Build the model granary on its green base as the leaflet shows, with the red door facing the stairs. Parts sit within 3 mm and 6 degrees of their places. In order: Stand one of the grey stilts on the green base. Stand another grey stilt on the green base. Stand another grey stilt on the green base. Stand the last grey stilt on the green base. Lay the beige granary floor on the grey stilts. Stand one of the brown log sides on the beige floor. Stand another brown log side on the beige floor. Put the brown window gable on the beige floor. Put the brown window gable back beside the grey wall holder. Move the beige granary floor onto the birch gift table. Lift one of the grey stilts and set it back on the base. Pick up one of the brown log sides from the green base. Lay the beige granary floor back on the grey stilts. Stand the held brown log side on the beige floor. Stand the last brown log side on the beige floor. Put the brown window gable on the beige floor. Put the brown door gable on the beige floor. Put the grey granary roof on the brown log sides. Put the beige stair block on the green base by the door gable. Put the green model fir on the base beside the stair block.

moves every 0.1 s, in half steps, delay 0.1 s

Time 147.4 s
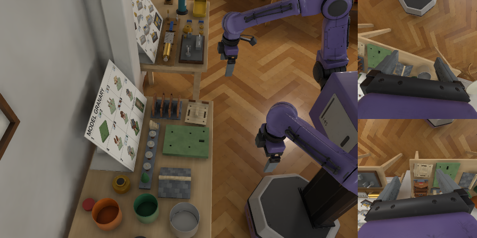C553 R552718488500600500511500401094e629633476 L573717377500600500511500401094e621655308

hold
B504500496
B514500487
B528499474
R493504503 B541499461
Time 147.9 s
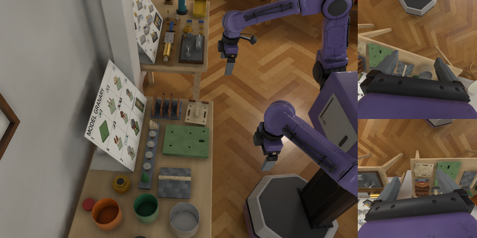C553 R550717491499600500507500400094e626633477 L567717380499600500507500400094e611655310

B552498452
L492504504 B559497446
R498502503 B562497443
B561497445
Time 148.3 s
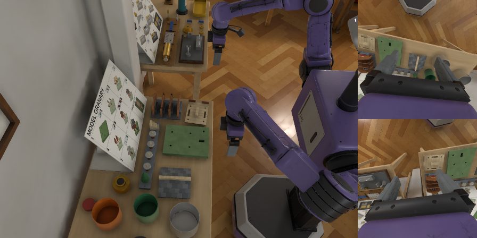C553 R539718509500600500491500400094e613633483 L538718397500600500491500400094e573655320

B557497448
B549498454
B538498465
B526499477
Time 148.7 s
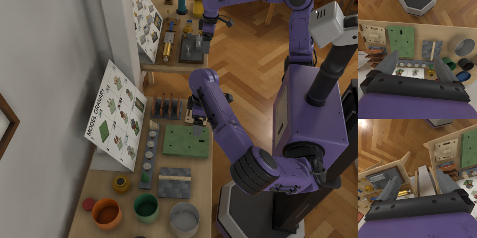C553 R533718528500600500476500403094e603633490 L515718417500600500476500403094e540655334

L508496496 B512499490
R505496493
hold
hold
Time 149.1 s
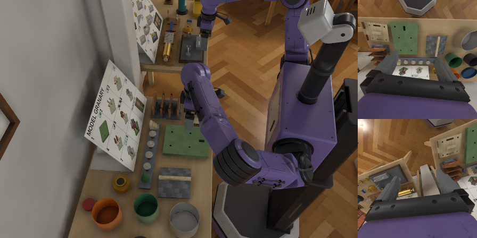C553 R533718528500600500476500403094e601633491 L515717417500600500476500403094e536655336

hold
hold
hold
hold
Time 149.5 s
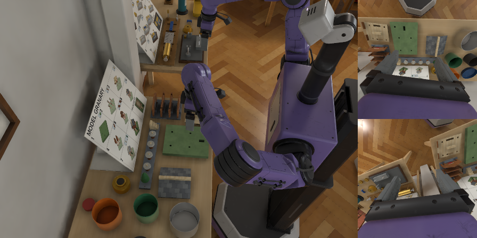C553 R532718529500600500476500403094e601633491 L514718417500600500476500403094e536655336

L489512498501500503460 B500500500
L475530497501498506460
L456554497502496508470
L443570495502494511500
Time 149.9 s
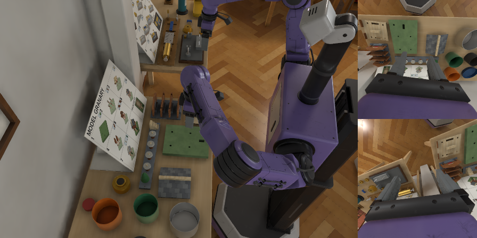C553 R533718529500600500476500403094e601633491 L509724417496600500477500403046e534657336

L431584494503492514500
L425590492505492518500
L422594493505490521500
L420594493504490522500
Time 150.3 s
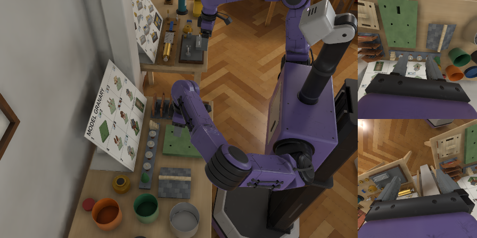C553 R533718529500600500476500403094e601633491 L496740415486599502483500402046e530663337

L420594493503490524500
L420592493504490522500
L424590494504490522500
L427586493505492521500
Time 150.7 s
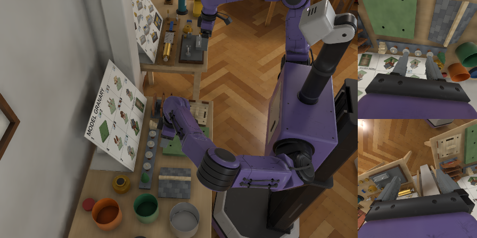C553 R533718529500600500476500403094e601633491 L481757414473596502489499401046e525671340

L437578496503494517500
L449566496504496512500
L465550498502496508500
L480534498
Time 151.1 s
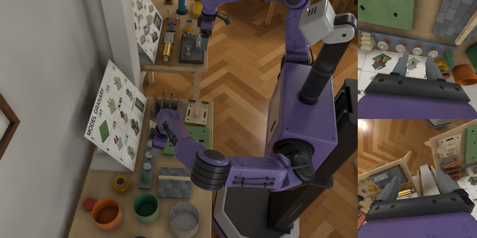C553 R532718529500600500476500403094e601633491 L473769413467594502492500400046e521677343

L490518500
L497508501502500501500
hold
hold
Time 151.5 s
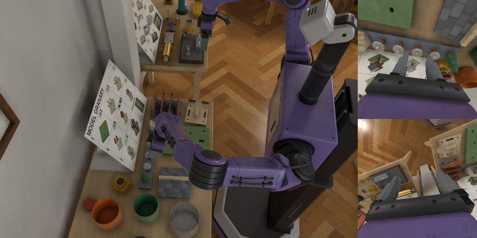C553 R533718529500600500476500403094e601633491 L472771413466594503492500400046e520679344

hold
L494512501
L489528502
L483544503
L482550502
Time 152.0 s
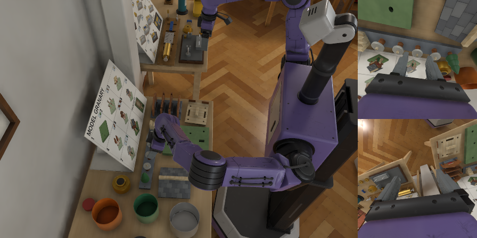C553 R533718529500600500476500403094e601633491 L471775414466594503492500400046e519682345

L484540501
L490526500
hold
hold
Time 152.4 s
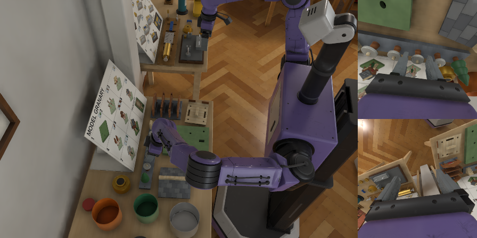C553 R533718529500600500476500403094e601633491 L468780414466594503492500400046e518685347

hold
L501500498500500500460
L500500500500500500460
L500500500500500500466
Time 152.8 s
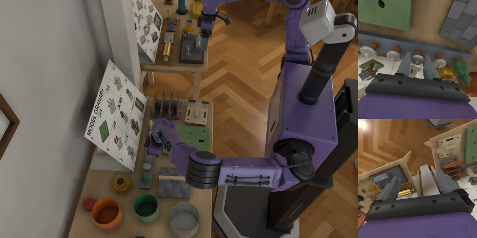C553 R533718529500600500476500403094e601633491 L468780414466594503492500400030e518685347

hold
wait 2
L500484500
L502470501
L513460509
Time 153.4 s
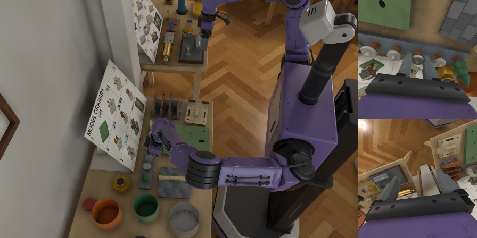C553 R532718529500600500476500403094e601633491 L468778414466594503492500400030e518684347

L529464518
L554470535
L571476549
L581482556
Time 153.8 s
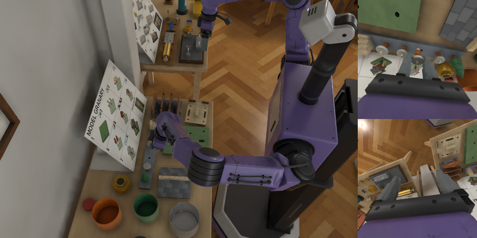C553 R533718528500600500476500403094e601633491 L476772419466594503492500400030e519679349

L582486554
L569494545
L554502535
L534514521
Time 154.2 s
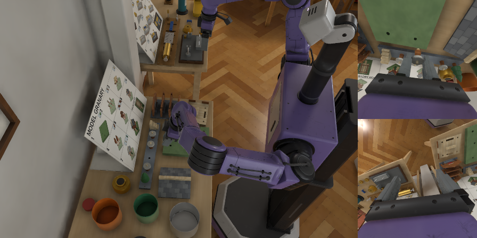C553 R533718529500600500476500403094e601633491 L490771429466594503492500400030e520677355

L518520510
L507516505
hold
L500502500
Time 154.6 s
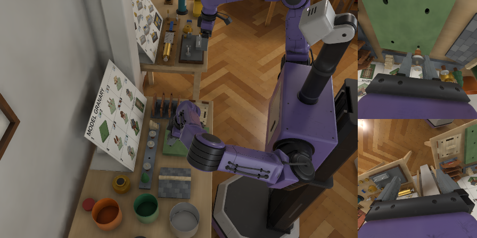C553 R533718529500600500476500403094e601633491 L491774430466594503492500400030e520678357

hold
hold
L500506500
L500510500
L500516500
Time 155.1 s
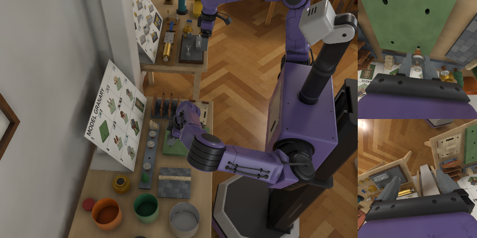C553 R533718529500600500476500403094e601633491 L491775430466594503492500400030e520678357

L500516500
L500518500
L500516500
L500516500
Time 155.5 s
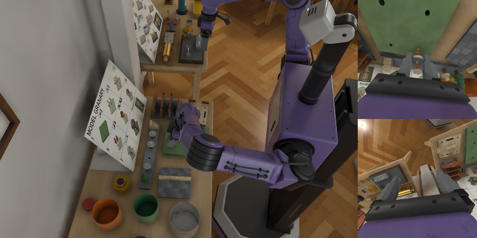C553 R533718528500600500476500403094e601633491 L491778430466594503492500400030e519680358

L500512500
L500508500
hold
hold
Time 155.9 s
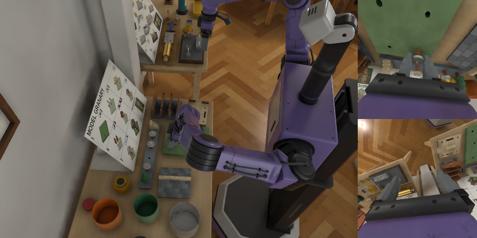C553 R533718528500600500476500403094e601633491 L491779430466594503492500400030e519681359

L500504500500500500500
hold
L500504500500500500516
hold
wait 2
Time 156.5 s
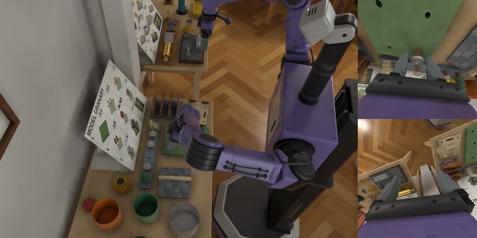C553 R532718529500600500476500403094e601633491 L491780430466594503492500400046e519681359

hold
hold
L506482499
L513462499
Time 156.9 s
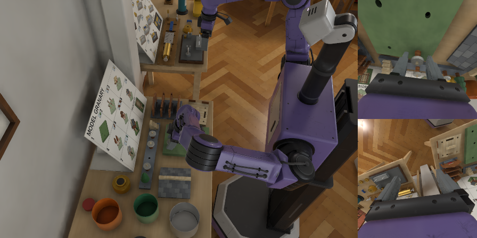C553 R533718529500600500476500403094e601633491 L491779430466594503492500400046e519681359

L518434498
L516414499
L507398500
L497394501
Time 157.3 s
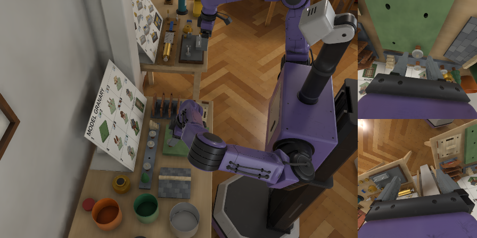C553 R533718529500600500476500403094e601633491 L494765429465594503492500400046e522672355

L489404502
L486418500
L487440501
L492458502
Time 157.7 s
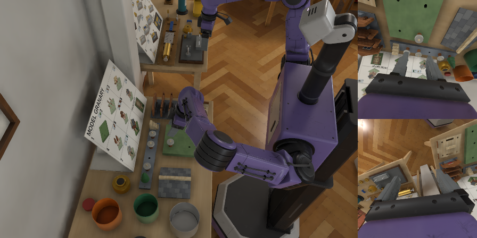C553 R533718529500600500476500403094e601633491 L492750429466594503492500400046e526666351

L497478501
L497490501
hold
hold
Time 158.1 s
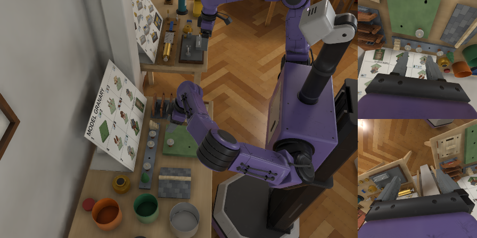C553 R533718529500600500476500403094e601633491 L492746430466594503492500400046e526665351

hold
L492510487
L482520470
L468534448
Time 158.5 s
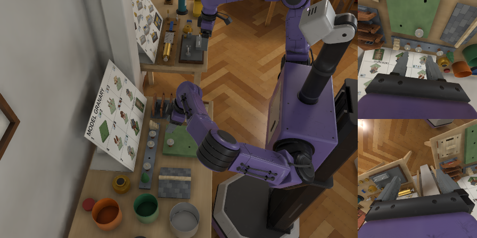C553 R533718529500600500476500403094e601633491 L490748428466594503492500400046e526665350

L458544434
L450552422
L446556417
L446558417
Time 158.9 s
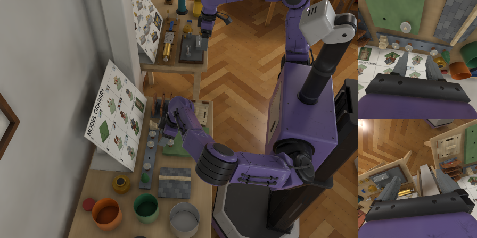C553 R533718529500600500476500403094e601633491 L482756414466594503492500400046e525670340

L448556420
L454552432
L461546447
L474540467
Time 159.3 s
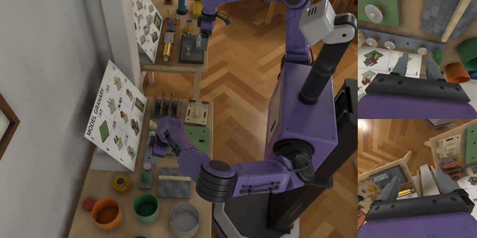C553 R533718528500600500476500403094e601633491 L473767401466594503492500400046e524676333

L481532485
hold
L498508499
hold
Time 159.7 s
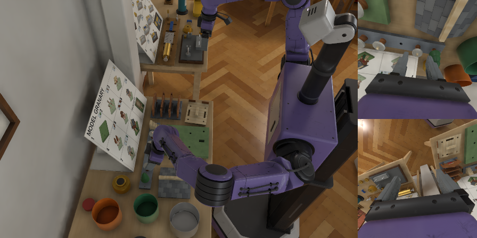C553 R533718529500600500476500403094e601633491 L471771399466594503492500400046e523678333

hold
hold
L494512501
L489528502
L484542501
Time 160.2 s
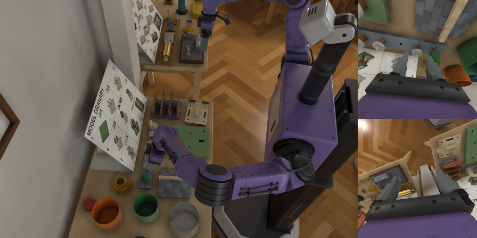C553 R533718529500600500476500403094e601633491 L470773400466594503492500400046e523679334

L483548500
L486538500
L492526502
L496512502
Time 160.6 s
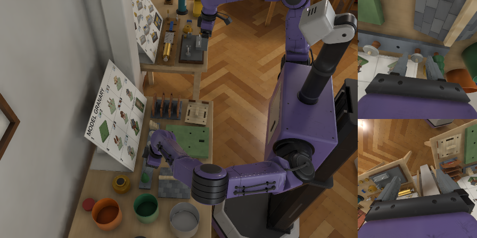C553 R532718529500600500476500403094e601633491 L468780400466594503492500400046e521683336

hold
hold
hold
L500500500500500500460
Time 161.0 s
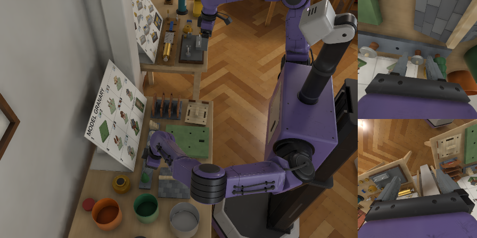C553 R533718529500600500476500403094e601633491 L467780400466594503492500400045e520684336

L500498500500500500460
L500498500500500500468
hold
hold
hold
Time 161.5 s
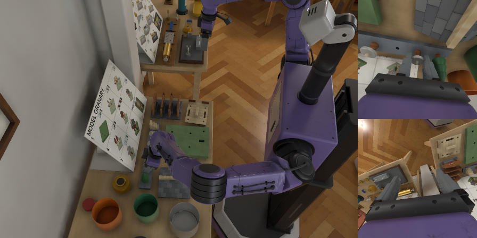C553 R533718529500600500476500403094e601633491 L467780400466594503492500400030e521684336

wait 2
L500484500
L504468501
L516460509
L534466518
L558476535
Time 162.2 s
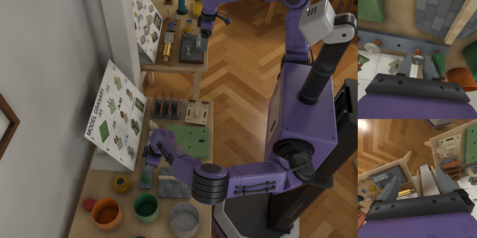C553 R533718528500600500476500403094e601633491 L469775401466594503492500400030e522680335

L581484548
L596488559e499484526
L603490561
L607492564
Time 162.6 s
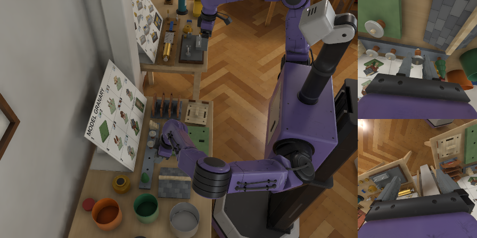C553 R533718529500600500476500403094e601633491 L483772410465594503492500400030e522677340

L607492564
L602492560501500498500
L595492556
L579498547
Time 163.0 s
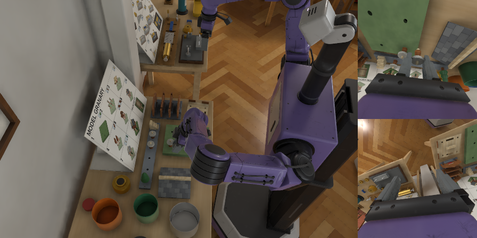C553 R533718529500600500476500403094e601633491 L502771421466594503492500400030e522674350

L563506536
L539516522
L519522511
L507518505
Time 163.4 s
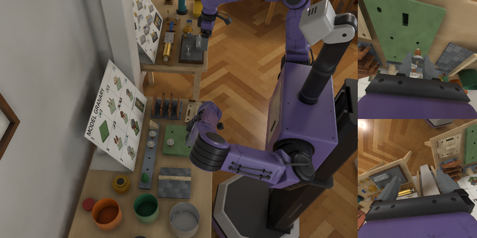C553 R533718529500600500476500403094e601633491 L513773428466594503492500400030e521674357

hold
hold
hold
hold
L500506500
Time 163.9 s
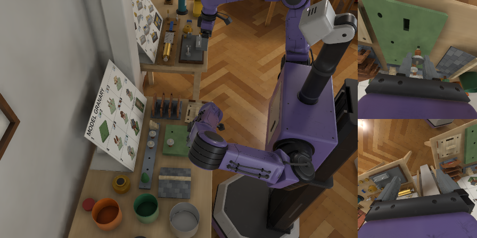C553 R533718529500600500476500403094e601633491 L513774428466594503492501400030e521675357

L500510500
L500516500
L500516500
L501518498
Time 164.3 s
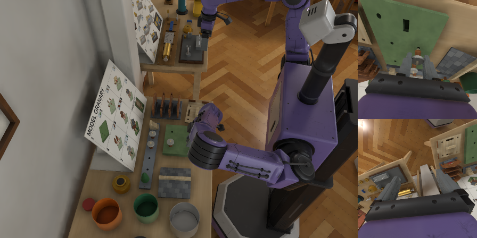C553 R533718529500600500476500403094e601633491 L513776428466594503492501400030e520676358

L501516498
L500516500
L500512500
L500508500
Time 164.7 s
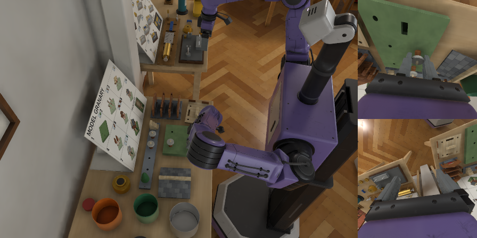C553 R533718529500600500476500403094e601633491 L513779428466594503492500400030e520678359

hold
hold
hold
L500502500500500500516
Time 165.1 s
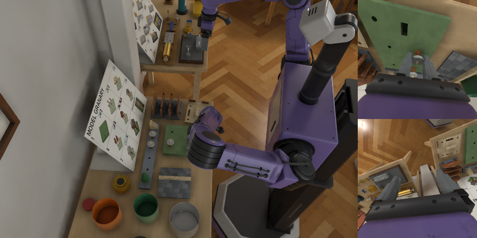C553 R533718529500600500476500403094e601633491 L513779428466594503492500400030e520678359

hold
hold
hold
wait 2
L506484499
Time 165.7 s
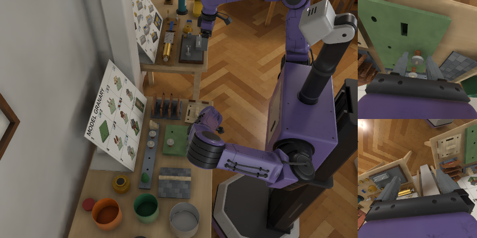C553 R533718529500600500476500403094e601633491 L513779428466594503492500400046e520678359

L513464499
L516436499
L516414499
L507398500
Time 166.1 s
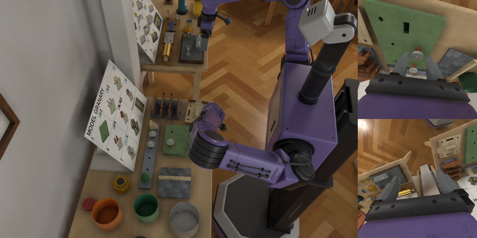C553 R533718529500600500476500403094e601633491 L516767428466594503492501400046e522672356

L497394501
L489404502
L487420501
L487442501
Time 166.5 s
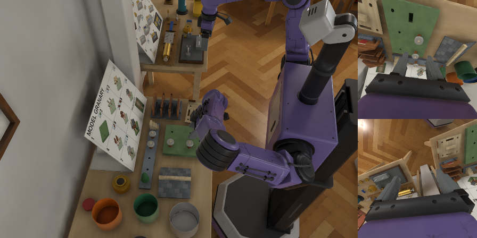C553 R533718529500600500476500403094e601633491 L514750428466594504492501400046e527664350

L490458500
L494478501
hold
L500498500
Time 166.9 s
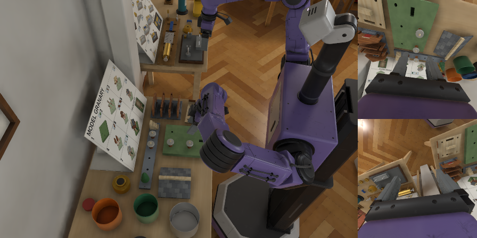C553 R533718529500600500476500403094e601633491 L513746428466594503492501400046e528662349

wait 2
Le505490503
Le523466516
Le542444527
Le554434535
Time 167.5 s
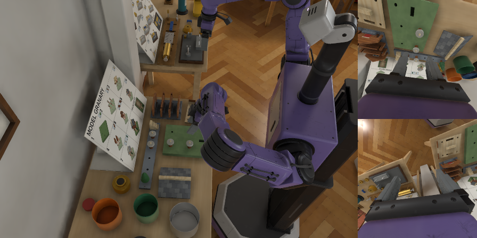C553 R532718528500600500476500403094e601633491 L513747428466594503492500400046e532657351

Le560436539
L499498502e562440540
L488492531512512504500e542464527
L478484570527528507500e510492507
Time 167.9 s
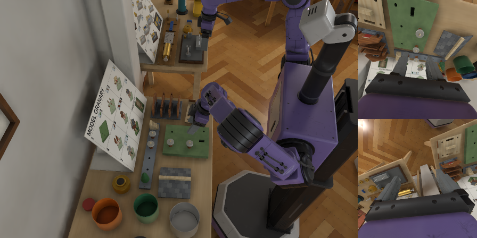C553 R533718529500600500476500403094e601633491 L512746429465594505490502400046e542646358

L472474600539542510500
L476466609544546513500
L483456610546548515500
L491446608545550516500
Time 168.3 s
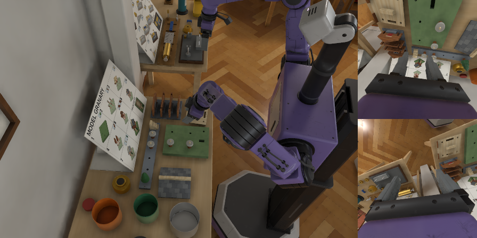C553 R532718529500600500476500403094e601633491 L508741448464585537464524410046e538650357

L499438604545550516500
L506432597546552517500
L515428588546552517500
L522424578545552519500
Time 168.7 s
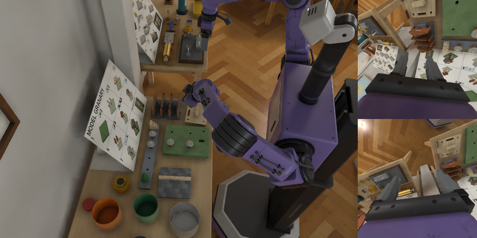C553 R533718529500600500476500403094e601633491 L508731464471570565438539431046e533655353

L530420569542552520500
L537420559542554520500
L544418549541554521500
L550418537541554521500
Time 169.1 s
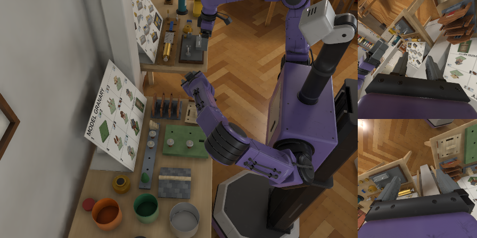C553 R533718529500600500476500403094e601633491 L514717476490548587416543466046e531657352

L555420523541554521500
L560426512539554522500
L560430500537556523500
L563436490534556521500
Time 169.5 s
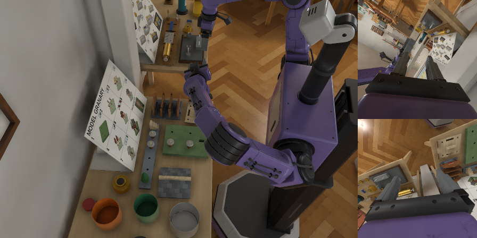C553 R533718529500600500476500403094e601633491 L525701481519523595406532511046e530659351

L552470480514546505500
L536510472483534486500
L518544464457520475500
L504560459440510474500
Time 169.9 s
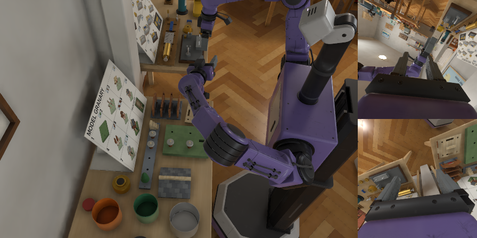C553 R532718528500600500476500403094e601633491 L533701476542525587412537531046e533655354

L492566455435500477500
L481568453433492481500
L471568451433484485500
L462566449435480489500
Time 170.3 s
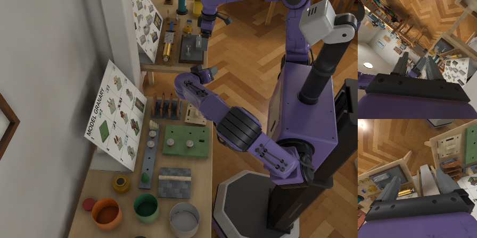C553 R533718529500600500476500403094e601633491 L530713468545551573418557510046e541647361

L453562448437474493500
L445558445438468498500e554472556
L436552444440462502500e556476560
L432546443445458506500e555482562
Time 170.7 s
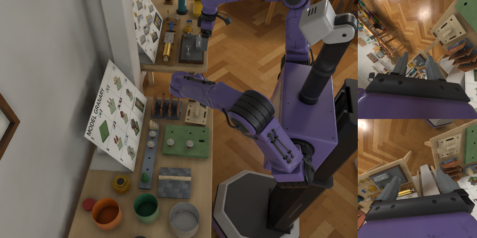C553 R532718529500600500476500403094e601633491 L521723458535575556422557473046e550642370

L427540445448454508500e548490557
L422534444452450513500e537496545
L416526442457446517500e522498528
L414520441460444519500e513500516
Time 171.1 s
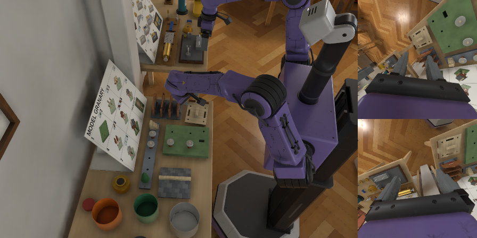C553 R533718529500600500476500403094e601633491 L508730448516591538434538436046e556641379

L412510442465444522500e508500513
L409504445469444527500e508502513
L408496446474442531500e510502514
L408488446478440531500e509502516
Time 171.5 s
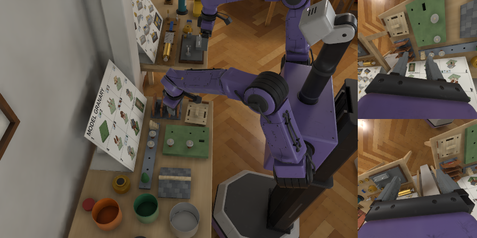C553 R533718529500600500476500403094e601633491 L494731438495597522454517413046e557642381

L410480448483440535500e510502517
L411474449487444537500e510502517
L435480465492460529500e508502513
Le504502508
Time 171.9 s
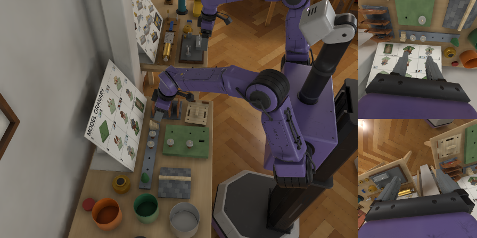C553 R533718529500600500476500403094e601633491 L477727428468595504489501401046e559642383

L491498496498492506500
L498500499
hold
hold
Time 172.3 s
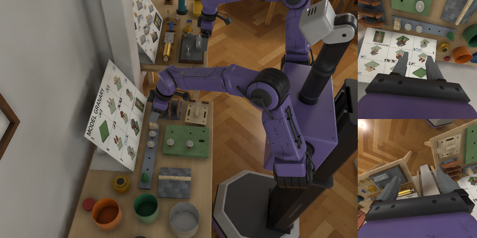C553 R533718529500600500476500403094e601633491 L475726427466594502492500400046e559642384

L500514500e490502493
L498534499e478506490
L498562499e464514489
L497584501e457522495
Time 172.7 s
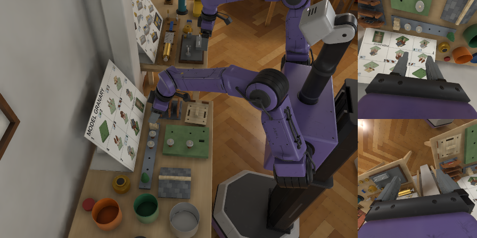C553 R533718529500600500476500403094e601633491 L475732427466594502492499400046e556643383

L497602501e452530503
L499612502
L499616502
L500612500e460548526
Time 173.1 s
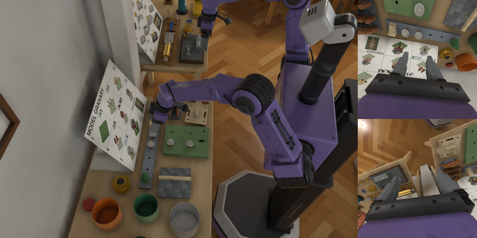C553 R532718528500600500476500403094e601633491 L475751427466594502492499400046e548650386

L497600501e460546519
L496584499e464544514
L493562500e473536511
L493544500e478528504
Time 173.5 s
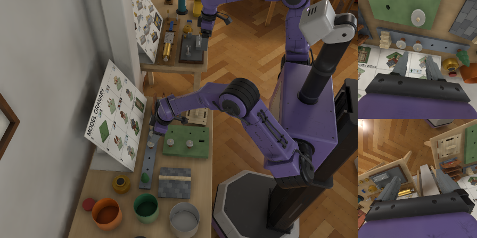C553 R532718529500600500476500403094e601633491 L474768427466594502492499400046e541658389

L494524501e487516501
Le494506501
hold
hold
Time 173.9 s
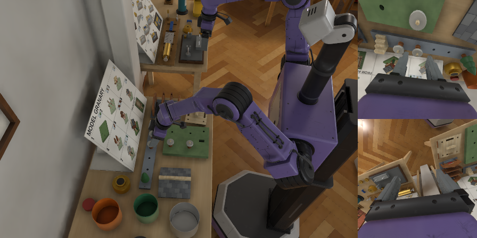C553 R532718529500600500476500403094e601633491 L473771428466594502492500400046e539660389

hold
L496514499
L490528500
L484542501
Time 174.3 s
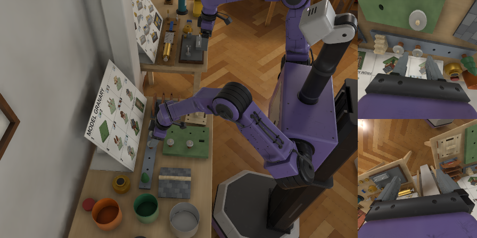C553 R533718529500600500476500403094e601633491 L472773428466594502492500400046e538662390

L482546502
L486538503
L490526500
hold
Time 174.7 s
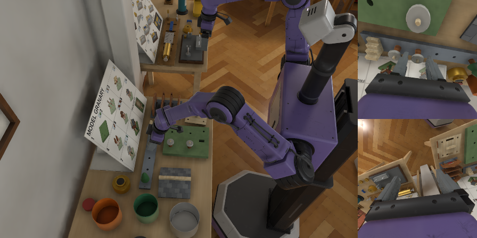C553 R532718529500600500476500403094e601633491 L470780428466594502492499400046e535668391

hold
hold
L500500500500500500460
L500500500500500500460
L500500500500500500465
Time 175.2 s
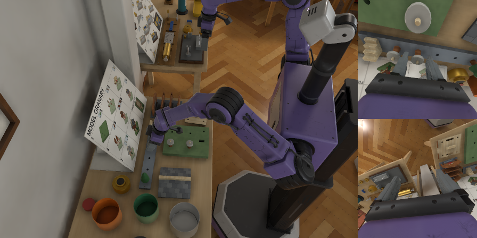C553 R533718529500600500476500403094e601633491 L469780428466594502492499400031e535668392

hold
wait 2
Le492500490
Le482502473
Le472504456
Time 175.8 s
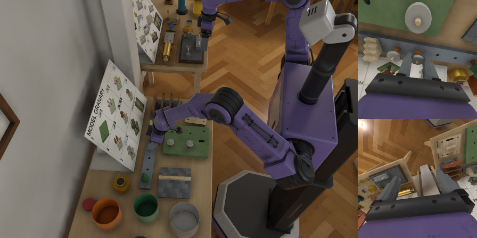C553 R533718529500600500476500403094e601633491 L469780428466594502492499400030e534668390

Le466510447
Le464514443
L500500500e462520439
Le461526437
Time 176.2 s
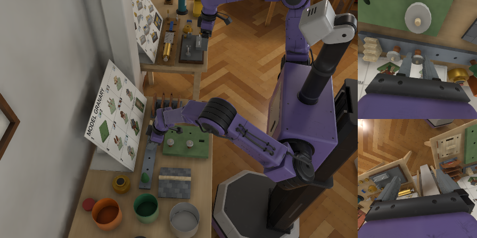C553 R533718529500600500476500403094e601633491 L469780428466594502492499400030e527671380

Le462534435
L500490500e474524446
L500474500e490504459
L510464507e502484482
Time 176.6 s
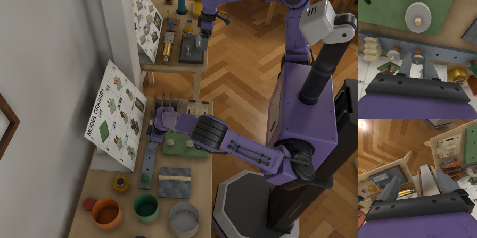C553 R532718528500600500476500403094e601633491 L469779428466594502492500400030e522675370

L524462519
L544468538
L565476557
L579482569
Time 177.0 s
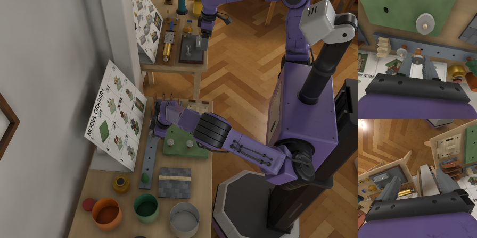C553 R533718528500600500476500403094e601633491 L476773434465594502492500400030e525670373

L584486572e531480553
L575490564e527488545
L563498553e516500533
L544508535e506508523
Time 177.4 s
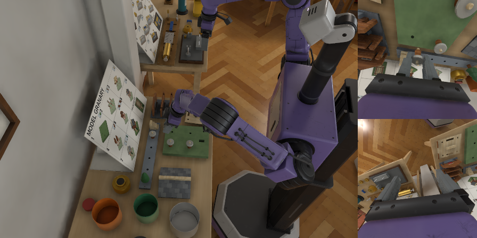C553 R533718529500600500476500403094e601634491 L490771446465594502492499400030e530667382

L524518521
L509518508
L503512502
hold
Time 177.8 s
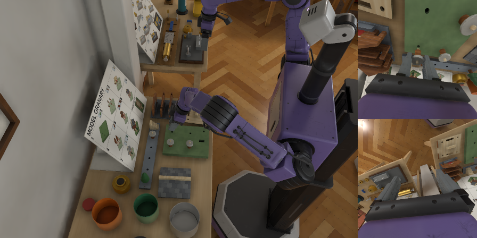C553 R532718529500600500476500403094e601633491 L493773449466594502492499400030e530669384

hold
hold
L498506499
L498510499
L500516500
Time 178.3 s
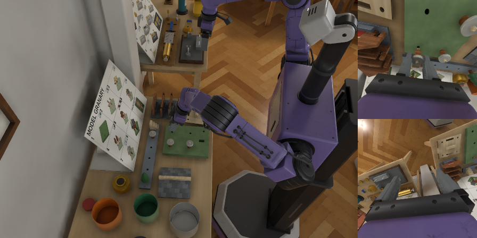C553 R533718529500600500476500403094e601633491 L493774448466594502492499400030e530670385

L500516500
L500518500
L500516500
L500516500
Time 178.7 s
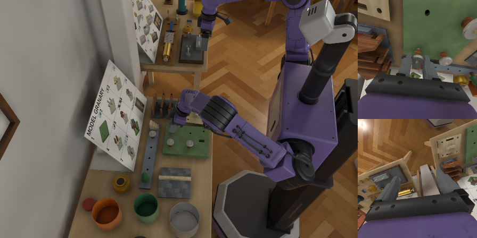C553 R533718529500600500476500403094e601633491 L493777448466594502492499400030e530671386

L500512500
hold
hold
hold
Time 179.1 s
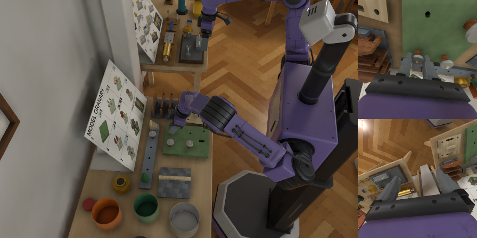C553 R533718529500600500476500403094e601633491 L493779448465594502492500400030e530672387

hold
L500502500500500500516
hold
hold
hold
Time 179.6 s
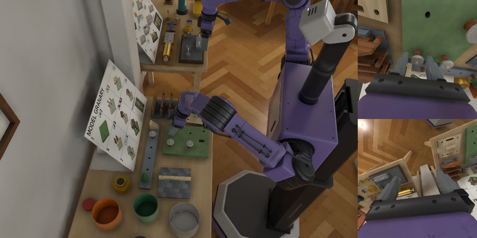C553 R533718529500600500476500403094e601633491 L493779449466594502492499400046e530672387

L501500498
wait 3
L506484499
L510468500
L513452499e508470481
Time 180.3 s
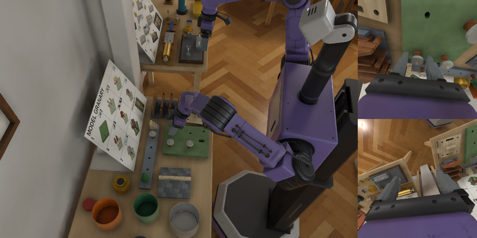C553 R532718529500600500476500403094e601633491 L494777448465594502492500400046e531670386

L508448496e504472476
L486452488
L459464482
L432480475
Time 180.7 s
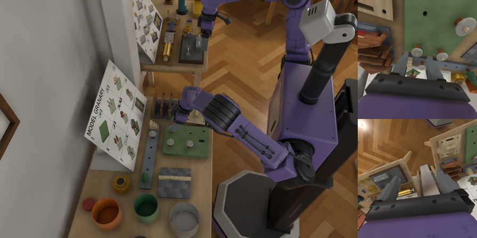C553 R533718529500600500476500403094e601633491 L493769447465594502492500400046e531666381

L417492472
L418502475e472532471
L430508481
L455516488
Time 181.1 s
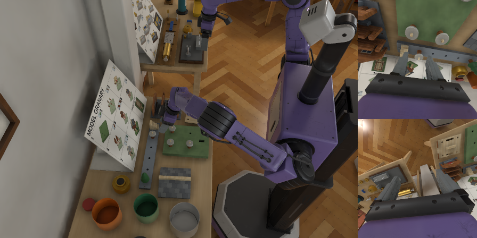C553 R532718529500600500476500403094e601633491 L478768442466594502492500400046e526671376

L473518496
L488514499
hold
L500502500
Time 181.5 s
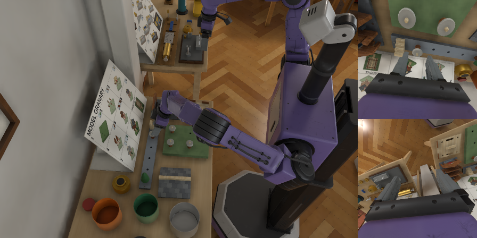C553 R533718529500600500476500403094e601633491 L474770442466594502492499400046e525674377

hold
hold
L496514499
L490528500
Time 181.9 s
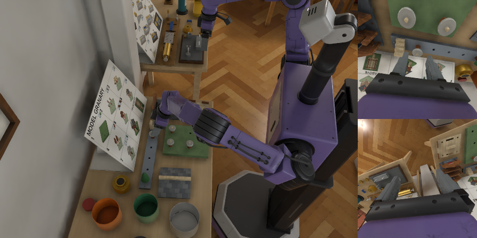C553 R533718529500600500476500403094e601633491 L474772442466594502492499400046e525674377

L486544500
L482546502
L487540501
L490526500
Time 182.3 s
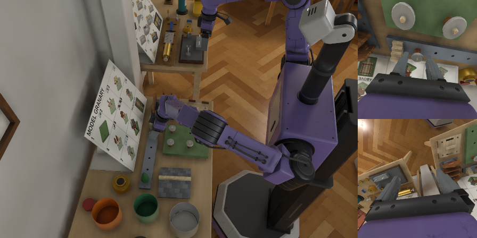C553 R532718529500600500476500403094e601633491 L471780442466594502492499400046e523680379

hold
hold
hold
L500500500503500499460
L500500500503500499460
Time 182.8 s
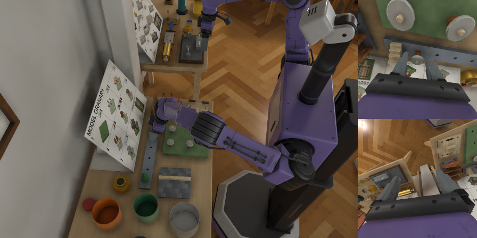C553 R533718529500600500476500403094e601633491 L471780442466594503492500400037e523681380

L500500500500500500462
hold
hold
hold
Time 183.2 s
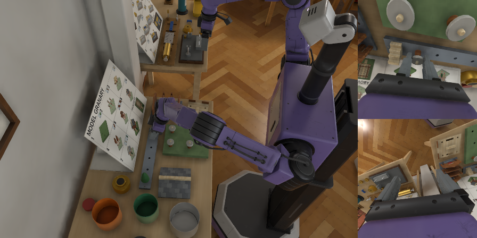C553 R533718529500600500476500403094e601633491 L471780442466594503492500400030e523681380

L500482500e498494489
L502462501
L507440500
L516430501
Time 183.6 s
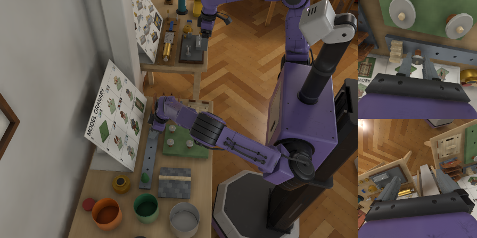C553 R532718529500600500476500403094e601633491 L471775442465594503492500400030e523678378

L530428502
L548438504e520448485
L570456507
L589472508
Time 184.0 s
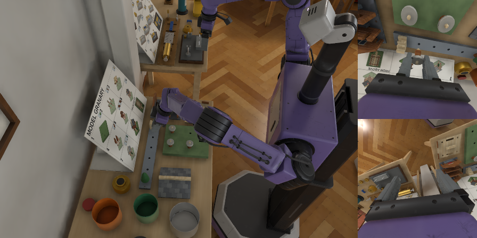C553 R533718529500600500476500403094e601633491 L477764442465594503492500400030e527668375

L607492511e535452512
L619508511e539458522
L623520512501500498500e539466532
L617528510e540472537
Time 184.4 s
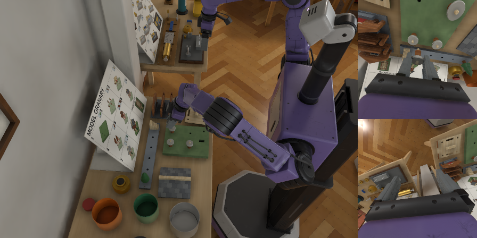C553 R533718529500600500476500403094e601633491 L496763445465594503492500400030e534660379

L598536509e532486542
L573544507e525500541
L543544505e512510535
L520538502
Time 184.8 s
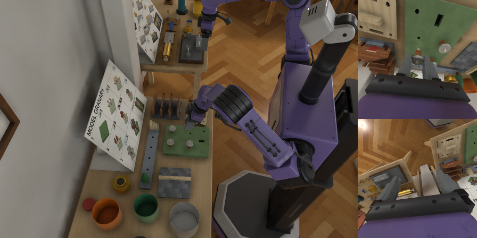C553 R533718529500600500476500403094e601633491 L513770446466594503492500400030e539659387

L507522500
L501510498
hold
L500500500
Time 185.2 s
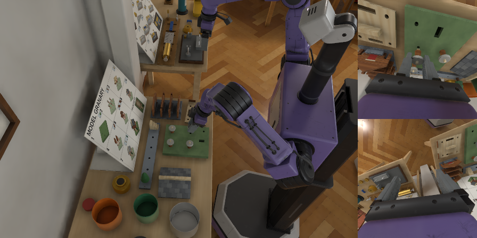C553 R533718529500600500476500403094e601633491 L515774447466594503492501400030e539660388

hold
hold
L500504500
L500510500
L500516500
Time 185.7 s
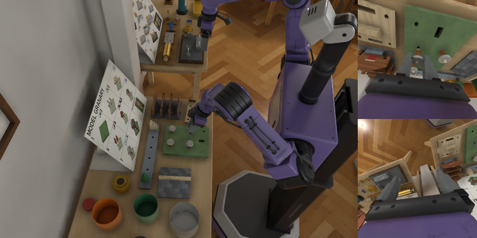C553 R533718529500600500476500403094e601633491 L515774447466594503492501400030e539660389

L500518500
L500518500e492514504
L500516500e487516498
L500514500e482518495
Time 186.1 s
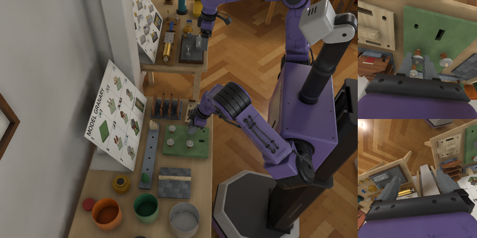C553 R533718529500600500476500403094e601633491 L515778447466594503492501400030e538663390

L500512500e485516494
Le489510495
hold
hold
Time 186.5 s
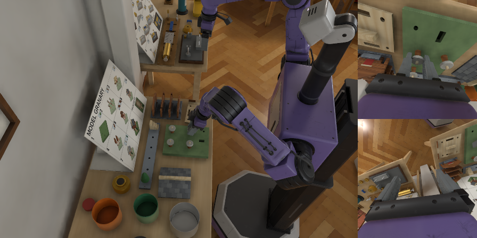C553 R533718529500600500476500403094e601633491 L515779447466594503492501400030e536665389

hold
L500502500500500500516
hold
L500502500
hold
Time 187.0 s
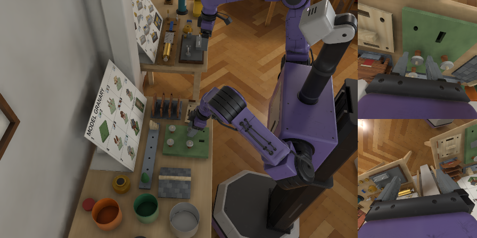C553 R533718529500600500476500403094e601633491 L515779447466594503492501400046e536665389

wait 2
R498512489500492500460 L508480498
R495528475500482500460 L515460496500500500486
R493548454500468500460 L515440486
R492562441500454500478 L512434469e508454450
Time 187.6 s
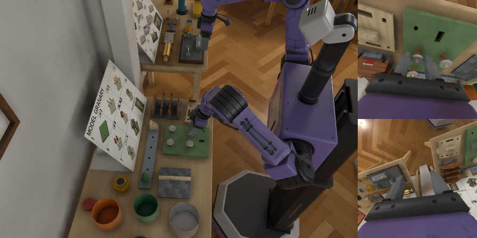C553 R532721526500600500482500402043e601634491 L516775446466594503492501400032e538660387

R489572434500444500500 L498434440e503452425
R488574433500436500500 L481440414e499452402
R488572433500434500500 L469448394e501456386
R488568436500432500500 L463452385e504464379
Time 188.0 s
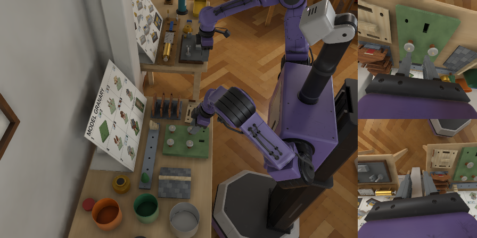C553 R530734514501600500518500402032e597635493 L515763435465594504492501400032e538651371

R490566437499432502500 L461456381e508474372
R490564440499432502500 L461456381e516482368
R490564440499432502500 L460456382e523490365
R490564440500432500500 L461456381e530500365
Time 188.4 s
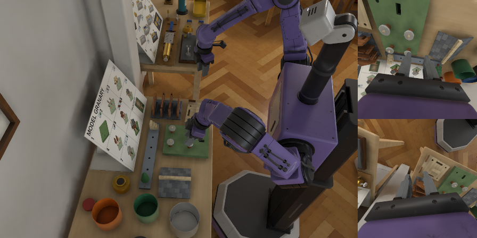C553 R528747503500600500558500418032e592638497 L509755414465594504492501400032e541648347

R490566437500432500500 L460458382e537510365
R490570437500432500500 L463460385e544520373
R489572434499434502500 L468464398e544524390
R488574436499438502500 L471470415e540526411
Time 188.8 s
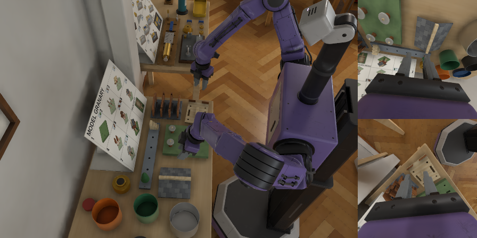C553 R526761490501600500589499455032e582644498 L501746391465594504492502400032e549651323

R491570443499448502500 L478478436
R492562455499460502500 L485484455
R495550472499474502500 L491492474
R497536486
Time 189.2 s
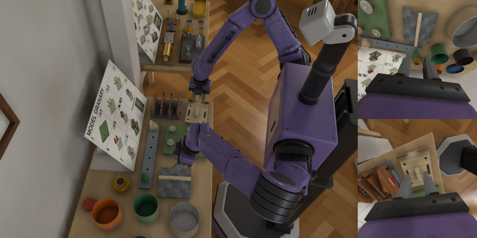C553 R525772481500600500598500482032e573650496 L498743382466594504492501400032e554654314

R499520497502496501500
hold
hold
R500500500
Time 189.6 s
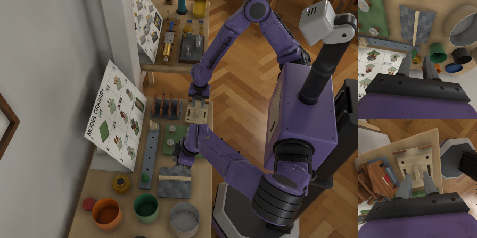C553 R525775481500600501599500484032e571651495 L498743381466594503492501400032e554654314

hold
R500502500
R498508496
R498514492
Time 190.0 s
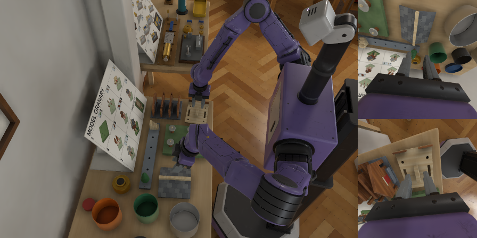C553 R525775481500600501599500483032e570652495 L498743381466594503492501400032e554654314

R496518488497500501500
R496522488
R496536492
R499548497
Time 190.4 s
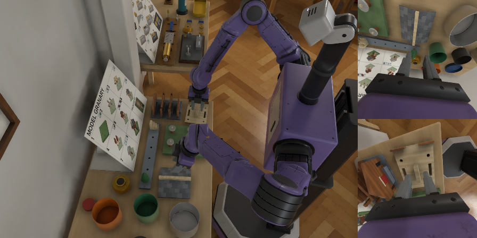C553 R524781479500600499599500483032e567654494 L498743381466594503492501400032e554654314

R500544500
R500528500
R500512500
hold
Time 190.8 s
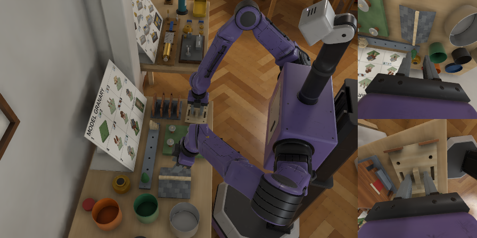C553 R524786479500600499599500483032e564658493 L498743381466594503492501400032e554654314

hold
R500500500500500500468
hold
hold
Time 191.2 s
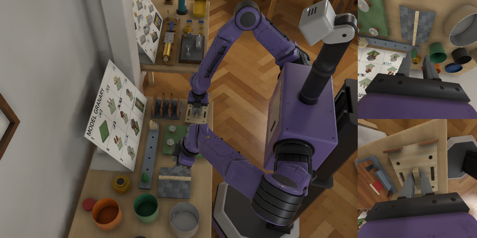C553 R524786479500600499599500483011e563658493 L498743381466594503492501400032e554654314

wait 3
Re500504510
Re504512537
Re508522562
R502502501e513530577
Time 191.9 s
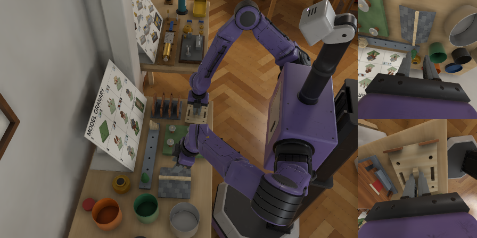C553 R524786478500600500599500483011e564660498 L498743381466594503492501400032e554654314

Re515540583
Re519550586
R500502500e520560587
R500496500e525560580
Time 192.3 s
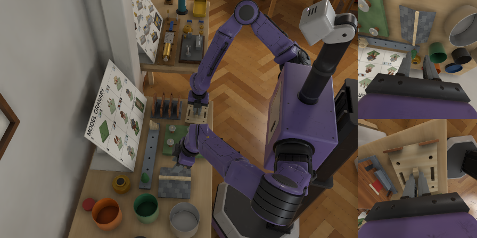C553 R524786478500600499599500484011e567668514 L498743381466594503492501400032e554654314

R498480499500506500500e523532552
R498458499500514500500e525498524
R496430492500532500500e526462498
R492412483500548500500e526444484
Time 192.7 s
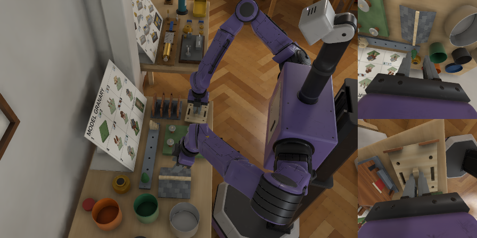C553 R524780478500600499597500475011e572670520 L498743381466594503492501400032e554654314

R484410470500560500500e517440468 L501498498
R480420459500566500500e506444453
R471436446500568500500e490454440
R467450436500568500500
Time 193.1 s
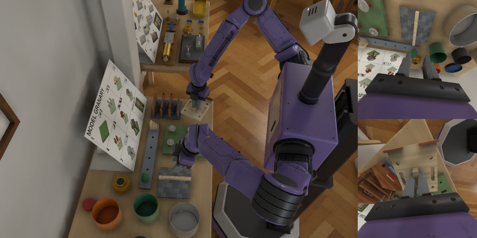C553 R520765472499600500579501439011e574659513 L498743381466594503492500400032e554654314

R462468428498570499500
R460482424498570499500
R460492421499570502500
R457498417499570502500
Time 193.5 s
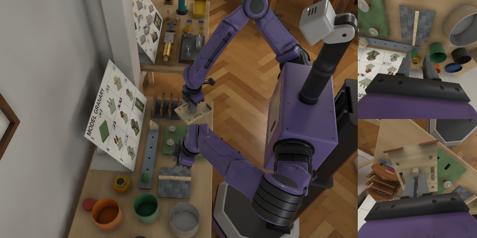C553 R514760460500600500550500413011e568655497 L498743381466594503492500400032e554654314

R457506414499570502500e465508410
R457512414499566502500e464518412
R462524425499556502500e466526423
R469534442499544502500e468532444
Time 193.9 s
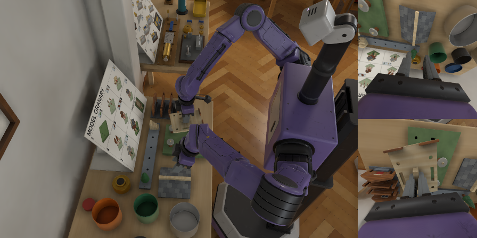C553 R506762442499600500505500400011e562657481 L498743381466594503492501400032e554654314

R482538466499528502500e476530469
R493532485499516502500
R498520499
hold
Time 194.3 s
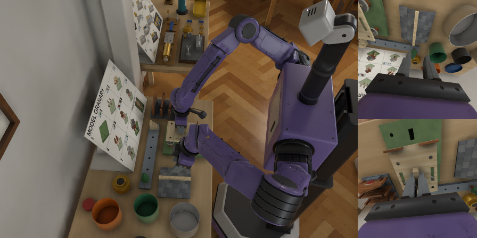C553 R504768438499600500492500400011e558661476 L498743381466594503492501400032e554654314

R500502500
hold
hold
hold
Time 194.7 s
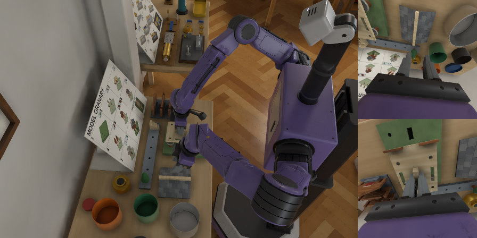C553 R504769438499600500491500400011e558662476 L498743381466594503492501400032e554654314

R502504501
R503510499499498497500
R503518499
R500520500
R500518500
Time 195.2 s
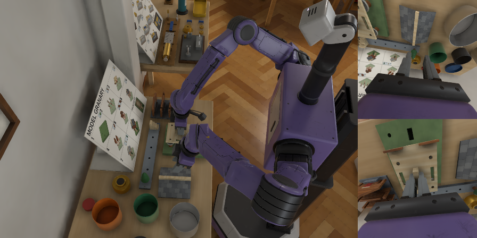C553 R504771438500600500492500400011e557663476 L498743381466594503492501400032e554654314

R500512500
R502506501
hold
R502502501500500500500
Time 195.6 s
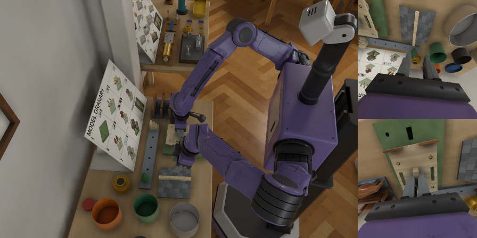C553 R504773438500600500492500400011e556664476 L498743381466594503492501400032e554654314

hold
hold
R500504500500500500521
hold
hold
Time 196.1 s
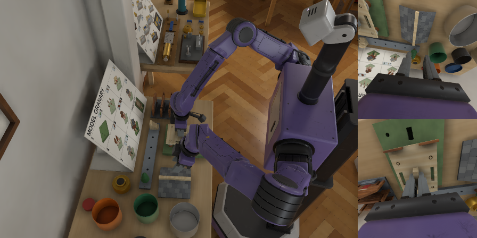C553 R504773438500600500492500400032e556664476 L498743381466594503492501400032e554654314

hold
hold
hold
R500480500
R499460502500502500492
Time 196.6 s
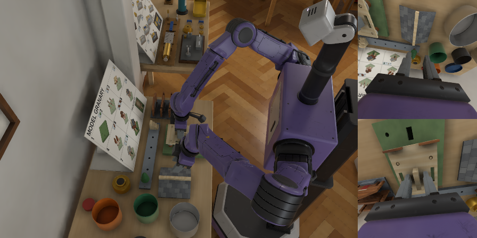C553 R504773438500600500492500400032e557664476 L498743381466594503492501400032e554654314

R497444508500510500500
R494444515500520500500
R485454536500536500500
R473466557500552500500e510486521
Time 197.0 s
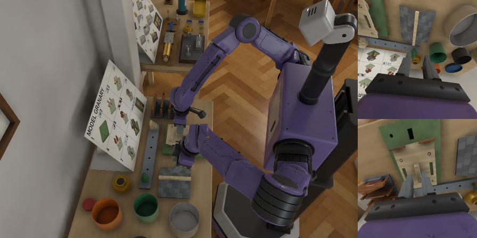C553 R503763441499600500481500402024e560659477 L498743381466594503492501400032e554654314

R466482571498564499500e504496522
R464494573498568499500e499502516
R466500571500570500500e497506508
R468500568500570500500
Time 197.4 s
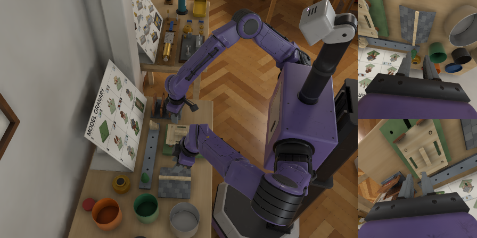C553 R497761452500600499448499415024e560658480 L498743381466594503492501400032e554654314

R469502566500570500500
R469502566500570500500
R468504568500570500500
R467504569500570500500
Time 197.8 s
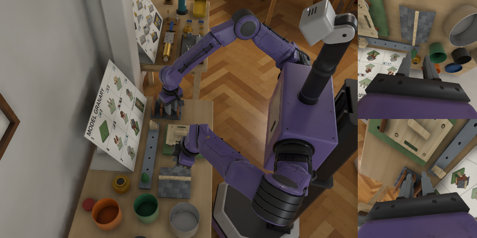C553 R491761464500600499416500446024e559660481 L498743381466594503492501400032e554654314

R466502571500570500500
R464502573500568500500
R467508569502560501500
R471514560502550501500
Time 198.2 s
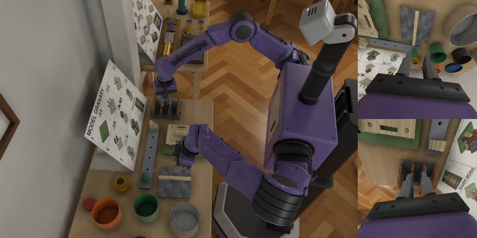C553 R484762478500600499400500492024e556665483 L498743381466594503492501400032e554654314

R482520541502532501500
R490524522500518500500
hold
R499508502
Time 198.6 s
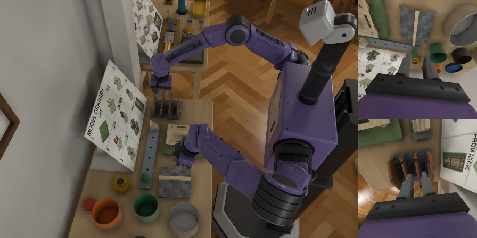C553 R481766484500600499400500507024e554669484 L498743381466594503492501400032e554654314

hold
hold
R502508504
R502514508
R503520514
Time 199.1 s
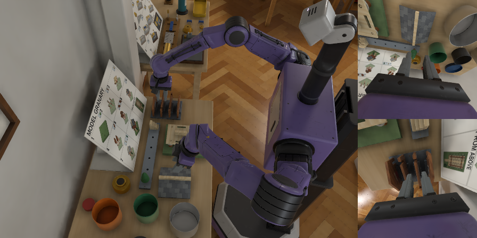C553 R481766484500600500400500507024e554670484 L498743381466594503492501400032e554654314

R501524513
R500536510
R499546504
R500542500
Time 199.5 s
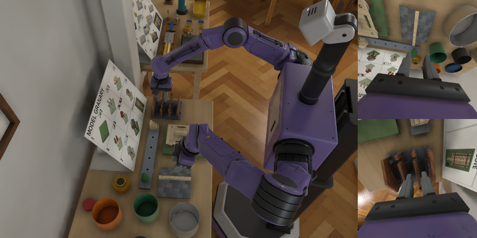C553 R481773486500600499400500507024e552673485 L498743381466594503492501400032e554654314

R501528498
R501514498
hold
R500500500
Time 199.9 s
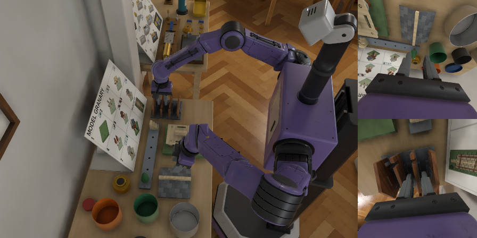C553 R481777486500600499400500507024e551675484 L498743381466594503492501400032e554654314

hold
R500500500500500500476
R500500500
hold
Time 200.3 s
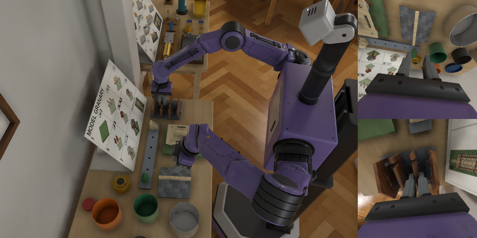C553 R481777486500600500400500507007e551675484 L498743381466594503492501400032e554654314

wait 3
R500484500e506490509
R500466500
R501446498500492500500
R505436493500484500500
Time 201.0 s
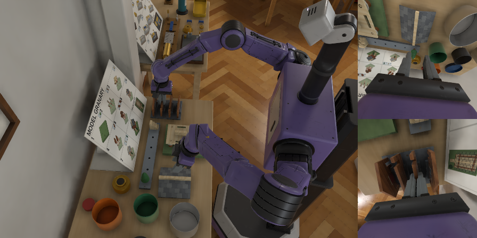C553 R481773486500600500400500507007e553672486 L498743381466594503492501400032e554654314

R508430481500472500500
R514432466500464500500
R519440448501454498500
R525450432501446498500
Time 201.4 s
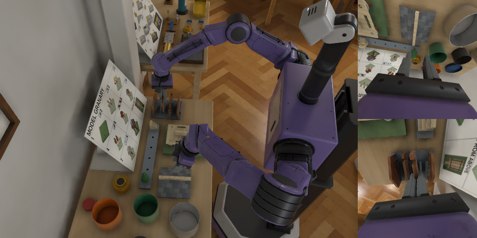C553 R483761482499600500401499489007e557664485 L498743381466594503492501400032e554654314

R528462420501440498500
R532474415501434498500
R532484411501432498500
R531490412499432497500
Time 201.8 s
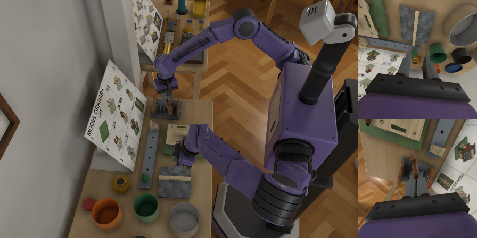C553 R488755468500600501412500452007e561658480 L498743381466594503492501400032e554654314

R531496412498432499500e507492490
R531498412498432499500e504494491
R534500409500432500500e503496485
R535500407501434498500
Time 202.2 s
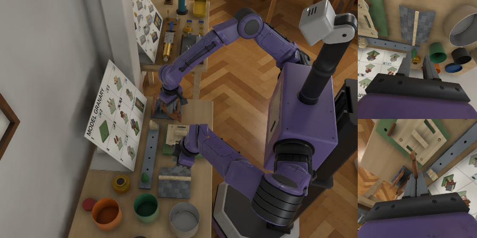C553 R494754452500600501441500419007e562656478 L498743381466594503492501400032e554654314

R535504403501436498500
R534510405500438500500
R530522418500448500500
R523532438500460500500
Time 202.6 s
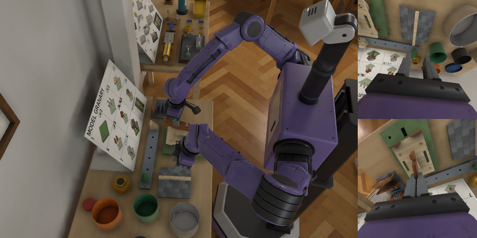C553 R501755434500600501478501403007e561657472 L498743381466594503492501400032e554654314

R513536463498476499500
R506532485498488499500
R501520496
hold
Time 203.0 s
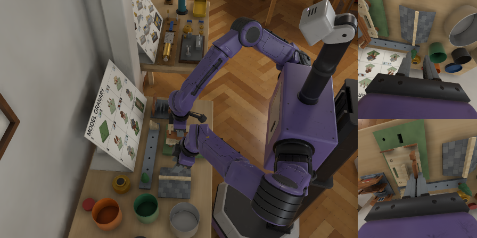C553 R503761428500600501492501400007e559660470 L498743381466594503492501400032e554654314

hold
R502500501
hold
hold
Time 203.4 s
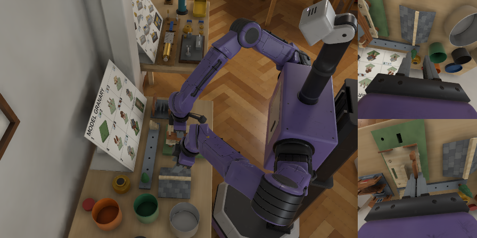C553 R503761428500600501492501400007e559660470 L498743381466594503492501400032e554654314

hold
R500504500499498502500
R500510500
R500516500
R500520500
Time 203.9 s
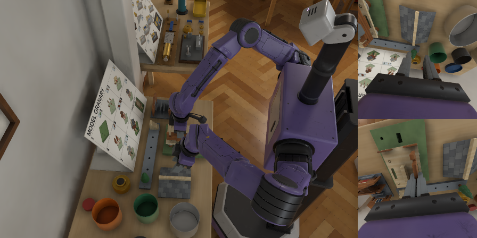C553 R503763428500600501493501400007e559661470 L498743381466594503492501400032e554654314

R500518500
R500514500
hold
hold
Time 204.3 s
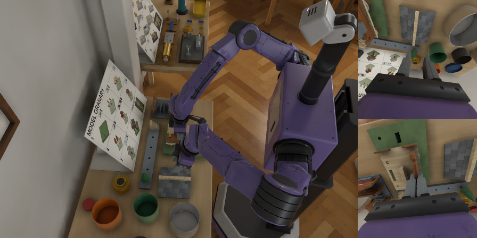C553 R503765428500600501493501400007e558662469 L498743381466594503492501400032e554654314

hold
R500504500500500500517
hold
hold
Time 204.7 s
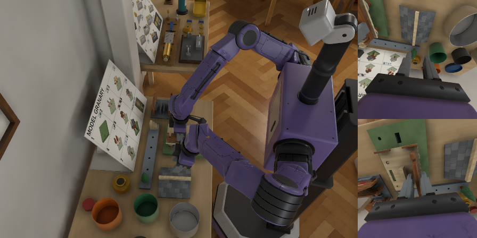C553 R503766428500600500493500400024e558663469 L498743381466594503492501400032e554654314

hold
hold
hold
hold
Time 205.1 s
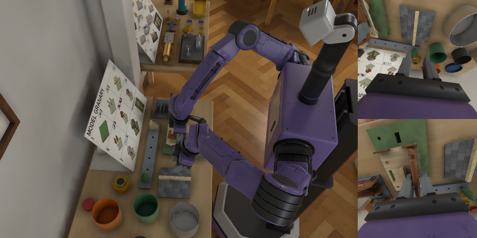C553 R503766428500600500493500400024e558662469 L498743381466594503492501400032e554654314

hold
R500480500
R501460503500502500500e511482512
R499446509500508500500e517474517
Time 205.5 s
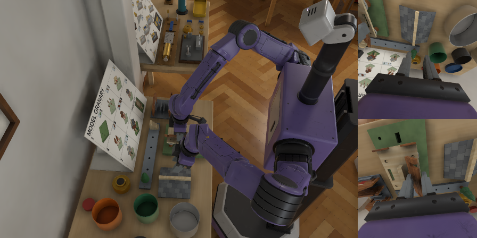C553 R503762428500600501492501400024e559661470 L498743381466594503492501400032e554654314

R496446519500518500500e519474518
R492460543500536500500
R487476569500550500500
R484494584500562500500
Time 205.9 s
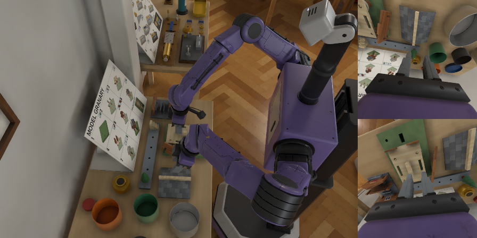C553 R502755435500600501474500403024e562656474 L498743381466594503492501400032e554654314

R481506587500568500500
R483512585500572500500
R485512582500572500500
R484512579500572500500
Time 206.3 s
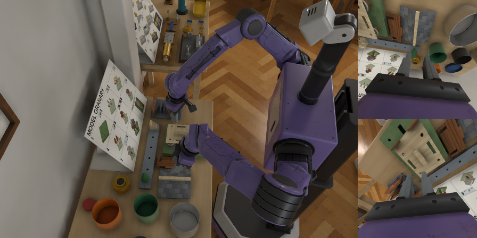C553 R498757450500600500435500424024e563655476 L498743381466594503492501400032e554654314

R486512577500572500500e499502516
R484514579499572502500
R483514581499572502500
R483514585500572500500
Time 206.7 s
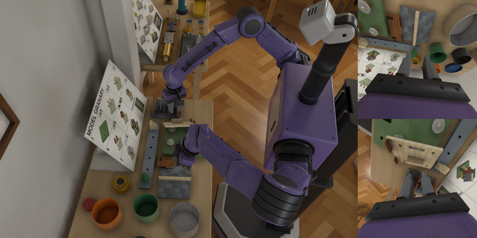C553 R495759465500600499408500461024e563656479 L498743381466594503492501400032e554654314

R481514587500570500500
R484518584500562500500
R486522573502550501500
R490526549502532501500
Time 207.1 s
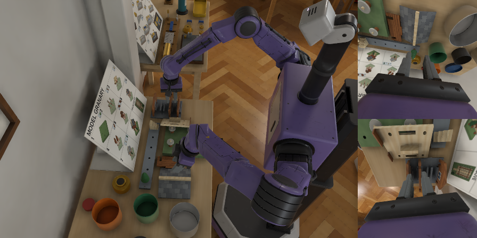C553 R492762480500600499400500500024e561659482 L498743381466594503492501400032e554654314

R495528525502518501500
hold
R502510501
hold
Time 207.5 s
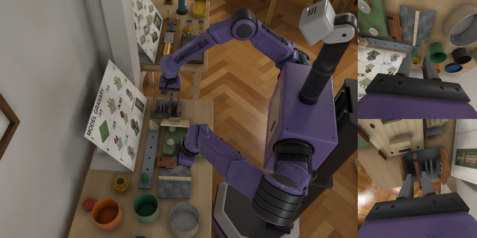C553 R491766483500600500400500508024e559661482 L498743381466594503492501400032e554654314

R500500500
hold
R500500500
R501508506
R500514510
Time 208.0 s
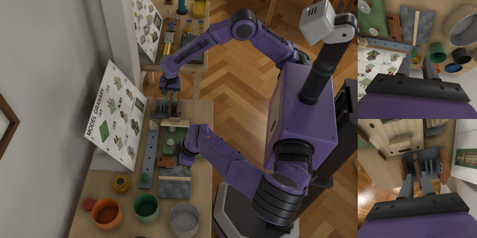C553 R491766483500600500400500508024e559661482 L498743381466594503492501400032e554654314

R501518513
R501522513
R502534508
R499546504
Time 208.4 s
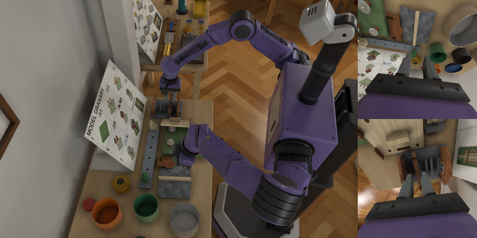C553 R491770485500600500400500508024e557663484 L498743381466594503492501400032e554654314

R499542502
R500528500
R502512501
hold
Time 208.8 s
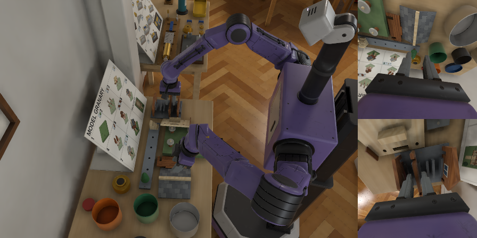C553 R491777485500600500400500508024e555667484 L498743381466594503492501400032e554654314

hold
R500500500
R500500500500500500476
hold
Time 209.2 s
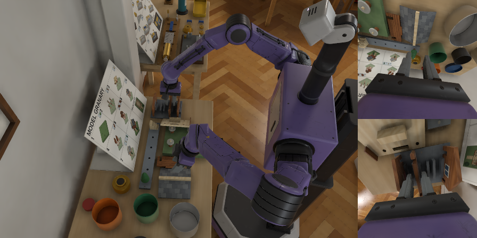C553 R491777485499600500400499508021e555667484 L498743381466594503492501400032e554654314

hold
hold
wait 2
R500484500
R500466500500498500500
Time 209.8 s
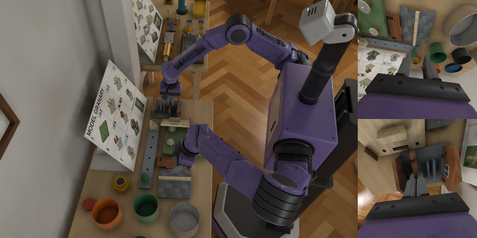C553 R491776485500600500400500508007e556666484 L498743381466594503492501400032e554654314

R501446498500488500500e519472511
R502436494498474499500
R506430485498456499500
R508430474501444498500
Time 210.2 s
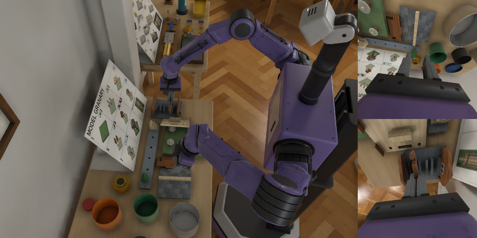C553 R492765484499600500400499493007e560661486 L498743381466594503492501400032e554654314

R513440460501436498500
R517454451501432498500
R520470446501432498500
R521482442500432500500
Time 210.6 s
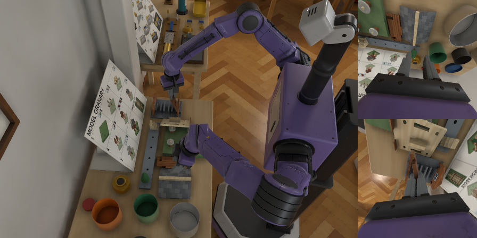C553 R495756475500600501414500449007e564655486 L498743381466594503492501400032e554654314

R521492442500432500500
R520500439501432498500e502498504
R520504439501432498500
R521506437501434498500
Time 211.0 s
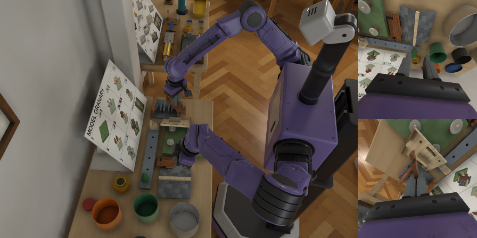C553 R498755465500600501439501420007e565654486 L498743381466594503492501400032e554654314

R523506435498434499500
R523508431498434499500
R521512434498440499500
R518518442500450500500
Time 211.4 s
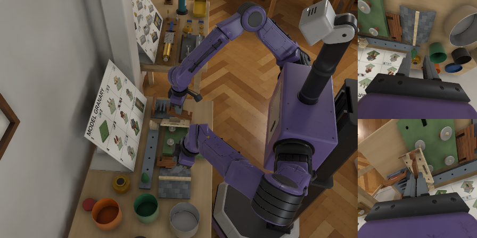C553 R503757453500600501477501403007e564655484 L498743381466594503492501400032e554654314

R514522461500468500500
R509524480500482500500
R503518492
hold
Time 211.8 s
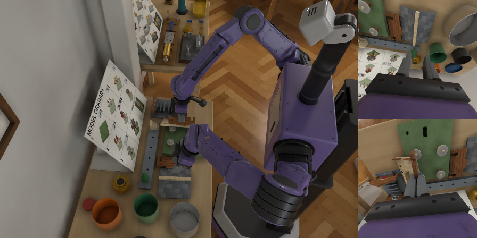C553 R505761448500600501492501400007e563656483 L498743381466594503492501400032e554654314

hold
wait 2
R499506502
R499512502
R499520502
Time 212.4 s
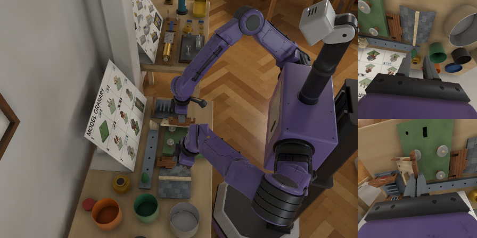C553 R505761448500600501492501400007e562657483 L498742381465594503492501400032e554654314

R499526502
R499530502
R499534502
hold
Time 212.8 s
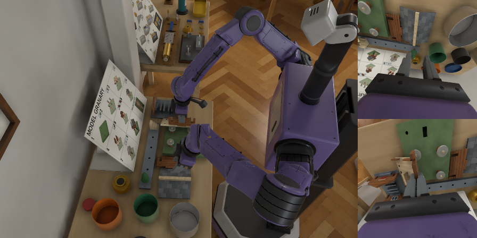C553 R504761448499600501492501400007e562657482 L499742381465594503492501400032e554654314

hold
hold
R501520503498500499500
R501510503500500500500e498502506
R502504501
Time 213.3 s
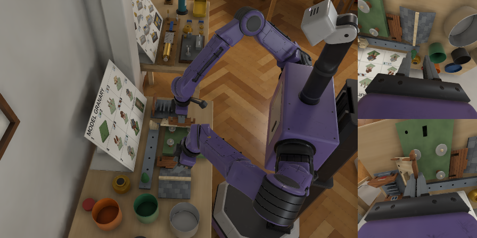C553 R504762448498600501492501400007e562656482 L499742381465594503492501400032e554654314

R500502500
hold
R500502500
hold
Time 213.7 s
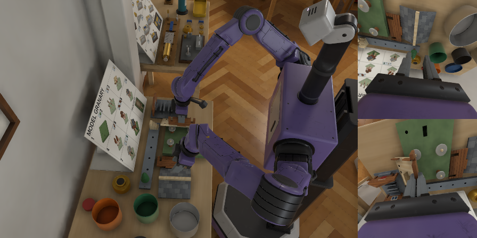C553 R504762448499600502492501400007e562656483 L498743381466594503492501400032e554654314

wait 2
R499506502497500501500
R499512502
R499520502
R499526502
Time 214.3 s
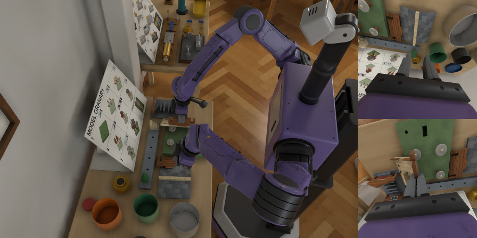C553 R504762448498600501492500400007e562657483 L499742381465594503492501400032e554654314

R499530502
R499534502
R499534502498500499500
hold
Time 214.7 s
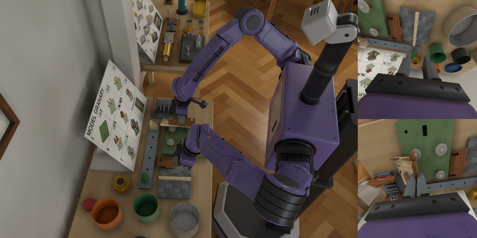C553 R504762448497600501492500400007e562657483 L499742381465594503492501400032e554654314

hold
R499520502498500499500
R502508501500500500500
R502504501
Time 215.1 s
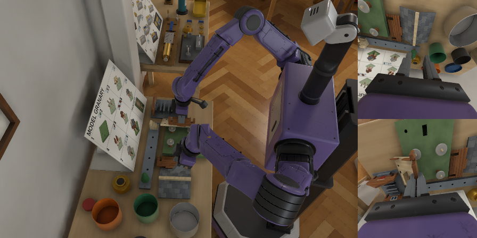C553 R504762448497600500492500400007e562656483 L498743381465594503492501400032e554654314

R502500501
hold
hold
hold
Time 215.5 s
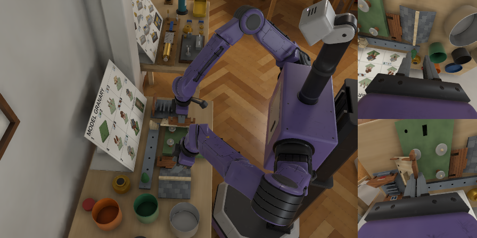C553 R504762448497600500492500400007e563656483 L498743381466594503492501400032e554654314

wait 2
R500506500
R500512500499500502500
R500520500
R500526500
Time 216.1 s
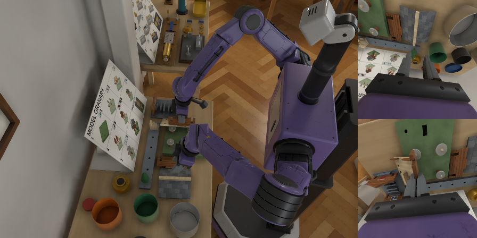C553 R504762448496600500492500400007e563656483 L498742381465594503492501400032e554654314

R500530500
R500534500
hold
hold
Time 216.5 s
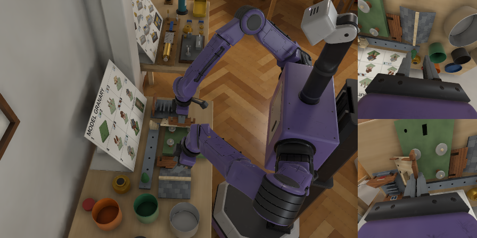C553 R504762448495600500492500400007e562656482 L499742381465594503492501400032e554654314

hold
R502524501
R502518501
R502512501498500499500
R500506500500500500500
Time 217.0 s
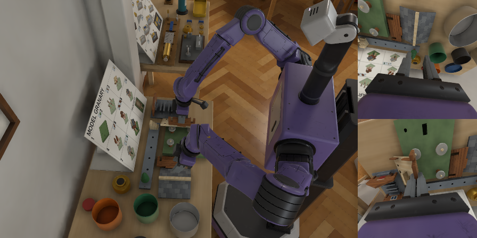C553 R504762448495600500492500400007e563656482 L499743381465594503492501400032e554654314

R500502500
R500502500
hold
R500502500
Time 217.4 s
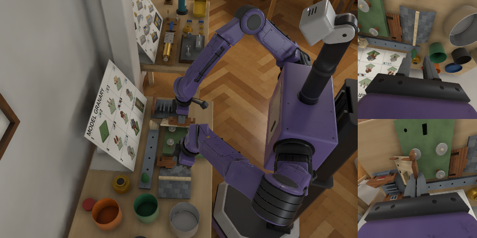C553 R504762448495600500492500400007e563655482 L498743381466594503492501400032e554654314

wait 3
R499506502
R496512502499500502500
R496520502
R496526502
R496530502
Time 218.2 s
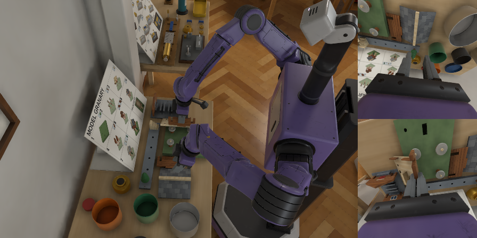C553 R504762448494600500492500400007e563656482 L499742381465594503492501400032e554654314

R496534502
hold
hold
hold
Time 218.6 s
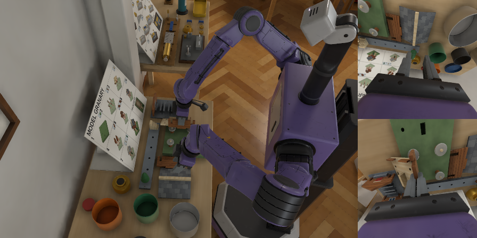C553 R503767448494600499492499400007e562657482 L498743381466594503492501400032e554654314

hold
hold
hold
R499502502501500498517
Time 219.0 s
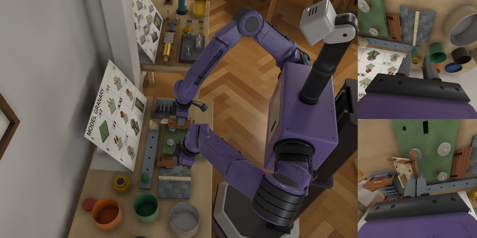C553 R504767448494600500492499400007e562657482 L498743381466594503492501400032e554654314

hold
hold
hold
hold
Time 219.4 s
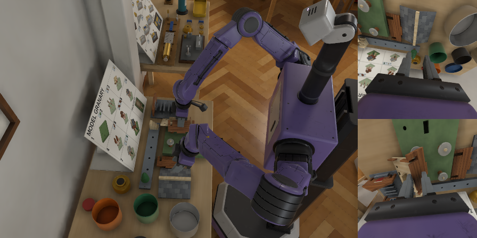C553 R504767448495600500492500400024e561658481 L498743381466594503492501400032e554654314

hold
hold
hold
R503480499
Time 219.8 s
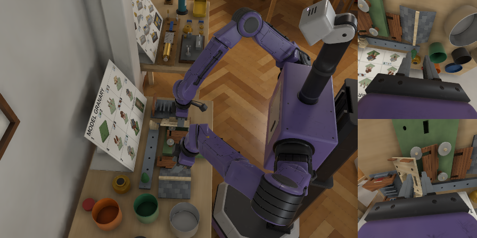C553 R504767448495600500492500400024e561658481 L498743381466594503492501400032e554654314

R502462501500498500500e517484514
R498446506500490500500e522480525
R493444514500480500500e519486532
R476452535500464500500e509502547
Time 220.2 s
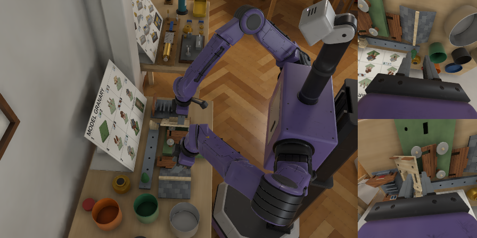C553 R504760449495600500496500400024e564655485 L498743381466594503492501400032e554654314

R461464553501448498500e496520558
R449480567502438497500e489536563
R448492569502432497500e485546557
R449500567503430499500e484550552
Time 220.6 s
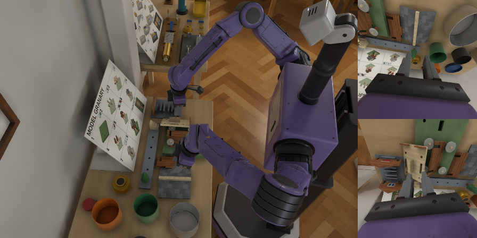C553 R495754460496600499534500406024e563660496 L498743381466594503492501400032e554654314

R452500562503430499500e484550545
R454500560503430499500
R454500560503430499500
R452500562503430499500
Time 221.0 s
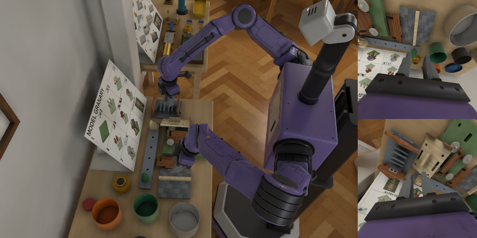C553 R487754469497600499567501426024e560669503 L498743381466594503492501400032e554654314

R451502564503430499500
R449504567501430498500
R448510569501430498500
R454522563503438499500
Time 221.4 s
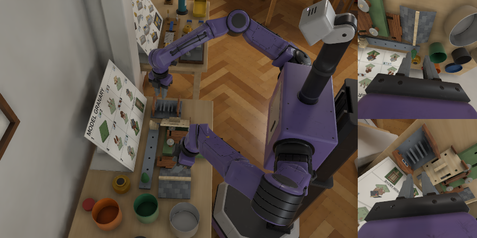C553 R478754481499600498592500462024e556679505 L498743381466594503492501400032e554654314

R462532552503450499500
R476536532503466499500
R486532513502480501500
R496520502
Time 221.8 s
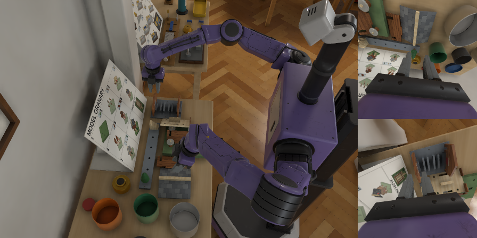C553 R472759490500600499600500491024e553687503 L498743381466594503492501400032e554654314

hold
R500502500
hold
hold
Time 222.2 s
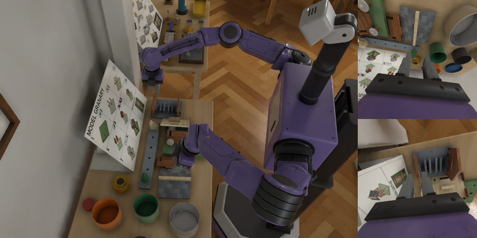C553 R472761490500600500600500493024e553688503 L498743381466594503492501400032e554654314

R500506493
R499514487
R500520486
R499522487
R498536492e494526498
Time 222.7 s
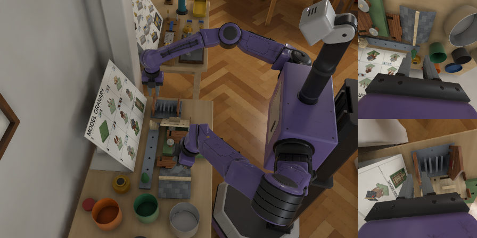C553 R471764488500600500600500493024e552689502 L498743381466594503492501400032e554654314

R499548494
R501546498
R500530500
R500514500
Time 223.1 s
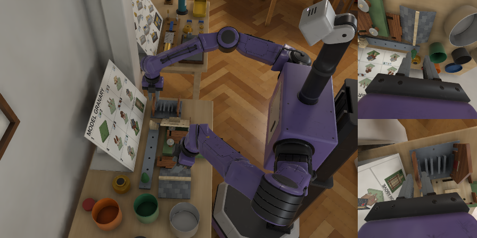C553 R471771487500600500600500493024e551694502 L498743381466594503492501400032e554654314

hold
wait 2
R499500502500500500476
hold
hold
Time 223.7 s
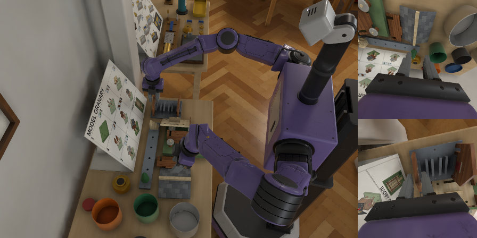C553 R471773487500600500600500493024e551694501 L498743381466594503492501400032e554654314

hold
hold
hold
hold
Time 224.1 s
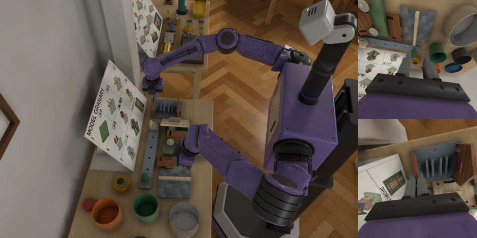C553 R471773487500600500600500493007e551694501 L498743381466594503492501400032e554654314

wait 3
R500482500
R501464498
R503444495
R506436487
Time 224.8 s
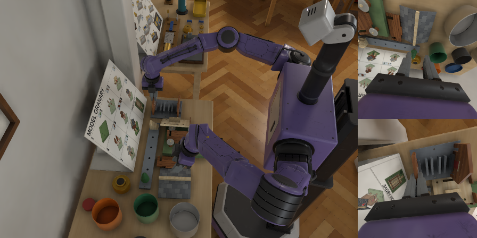C553 R471767487499600500600501493007e552691502 L498743381466594503492501400032e554654314

R513428470
R521426452
R530430428
R539436412
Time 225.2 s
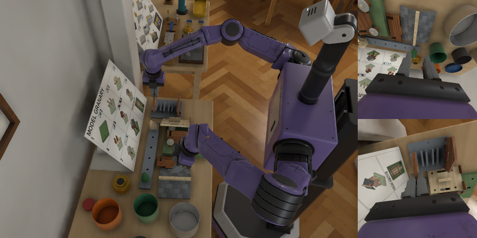C553 R476753477499600500600501493007e554681502 L498743381466594503492501400032e554654314

R543444399e511452484
R545450395499498497500
R545454393
R545456393498498499500
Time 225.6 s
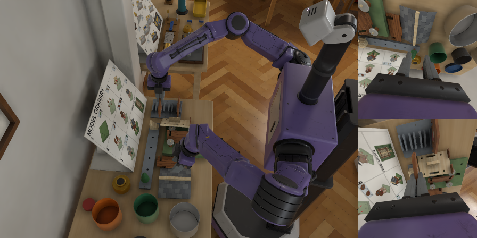C553 R483745461500600500600500493007e556672498 L498743381466594503492501400032e554654314

R545462395
R541470405
R534490422
R525508439e494498477
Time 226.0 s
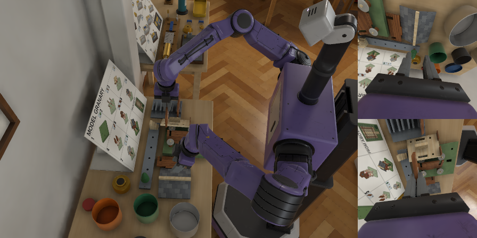C553 R491739443500600500600500494007e557666491 L498743381466594503492501400032e554654314

R515522464
R507526483500498500500
R502520497
hold
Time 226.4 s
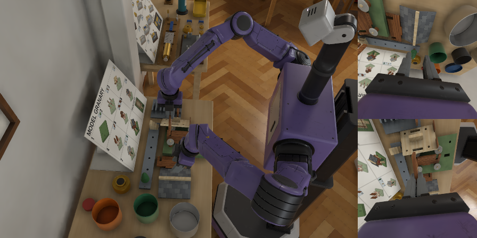C553 R492744439500600500600500495007e556667490 L498743381466594503492501400032e554654314

hold
hold
hold
R500508500
R500518500500502500500
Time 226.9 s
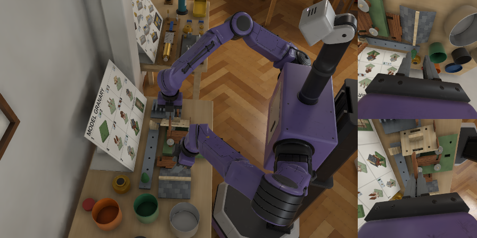C553 R492744439500600500600500495007e556668490 L498743381466594503492501400032e554654314

R500530500
R500534500
R499538502
R502538501
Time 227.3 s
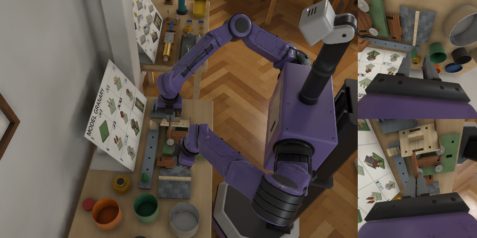C553 R492751439500600500600500494007e555670489 L498743381466594503492501400032e554654314

R502530501
R500520500
hold
hold
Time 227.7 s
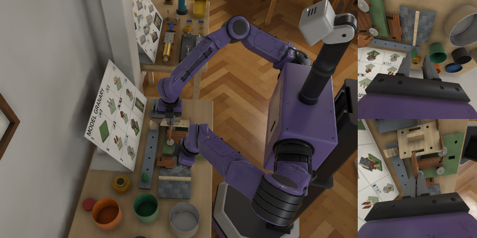C553 R492754439500600500600500494007e554672489 L498743381466594503492501400032e554654314

hold
R502508501
R502516501
R500524500
R500522500
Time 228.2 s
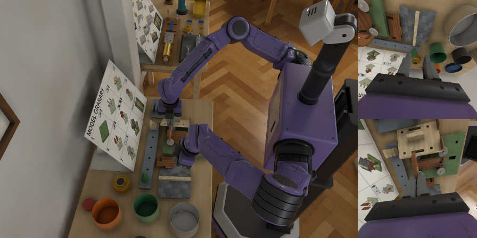C553 R492757439500600500600500494007e553673489 L498743381466594503492501400032e554654314

R500518500
R501514498
hold
R501510496
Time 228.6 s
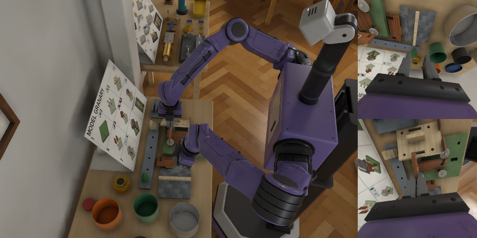C553 R492759439499600501600501494007e553673488 L498742381465594503492501400032e554654314

hold
hold
R501498496
R501490498e502500511
R499480497e504496512
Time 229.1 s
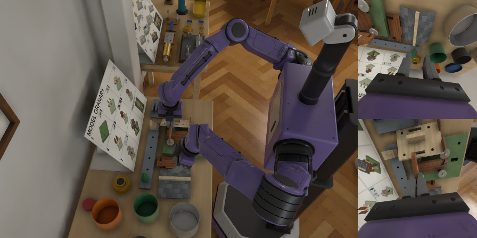C553 R492758439500600501600500494007e553673488 L498743381466594503492501400032e554654314

R501474498499500502500e504492508
R502470501
R502470501
R500470500
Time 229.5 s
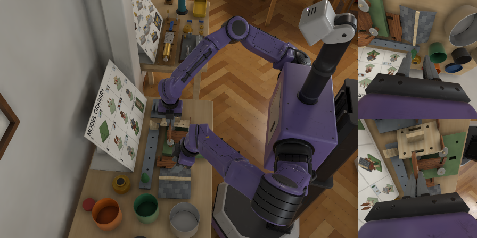C553 R493754439499600500600501494007e554671490 L498743381466594503492501400032e554654314

R500472500501500498500
R500474500
R500472500
R500472500
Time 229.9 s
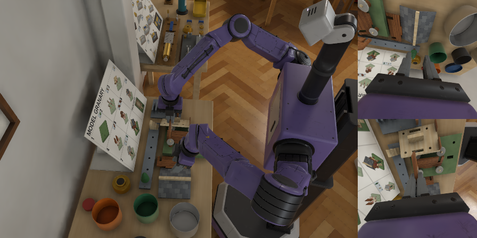C553 R492748439499600501600501494007e555669489 L498743381466594503492501400032e554654314

R500474500502500501500
R500480500
R500486500
hold
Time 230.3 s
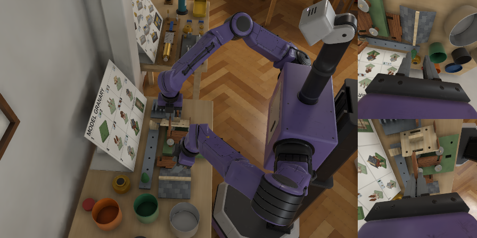C553 R492745439499600501600501494007e556667489 L498743381466594503492501400032e554654314

hold
hold
hold
R502500501
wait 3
R500508500498500499500
R501518498496500499500
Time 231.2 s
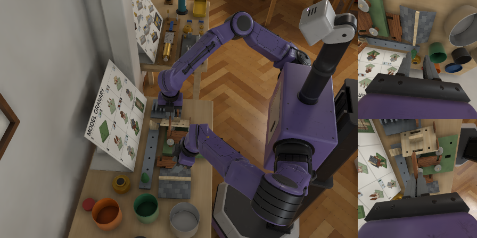C553 R493744439499600501600501494007e556667489 L498743381466594503492501400032e554654314

R500528500
R500534500
R500538500498500499500
R500538500
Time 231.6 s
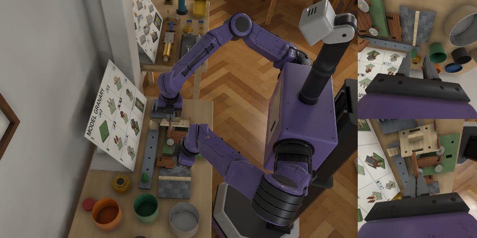C553 R493749439499600499600501494007e555670490 L498743381466594503492501400032e554654314

R500528500
R500518500
hold
hold
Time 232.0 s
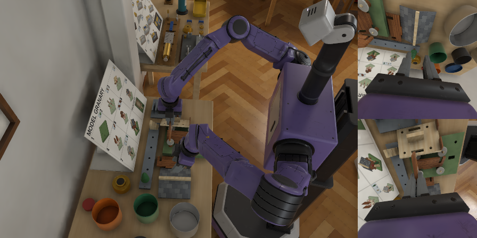C553 R492754439500600499600500494007e554671489 L498743381466594503492501400032e554654314

R500500500
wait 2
R500508500
R500516500e495512504
R500522500
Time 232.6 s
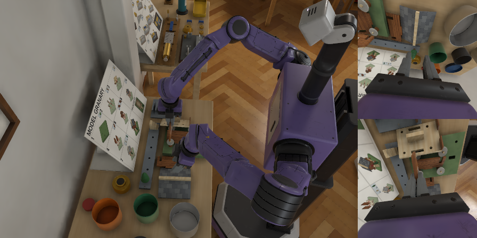C553 R493756439500600499600500494007e554672489 L498743381466594503492501400032e554654314

R500522500
R500520500
R501516498
hold
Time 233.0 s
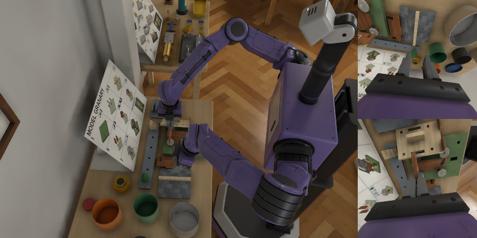C553 R492758439500600501600501494007e553674489 L498742381465594503492501400032e554654314

hold
hold
hold
R501498498
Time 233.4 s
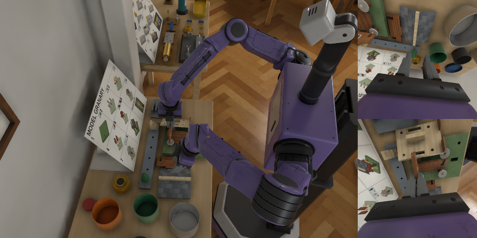C553 R492759439500600501600500494007e553674489 L498743381466594503492501400032e554654314

R501488498
R499478497497500501500
R499472497
R501470498
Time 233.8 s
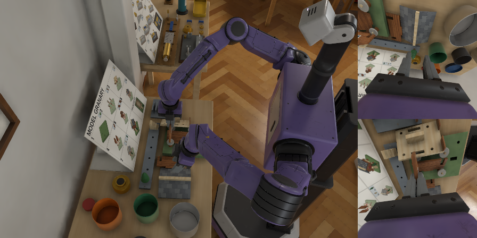C553 R492757439500600499600500494007e554672490 L498743381466594503492501400032e554654314

R502472501
R499472502
R499472502
R500472500501500498500
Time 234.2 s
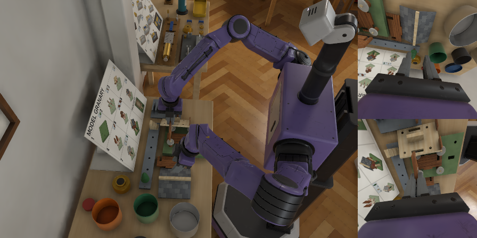C553 R492751439499600499600501494007e555670490 L498743381466594503492501400032e554654314

R500472500
R500472500
R500474500502500501500
R500480500
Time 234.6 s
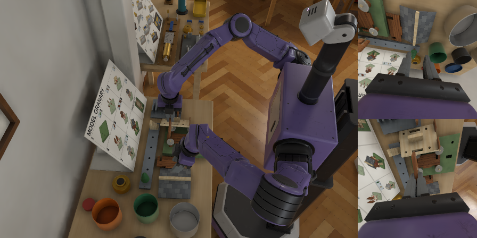C553 R492746439500600500600500494007e556668489 L498743381466594503492501400032e554654314

R502486501
hold
hold
R500500500
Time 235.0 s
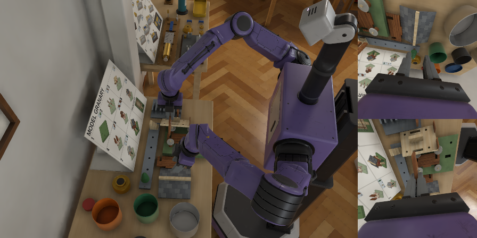C553 R492744439499600501600501494007e556667489 L498743381466594503492501400032e554654314

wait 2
R501508498497500501500e497508508
R501518496496500499500e495516511
R501528496
R498534499
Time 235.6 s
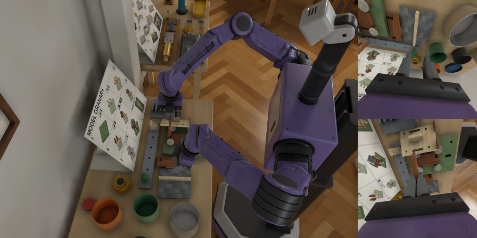C553 R493746439500600499600500494007e555669490 L498743381466594503492501400032e554654314

R500538500
R500536500
R502528501
R502518501
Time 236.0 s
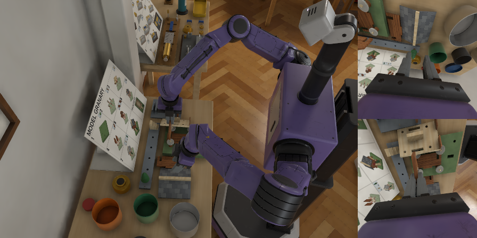C553 R492753439500600499600500494007e554672490 L498743381466594503492501400032e554654314

hold
R500502500
hold
hold
R500508500
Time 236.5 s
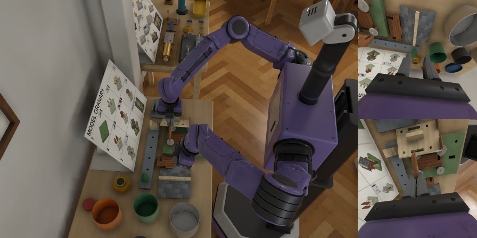C553 R492755439500600499600500494007e554672490 L498743381466594503492501400032e554654314

R500516500
R500522500
R500522500
R500520500
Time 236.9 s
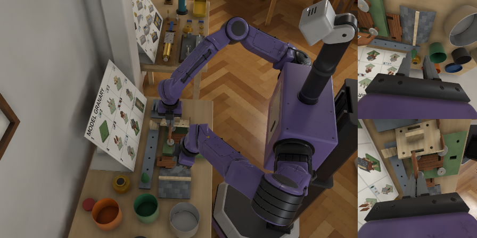C553 R492758439500600499600500494007e553673489 L498743381466594503492501400032e554654314

R501516498497500501500
hold
hold
hold
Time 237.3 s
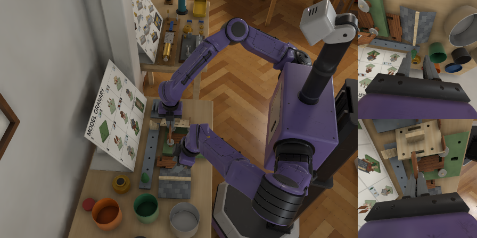C553 R492759439499600500600501494007e553673489 L498743381465594503492501400032e554654314

hold
hold
R501498498
R501488498
R499480497
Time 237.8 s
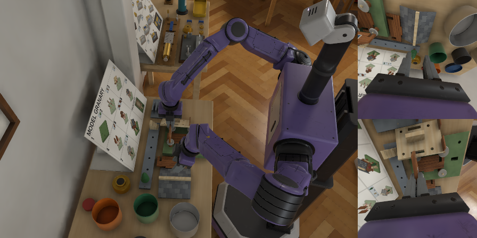C553 R493759439499600499600501494007e553673490 L498743381466594503492501400032e554654314

R500472500500500500500
R500470500
R500470500
R500472500
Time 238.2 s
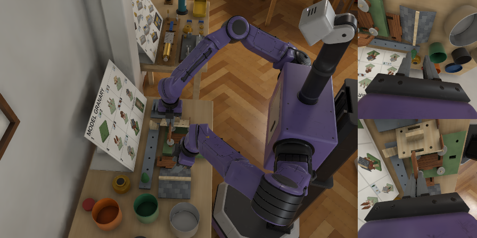C553 R492754439499600498600501494007e554671490 L498743381466594503492501400032e554654314

R500474500e505492503
R500472500e505492503
R502472501e504490501
R501472503502500501500e504490501
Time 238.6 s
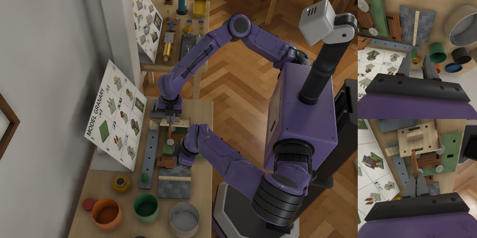C553 R492749439499600498600501494007e555669490 L498743381466594503492501400032e554654314

R502474501
R500480500
R500486500
hold
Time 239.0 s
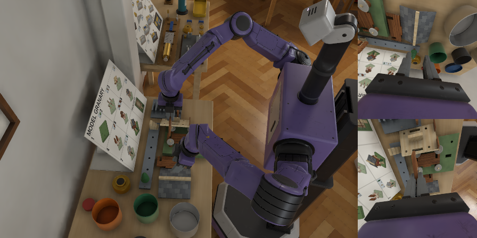C553 R492745439499600499600501494007e556668490 L498743381466594503492501400032e554654314

hold
hold
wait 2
R500508500496500499500
R499516502491502499500
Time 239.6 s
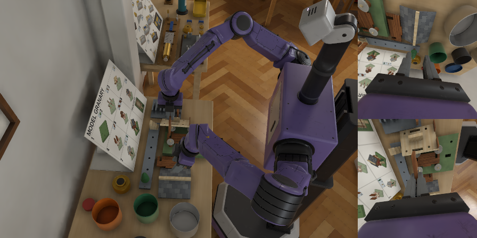C553 R492744439499600499600501494007e556668491 L498743381466594503492501400032e554654314

R501528503
R501534503
R502538501
R501536498
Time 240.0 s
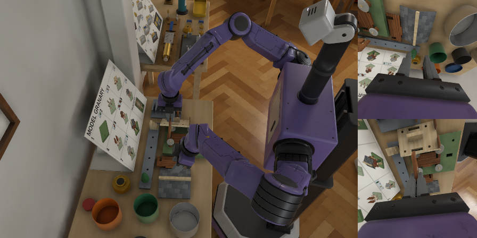C553 R492750439500600495600500493007e555670492 L498743381466594503492501400032e554654314

R501530498
R500520500
hold
R500502500
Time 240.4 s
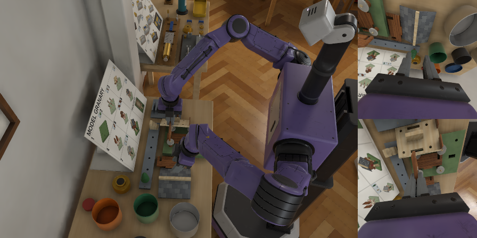C553 R492754439499600495600500493007e554672492 L498743381466594503492501400032e554654314

hold
hold
R500508500
R500516500
R500522500
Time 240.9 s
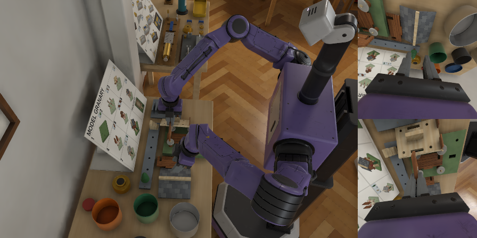C553 R492756439499600495600500493007e554673492 L498743381466594503492501400032e554654314

R500522500
R500520500
R500514500
R501512498
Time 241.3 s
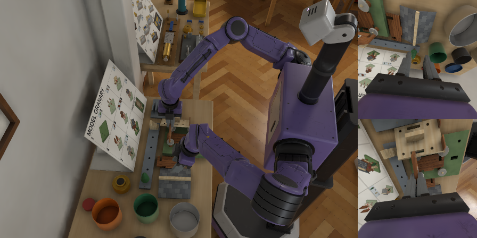C553 R492759439499600497600500493007e553674491 L498743381465594503492501400032e554654314

hold
hold
hold
R500504500497500501517
hold
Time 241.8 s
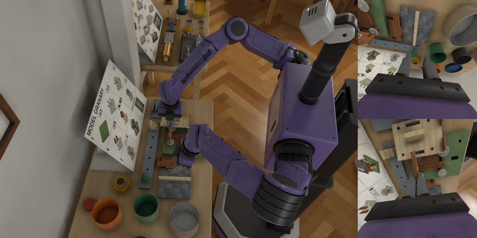C553 R492759439499600496600501493008e553674491 L498743381466594503492501400032e554654314

hold
hold
hold
hold
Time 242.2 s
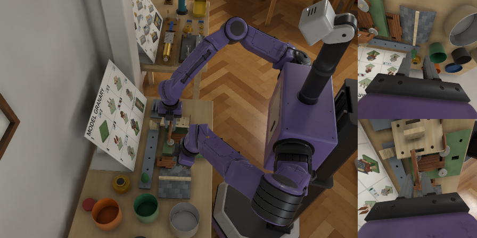C553 R492760439499600495600501493024e553674491 L498743381466594503492501400032e554654314

hold
hold
R503500499500500500476
hold
hold
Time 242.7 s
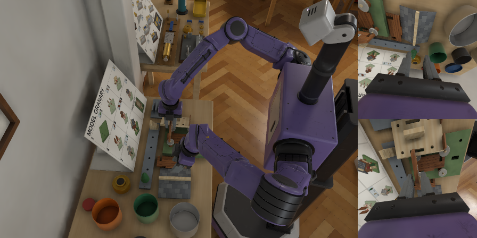C553 R493760439499600495600501493007e553674492 L498743381466594503492501400032e554654314

hold
hold
hold
R500484500
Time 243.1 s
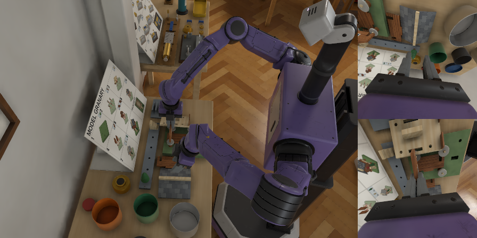C553 R493760439499600495600500493007e553674491 L498743381466594503492501400032e554654314

R497466501e505492506
R492450509
R482446519
R466454535501500498500
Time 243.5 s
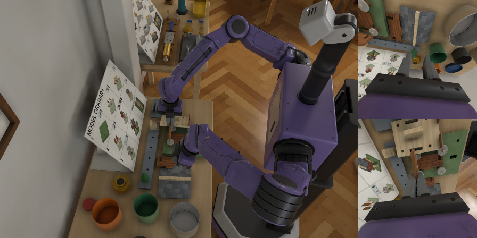C553 R492754440499600495600501493007e555672493 L498743381466594503492501400032e554654314

R449468550
R434490564
R425504574
R428516579
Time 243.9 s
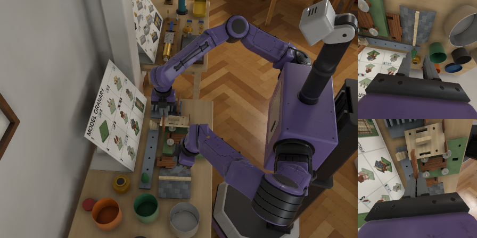C553 R482749449500600495600500493007e553676492 L498743381466594503492501400032e554654314

R438522579
R461526578
R486528577e498526530
R518528573500502500500e516506557
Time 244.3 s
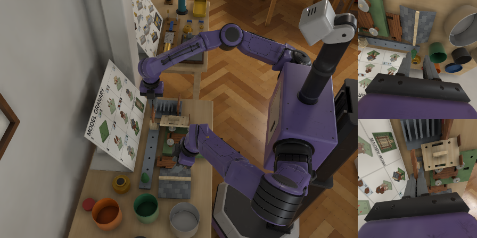C553 R472753463500600495600499493007e551683493 L498743381466594503492501400032e554654314

R545526565
R573524555
R591522548501500498500
R600522542
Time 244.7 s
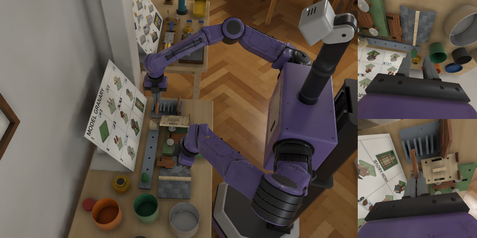C553 R480758475500600495600500492007e558679508 L498743381466594503492501400032e554654314

R599522539e561476574
R587524533
R568526525
R543528515
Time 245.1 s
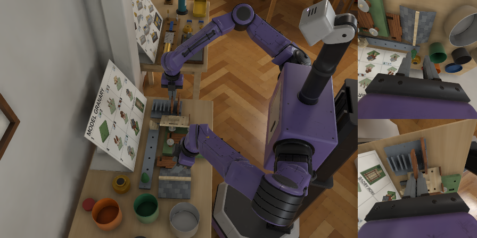C553 R498762483500600496600500492007e568676520 L498743381466594503492501400032e554654314

R522528508
hold
R509512501
hold
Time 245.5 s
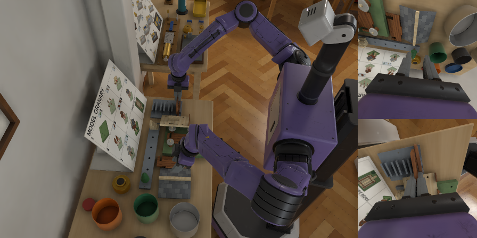C553 R500766483498600496600501492007e569676522 L498743381466594503492501400032e554654314

hold
hold
hold
R494496501
R476490503
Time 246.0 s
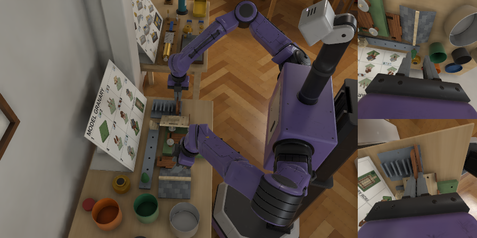C553 R500766484499600495600501492007e569676521 L498743381466594503492501400032e554654314

R448484505
R421484506
R403490506500502500500
R395496508e442550440
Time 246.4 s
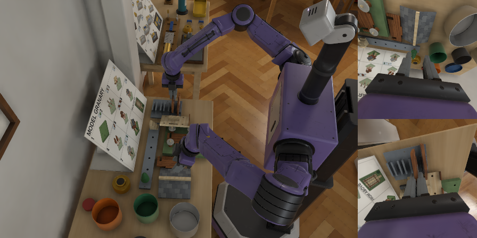C553 R490763485501600496600498492007e561680514 L498743381465594503492501400032e554654314

R403502506e445556438
R421508506e455556442
R446516504
R469520503
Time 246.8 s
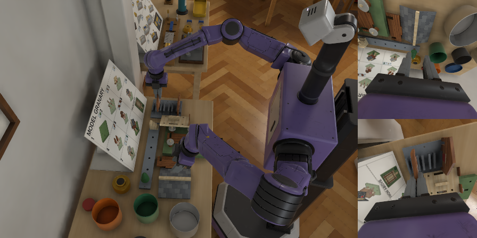C553 R474764485502600495600498491007e552690503 L498743381466594503492501400032e554654314

R487516501
hold
hold
hold
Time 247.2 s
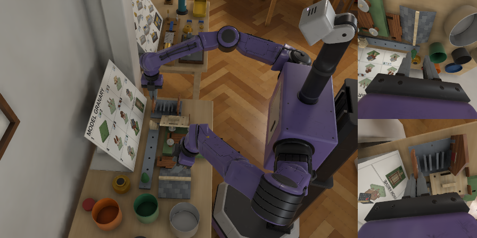C553 R471766486501600496600499491007e551692502 L498743381466594503492501400032e554654314

hold
R500504500501500503500
R500508500
R500514500
R500516500
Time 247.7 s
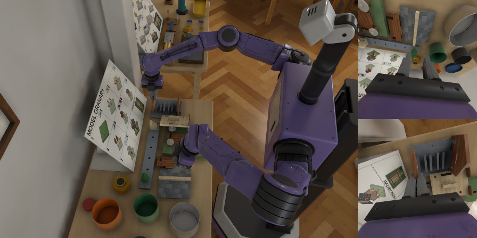C553 R471768486500600496600500491007e552692502 L498743381466594503492501400032e554654314

R500516500
R500512500
hold
R500502500
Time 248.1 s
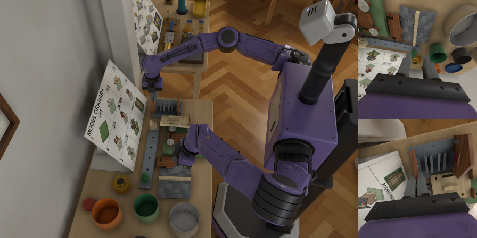C553 R471770486500600496600500491007e551693502 L498743381466594503492501400032e554654314

hold
hold
R500508500
R500514500
R500516500
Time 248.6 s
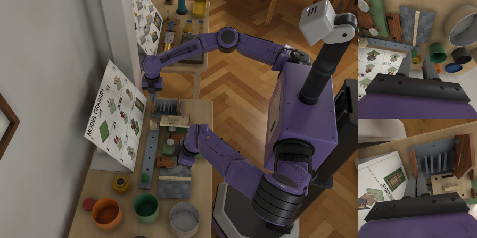C553 R471771486500600496600500491007e551694502 L498743381466594503492501400032e554654314

R500512500
hold
hold
hold
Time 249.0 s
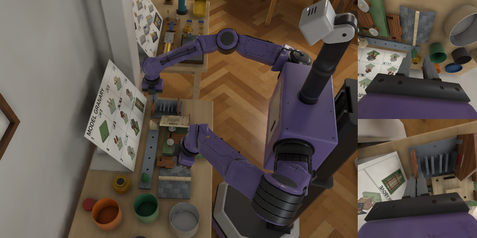C553 R471773486500600496600500491007e551695501 L498743381466594503492501400032e554654314

R500500500500500500517
hold
hold
hold
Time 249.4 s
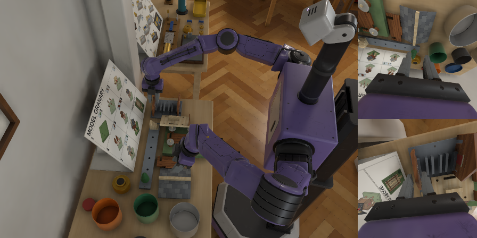C553 R471773486500600496600500491024e551695501 L498743381466594503492501400032e554654314

R502500501
hold
hold
R500500500
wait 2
R500480500
R502460501500502500500
R507444497497514498500
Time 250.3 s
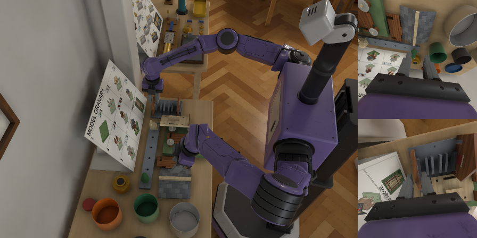C553 R471771486500600496600500491024e551693502 L498743381466594503492501400032e554654314

R516444491493530493500
R529458483487548486500
R539476478484560484500
R544492475481568482500
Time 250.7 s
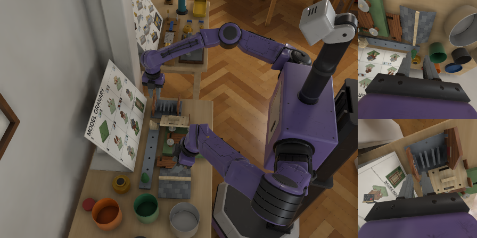C553 R474762484503599490596494471024e553687504 L498743381466594503492501400032e554654314

R544500472481570482500e520484531
R542506471481570482500e519490532
R539508471481570482500
R536508472481570482500
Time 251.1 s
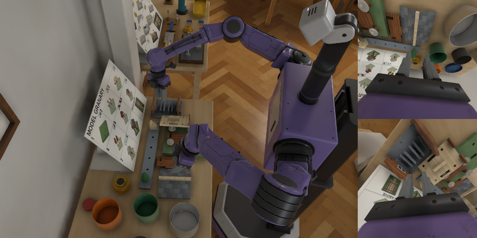C553 R482762479506597477573480435024e557684510 L498743381466594503492501400032e554654314

R535508473479570481500
R538510473479570481500
R536512472481570482500
R539516468481568482500
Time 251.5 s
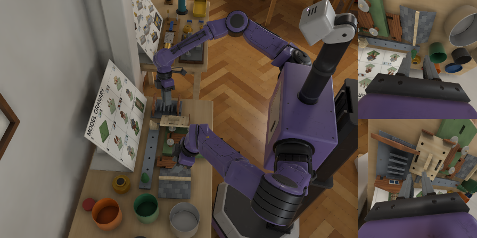C553 R490764473503592461530462412024e562680516 L498743381466594503492501400032e554654314

R537518467483566483500
R526522472486550485500e518498520
R515524479491532492500
R506518487495514497500
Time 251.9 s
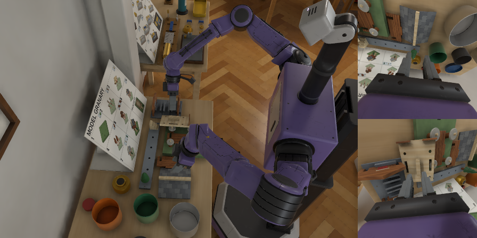C553 R495768468497589454497454411024e565679519 L498743381466594503492501400032e554654314

hold
hold
hold
R500500500
hold
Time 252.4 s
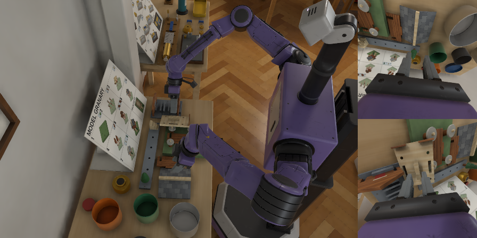C553 R495769467496588453494452412024e565679519 L498743381466594503492501400032e554654314

hold
R498504496
R496506495
R496510495
R496510495
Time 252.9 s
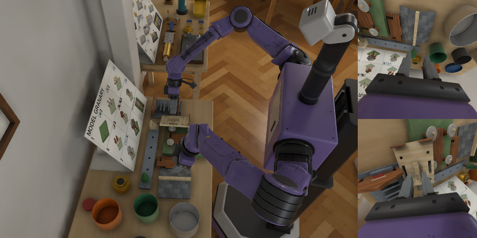C553 R495770467496588453494452412024e565680519 L498743381466594503492501400032e554654314

R497518491
R497524486
R497532483
R497532483
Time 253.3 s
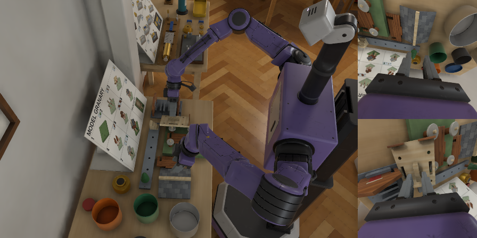C553 R494775464496588453494452412024e563682517 L498743381466594503492501400032e554654314

R499524487
R501516491
hold
hold
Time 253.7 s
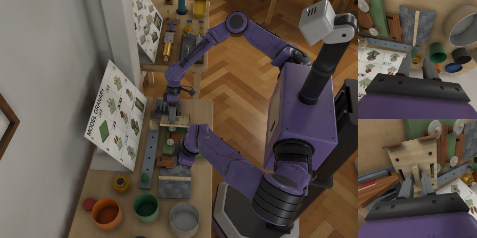C553 R494778463496588453494453412024e561684516 L498743381466594503492501400032e554654314

R500500500
R500500500500500500476
hold
hold
R500500500
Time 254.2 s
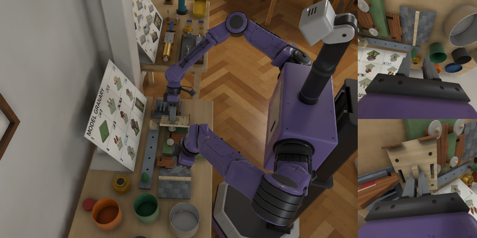C553 R494778463496588453494453412011e561684516 L498743381466594503492501400032e554654314

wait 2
R499482494
R499464487
R503440475
R514432466
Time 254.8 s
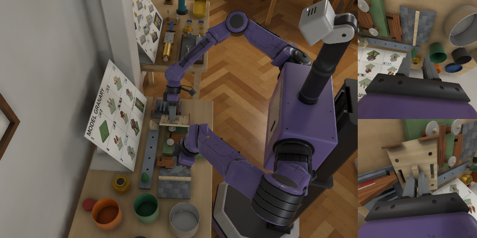C553 R494773461496588453494453412011e562680515 L498743381466594503492501400032e554654314

R531440458
R549460456
R570488461506500499500
R581508474514500497500e519452486
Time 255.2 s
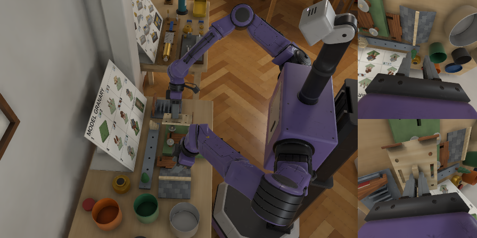C553 R502765453496588454494453412011e566671514 L498743381466594503492501400032e554654314

R584520502524500497500
R576524531529500496500
R565524561534500497500
R553528582538500494500
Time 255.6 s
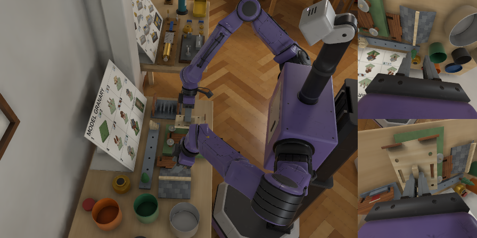C553 R515768455497594466493466406011e569661510 L498743381466594503492501400032e554654314

R541536589539502496500
R534548584539502496500
R523560565534500497500
R515564542527500497500
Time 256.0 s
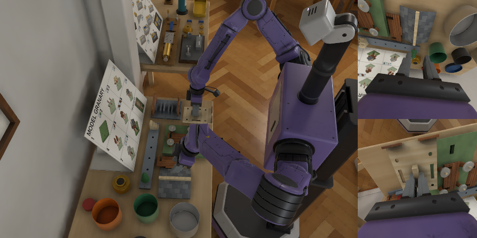C553 R523777472499600492492492401011e568656500 L498743381466594503492501400032e554654314

R505556521516500499500
R502542508509500501500
R501522503
hold
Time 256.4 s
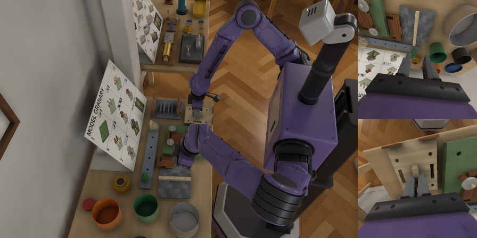C553 R523785474499600499492499400011e563659493 L498743381466594503492501400032e554654314

R500500500500500500500
hold
R500500500
R500500500500500500519
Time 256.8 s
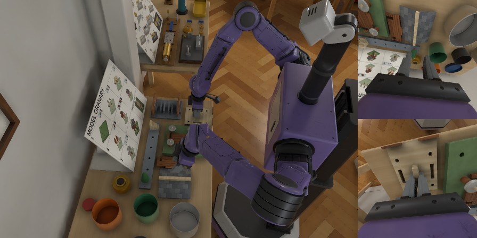C553 R523786474499600499492499400011e563659493 L498743381466594503492501400032e554654314

hold
hold
hold
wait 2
R500482500e511492512
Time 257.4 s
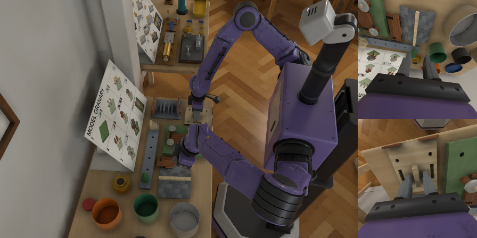C553 R523786474499600500492499400030e563659493 L498743381466594503492501400032e554654314

R500468500e520484521
R500470500e520494538
R503484499e515512556
R502496501e511530568
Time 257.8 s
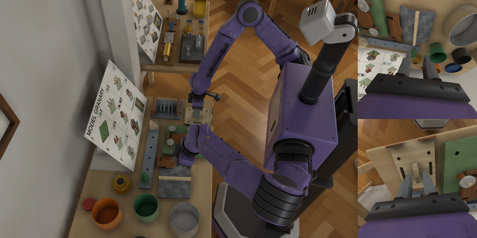C553 R523781474499600499492499400030e566658499 L498743381466594503492501400032e554654314

Re511540576
Re512550578
R499488497500500500516e515538563
R498466489501500503500e521508534
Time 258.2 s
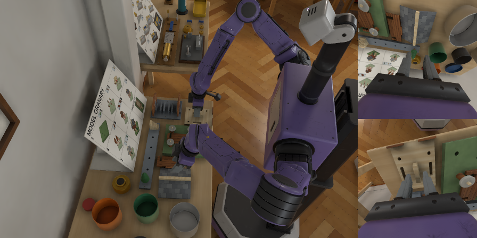C553 R523780474499600499492499400046e568665513 L498743381466594503492501400032e554654314

R495450468502500508500e518476498
R492448438501500513500
R489456410502500518500
R486468393502500521500e482456413
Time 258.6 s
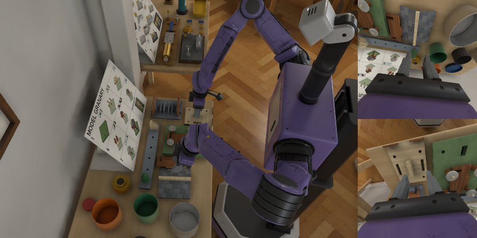C553 R522771463490600501492500400046e570660508 L498743381466594503492500400032e554654314

R486476383502500526500e481458397
R487480382502500526500e485462385
R487482384502500526500e492466381
R487482392501500523500e498474387
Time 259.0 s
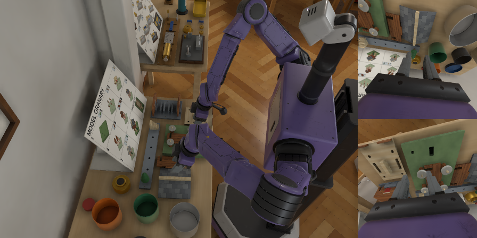C553 R519768441475597502491500400046e567652488 L498743381466594503492500400032e554654314

R488488404501498520500e499488410
R487496423500498514500e495500433
R487506448499500509500e490508454
R489514473499500504500e490510469
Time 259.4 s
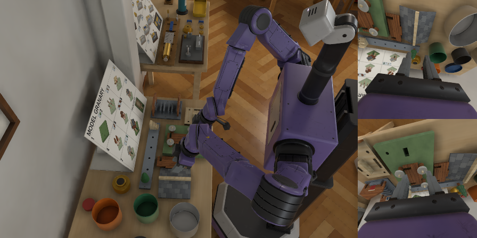C553 R518767429467594503492500400046e566652474 L498743381466594503492501400032e554654314

R492516487e491510482
Re496506492
hold
hold
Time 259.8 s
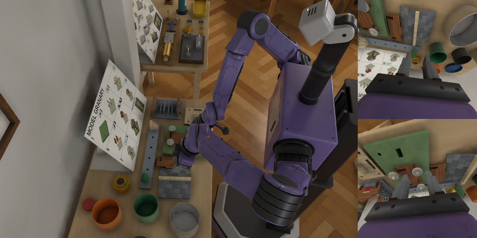C553 R517769427466594502492500400046e565653471 L498743381466594503492501400032e554654314

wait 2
R496512502
R492524502
R489532502
R489532502e484520489
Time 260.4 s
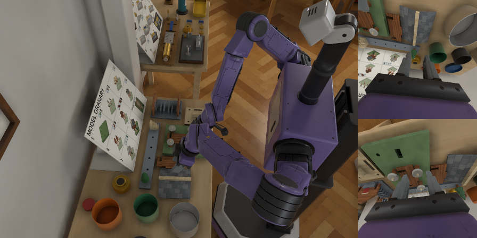C553 R515772428466594502492500400046e564655469 L498743381466594503492501400032e554654314

R489532502499500502500e482522495
R489530502e480526501
R492524502e481524506
R493514500e486518510
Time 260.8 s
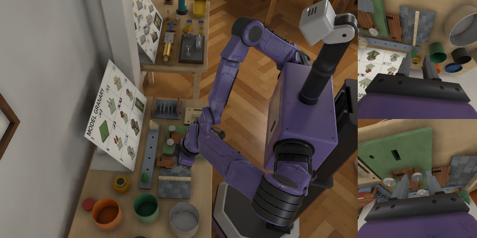C553 R513778428466594502492499400046e560659469 L498743381466594503492501400032e554654314

R497506501e492510509
hold
hold
hold
R500500500500500500460
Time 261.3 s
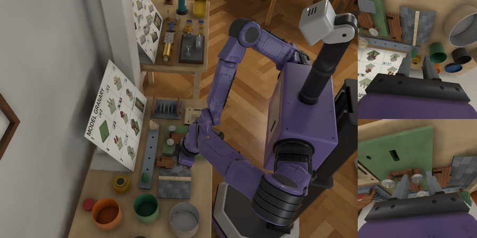C553 R513779428466594502492499400046e559661470 L498743381466594503492501400032e554654314

R500500500500500500460
R500500500500500500460
hold
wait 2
R500482500 L501506516501500498540
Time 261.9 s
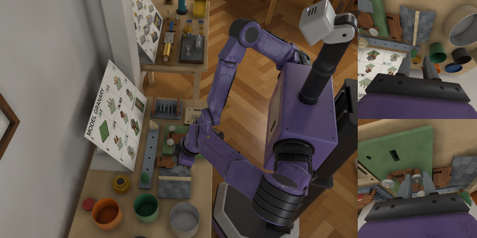C553 R513779428466594502492499400030e559661470 L498743381466594503492501400032e554654314

R501462503 L503516534501500496500
R505440518 L505526559498500492500
R508430537e534460557 L507536578498500489500e443490582
R516430565e543456578 L510542594499500484500e434500596
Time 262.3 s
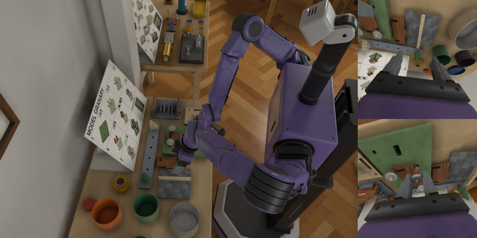C553 R514770430465594502492499400030e563655476 L499747390470595503492500400072e547651324

R523434586e553458592 L512548603498502482500e432512602
R527440601e563462599 L514550607498502479500e435522606
R529444605e571470602 L514550610499502477500e439532603
R530448608e577480604 L514548610500500478500e445542601
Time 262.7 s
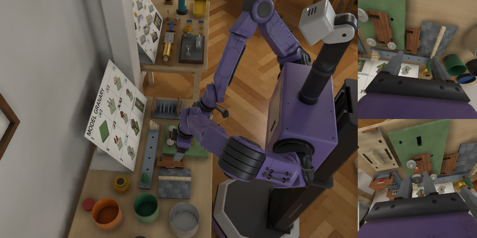C553 R518757450465594501492499400030e574648494 L501757411484599501492499400072e535654343

R530448608e585490602 L513548608500500478500e452550598
R528450607e592498600 L512548603499500480500e460554594
R527450601e592508592 L511546597500500483500e467556587
R524456589e585514578 L511544583499500487500e476552573
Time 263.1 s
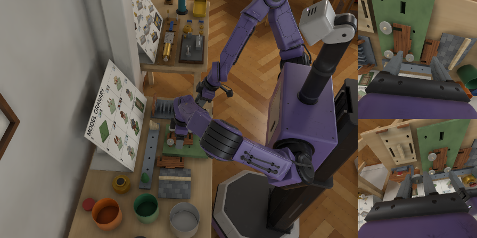C553 R523748466465594501492498400030e590647513 L503765428495600500492499400072e527664361

R521464575e572516562 L508540566501500491500
R516474555e554514542 L504536539502500494500
R510482538e537512528 L499530516
R505490521 L498520503
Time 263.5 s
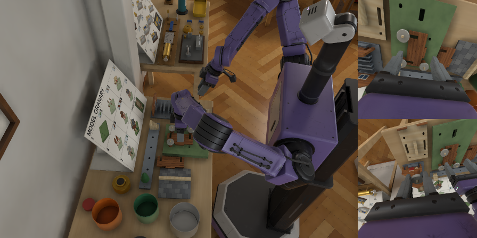C553 R526743477465594501492499400030e601650522 L504771437500600500492500400072e524671369

hold
R501500503
hold
hold
hold
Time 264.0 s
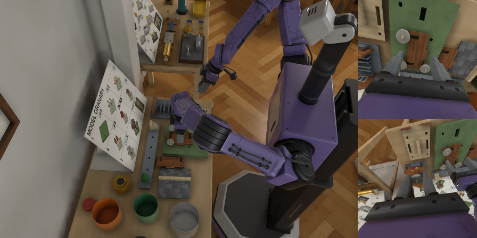C553 R526743479466594502492499400030e602650523 L504773437500600500492500400072e524672369

L497504501
L494508501
L493512500
L493514500
L494518501
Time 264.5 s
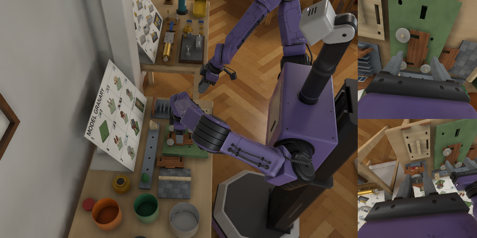C553 R526743479466594502492499400030e602650523 L503774437500600500492500400072e523673370

L497524501
L500528500
L500530500
L500528500500500500500
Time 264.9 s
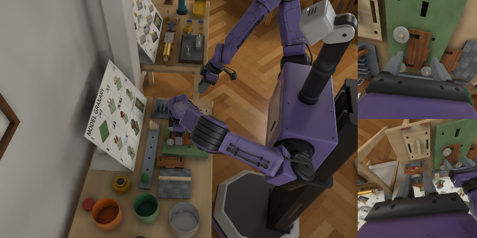C553 R526743479466594502492499400030e602650523 L502779437500600500492500400072e522675372

L498528499
L500522500
L500516500
hold
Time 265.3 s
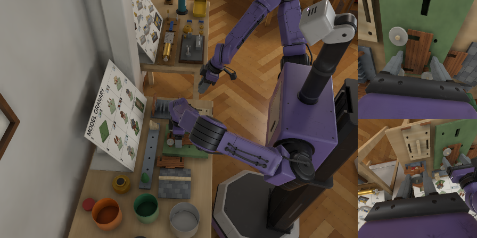C553 R526743479466594502492499400030e602650523 L502783437500600500492500400072e522678373

hold
hold
L500500500500500500460
L500500500500500500460
L500500500500500500460
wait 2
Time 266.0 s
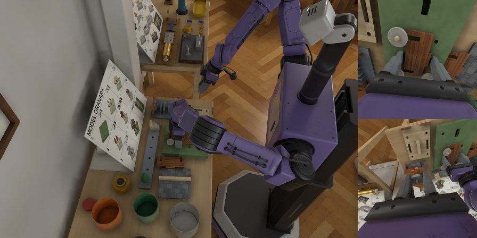C553 R526743479466594502492499400030e602650523 L502784437500600500492500400064e522678373

L500500500500500500490
L500500500500500500490
L500500500500500500490
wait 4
L500494500
L500488500
L502484501
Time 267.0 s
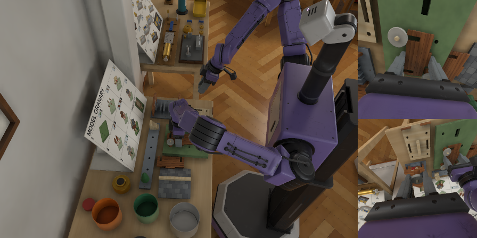C553 R526743479466594502492499400030e602650523 L502784437500600500492500400060e522678373

L503484499500502500500e500494490
L508488496500512500500
L513492492500520500500
L515496489500526500500
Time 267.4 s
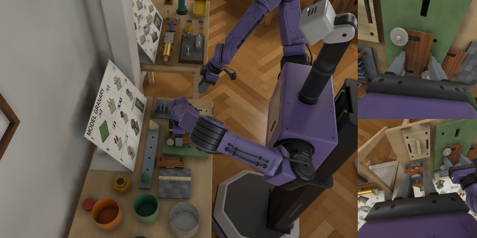C553 R526743479466594502492499400030e602650523 L503781437500600500488500401060e522676371

L516498487500528500500
L516500487500528500500
L515500486500526500500
L514500487500522500500
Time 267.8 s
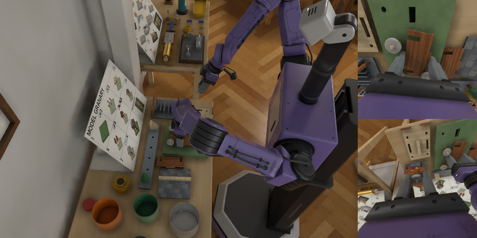C553 R526743479466594502492499400030e602650523 L506781434500600500469500405060e522676369

L514500490500516500500e496504485
L516500491e498502489
L516500491e500498493
L516500491500494500500
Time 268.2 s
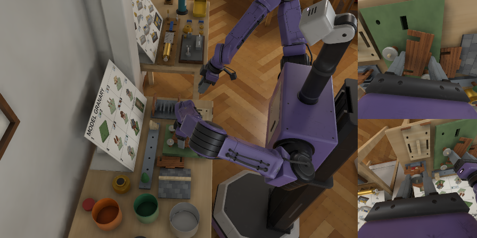C553 R526743479466594502492499400030e602650523 L509781433500600500462500407060e521675366

L515500493500488500500
L513500492500482500500
L513498492500476500500
L513498492501472498500
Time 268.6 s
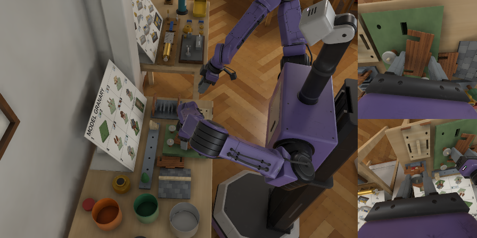C553 R526743479466594502492499400030e602650523 L511781431499600500470500405060e523673367

L511494491500472500500
L510488492500478500500
L509482494498484499500
L505484496
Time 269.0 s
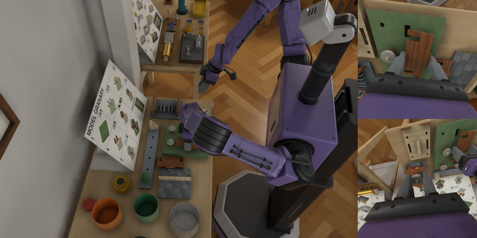C553 R526743479466594502492499400030e602650523 L513779430499600500486500401060e524669367

hold
hold
hold
R495508482 L500482500
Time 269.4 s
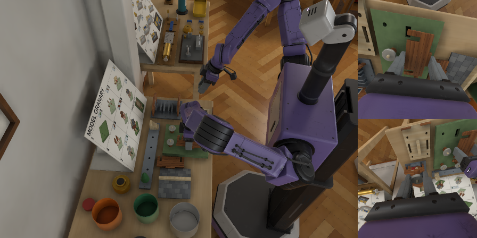C553 R526743479466594502492499400030e602650523 L513778430500600500488500401060e525669367

R490518462 L499462497e505482479
R482534434 L490438486e510472461
R477544414502500501500 L477426470e511470445
R474554397 L460424448e514470427
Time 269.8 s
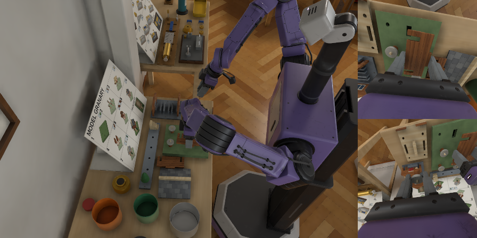C553 R524747471466594503492500400030e592647514 L512770428500600500488500401060e526664361

R472558389 L450426432e515476415
R472560386 L442432421500498500500e517482412
R472560386 L439434416e519488416
R472558386500498500500 L439438416e520492422
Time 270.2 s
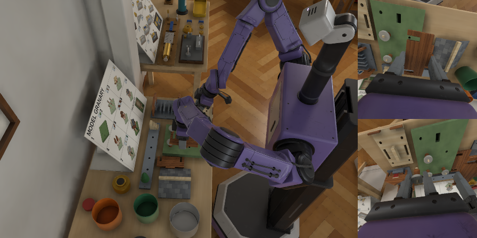C553 R519757451466594504491501400030e574648494 L503757416500600501488501401060e530661345

R473556391 L441442420e519496430
R477554404 L448450430e517498444
R480550423499500502500 L456458441e515500457
R488544450 L467468456
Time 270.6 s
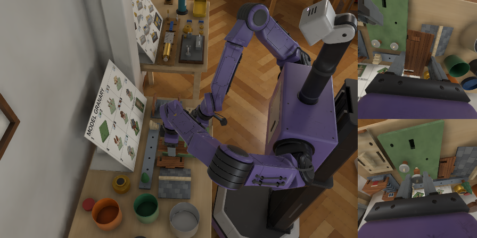C553 R514768432466594504492501400030e563655476 L493747402500600501488501401060e533660334

R493534475 L479476471
R497520493 L489486485
hold
R500502500
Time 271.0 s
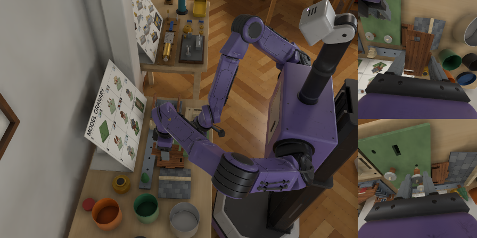C553 R513773428466594504492501400030e561658472 L490743397500600500488500401060e534660331

hold
hold
hold
R500506500 L500500500
R502510501
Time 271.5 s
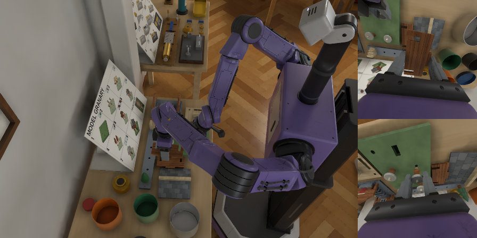C553 R513774428466594504492501400030e561658472 L490743397500600500488500401060e534660331

R500516500
R500516500
R500516500
R502516501
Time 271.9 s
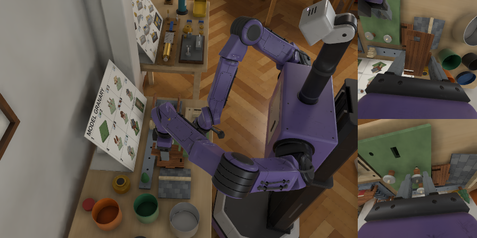C553 R513777428466594504492501400030e560659470 L490743397500600500488500401060e534660331

R500516500e492510497
R500512500
R500508500
hold
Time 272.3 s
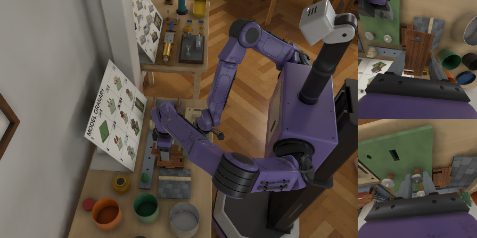C553 R513779428466594504492501400030e559661469 L490743397500600500488500401060e534660331

hold
hold
R500502500500500500516
hold
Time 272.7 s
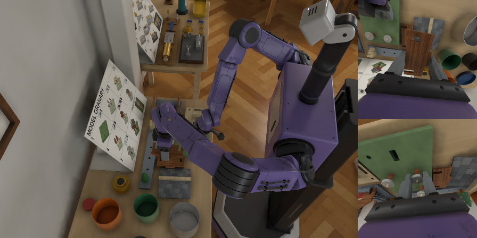C553 R513779428465594504492501400030e559661469 L490743397500600500488500401060e534660331

hold
hold
R500500500
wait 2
R507484500
R513466499500500500486
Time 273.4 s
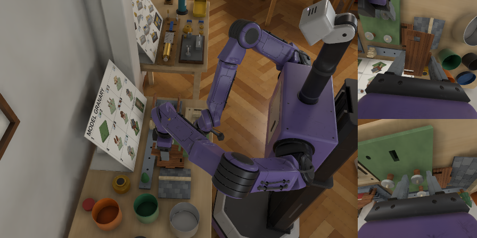C553 R513779428465594504492501400046e559660469 L490743397500600500488500401060e534660331

R521450505499500497500
R523448516499500494500
R527460543500500490500e521478568
R527474570499500484500e518490590
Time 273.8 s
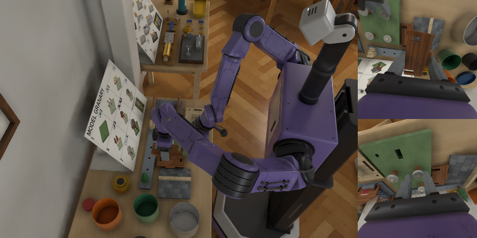C553 R517771429467594503492501400032e563655476 L490743397500600500488500401060e534660331

R529490595498500479500e516502611
R528502611498502474500e519514620
R528510619498502472500e523526622
R528512619498502472500e529532617
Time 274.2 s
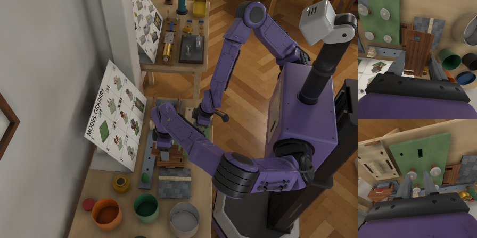C553 R522769449481598502492500400032e567656497 L490743397500600500488500401060e534660331

R527510613497500473500e534532606
R527510606497500476500e535530590
R522516591499500480500e528528568
R516520572500500486500e520524548
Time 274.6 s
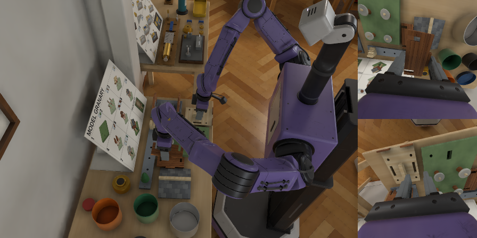C553 R526771468496600500492499400032e573662514 L490743397500600500488500401060e534660331

R510524546501500491500e506520526
R504524522
R502518508
hold
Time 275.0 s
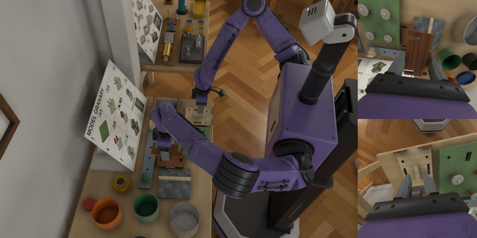C553 R527775474500600500492500400032e573665518 L490743397500600500488500401060e534660331

hold
hold
R497506501
R493514500
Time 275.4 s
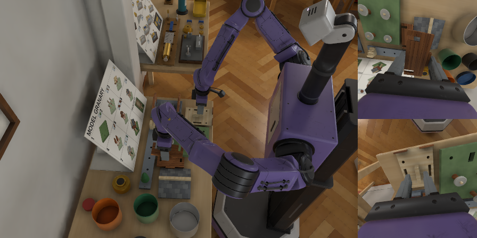C553 R527775474500600500492500400032e573665518 L490743397500600500488500401060e534660331

R487520501
R487522501
R492534502
R497546501
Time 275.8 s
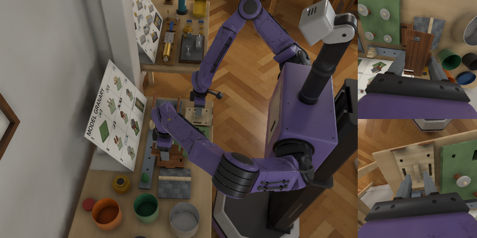C553 R525781474500600500492500400032e570667516 L490743397500600500488500401060e534660331

R498542499e479526495
R500530500
hold
hold
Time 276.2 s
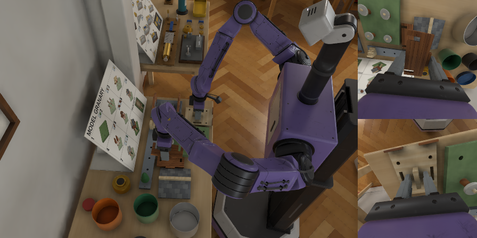C553 R525786474500600500492500400032e567671516 L490743397500600500488500401060e534660331

hold
R500500500500500500468
hold
hold
hold
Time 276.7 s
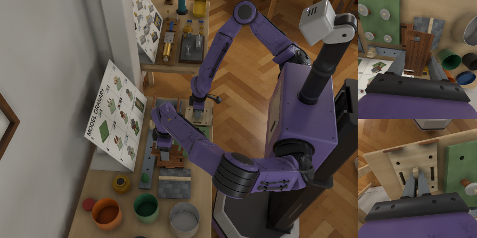C553 R525786474500600500492500400011e567671516 L490743397500600500488500401060e534660331

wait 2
R501480498
R499458497
R496430492
R493414485e530462502
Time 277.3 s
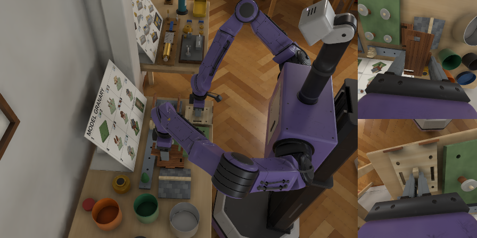C553 R525780474500600500491500400011e569667516 L490743397500600500488500401060e534660331

R485412473e523464494
R477420462e509472484
R468440448e490480469
R461456437e473490457
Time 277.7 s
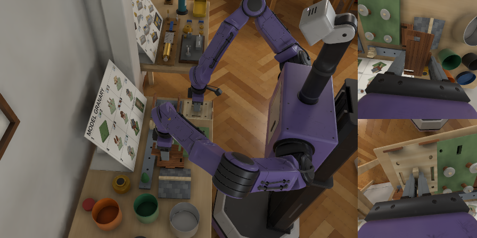C553 R521765468500600500492500400011e572662514 L490743397500600500488500401060e534660331

R452478421e456502441
R446494409e446512431
R442506401e441522423
R443512403e444530423
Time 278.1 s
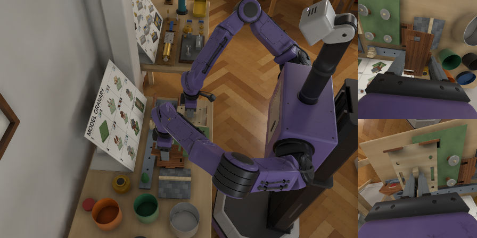C553 R511763450501600501492501400011e563663501 L490743397500600500488500401060e534660331

R450518414e452532428
R460520431e462532442
R475524456
R488526479
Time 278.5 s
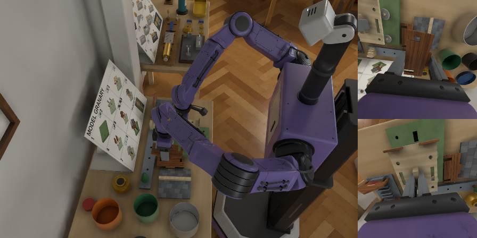C553 R504766439501600500492500400011e555669490 L490743397500600500488500401060e534660331

R496520495
hold
hold
hold
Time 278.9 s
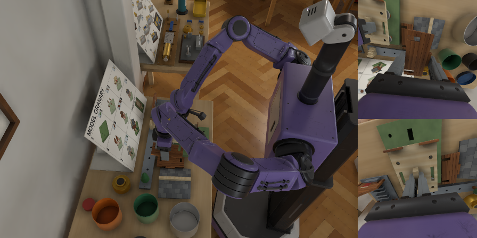C553 R504769438500600500492500400011e554670489 L490743397500600500488500401060e534660331

hold
R499504502
R499510502
R500516500
R500518500
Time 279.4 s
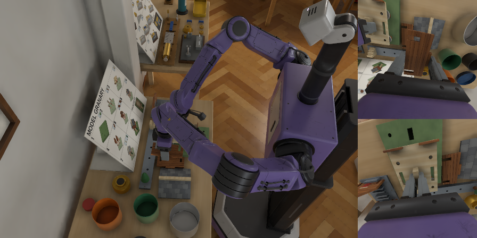C553 R504771438500600500492500400011e554671489 L490743397500600500488500401060e534660331

R500516500
R500514500
hold
hold
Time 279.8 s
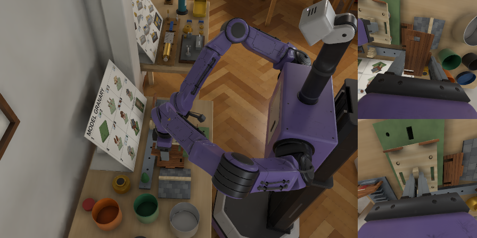C553 R504773438500600500492500400011e553672488 L490743397500600500488500401060e534660331

R502502501500500500521
hold
R500502500
hold
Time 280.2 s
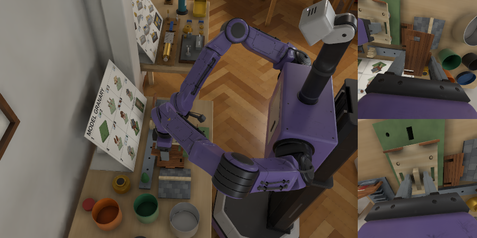C553 R504773438500600500492500400032e553672488 L490743397500600500488500401060e534660331

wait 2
R500482500
R500462500497500501492
R501432496488502504500e524472536
R504414491474506506500e535470563 L503500502503502499500
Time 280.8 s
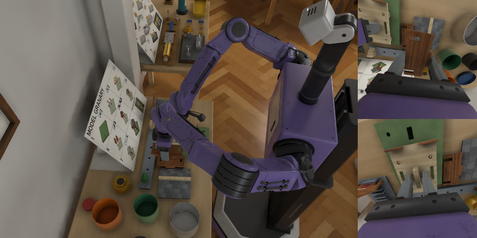C553 R504769438500600499492499400024e555669490 L489743397500600500488500401060e534660331

R510402482457510507500e545476589 L513506514514502497500
R515400474443512509500e554490605 L525514524528504495500
R526408462436512509500e558506610 L533518533545506492500
R536416455434512511500e558518606 L537518538554510489500
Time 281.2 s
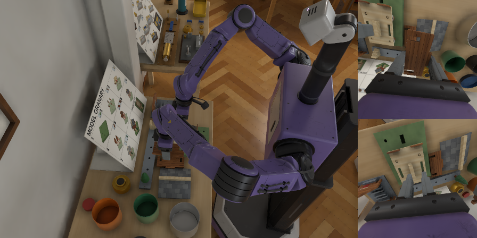C553 R506750434493594467486466407024e564667508 L493745401503599515486515402060e534664325

R546430447437512510500 L536514539561510486500
R552442446443512509500 L536514539562510487500
R545462449454508507500 L537514538562510487500
R533480455468506505500 L538512536558508489500
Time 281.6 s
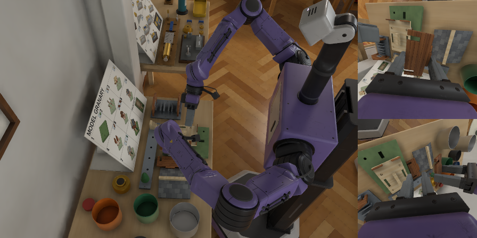C553 R515739424484576437483435426024e573670521 L500748408512586550483551416060e536678312

R518500464481502504500 L531510529547506491500
R505510472 L524508521535504492500
L515506513519502496500
R499506494 L507502507
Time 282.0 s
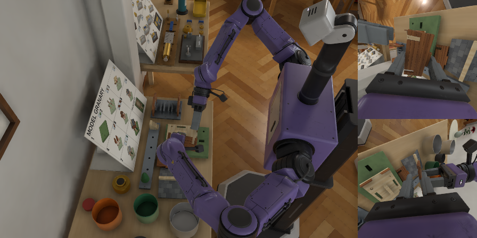C553 R517739419483571431483429431024e571672522 L504750412517572567483570430060e537687306

hold
hold
hold
hold
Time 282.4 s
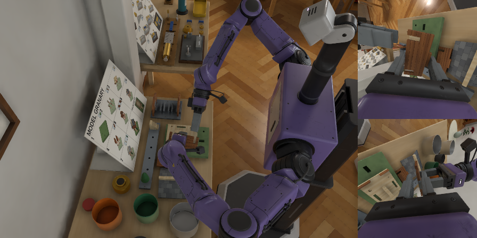C553 R517739419483570431483429432024e571672521 L505750412517571569483571432060e537687306

R495504497
R492508494
R490510493
R488512492
R490516486
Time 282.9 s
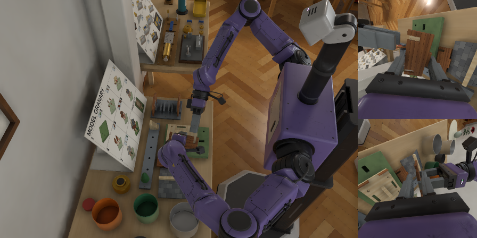C553 R515741418483570431483429432024e569673520 L505750412517571569483571432060e537687306

R492520480
R494524477
R494524477
R494520481
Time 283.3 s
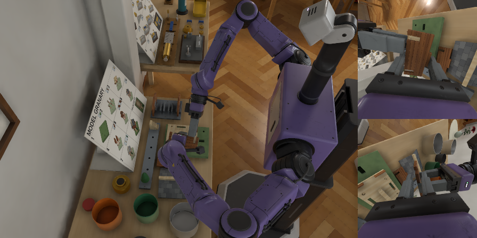C553 R514745414483571431483429432024e566674516 L505750413517571569483571431060e537687306

R497514486
R497508493
hold
hold
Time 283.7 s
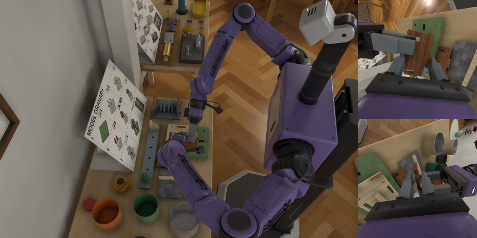C553 R513747412483570431483429432024e564674514 L505750413517571569483571432060e537687306

hold
R500500500500500500476
hold
hold
R502500501
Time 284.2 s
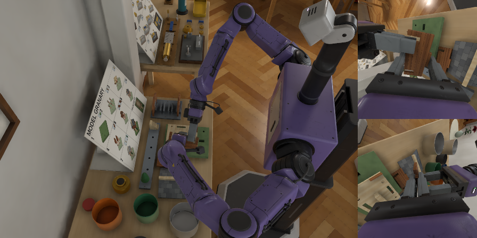C553 R513747412483570431483429432007e564674514 L505750413517571569483571432060e537687306

hold
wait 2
L498498499500500500515
hold
hold
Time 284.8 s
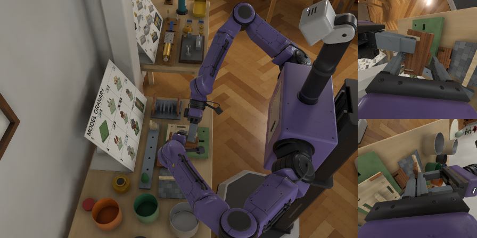C553 R513747412483570431483429432007e564674514 L505749412517571569483571432075e537687306

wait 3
L498490489
L494476477498500499500
L487464459489498502500e522490481
R501500503 L479462449475496505500e518476491
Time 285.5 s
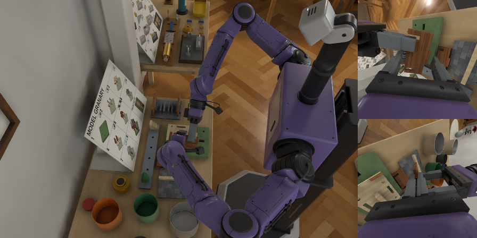C553 R513747412483570431483429432007e564674514 L504746409517572568483570430075e540687304

R500502517508498498500 L469474450457492509500e503456514
R498506538517496497500e508490503 L458490459444490510500e484436540
R497512564533494494500e511474495 L450510470436488512500e468424571
R497518583547492491500e511464484 L447522478434486511500e463422593
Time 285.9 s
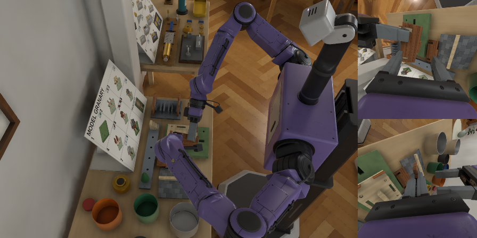C553 R513748416484575436483434427007e565672515 L498743401511587548484549414075e538677309

R497518593558488489500 L450530485434486511500e461428606
R497518595564488488500 L452530489439488511500
R498522598566486489500 L460528494452490510500
R497526595564488488500 L471522497465494508500
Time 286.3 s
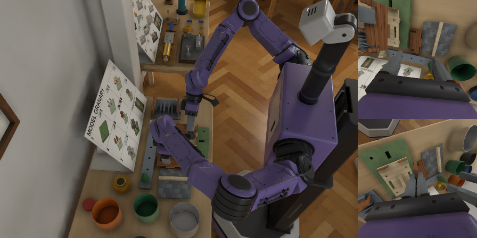C553 R512752434494595469487469406007e566664508 L488749398502600508490508401075e531666328

R497534583556490490500e485478444 L484514499481496506500
R498540562545492492500e481492450
R499540536529494496500e482502466
R500534517516496499500
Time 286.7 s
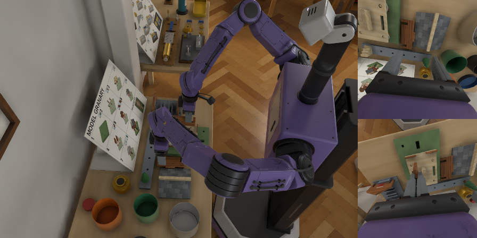C553 R512758446500600496491496401007e563661499 L486751398500600500492500400075e530665333

R501520506 L499498502
hold
hold
hold
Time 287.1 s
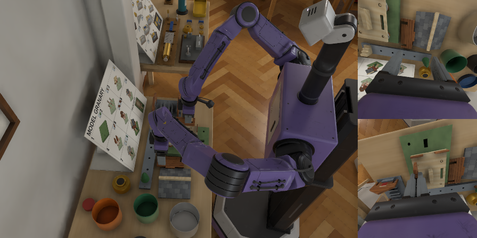C553 R512761447500600500492500400007e562662498 L486750398499600500492500400075e530665333

hold
R500506500
R500512500499500502500
R502518501
R502518501
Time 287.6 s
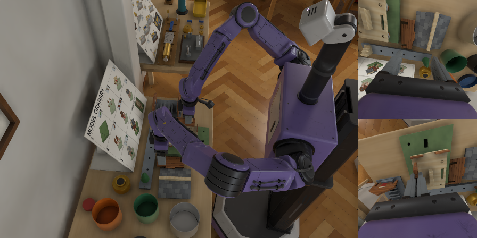C553 R512764448499600499492499400007e562663498 L486750398499600500492500400075e530665333

R500516500
R500514500
hold
hold
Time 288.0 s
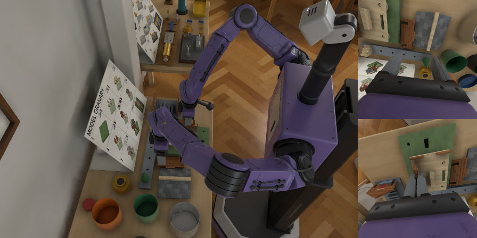C553 R512765448499600499492499400007e561664498 L486750398499600500492500400075e530665333

hold
R500504500500500500517
hold
hold
hold
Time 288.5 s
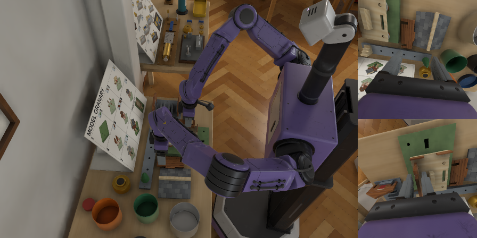C553 R512766448499600499492499400024e561664498 L486750398499600500492500400075e530665333

hold
R500498500
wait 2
R500482500 L497516508498500499487
R500462500 L493536517
R500436500e524474511 L484562530496500499500
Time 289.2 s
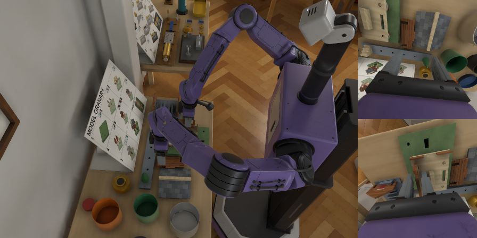C553 R512764447499600499492499400024e562662498 L486752399500600500492500400062e529666336

R502420501e530470513 L477578540494500501500e464540560
R502416501e531470512 L477590547494500501500e460550572
R500424500e527472507 L476594549493500503500e463556574
R500440500e519480504 L479588541494500501500
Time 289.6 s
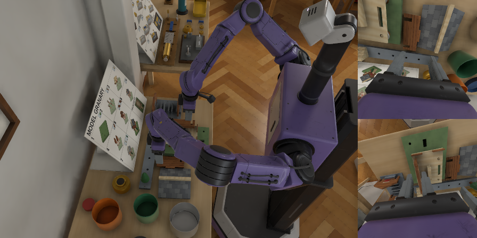C553 R512749448499600499492499400024e567657500 L481768407500600495492495400062e522674348

R498458499 L484578530496500502500
R500478500 L490560518
R500490500 L495542507499500502500
L499522502
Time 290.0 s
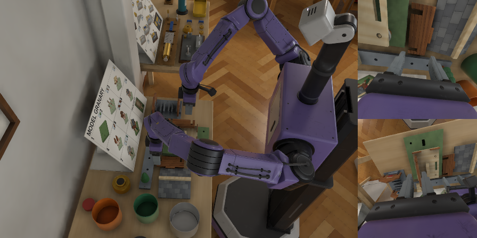C553 R512743448499600499492499400024e569655500 L479780411500600493492493401062e519681355

hold
hold
hold
hold
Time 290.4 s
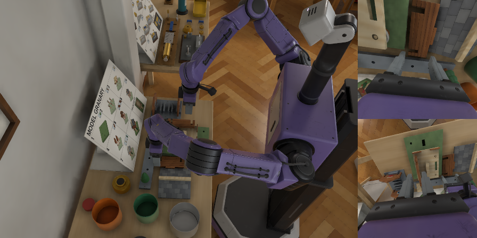C553 R512743448499600499492499400024e569655500 L479781411500600493492493401062e518682356

L498504499
L498508499
L501512498
L501514498
L501514498
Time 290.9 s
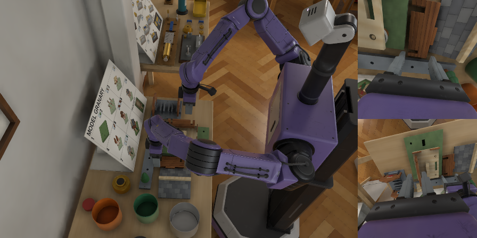C553 R512743448499600499492499400024e569655500 L479783411500600493492493401062e518683356

L498514499
L500514500
L500512500
hold
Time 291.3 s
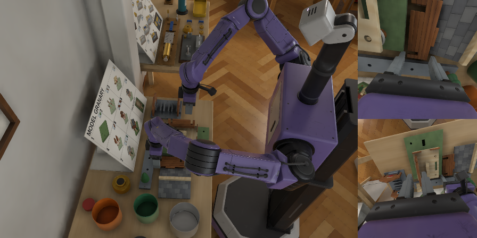C553 R512743448499600499492499400024e569655500 L479786411500600493492493401062e518684357

hold
hold
L501504498
L501510498
L501512498
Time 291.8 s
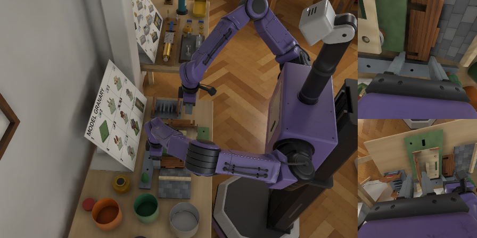C553 R512743448499600499492499400024e569655500 L479787411500600493492493401062e518684357

L500510500
hold
L500502500
hold
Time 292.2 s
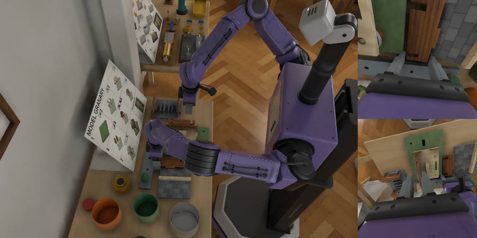C553 R512743448499600499492499400024e569655500 L479788411500600493492493401062e518685357

L500502500500500500460
L500502500500500500460
L500502500500500500460
L500502500500500500490
L500502500500500500490
L500502500500500500490
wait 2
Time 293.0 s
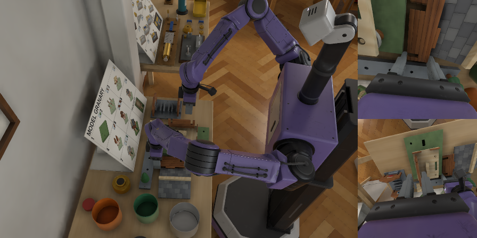C553 R512743448499600499492499400024e569655500 L479788411500600493492493401053e517685357

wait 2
L500496500
L500490500
L500482500
L500478500e502492489
L500474500
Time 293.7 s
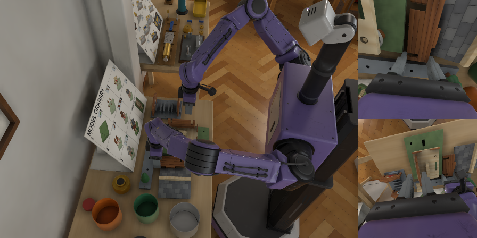C553 R512743448499600499492499400024e569655500 L479785411499600493492493401053e518684357

L500476500
L500478500
L500484500
L500490500
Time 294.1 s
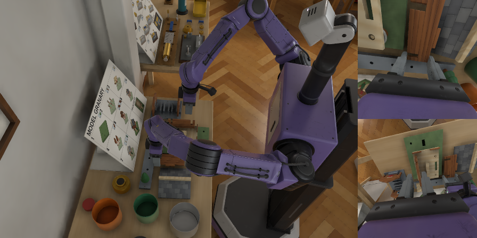C553 R512743448499600499492499400024e569655500 L479781411500600493492493401053e518682356

hold
hold
hold
L500482500
R501500496497500501500 L502462501503500499500
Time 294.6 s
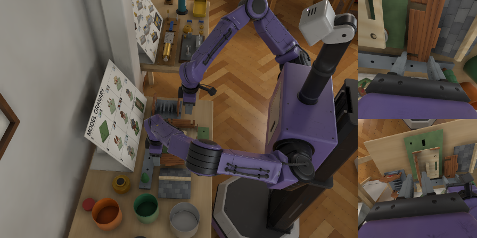C553 R512743448499600499492499400024e569655500 L479780411500600493492493401053e519681355

R500496476486502503500 L509442501517502497500
R500492454469506506500 L518434502535508495500e514482410
R499486431453510509500 L526432501552512492500e518502372
R498482418439512511500 L533434501563514490500
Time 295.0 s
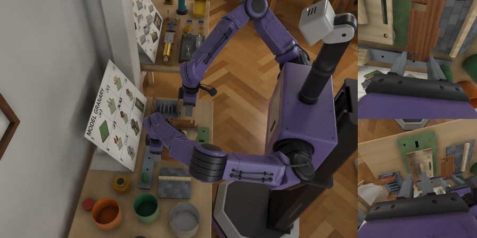C553 R512742441496599484489483402024e570657504 L482770411502599511488511401053e521677342

R497480413429514512500 L536434501570516487500
R496480415426514512500e505564574 L539434503572516487500
R495482416429514512500e497572564 L539432503570516487500
R494488421437512510500e490570546 L537434499564514488500
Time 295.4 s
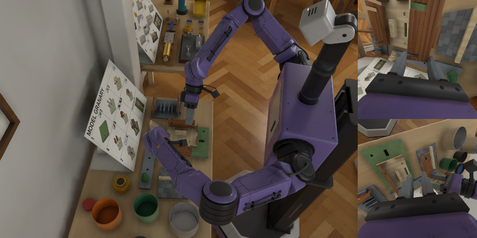C553 R511738423486579441484439422024e570667516 L489756412512583555481556419053e528686318

R493500437457510507500e484552523 L529442496552512492500
R493510457476506503500 L523458494536508493500
R496510478491502503500 L514476497519504496500
hold
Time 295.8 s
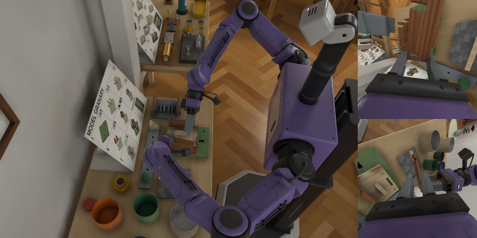C553 R510739416482570430482428433024e567674518 L493749411517570570480572433053e534692308

L502496501
hold
hold
hold
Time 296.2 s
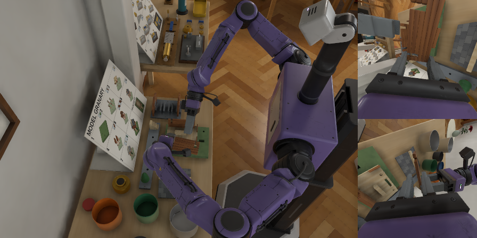C553 R510740416482569430483428433024e567674518 L493748411518569570480572434053e534692308

R497504498
R492508494
R490510490
R488510489
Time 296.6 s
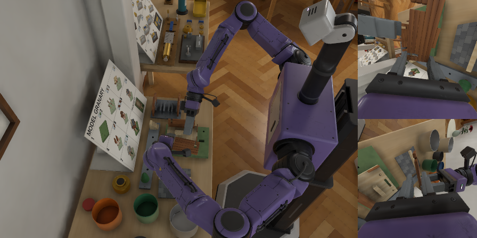C553 R509741415482569430483428433024e566674517 L493748411517569570480572434053e534692308

R491514484
R494518481498498499500
R494522477
R494522477500500500500
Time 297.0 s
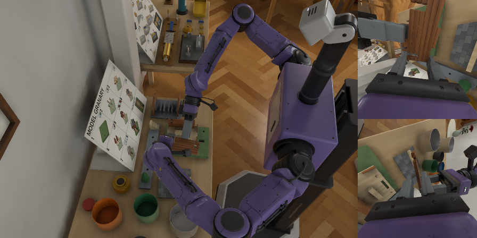C553 R508744412483569429483427433024e563676514 L493748411517569570480572434053e534692308

R496520481
R496514485
hold
hold
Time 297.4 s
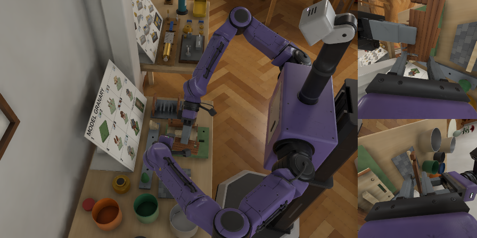C553 R507747408483569430483428433024e560677511 L493749411517569570480572434053e534692308

hold
R502500501500500500476
hold
R500500500
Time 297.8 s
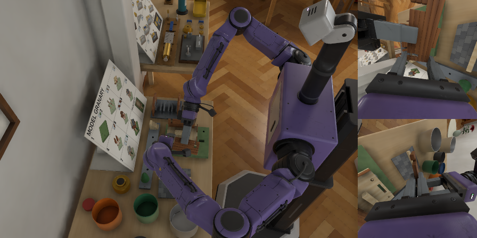C553 R507747408483569430483428433007e560677511 L493749411518569570480572434053e534692308

hold
L500500500
hold
hold
L500500500502500501514
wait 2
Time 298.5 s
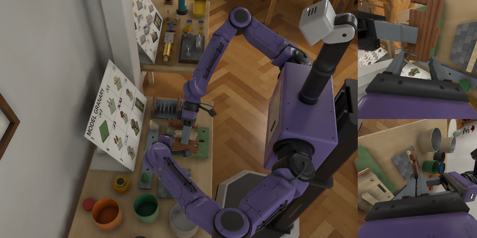C553 R507747408483569430483428433007e560677511 L493749411517569571479573434067e534692308

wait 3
L499488487
L494476474497500501500
L492464455486498503500
R501502503503500499500 L493464444472494505500
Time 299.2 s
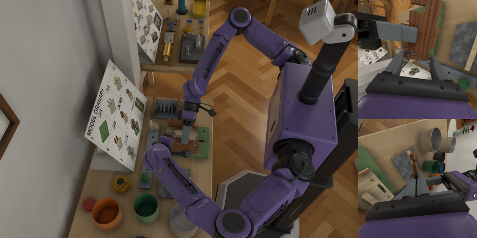C553 R507747408483569430483428433007e560677511 L492745407517571569479571432067e536691306

R498510518517496497500 L498476436455490505500
R493518534533494494500 L505490433444486507500e517456497
R490526546550490491500 L512500433436484509500e509454508
R490530554561488489500 L515506433433484510500e504452515
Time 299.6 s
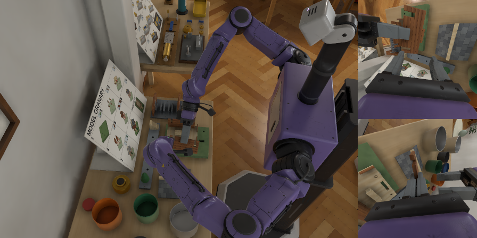C553 R506749412486578439483437424007e560672506 L493742396510586549482550415067e540684305

R490528554567488490500 L518508432433484510500
R490528556570488490500 L518510435437486510500
R489530555567488490500e484478404 L517508444450488509500
R491534552563488490500e480496409 L515506457464492507500
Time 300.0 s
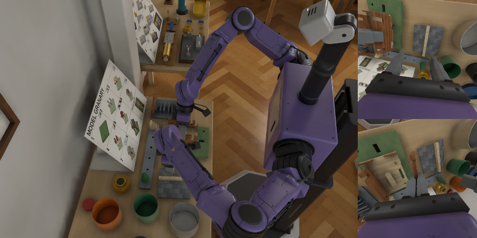C553 R504755422495596474488474404007e558665490 L496744385502599513490513401067e540675308

R492534536546492493500e483506433 L508502474479496502500
R496532519527494497500
R500520507
hold
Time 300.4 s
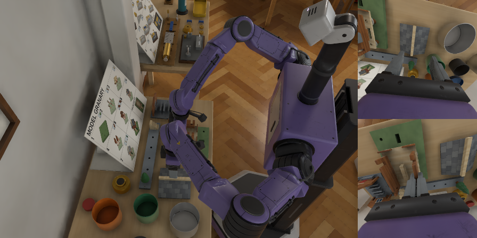C553 R503761428500600499492499400007e555667481 L497744380500600500492500400067e540673310

hold
R500500500
hold
hold
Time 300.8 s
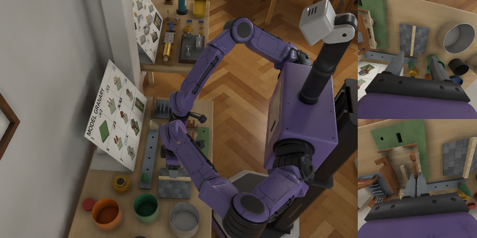C553 R503761428499600500492500400007e555667481 L497744380500600500492500400067e540673310

R500506500
R502510501
R502516501
R500518500
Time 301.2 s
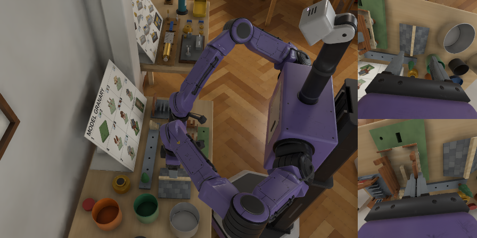C553 R503763428499600500492500400007e555667481 L497744380500600500492500400067e540673310

R500518500
R500514500
R500508500
hold
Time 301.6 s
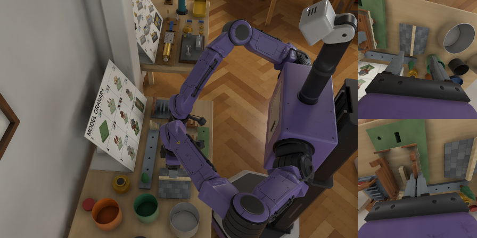C553 R503765428500600500492500400007e554668480 L497744380500600500492500400067e540673310

hold
R500504500501500503517
hold
hold
hold
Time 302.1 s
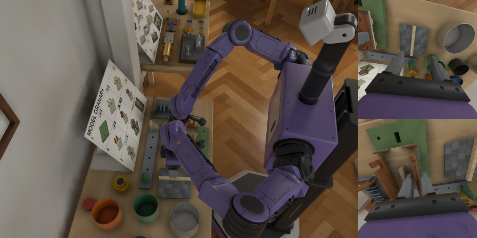C553 R503766428499600500492500400024e554668480 L497744380500600500492500400067e540673310

R500498500500500500500
hold
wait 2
R502482501
R502464501
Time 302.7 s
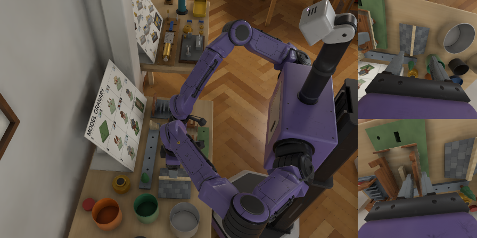C553 R503765428499600500492500400024e554668480 L497744380500600500492500400067e540673310

R499444504500496500500
R497438508500490500500
R488444528500478500500e511490534
R476458552500468500500
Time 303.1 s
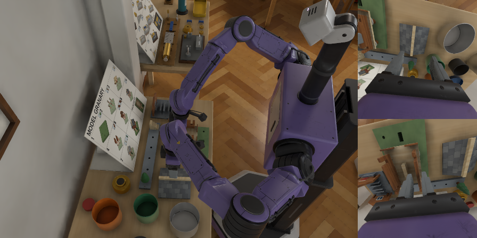C553 R502756429499600500496500400024e557664483 L497744380500600500492500400067e540673310

R462478576501454498500
R454490592501442498500
R453500596501434498500
R454502595500432500500e497544561
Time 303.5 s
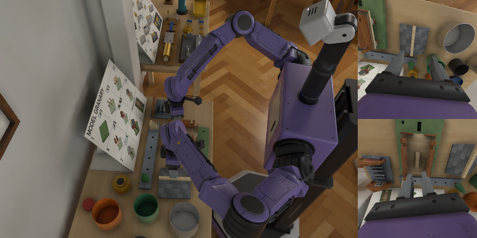C553 R494752445499600499532500405024e557668494 L497744380500600500492500400067e540673310

R458504590502432501500e497546554
R457504587502432501500e497546547
R457504587502432501500e497542537
R457504587502430501500e497542532
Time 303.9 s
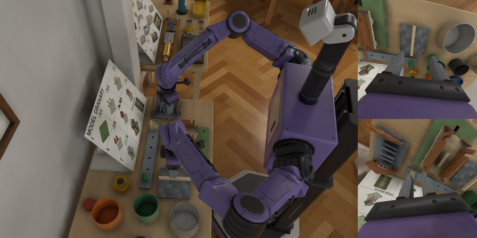C553 R487752459499600499565500424024e556677503 L497744380500600500492500400067e540673310

R458504590503430499500e496544527
R456504591503432499500
R454508592500434500500
R454514592500438500500
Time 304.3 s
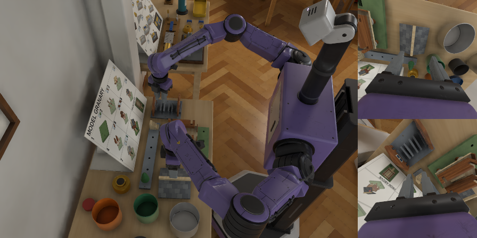C553 R478753477500600500593500463024e555685507 L497744380500600500492500400067e540673310

R460526579502448501500
R471534560502460501500
R483536535502476501500
R493532514502486501500
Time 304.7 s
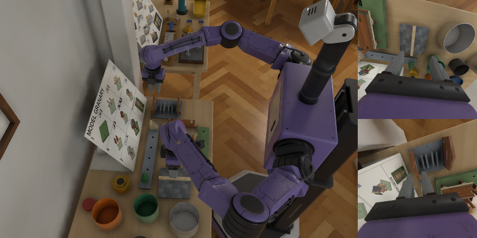C553 R472758489500600500599500488024e553692506 L497744380500600500492500400067e540673310

R496520502
hold
hold
hold
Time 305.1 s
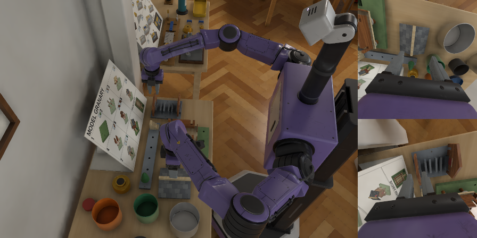C553 R471761490500600500600500492024e553693506 L497744380500600500492500400067e540673310

R501506496
R500514490
R500520486
R499524484499500502500
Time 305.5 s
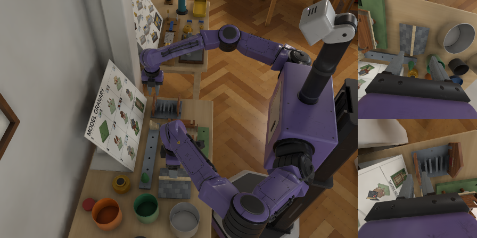C553 R471763488500600500600500492024e552694505 L497744380500600500492500400067e540673310

R500538490
R501550496e494530498
R500546500
R500530500
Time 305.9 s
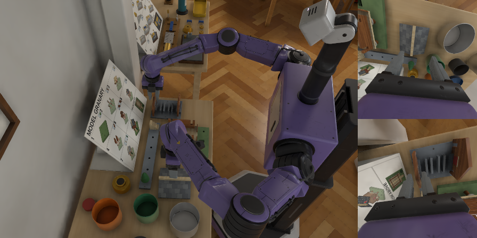C553 R471772487499600500600501492024e552698505 L497744380500600500492500400067e540673310

R500512500
R500504500
hold
hold
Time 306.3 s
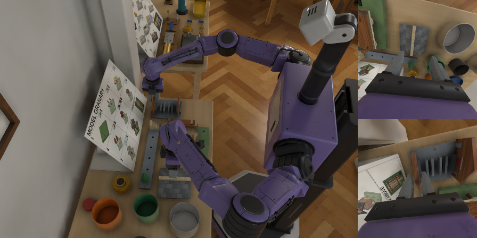C553 R471773487499600500600501492024e552699505 L497744380500600500492500400067e540673310

hold
R500500500500500500476
hold
hold
hold
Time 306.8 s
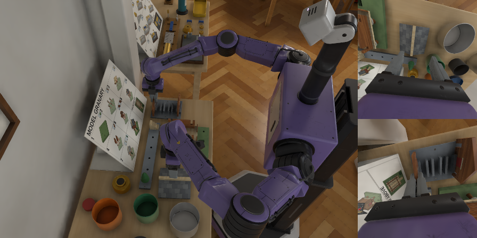C553 R471773487499600500600501492007e552699504 L497744380500600500492500400067e540673310

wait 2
R500482500
R500464500
R502444497
R506434487
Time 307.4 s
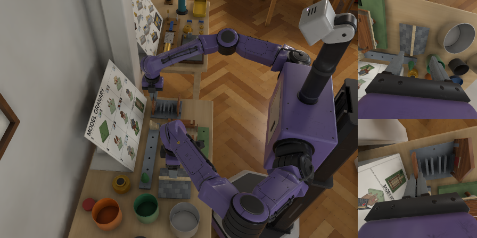C553 R471767487499600500600501492007e552696505 L497744380500600500492500400067e540673310

R513428470
R522428450
R530430428e509458501
R539436412
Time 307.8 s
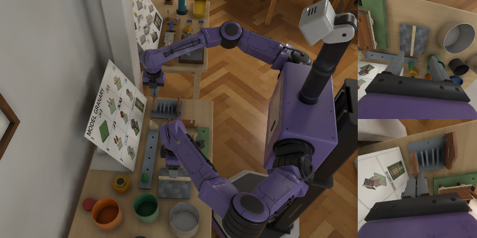C553 R475754479499600500600501492007e554688506 L497744380500600500492500400067e540673310

R542442400
R545450395
R547454394
R548458392
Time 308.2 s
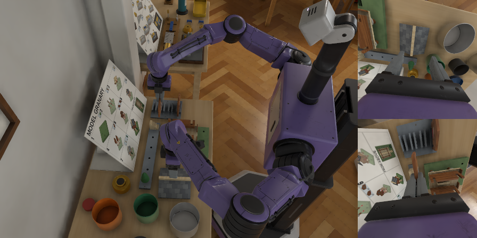C553 R483745461499600500600501492007e555679503 L497744380500600500492500400067e540673310

R544462397e497470466
R540472404
R533490421
R525508442
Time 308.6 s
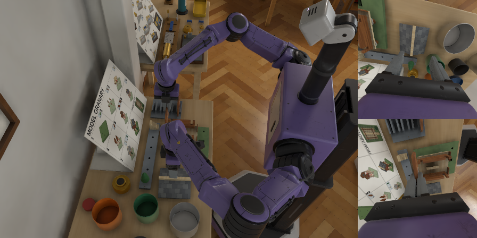C553 R491740442499600500600501492007e555674497 L497744380500600500492500400067e540673310

R517522465
R507526483
R501520496
R500508500
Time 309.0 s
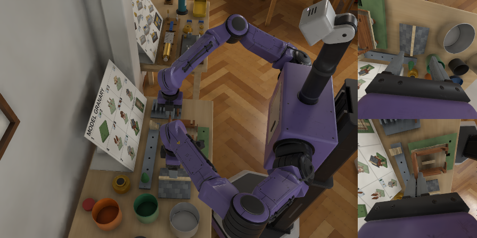C553 R492743439499600500600501492007e554675495 L497744380500600500492500400067e540673310

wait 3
R500500500
hold
hold
R500508500
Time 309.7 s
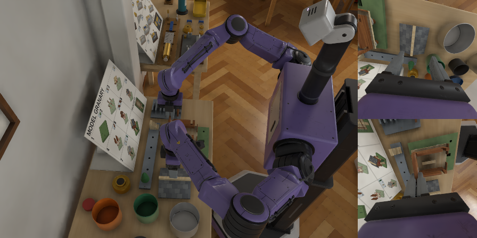C553 R492744439499600500600501492007e554675495 L497744380500600500492500400067e540673310

R502518501
R502530501
R500536500
R500540500e492524504
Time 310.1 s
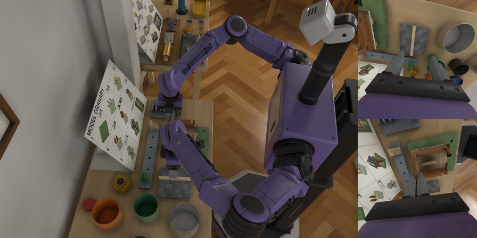C553 R492747439499600500600501492007e553677495 L497744380500600500492500400067e540673310

R500538500
R500530500
R499520502
hold
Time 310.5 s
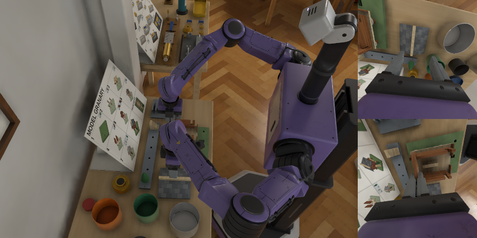C553 R492754439499600500600501492007e552680495 L497744380500600500492500400067e540673310

hold
hold
R502508501
R503516499
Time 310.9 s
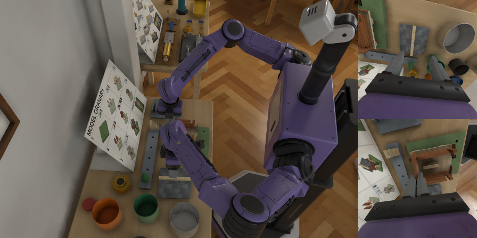C553 R492755439499600500600501492007e552680495 L497744380500600500492500400067e540673310

R503522499
R500522500
R500518500
R500514500
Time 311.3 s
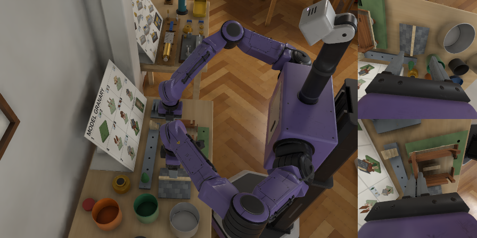C553 R492759439499600500600501492007e551682495 L497744380500600500492500400067e540673310

R500508500
hold
hold
hold
R500504500500500500517
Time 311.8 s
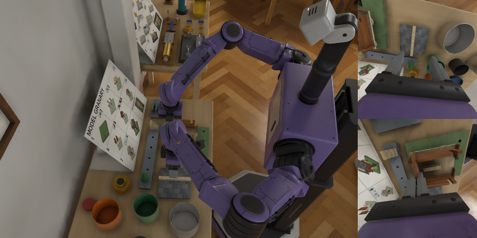C553 R492759439499600500600501492007e551682495 L497744380500600500492500400067e540673310

hold
hold
hold
hold
hold
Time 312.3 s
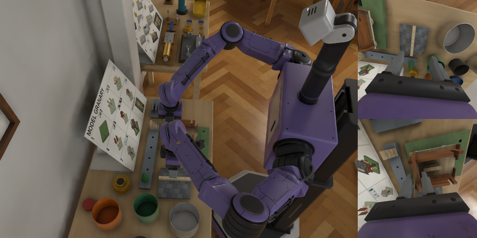C553 R492760439499600500600501492024e551683495 L497744380500600500492500400067e540673310

R500482500
R500464500
R501448503
R501446506e510480507
R505460521
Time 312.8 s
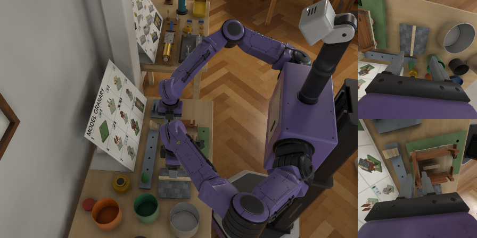C553 R492752439499600500600501492024e553679496 L497744380500600500492500400067e540673310

R509478540
R514498568
R516510589
R519516606499500497500e535508575
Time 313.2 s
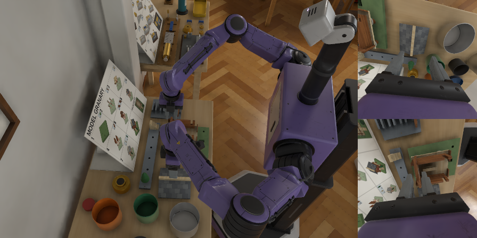C553 R494750447499600500600501492024e557677504 L497744380500600500492500400067e540673310

R522518612e540514579
R523520615e544516577
R522520612e548516572
R522520610e548518565
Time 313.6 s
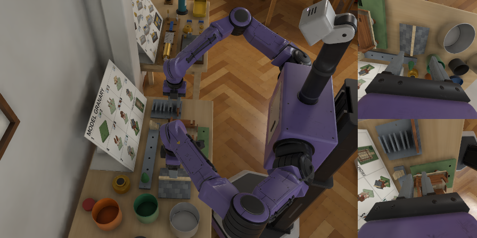C553 R498754470500600499600500492024e565680519 L497744380500600500492500400067e540673310

R522520602e546518556
R518522587e538516543
R514524568e529514532
R508526542e514516519
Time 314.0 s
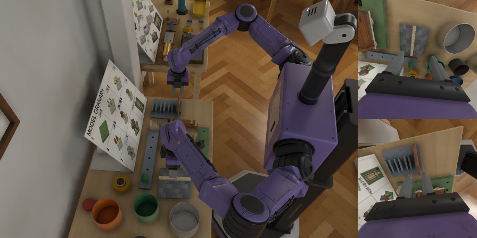C553 R501758487500600499600500492024e572683528 L497744380500600500492500400067e540673310

R505526521
R501518506
hold
R500502500
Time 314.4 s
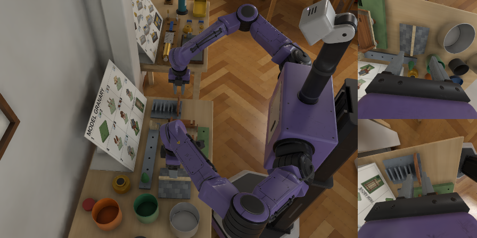C553 R501761490500600499600500492024e573685529 L497744380500600500492500400067e540673310

hold
hold
R499506494
R500514490
R500520486
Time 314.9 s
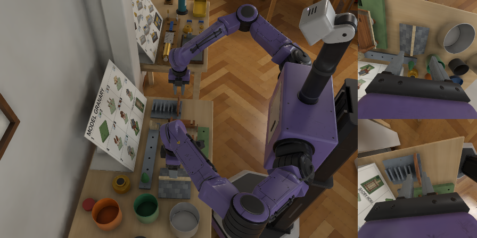C553 R501762489500600500600500492024e572685529 L497744380500600500492500400067e540673310

R499524487
R500536490
R501548496
R500544500
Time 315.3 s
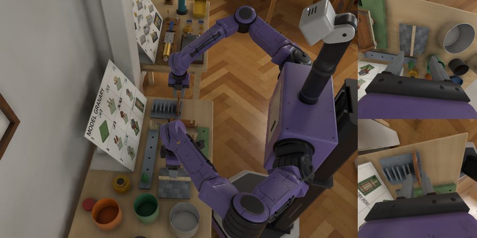C553 R501769487500600500600500492024e570687527 L497744380500600500492500400067e540673310

R500530500
hold
R500504500
hold
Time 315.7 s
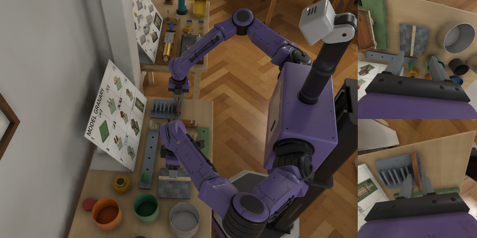C553 R501772487500600500600500492024e569689527 L497744380500600500492500400067e540673310

R500500500500500500476
hold
hold
hold
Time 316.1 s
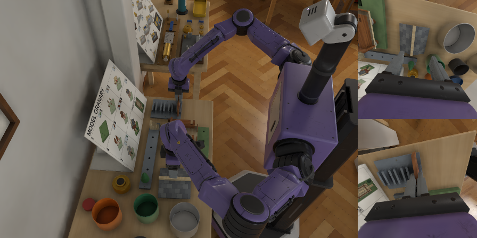C553 R501772487500600500600500492007e569689527 L497744380500600500492500400067e540673310

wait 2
R500482500
R500462500e508488503
R501440496e511478502
R504426491e510470500
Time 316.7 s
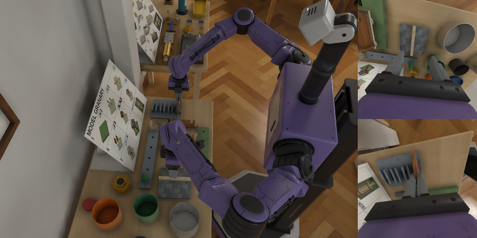C553 R501767487500600500600500492007e571687528 L497744380500600500492500400067e540673310

R508414474e507460493
R511410456e505454486
R517412434e497452476
R523418414e493452471
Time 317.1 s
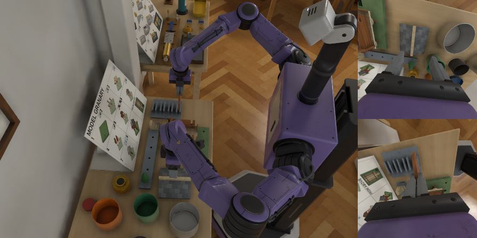C553 R503751480500600500600500492007e572679526 L497744380500600500492500400067e540673310

R527430397
R528442388
R530450382
R531458381e476462443
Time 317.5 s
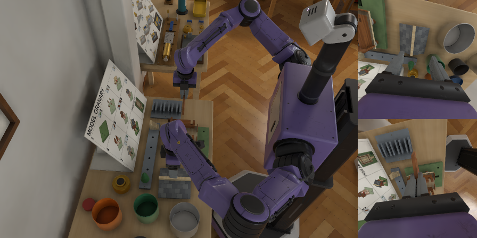C553 R509739458500600500600500492007e569670517 L497744380500600500492500400067e540673310

R531472388e475472444
R527488397e476482447
R522512418497502501500
R516530438
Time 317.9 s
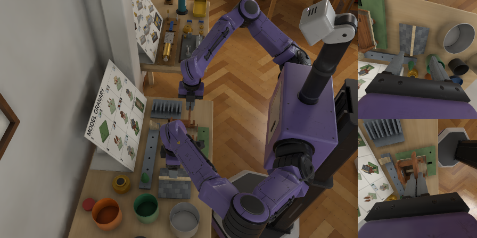C553 R514737441500600500600500492007e564666507 L497744380500600500492500400067e540673310

R509540465
R503536485
R502524497
hold
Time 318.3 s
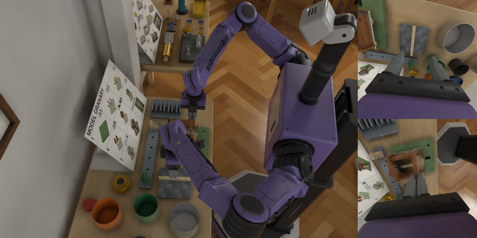C553 R515743437500600499600500491007e562667504 L497744380500600500492500400067e540673310

hold
hold
hold
R499508502502500501500
R499518502501500503500
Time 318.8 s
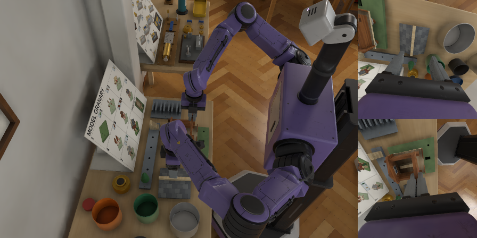C553 R515744437499600499600500491007e562667504 L497744380500600500492500400067e540673310

R500530500
R500536500e491520503
R500538500e489522502
R500538500e489520502
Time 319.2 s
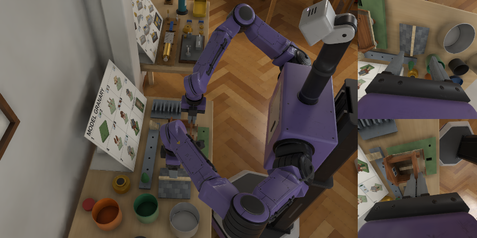C553 R515751437499600499600501491007e560670504 L497744380500600500492500400067e540673310

R500530500
R503520499
hold
hold
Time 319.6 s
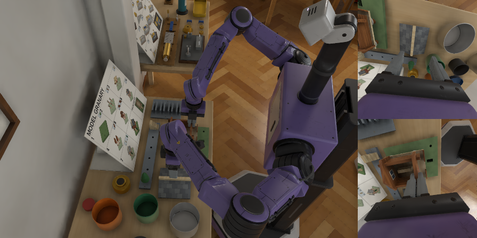C553 R515754437498600499600501491007e559672504 L497744380500600500492500400067e540673310

R500500500
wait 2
R500508500
R500516500
R500522500
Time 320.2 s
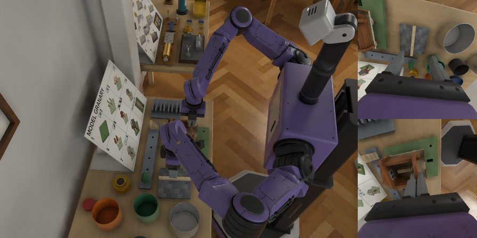C553 R515755437499600499600501491007e559673504 L497744380500600500492500400067e540673310

R500522500
R500520500
R500514500
hold
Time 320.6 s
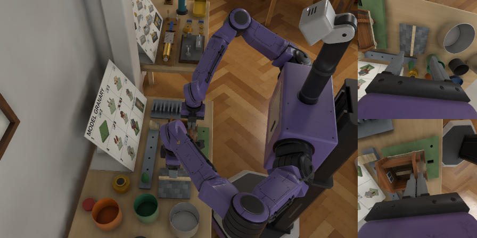C553 R515759437499600499600501491007e558674504 L497744380500600500492500400067e540673310

hold
R502502501500500500517
hold
hold
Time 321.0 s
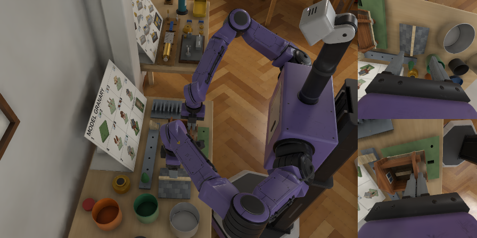C553 R515759437499600500600501491024e558674503 L497744380500600500492500400067e540673310

R500500500
hold
hold
R500484500 L504518505500500500465
R502464501e510488507 L508540510500498500500
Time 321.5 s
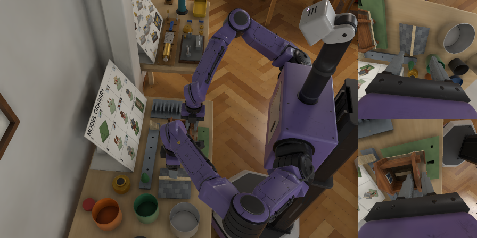C553 R515759437499600500600501491024e558674503 L497745380500600500492500400055e540673310

R501442503e516478509 L510568517500496500500
R503432509500500500540e521474512 L512586521500494500500
R507430529500500500540 L512590521
R515434552500500500540 L512582518500496500500e473526518
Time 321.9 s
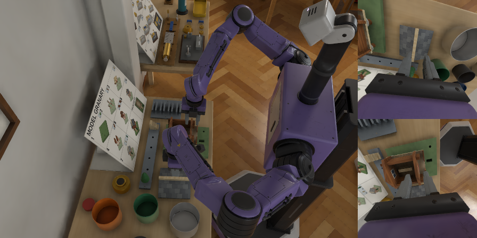C553 R516746440498600499600502491066e562669506 L499761384501600500495500400032e535676313

R522442578500500500532 L508562513
R527448594 L505544506502498501500
R528454604e570496578 L502524501
R528458607e573504574
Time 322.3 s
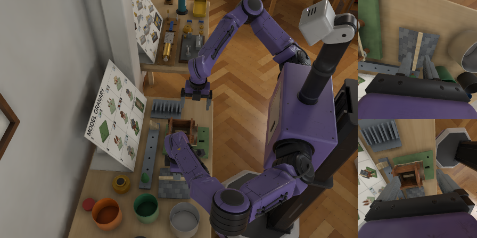C553 R520737457498600499600502491094e573666519 L500768385500600500496500400032e532679315

R528462604e573510567
R526466600
R525470587
R521474572
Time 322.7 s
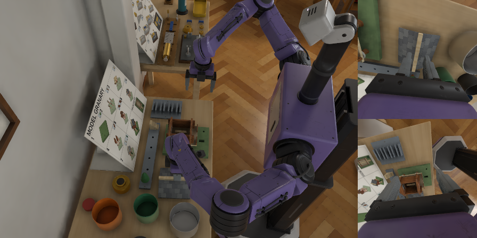C553 R524731473498600499600502491094e586668530 L500769385500600501496501400032e532679315

R514480553
R508488537 L500500500
R505494521
R503498509501500498500
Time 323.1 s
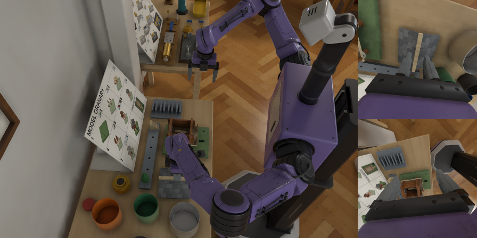C553 R526728480498600499600502491094e592669534 L500768385500600501496501400032e532679315

hold
hold
hold
L494506501
L490514500
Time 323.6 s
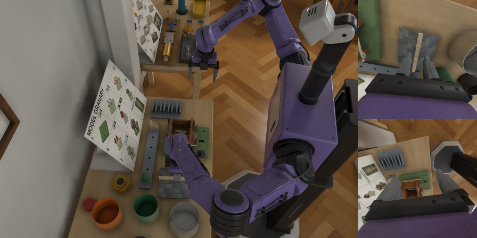C553 R526728481499600499600501491094e592669534 L500769385500600501496501400032e532679315

L487520501
L487524501
L490534500
L496542499
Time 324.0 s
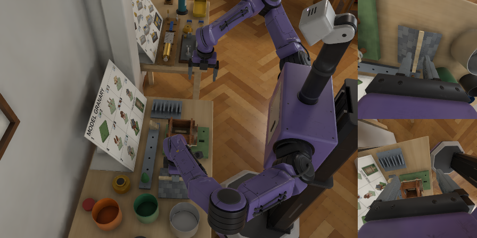C553 R526728481499600499600501491094e592669534 L498773385500600500496500400032e530681317

L500540500
L500526500e492514504
Le496510502
L500504500
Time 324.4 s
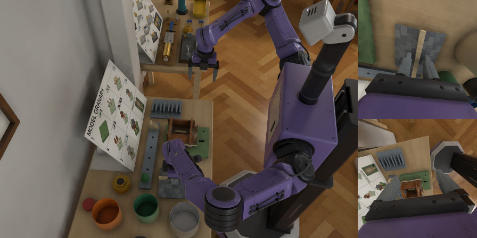C553 R526728481499600499600501491094e592668534 L498779385500600500496500400032e529683318

hold
L502500501500500500468
hold
hold
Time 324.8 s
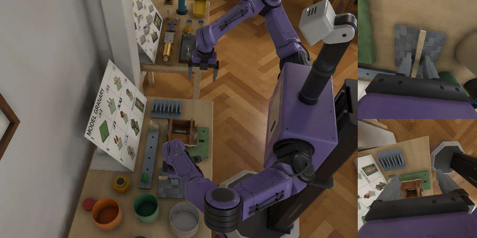C553 R526728481499600499600501491094e592669534 L498779385500600500496500400013e528683319

hold
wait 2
L500480500
L501456503
L500424510e516472491
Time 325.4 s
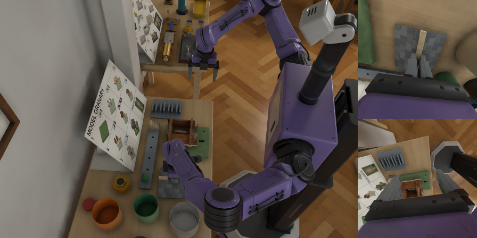C553 R526728481499600499600501491094e592669534 L498777386500600500496500400011e529682318

L504404519e517464497
L506396533500502500500e512456511
L506400548e505452528
L507408563498504499500e495452545
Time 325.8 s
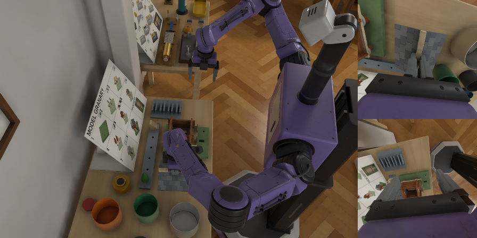C553 R526728481499600499600501491094e592669534 L498760390500600501496501400011e532674319

L509414579e491454559
L511424593e489456573
R500500500 L513432604500502500500e488458584
L517440613502504501500e489464594
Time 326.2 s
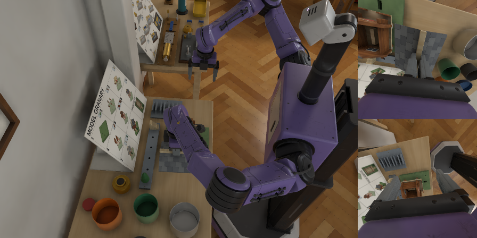C553 R526728481499600499600501491094e592669534 L500744407500600500494500400011e530666332

L516448618e490470600
L514460617e491482601
L513474611502502501500e494490598
L511496593e494502583
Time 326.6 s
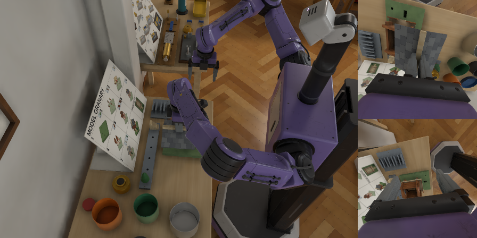C553 R526728481499600499600501491094e592669534 L502736428500600500492500400011e528662350

L511520573502502501500
L505544545
L502560521
L498558506
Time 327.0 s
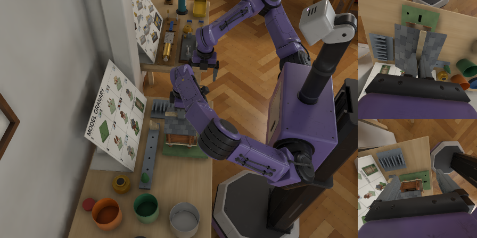C553 R526728481499600499600501491094e592669534 L504742438500600500492500400011e526664360

L498546499e486522503
L499526497
hold
hold
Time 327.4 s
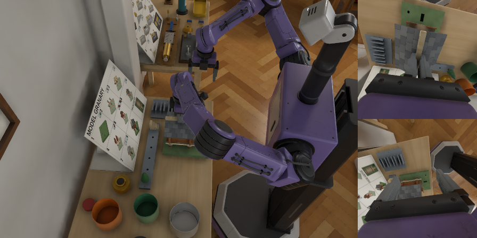C553 R526728481499600499600501491094e592668534 L504748438500600500492500400011e525667361

hold
hold
L500504500
L500510500
L500516500
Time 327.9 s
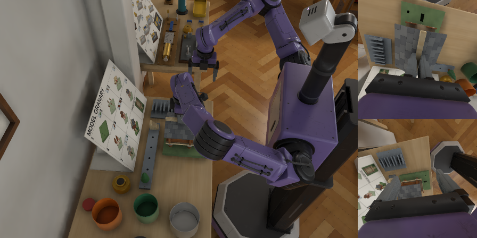C553 R526728481499600499600501491094e592668534 L504749438500600500492500400011e524667361

L500518500
L500516500
L500512500
hold
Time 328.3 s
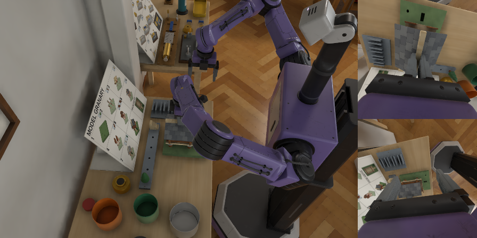C553 R526728481499600499600501491094e592668534 L504752438500600500492500400011e524669361

hold
L500504500500500500521
hold
hold
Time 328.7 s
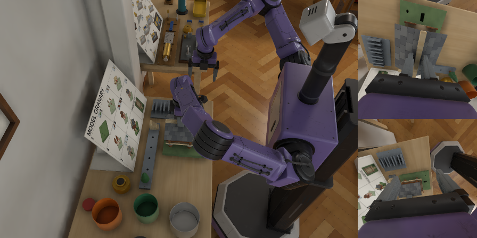C553 R526728481499600499600501491094e592668534 L504752438500600500492500400032e524669362

hold
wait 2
L500480500
L500462500
L498444503e512480494
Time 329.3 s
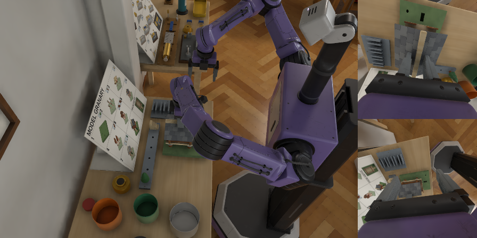C553 R526728481499600499600501491094e592668534 L504751438500600500492500400032e525667361

L493438507501500503510e511482498
L474442521499500504500e509490516
L455456537500500507500e506500538
L440476551500500507500e500514556
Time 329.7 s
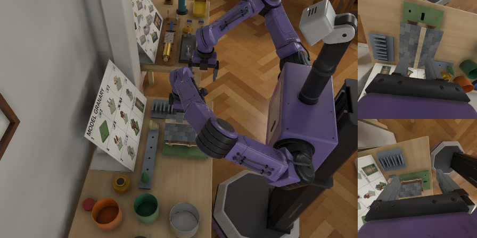C553 R526728480499600499600501491094e592669534 L501740440498600500492500400042e526665364

L434496557500500510500e497526564
L431520554502500511500e495538564
L434544547501500513500e494546559
L441572537503500514500e490552549
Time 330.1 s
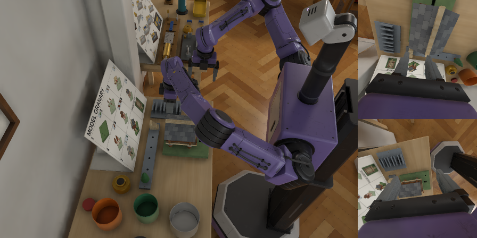C553 R526728481499600499600501491094e592669534 L487741451492600500492500400042e525672375

L447590527501500516500e491554538
L456602518501500516500e491556530
L463604511501500516500e491554528
L471596507503500514500e492548519
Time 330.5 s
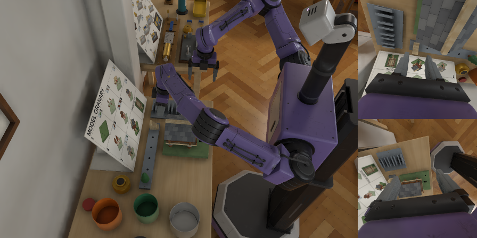C553 R526728481499600499600501491094e592669534 L479758455484599500492499400042e524682382

L479582502
L486560500503500507500
L490542500
L496522499501500503500
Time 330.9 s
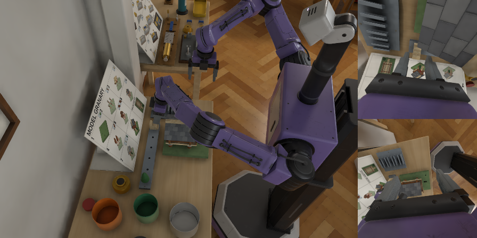C553 R526728481499600499600501491094e592669534 L476770455479598502492500400042e523688384

L498510499
hold
hold
L500500500
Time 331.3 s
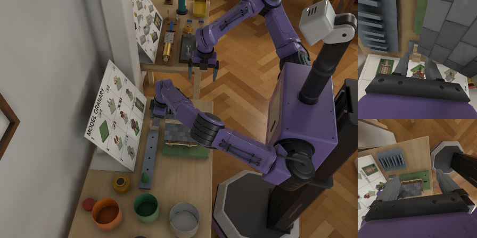C553 R526728481499600499600501491094e592669534 L475772455479598501492500400042e523688384

L500502500
L497514501
L494528501
L490544500
L489550502
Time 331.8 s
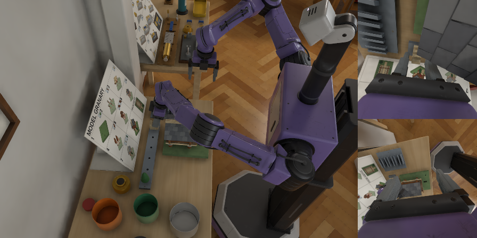C553 R526728481499600499600501491094e592669534 L474776455479598501492500400042e523691386

L490542500
L494528501
L497512501
hold
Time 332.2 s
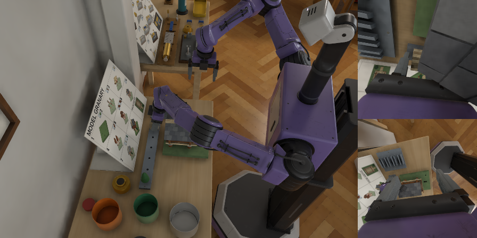C553 R526728481499600499600501491094e592669534 L473782456479598501492500400042e523696387

hold
L500500500500500500460
L500500500500500500460
L501500498500500500473
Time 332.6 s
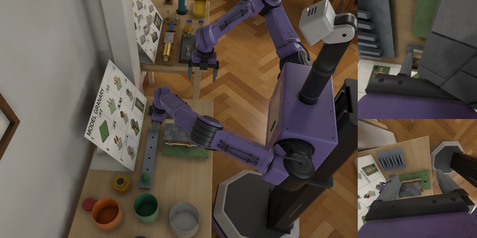C553 R526728481499600499600501491094e592669534 L473782456479598501492500400025e523696388

hold
hold
L500500500
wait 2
R505500518 L500482500
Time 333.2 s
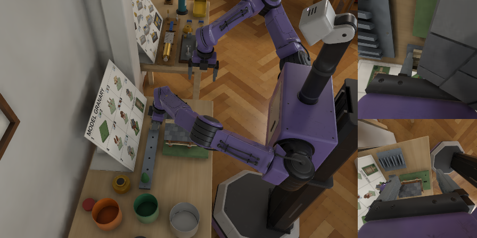C553 R526728481499600499600501491094e592669534 L473782455479598501492500400025e523696387

R510500538 L500462500e497482491
R515500559e538528529 L500436500e497468486
R518500566 L502418501e500458483
R516500557 L504400501e504446483
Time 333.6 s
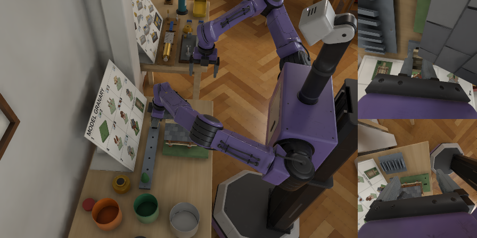C553 R529728491498600499600502491094e598673538 L473770456478598502492500400025e523691385

R512500542 L511386502e509438484
R509500523 L519382501e512434486
L526386501e515436486
L535400505e515444489
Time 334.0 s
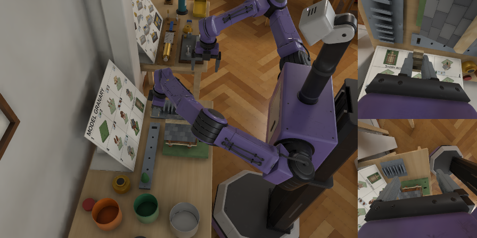C553 R530728495498600499600501491094e602675540 L476752456478598502492500400025e525679382

L544416506
L553438507
L562458509
L575480511
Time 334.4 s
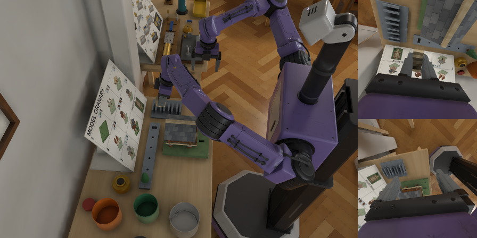C553 R530728495499600499600501491094e602675540 L485739457478598502492500400025e528670380

L587498511e518470498
L601514504e518470495
L612522497e518468491
L616526480e520462485
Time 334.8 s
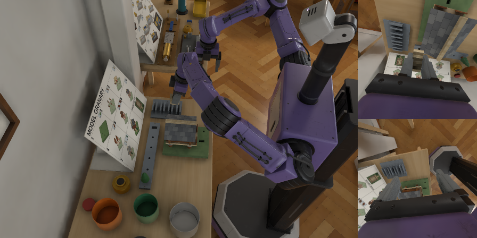C553 R530728495499600499600501491094e602675540 L505741459478598502492500400025e532663379

L614528465e520460478
L606528444e519460469
L595528432e516462463
L580532429e513470463
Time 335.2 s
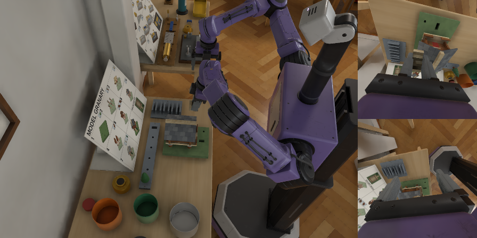C553 R530728495499600499600501491094e602675540 L524746449478598502492500400025e535656374

L565540433e509480470
L548552441e502494482
L530564450
L513580463
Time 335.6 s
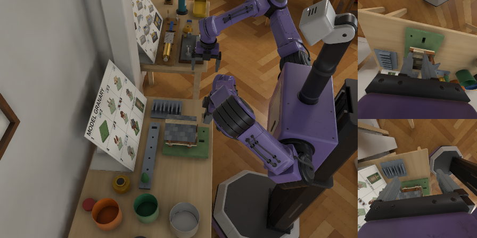C553 R530728495499600499600501491094e602675540 L532754440478598502492500400025e536653370

L499590473498500499500e481530524
L487588484
L481578492
L482560498
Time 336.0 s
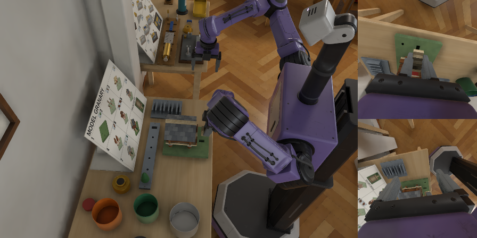C553 R530728495499600499600501491094e602675540 L530772436479598500492499400025e533659375

L486542500
L493522500
hold
hold
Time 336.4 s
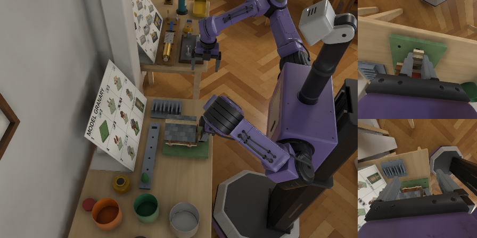C553 R530728495499600499600501491094e602675540 L529776436479598501492499400025e532662378

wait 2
L497504501
L497510501503500499500e491510496
L497514501
L498516499
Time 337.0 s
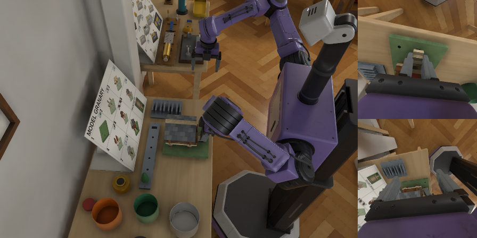C553 R530728495499600499600501491094e602675540 L528777436479598502492500400025e531663377

L498516499
L500516500
L500514500
L500512500
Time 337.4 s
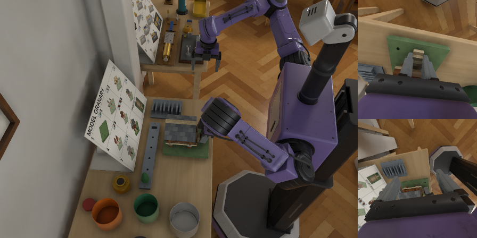C553 R530728495499600499600501491094e602675540 L528780436479598502492500400025e530665379

hold
hold
L500504500500500500517
hold
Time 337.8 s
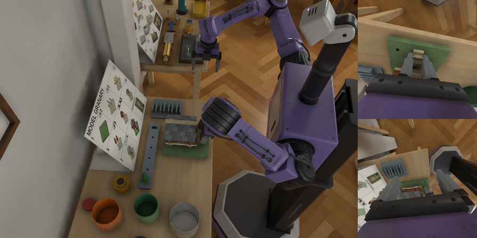C553 R530728495499600499600501491094e602675540 L528781436479598502492500400037e530665379

L500502500
R500498500
hold
hold
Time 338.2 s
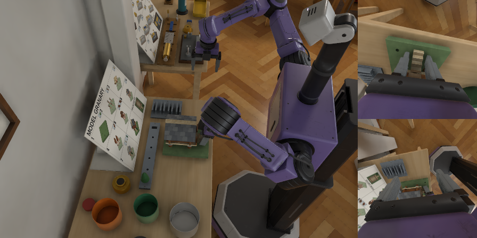C553 R530728495499600499600501491094e602675540 L528781436479598502492500400042e530665380

hold
L503482499
L508460498500500500508
L513434495e513462467
L516418491e516456455
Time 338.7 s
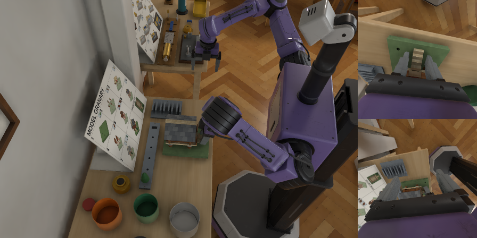C553 R530728495499600499600501491094e602675540 L529775436479598502492500400050e532661377

L512412479499500502500e520452443
L504416466501500503500e521454434
L492430448499500504500e519460423
L482446431499500504500e517468412
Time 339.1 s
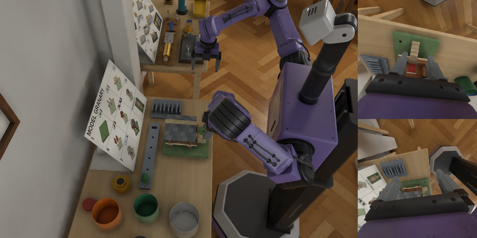C553 R530728495499600499600501491094e602675540 L531761432477597502492501400050e536653365

L469464411499500504500e515480401
L459478397499500504500e514490391
L448486392500500507500e513500385
L437492394499500509500e515512384
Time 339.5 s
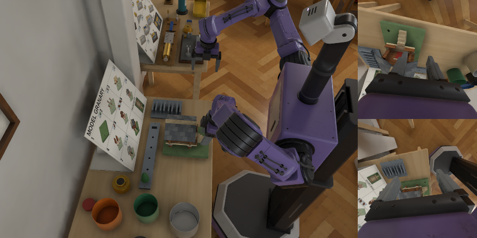C553 R530728495499600499600501491094e602675540 L524754413474596503492501400050e539650345

L424494402499498509500e514522391
L412496410499498509500e515530401
L400494424500498507500e511534418
L390496434500500507500e504536435
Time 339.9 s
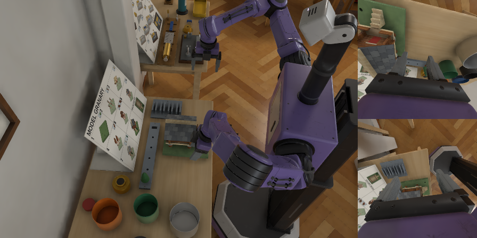C553 R530728495499600499600501491094e602675540 L509753397469595503492501400050e541655326

L382498445499500509500e495536455
L381502454499500509500e487534474
L384512464e478534490
L392524470498498506500e473534501
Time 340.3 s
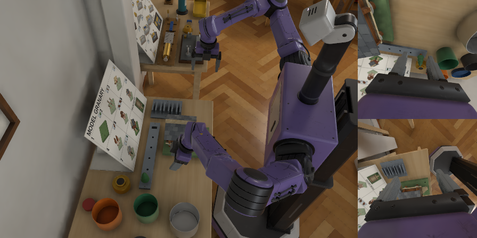C553 R530728495498600499600501491094e602675540 L491753389465594504492501400050e539662320

L411538478498498506500
L433548485500500507500
L456546494
L473538496
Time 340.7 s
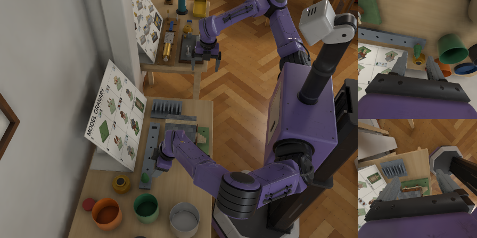C553 R530728495499600499600501491094e602675540 L475761385462593503492500400050e534667322

L487522498
hold
hold
hold
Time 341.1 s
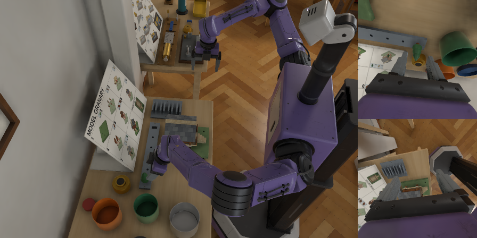C553 R530728495499600499600501491094e602675540 L473763385462592503492500400050e533668323

L496514499
L490528500
L484540501
L482544502e477526516
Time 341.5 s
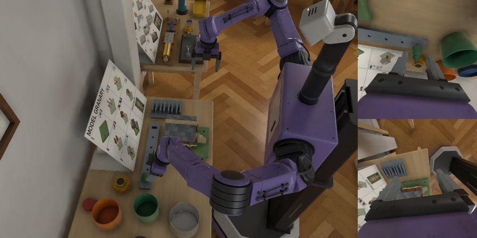C553 R530728495499600499600501491094e602675540 L472768385462592503492500400050e531670325

L479546502
L479548502
L480548501
L483546500
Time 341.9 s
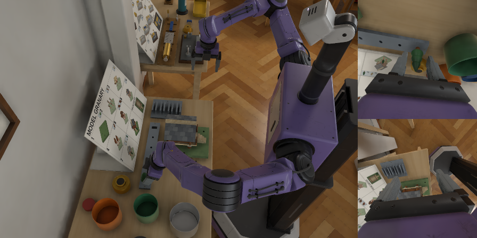C553 R530728495499600499600501491094e602675540 L468776386462592503492500400050e527675328

L487536501
L490524500
hold
hold
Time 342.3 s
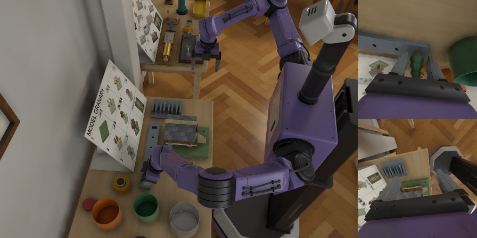C553 R530728495499600499600501491094e602675540 L466782386462592503492500400050e524678331

hold
L502500501500500500460
L500500500500500500460
L500500500500500500462
hold
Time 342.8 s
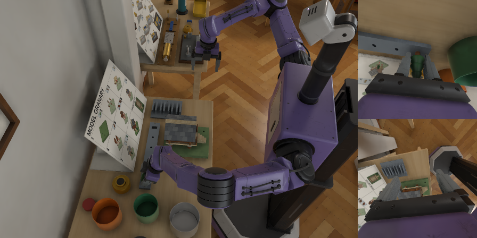C553 R530728495499600499600501491094e602675540 L466782386462592503492500400034e524678331

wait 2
L500482500
L503466502e512486486
L519452508e516478484
L540450516
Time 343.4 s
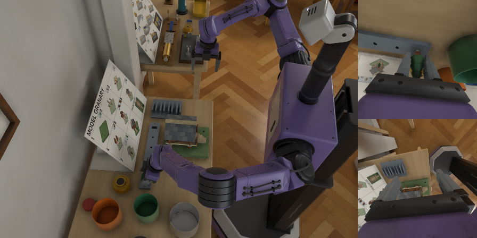C553 R530728495499600499600501491094e602675540 L467777386462592503492500400034e526676329

L566448528
L586448537498500499500
L601446543e526448511
L606446547e527448514
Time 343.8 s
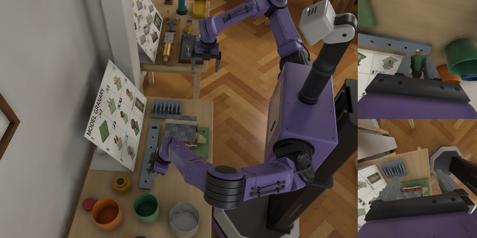C553 R530728495499600499600501491094e602675540 L479768391462592503492500400034e531667329

L607446549e527448524
L603446554e527446535
L599446561e525446544
L593444569498500499500e526448554
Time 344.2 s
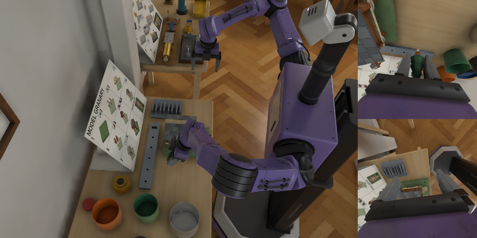C553 R530728495499600499600501491094e602675540 L497758401462592503492500400034e536657334

L588444577e525452566
L581444583e526456571
L573444592e524462577
L564444598e525468580
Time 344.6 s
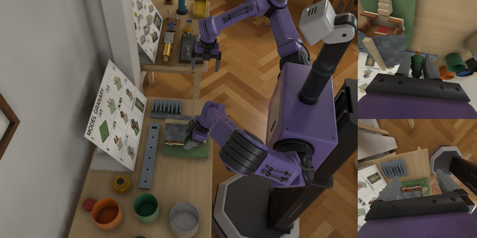C553 R530728495499600499600501491094e602675540 L513748415461592502492499400034e540648347

L555452596499500497500e520478580
L547462593e520486577
L541480584e514496575
L537496577e511502573
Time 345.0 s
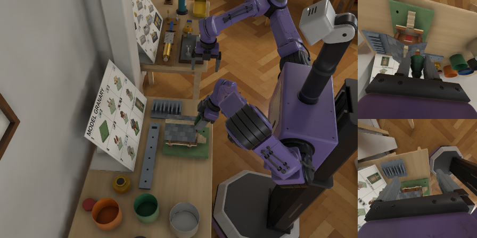C553 R530728495499600499600501491094e602675540 L523739433462593501492498400034e544645361

L531520568e505510574
L527542560e502518574
L522566549e497526575
L519584540e494534576
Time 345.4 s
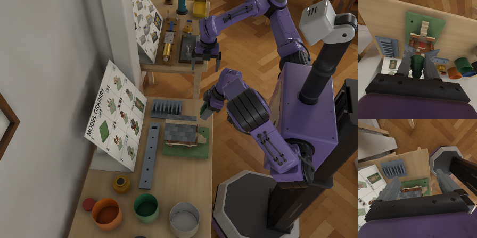C553 R530728495499600499600501491094e602675540 L528746445463593501493498400034e544648375

L514602529500502500500e491542576
L511612520e492548575
L506606512e492548565
L504592505e483550546
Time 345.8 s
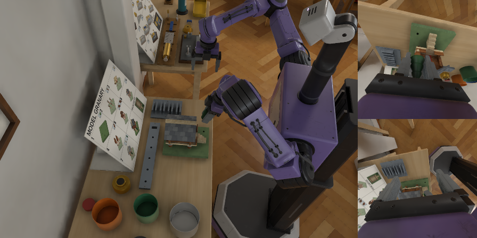C553 R530728495499600499600501491094e602675540 L530762449463593500492497400034e543656389

L502568501e472548522
L501548498e477538513
L498526499e488522506
hold
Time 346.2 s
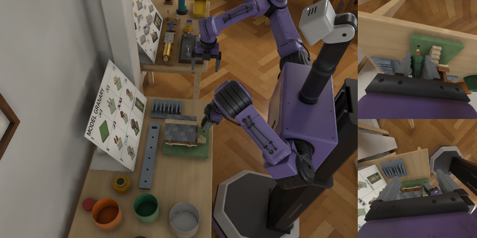C553 R530728495499600499600501491094e602675540 L530775449463593501492498400034e539663392

hold
hold
hold
L500504500
L500510500
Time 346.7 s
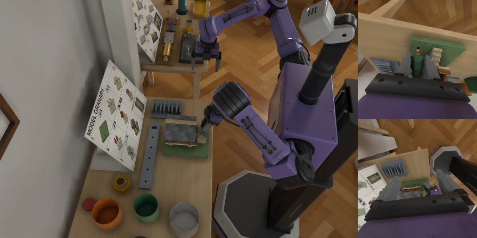C553 R530728495499600499600501491094e602675540 L530775450463593501492498400034e539663392

L500516500e494514505
L501518498e488518504
L499518497e483522500
L499518497e483524500
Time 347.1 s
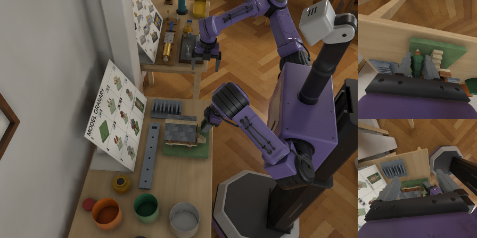C553 R530728495498600499600501491094e602675540 L530777450462592502492498400034e538665393

L499522497e488524504
L498526499498500499500e493520507
hold
L500526500
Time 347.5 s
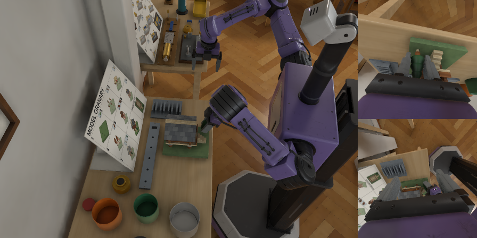C553 R530728495498600500600502491094e602675540 L530777449461592501492498400034e537667393

hold
hold
L500516500
L500506500499500497500
L500498500
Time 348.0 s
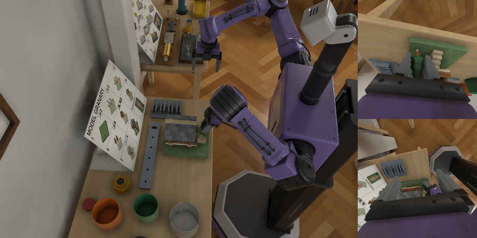C553 R530728495498600500600502491094e602675540 L530777449460592501492498400034e537666393

L500490500500500500500
L500486500
L501486498
hold
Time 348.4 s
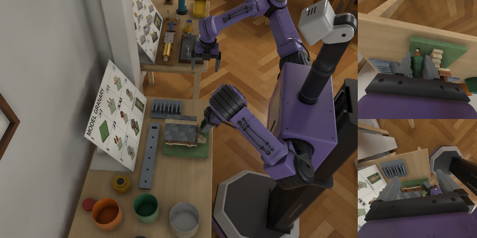C553 R530728495499600499600501491094e602675540 L530776450461592501492498400034e537665392

L500498500
hold
hold
hold
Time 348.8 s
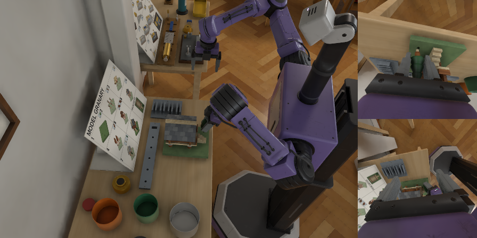C553 R530728495499600499600501491094e602675540 L530775450461592501492498400034e537665392

L501502498499500502500
L498504499497500505500
L498506499494500505500e500510510
L498506499494500505500e493516507
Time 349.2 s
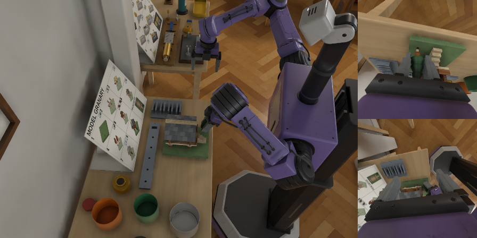C553 R530728495499600499600501491094e602675540 L530776449459591499492496400034e538665393

L500510500e487520501
L500510500e486520500
L500512500
L500510500
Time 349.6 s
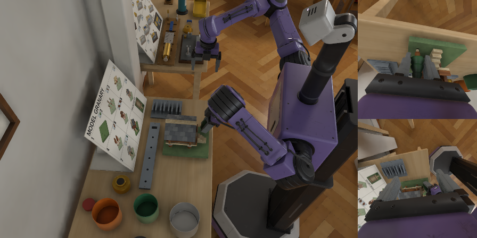C553 R530728495499600499600501491094e602675540 L530778449458591498492494400034e536669393

hold
hold
hold
L500500500
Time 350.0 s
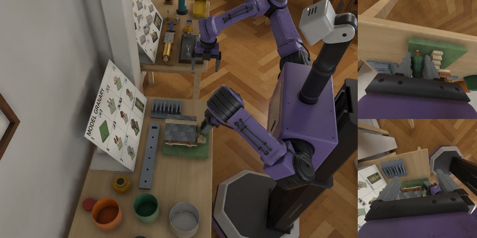C553 R530728495499600499600501491094e602675540 L530779449458591498492494400034e536669394

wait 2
L500504500
L500510500
L500512500
L500510500
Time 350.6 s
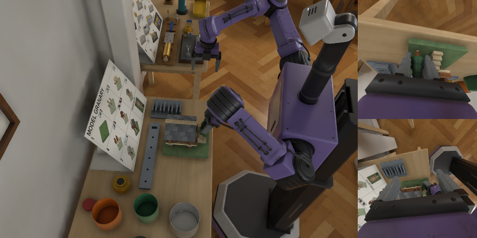C553 R530728495499600499600501491094e602675540 L530780449458591498492494401034e536670394

L500506500
hold
hold
L500504500500500500516
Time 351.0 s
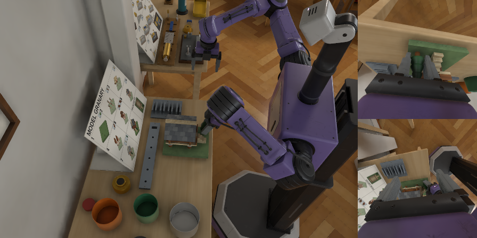C553 R530728495499600499600501491094e602675540 L530780449457590498492494400034e536670395

hold
hold
hold
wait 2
L507484500
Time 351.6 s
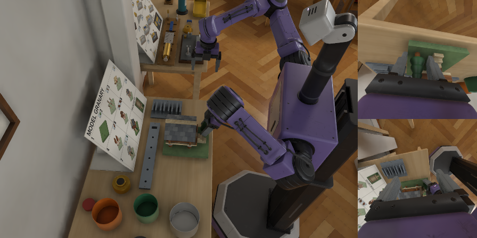C553 R530728495499600499600501491094e602675540 L530781449457590498492494400050e536671395

L514466500
L526442501e511464481
L534424499500500500540e514456476
L540408498500500500540e519448469
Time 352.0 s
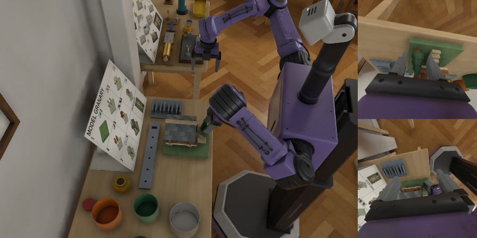C553 R530728495499600499600501491094e602675540 L534772450458591498492494400056e538665392

L541398497500500500538e522442464
L537396496e524444461
L532398495e523450460
L528412495e521460466
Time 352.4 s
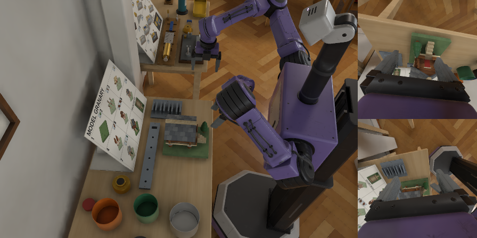C553 R530728495499600499600501491094e602675540 L542751449457590499492495400094e542655385

L522426496e518468471
L517446497e514478480
L511462498
L506480499
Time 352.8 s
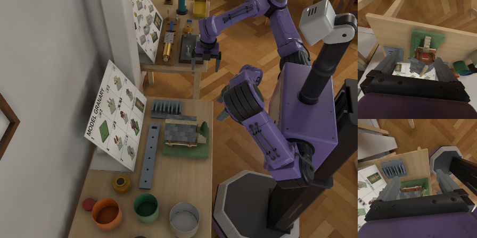C553 R530728495499600499600501491094e602675540 L545742449458591499492495400094e545650381

hold
L500498500
hold
hold
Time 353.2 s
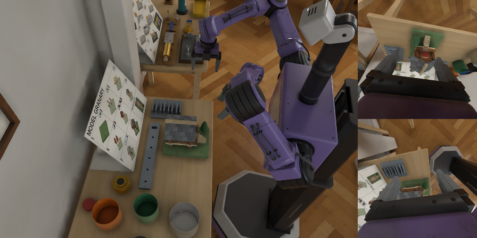C553 R530728495499600499600501491094e602675540 L545741449458591498492494400094e545649380

hold
hold
hold
hold
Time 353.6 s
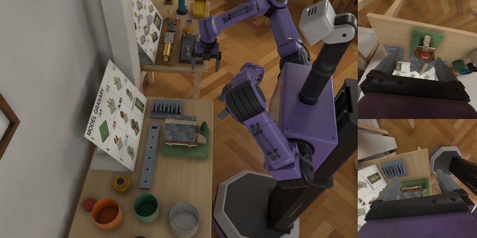C553 R530728495499600499600501491094e602675540 L545741449458591498492494400094e545649380

hold
hold
hold
hold
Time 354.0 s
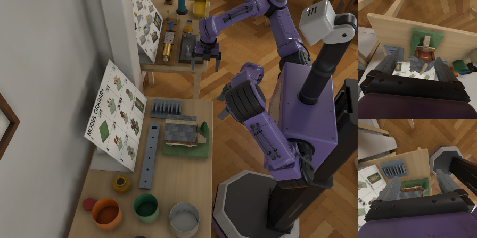C553 R530728495499600499600501491094e602675540 L545741449458591498492494400094e545649380

done
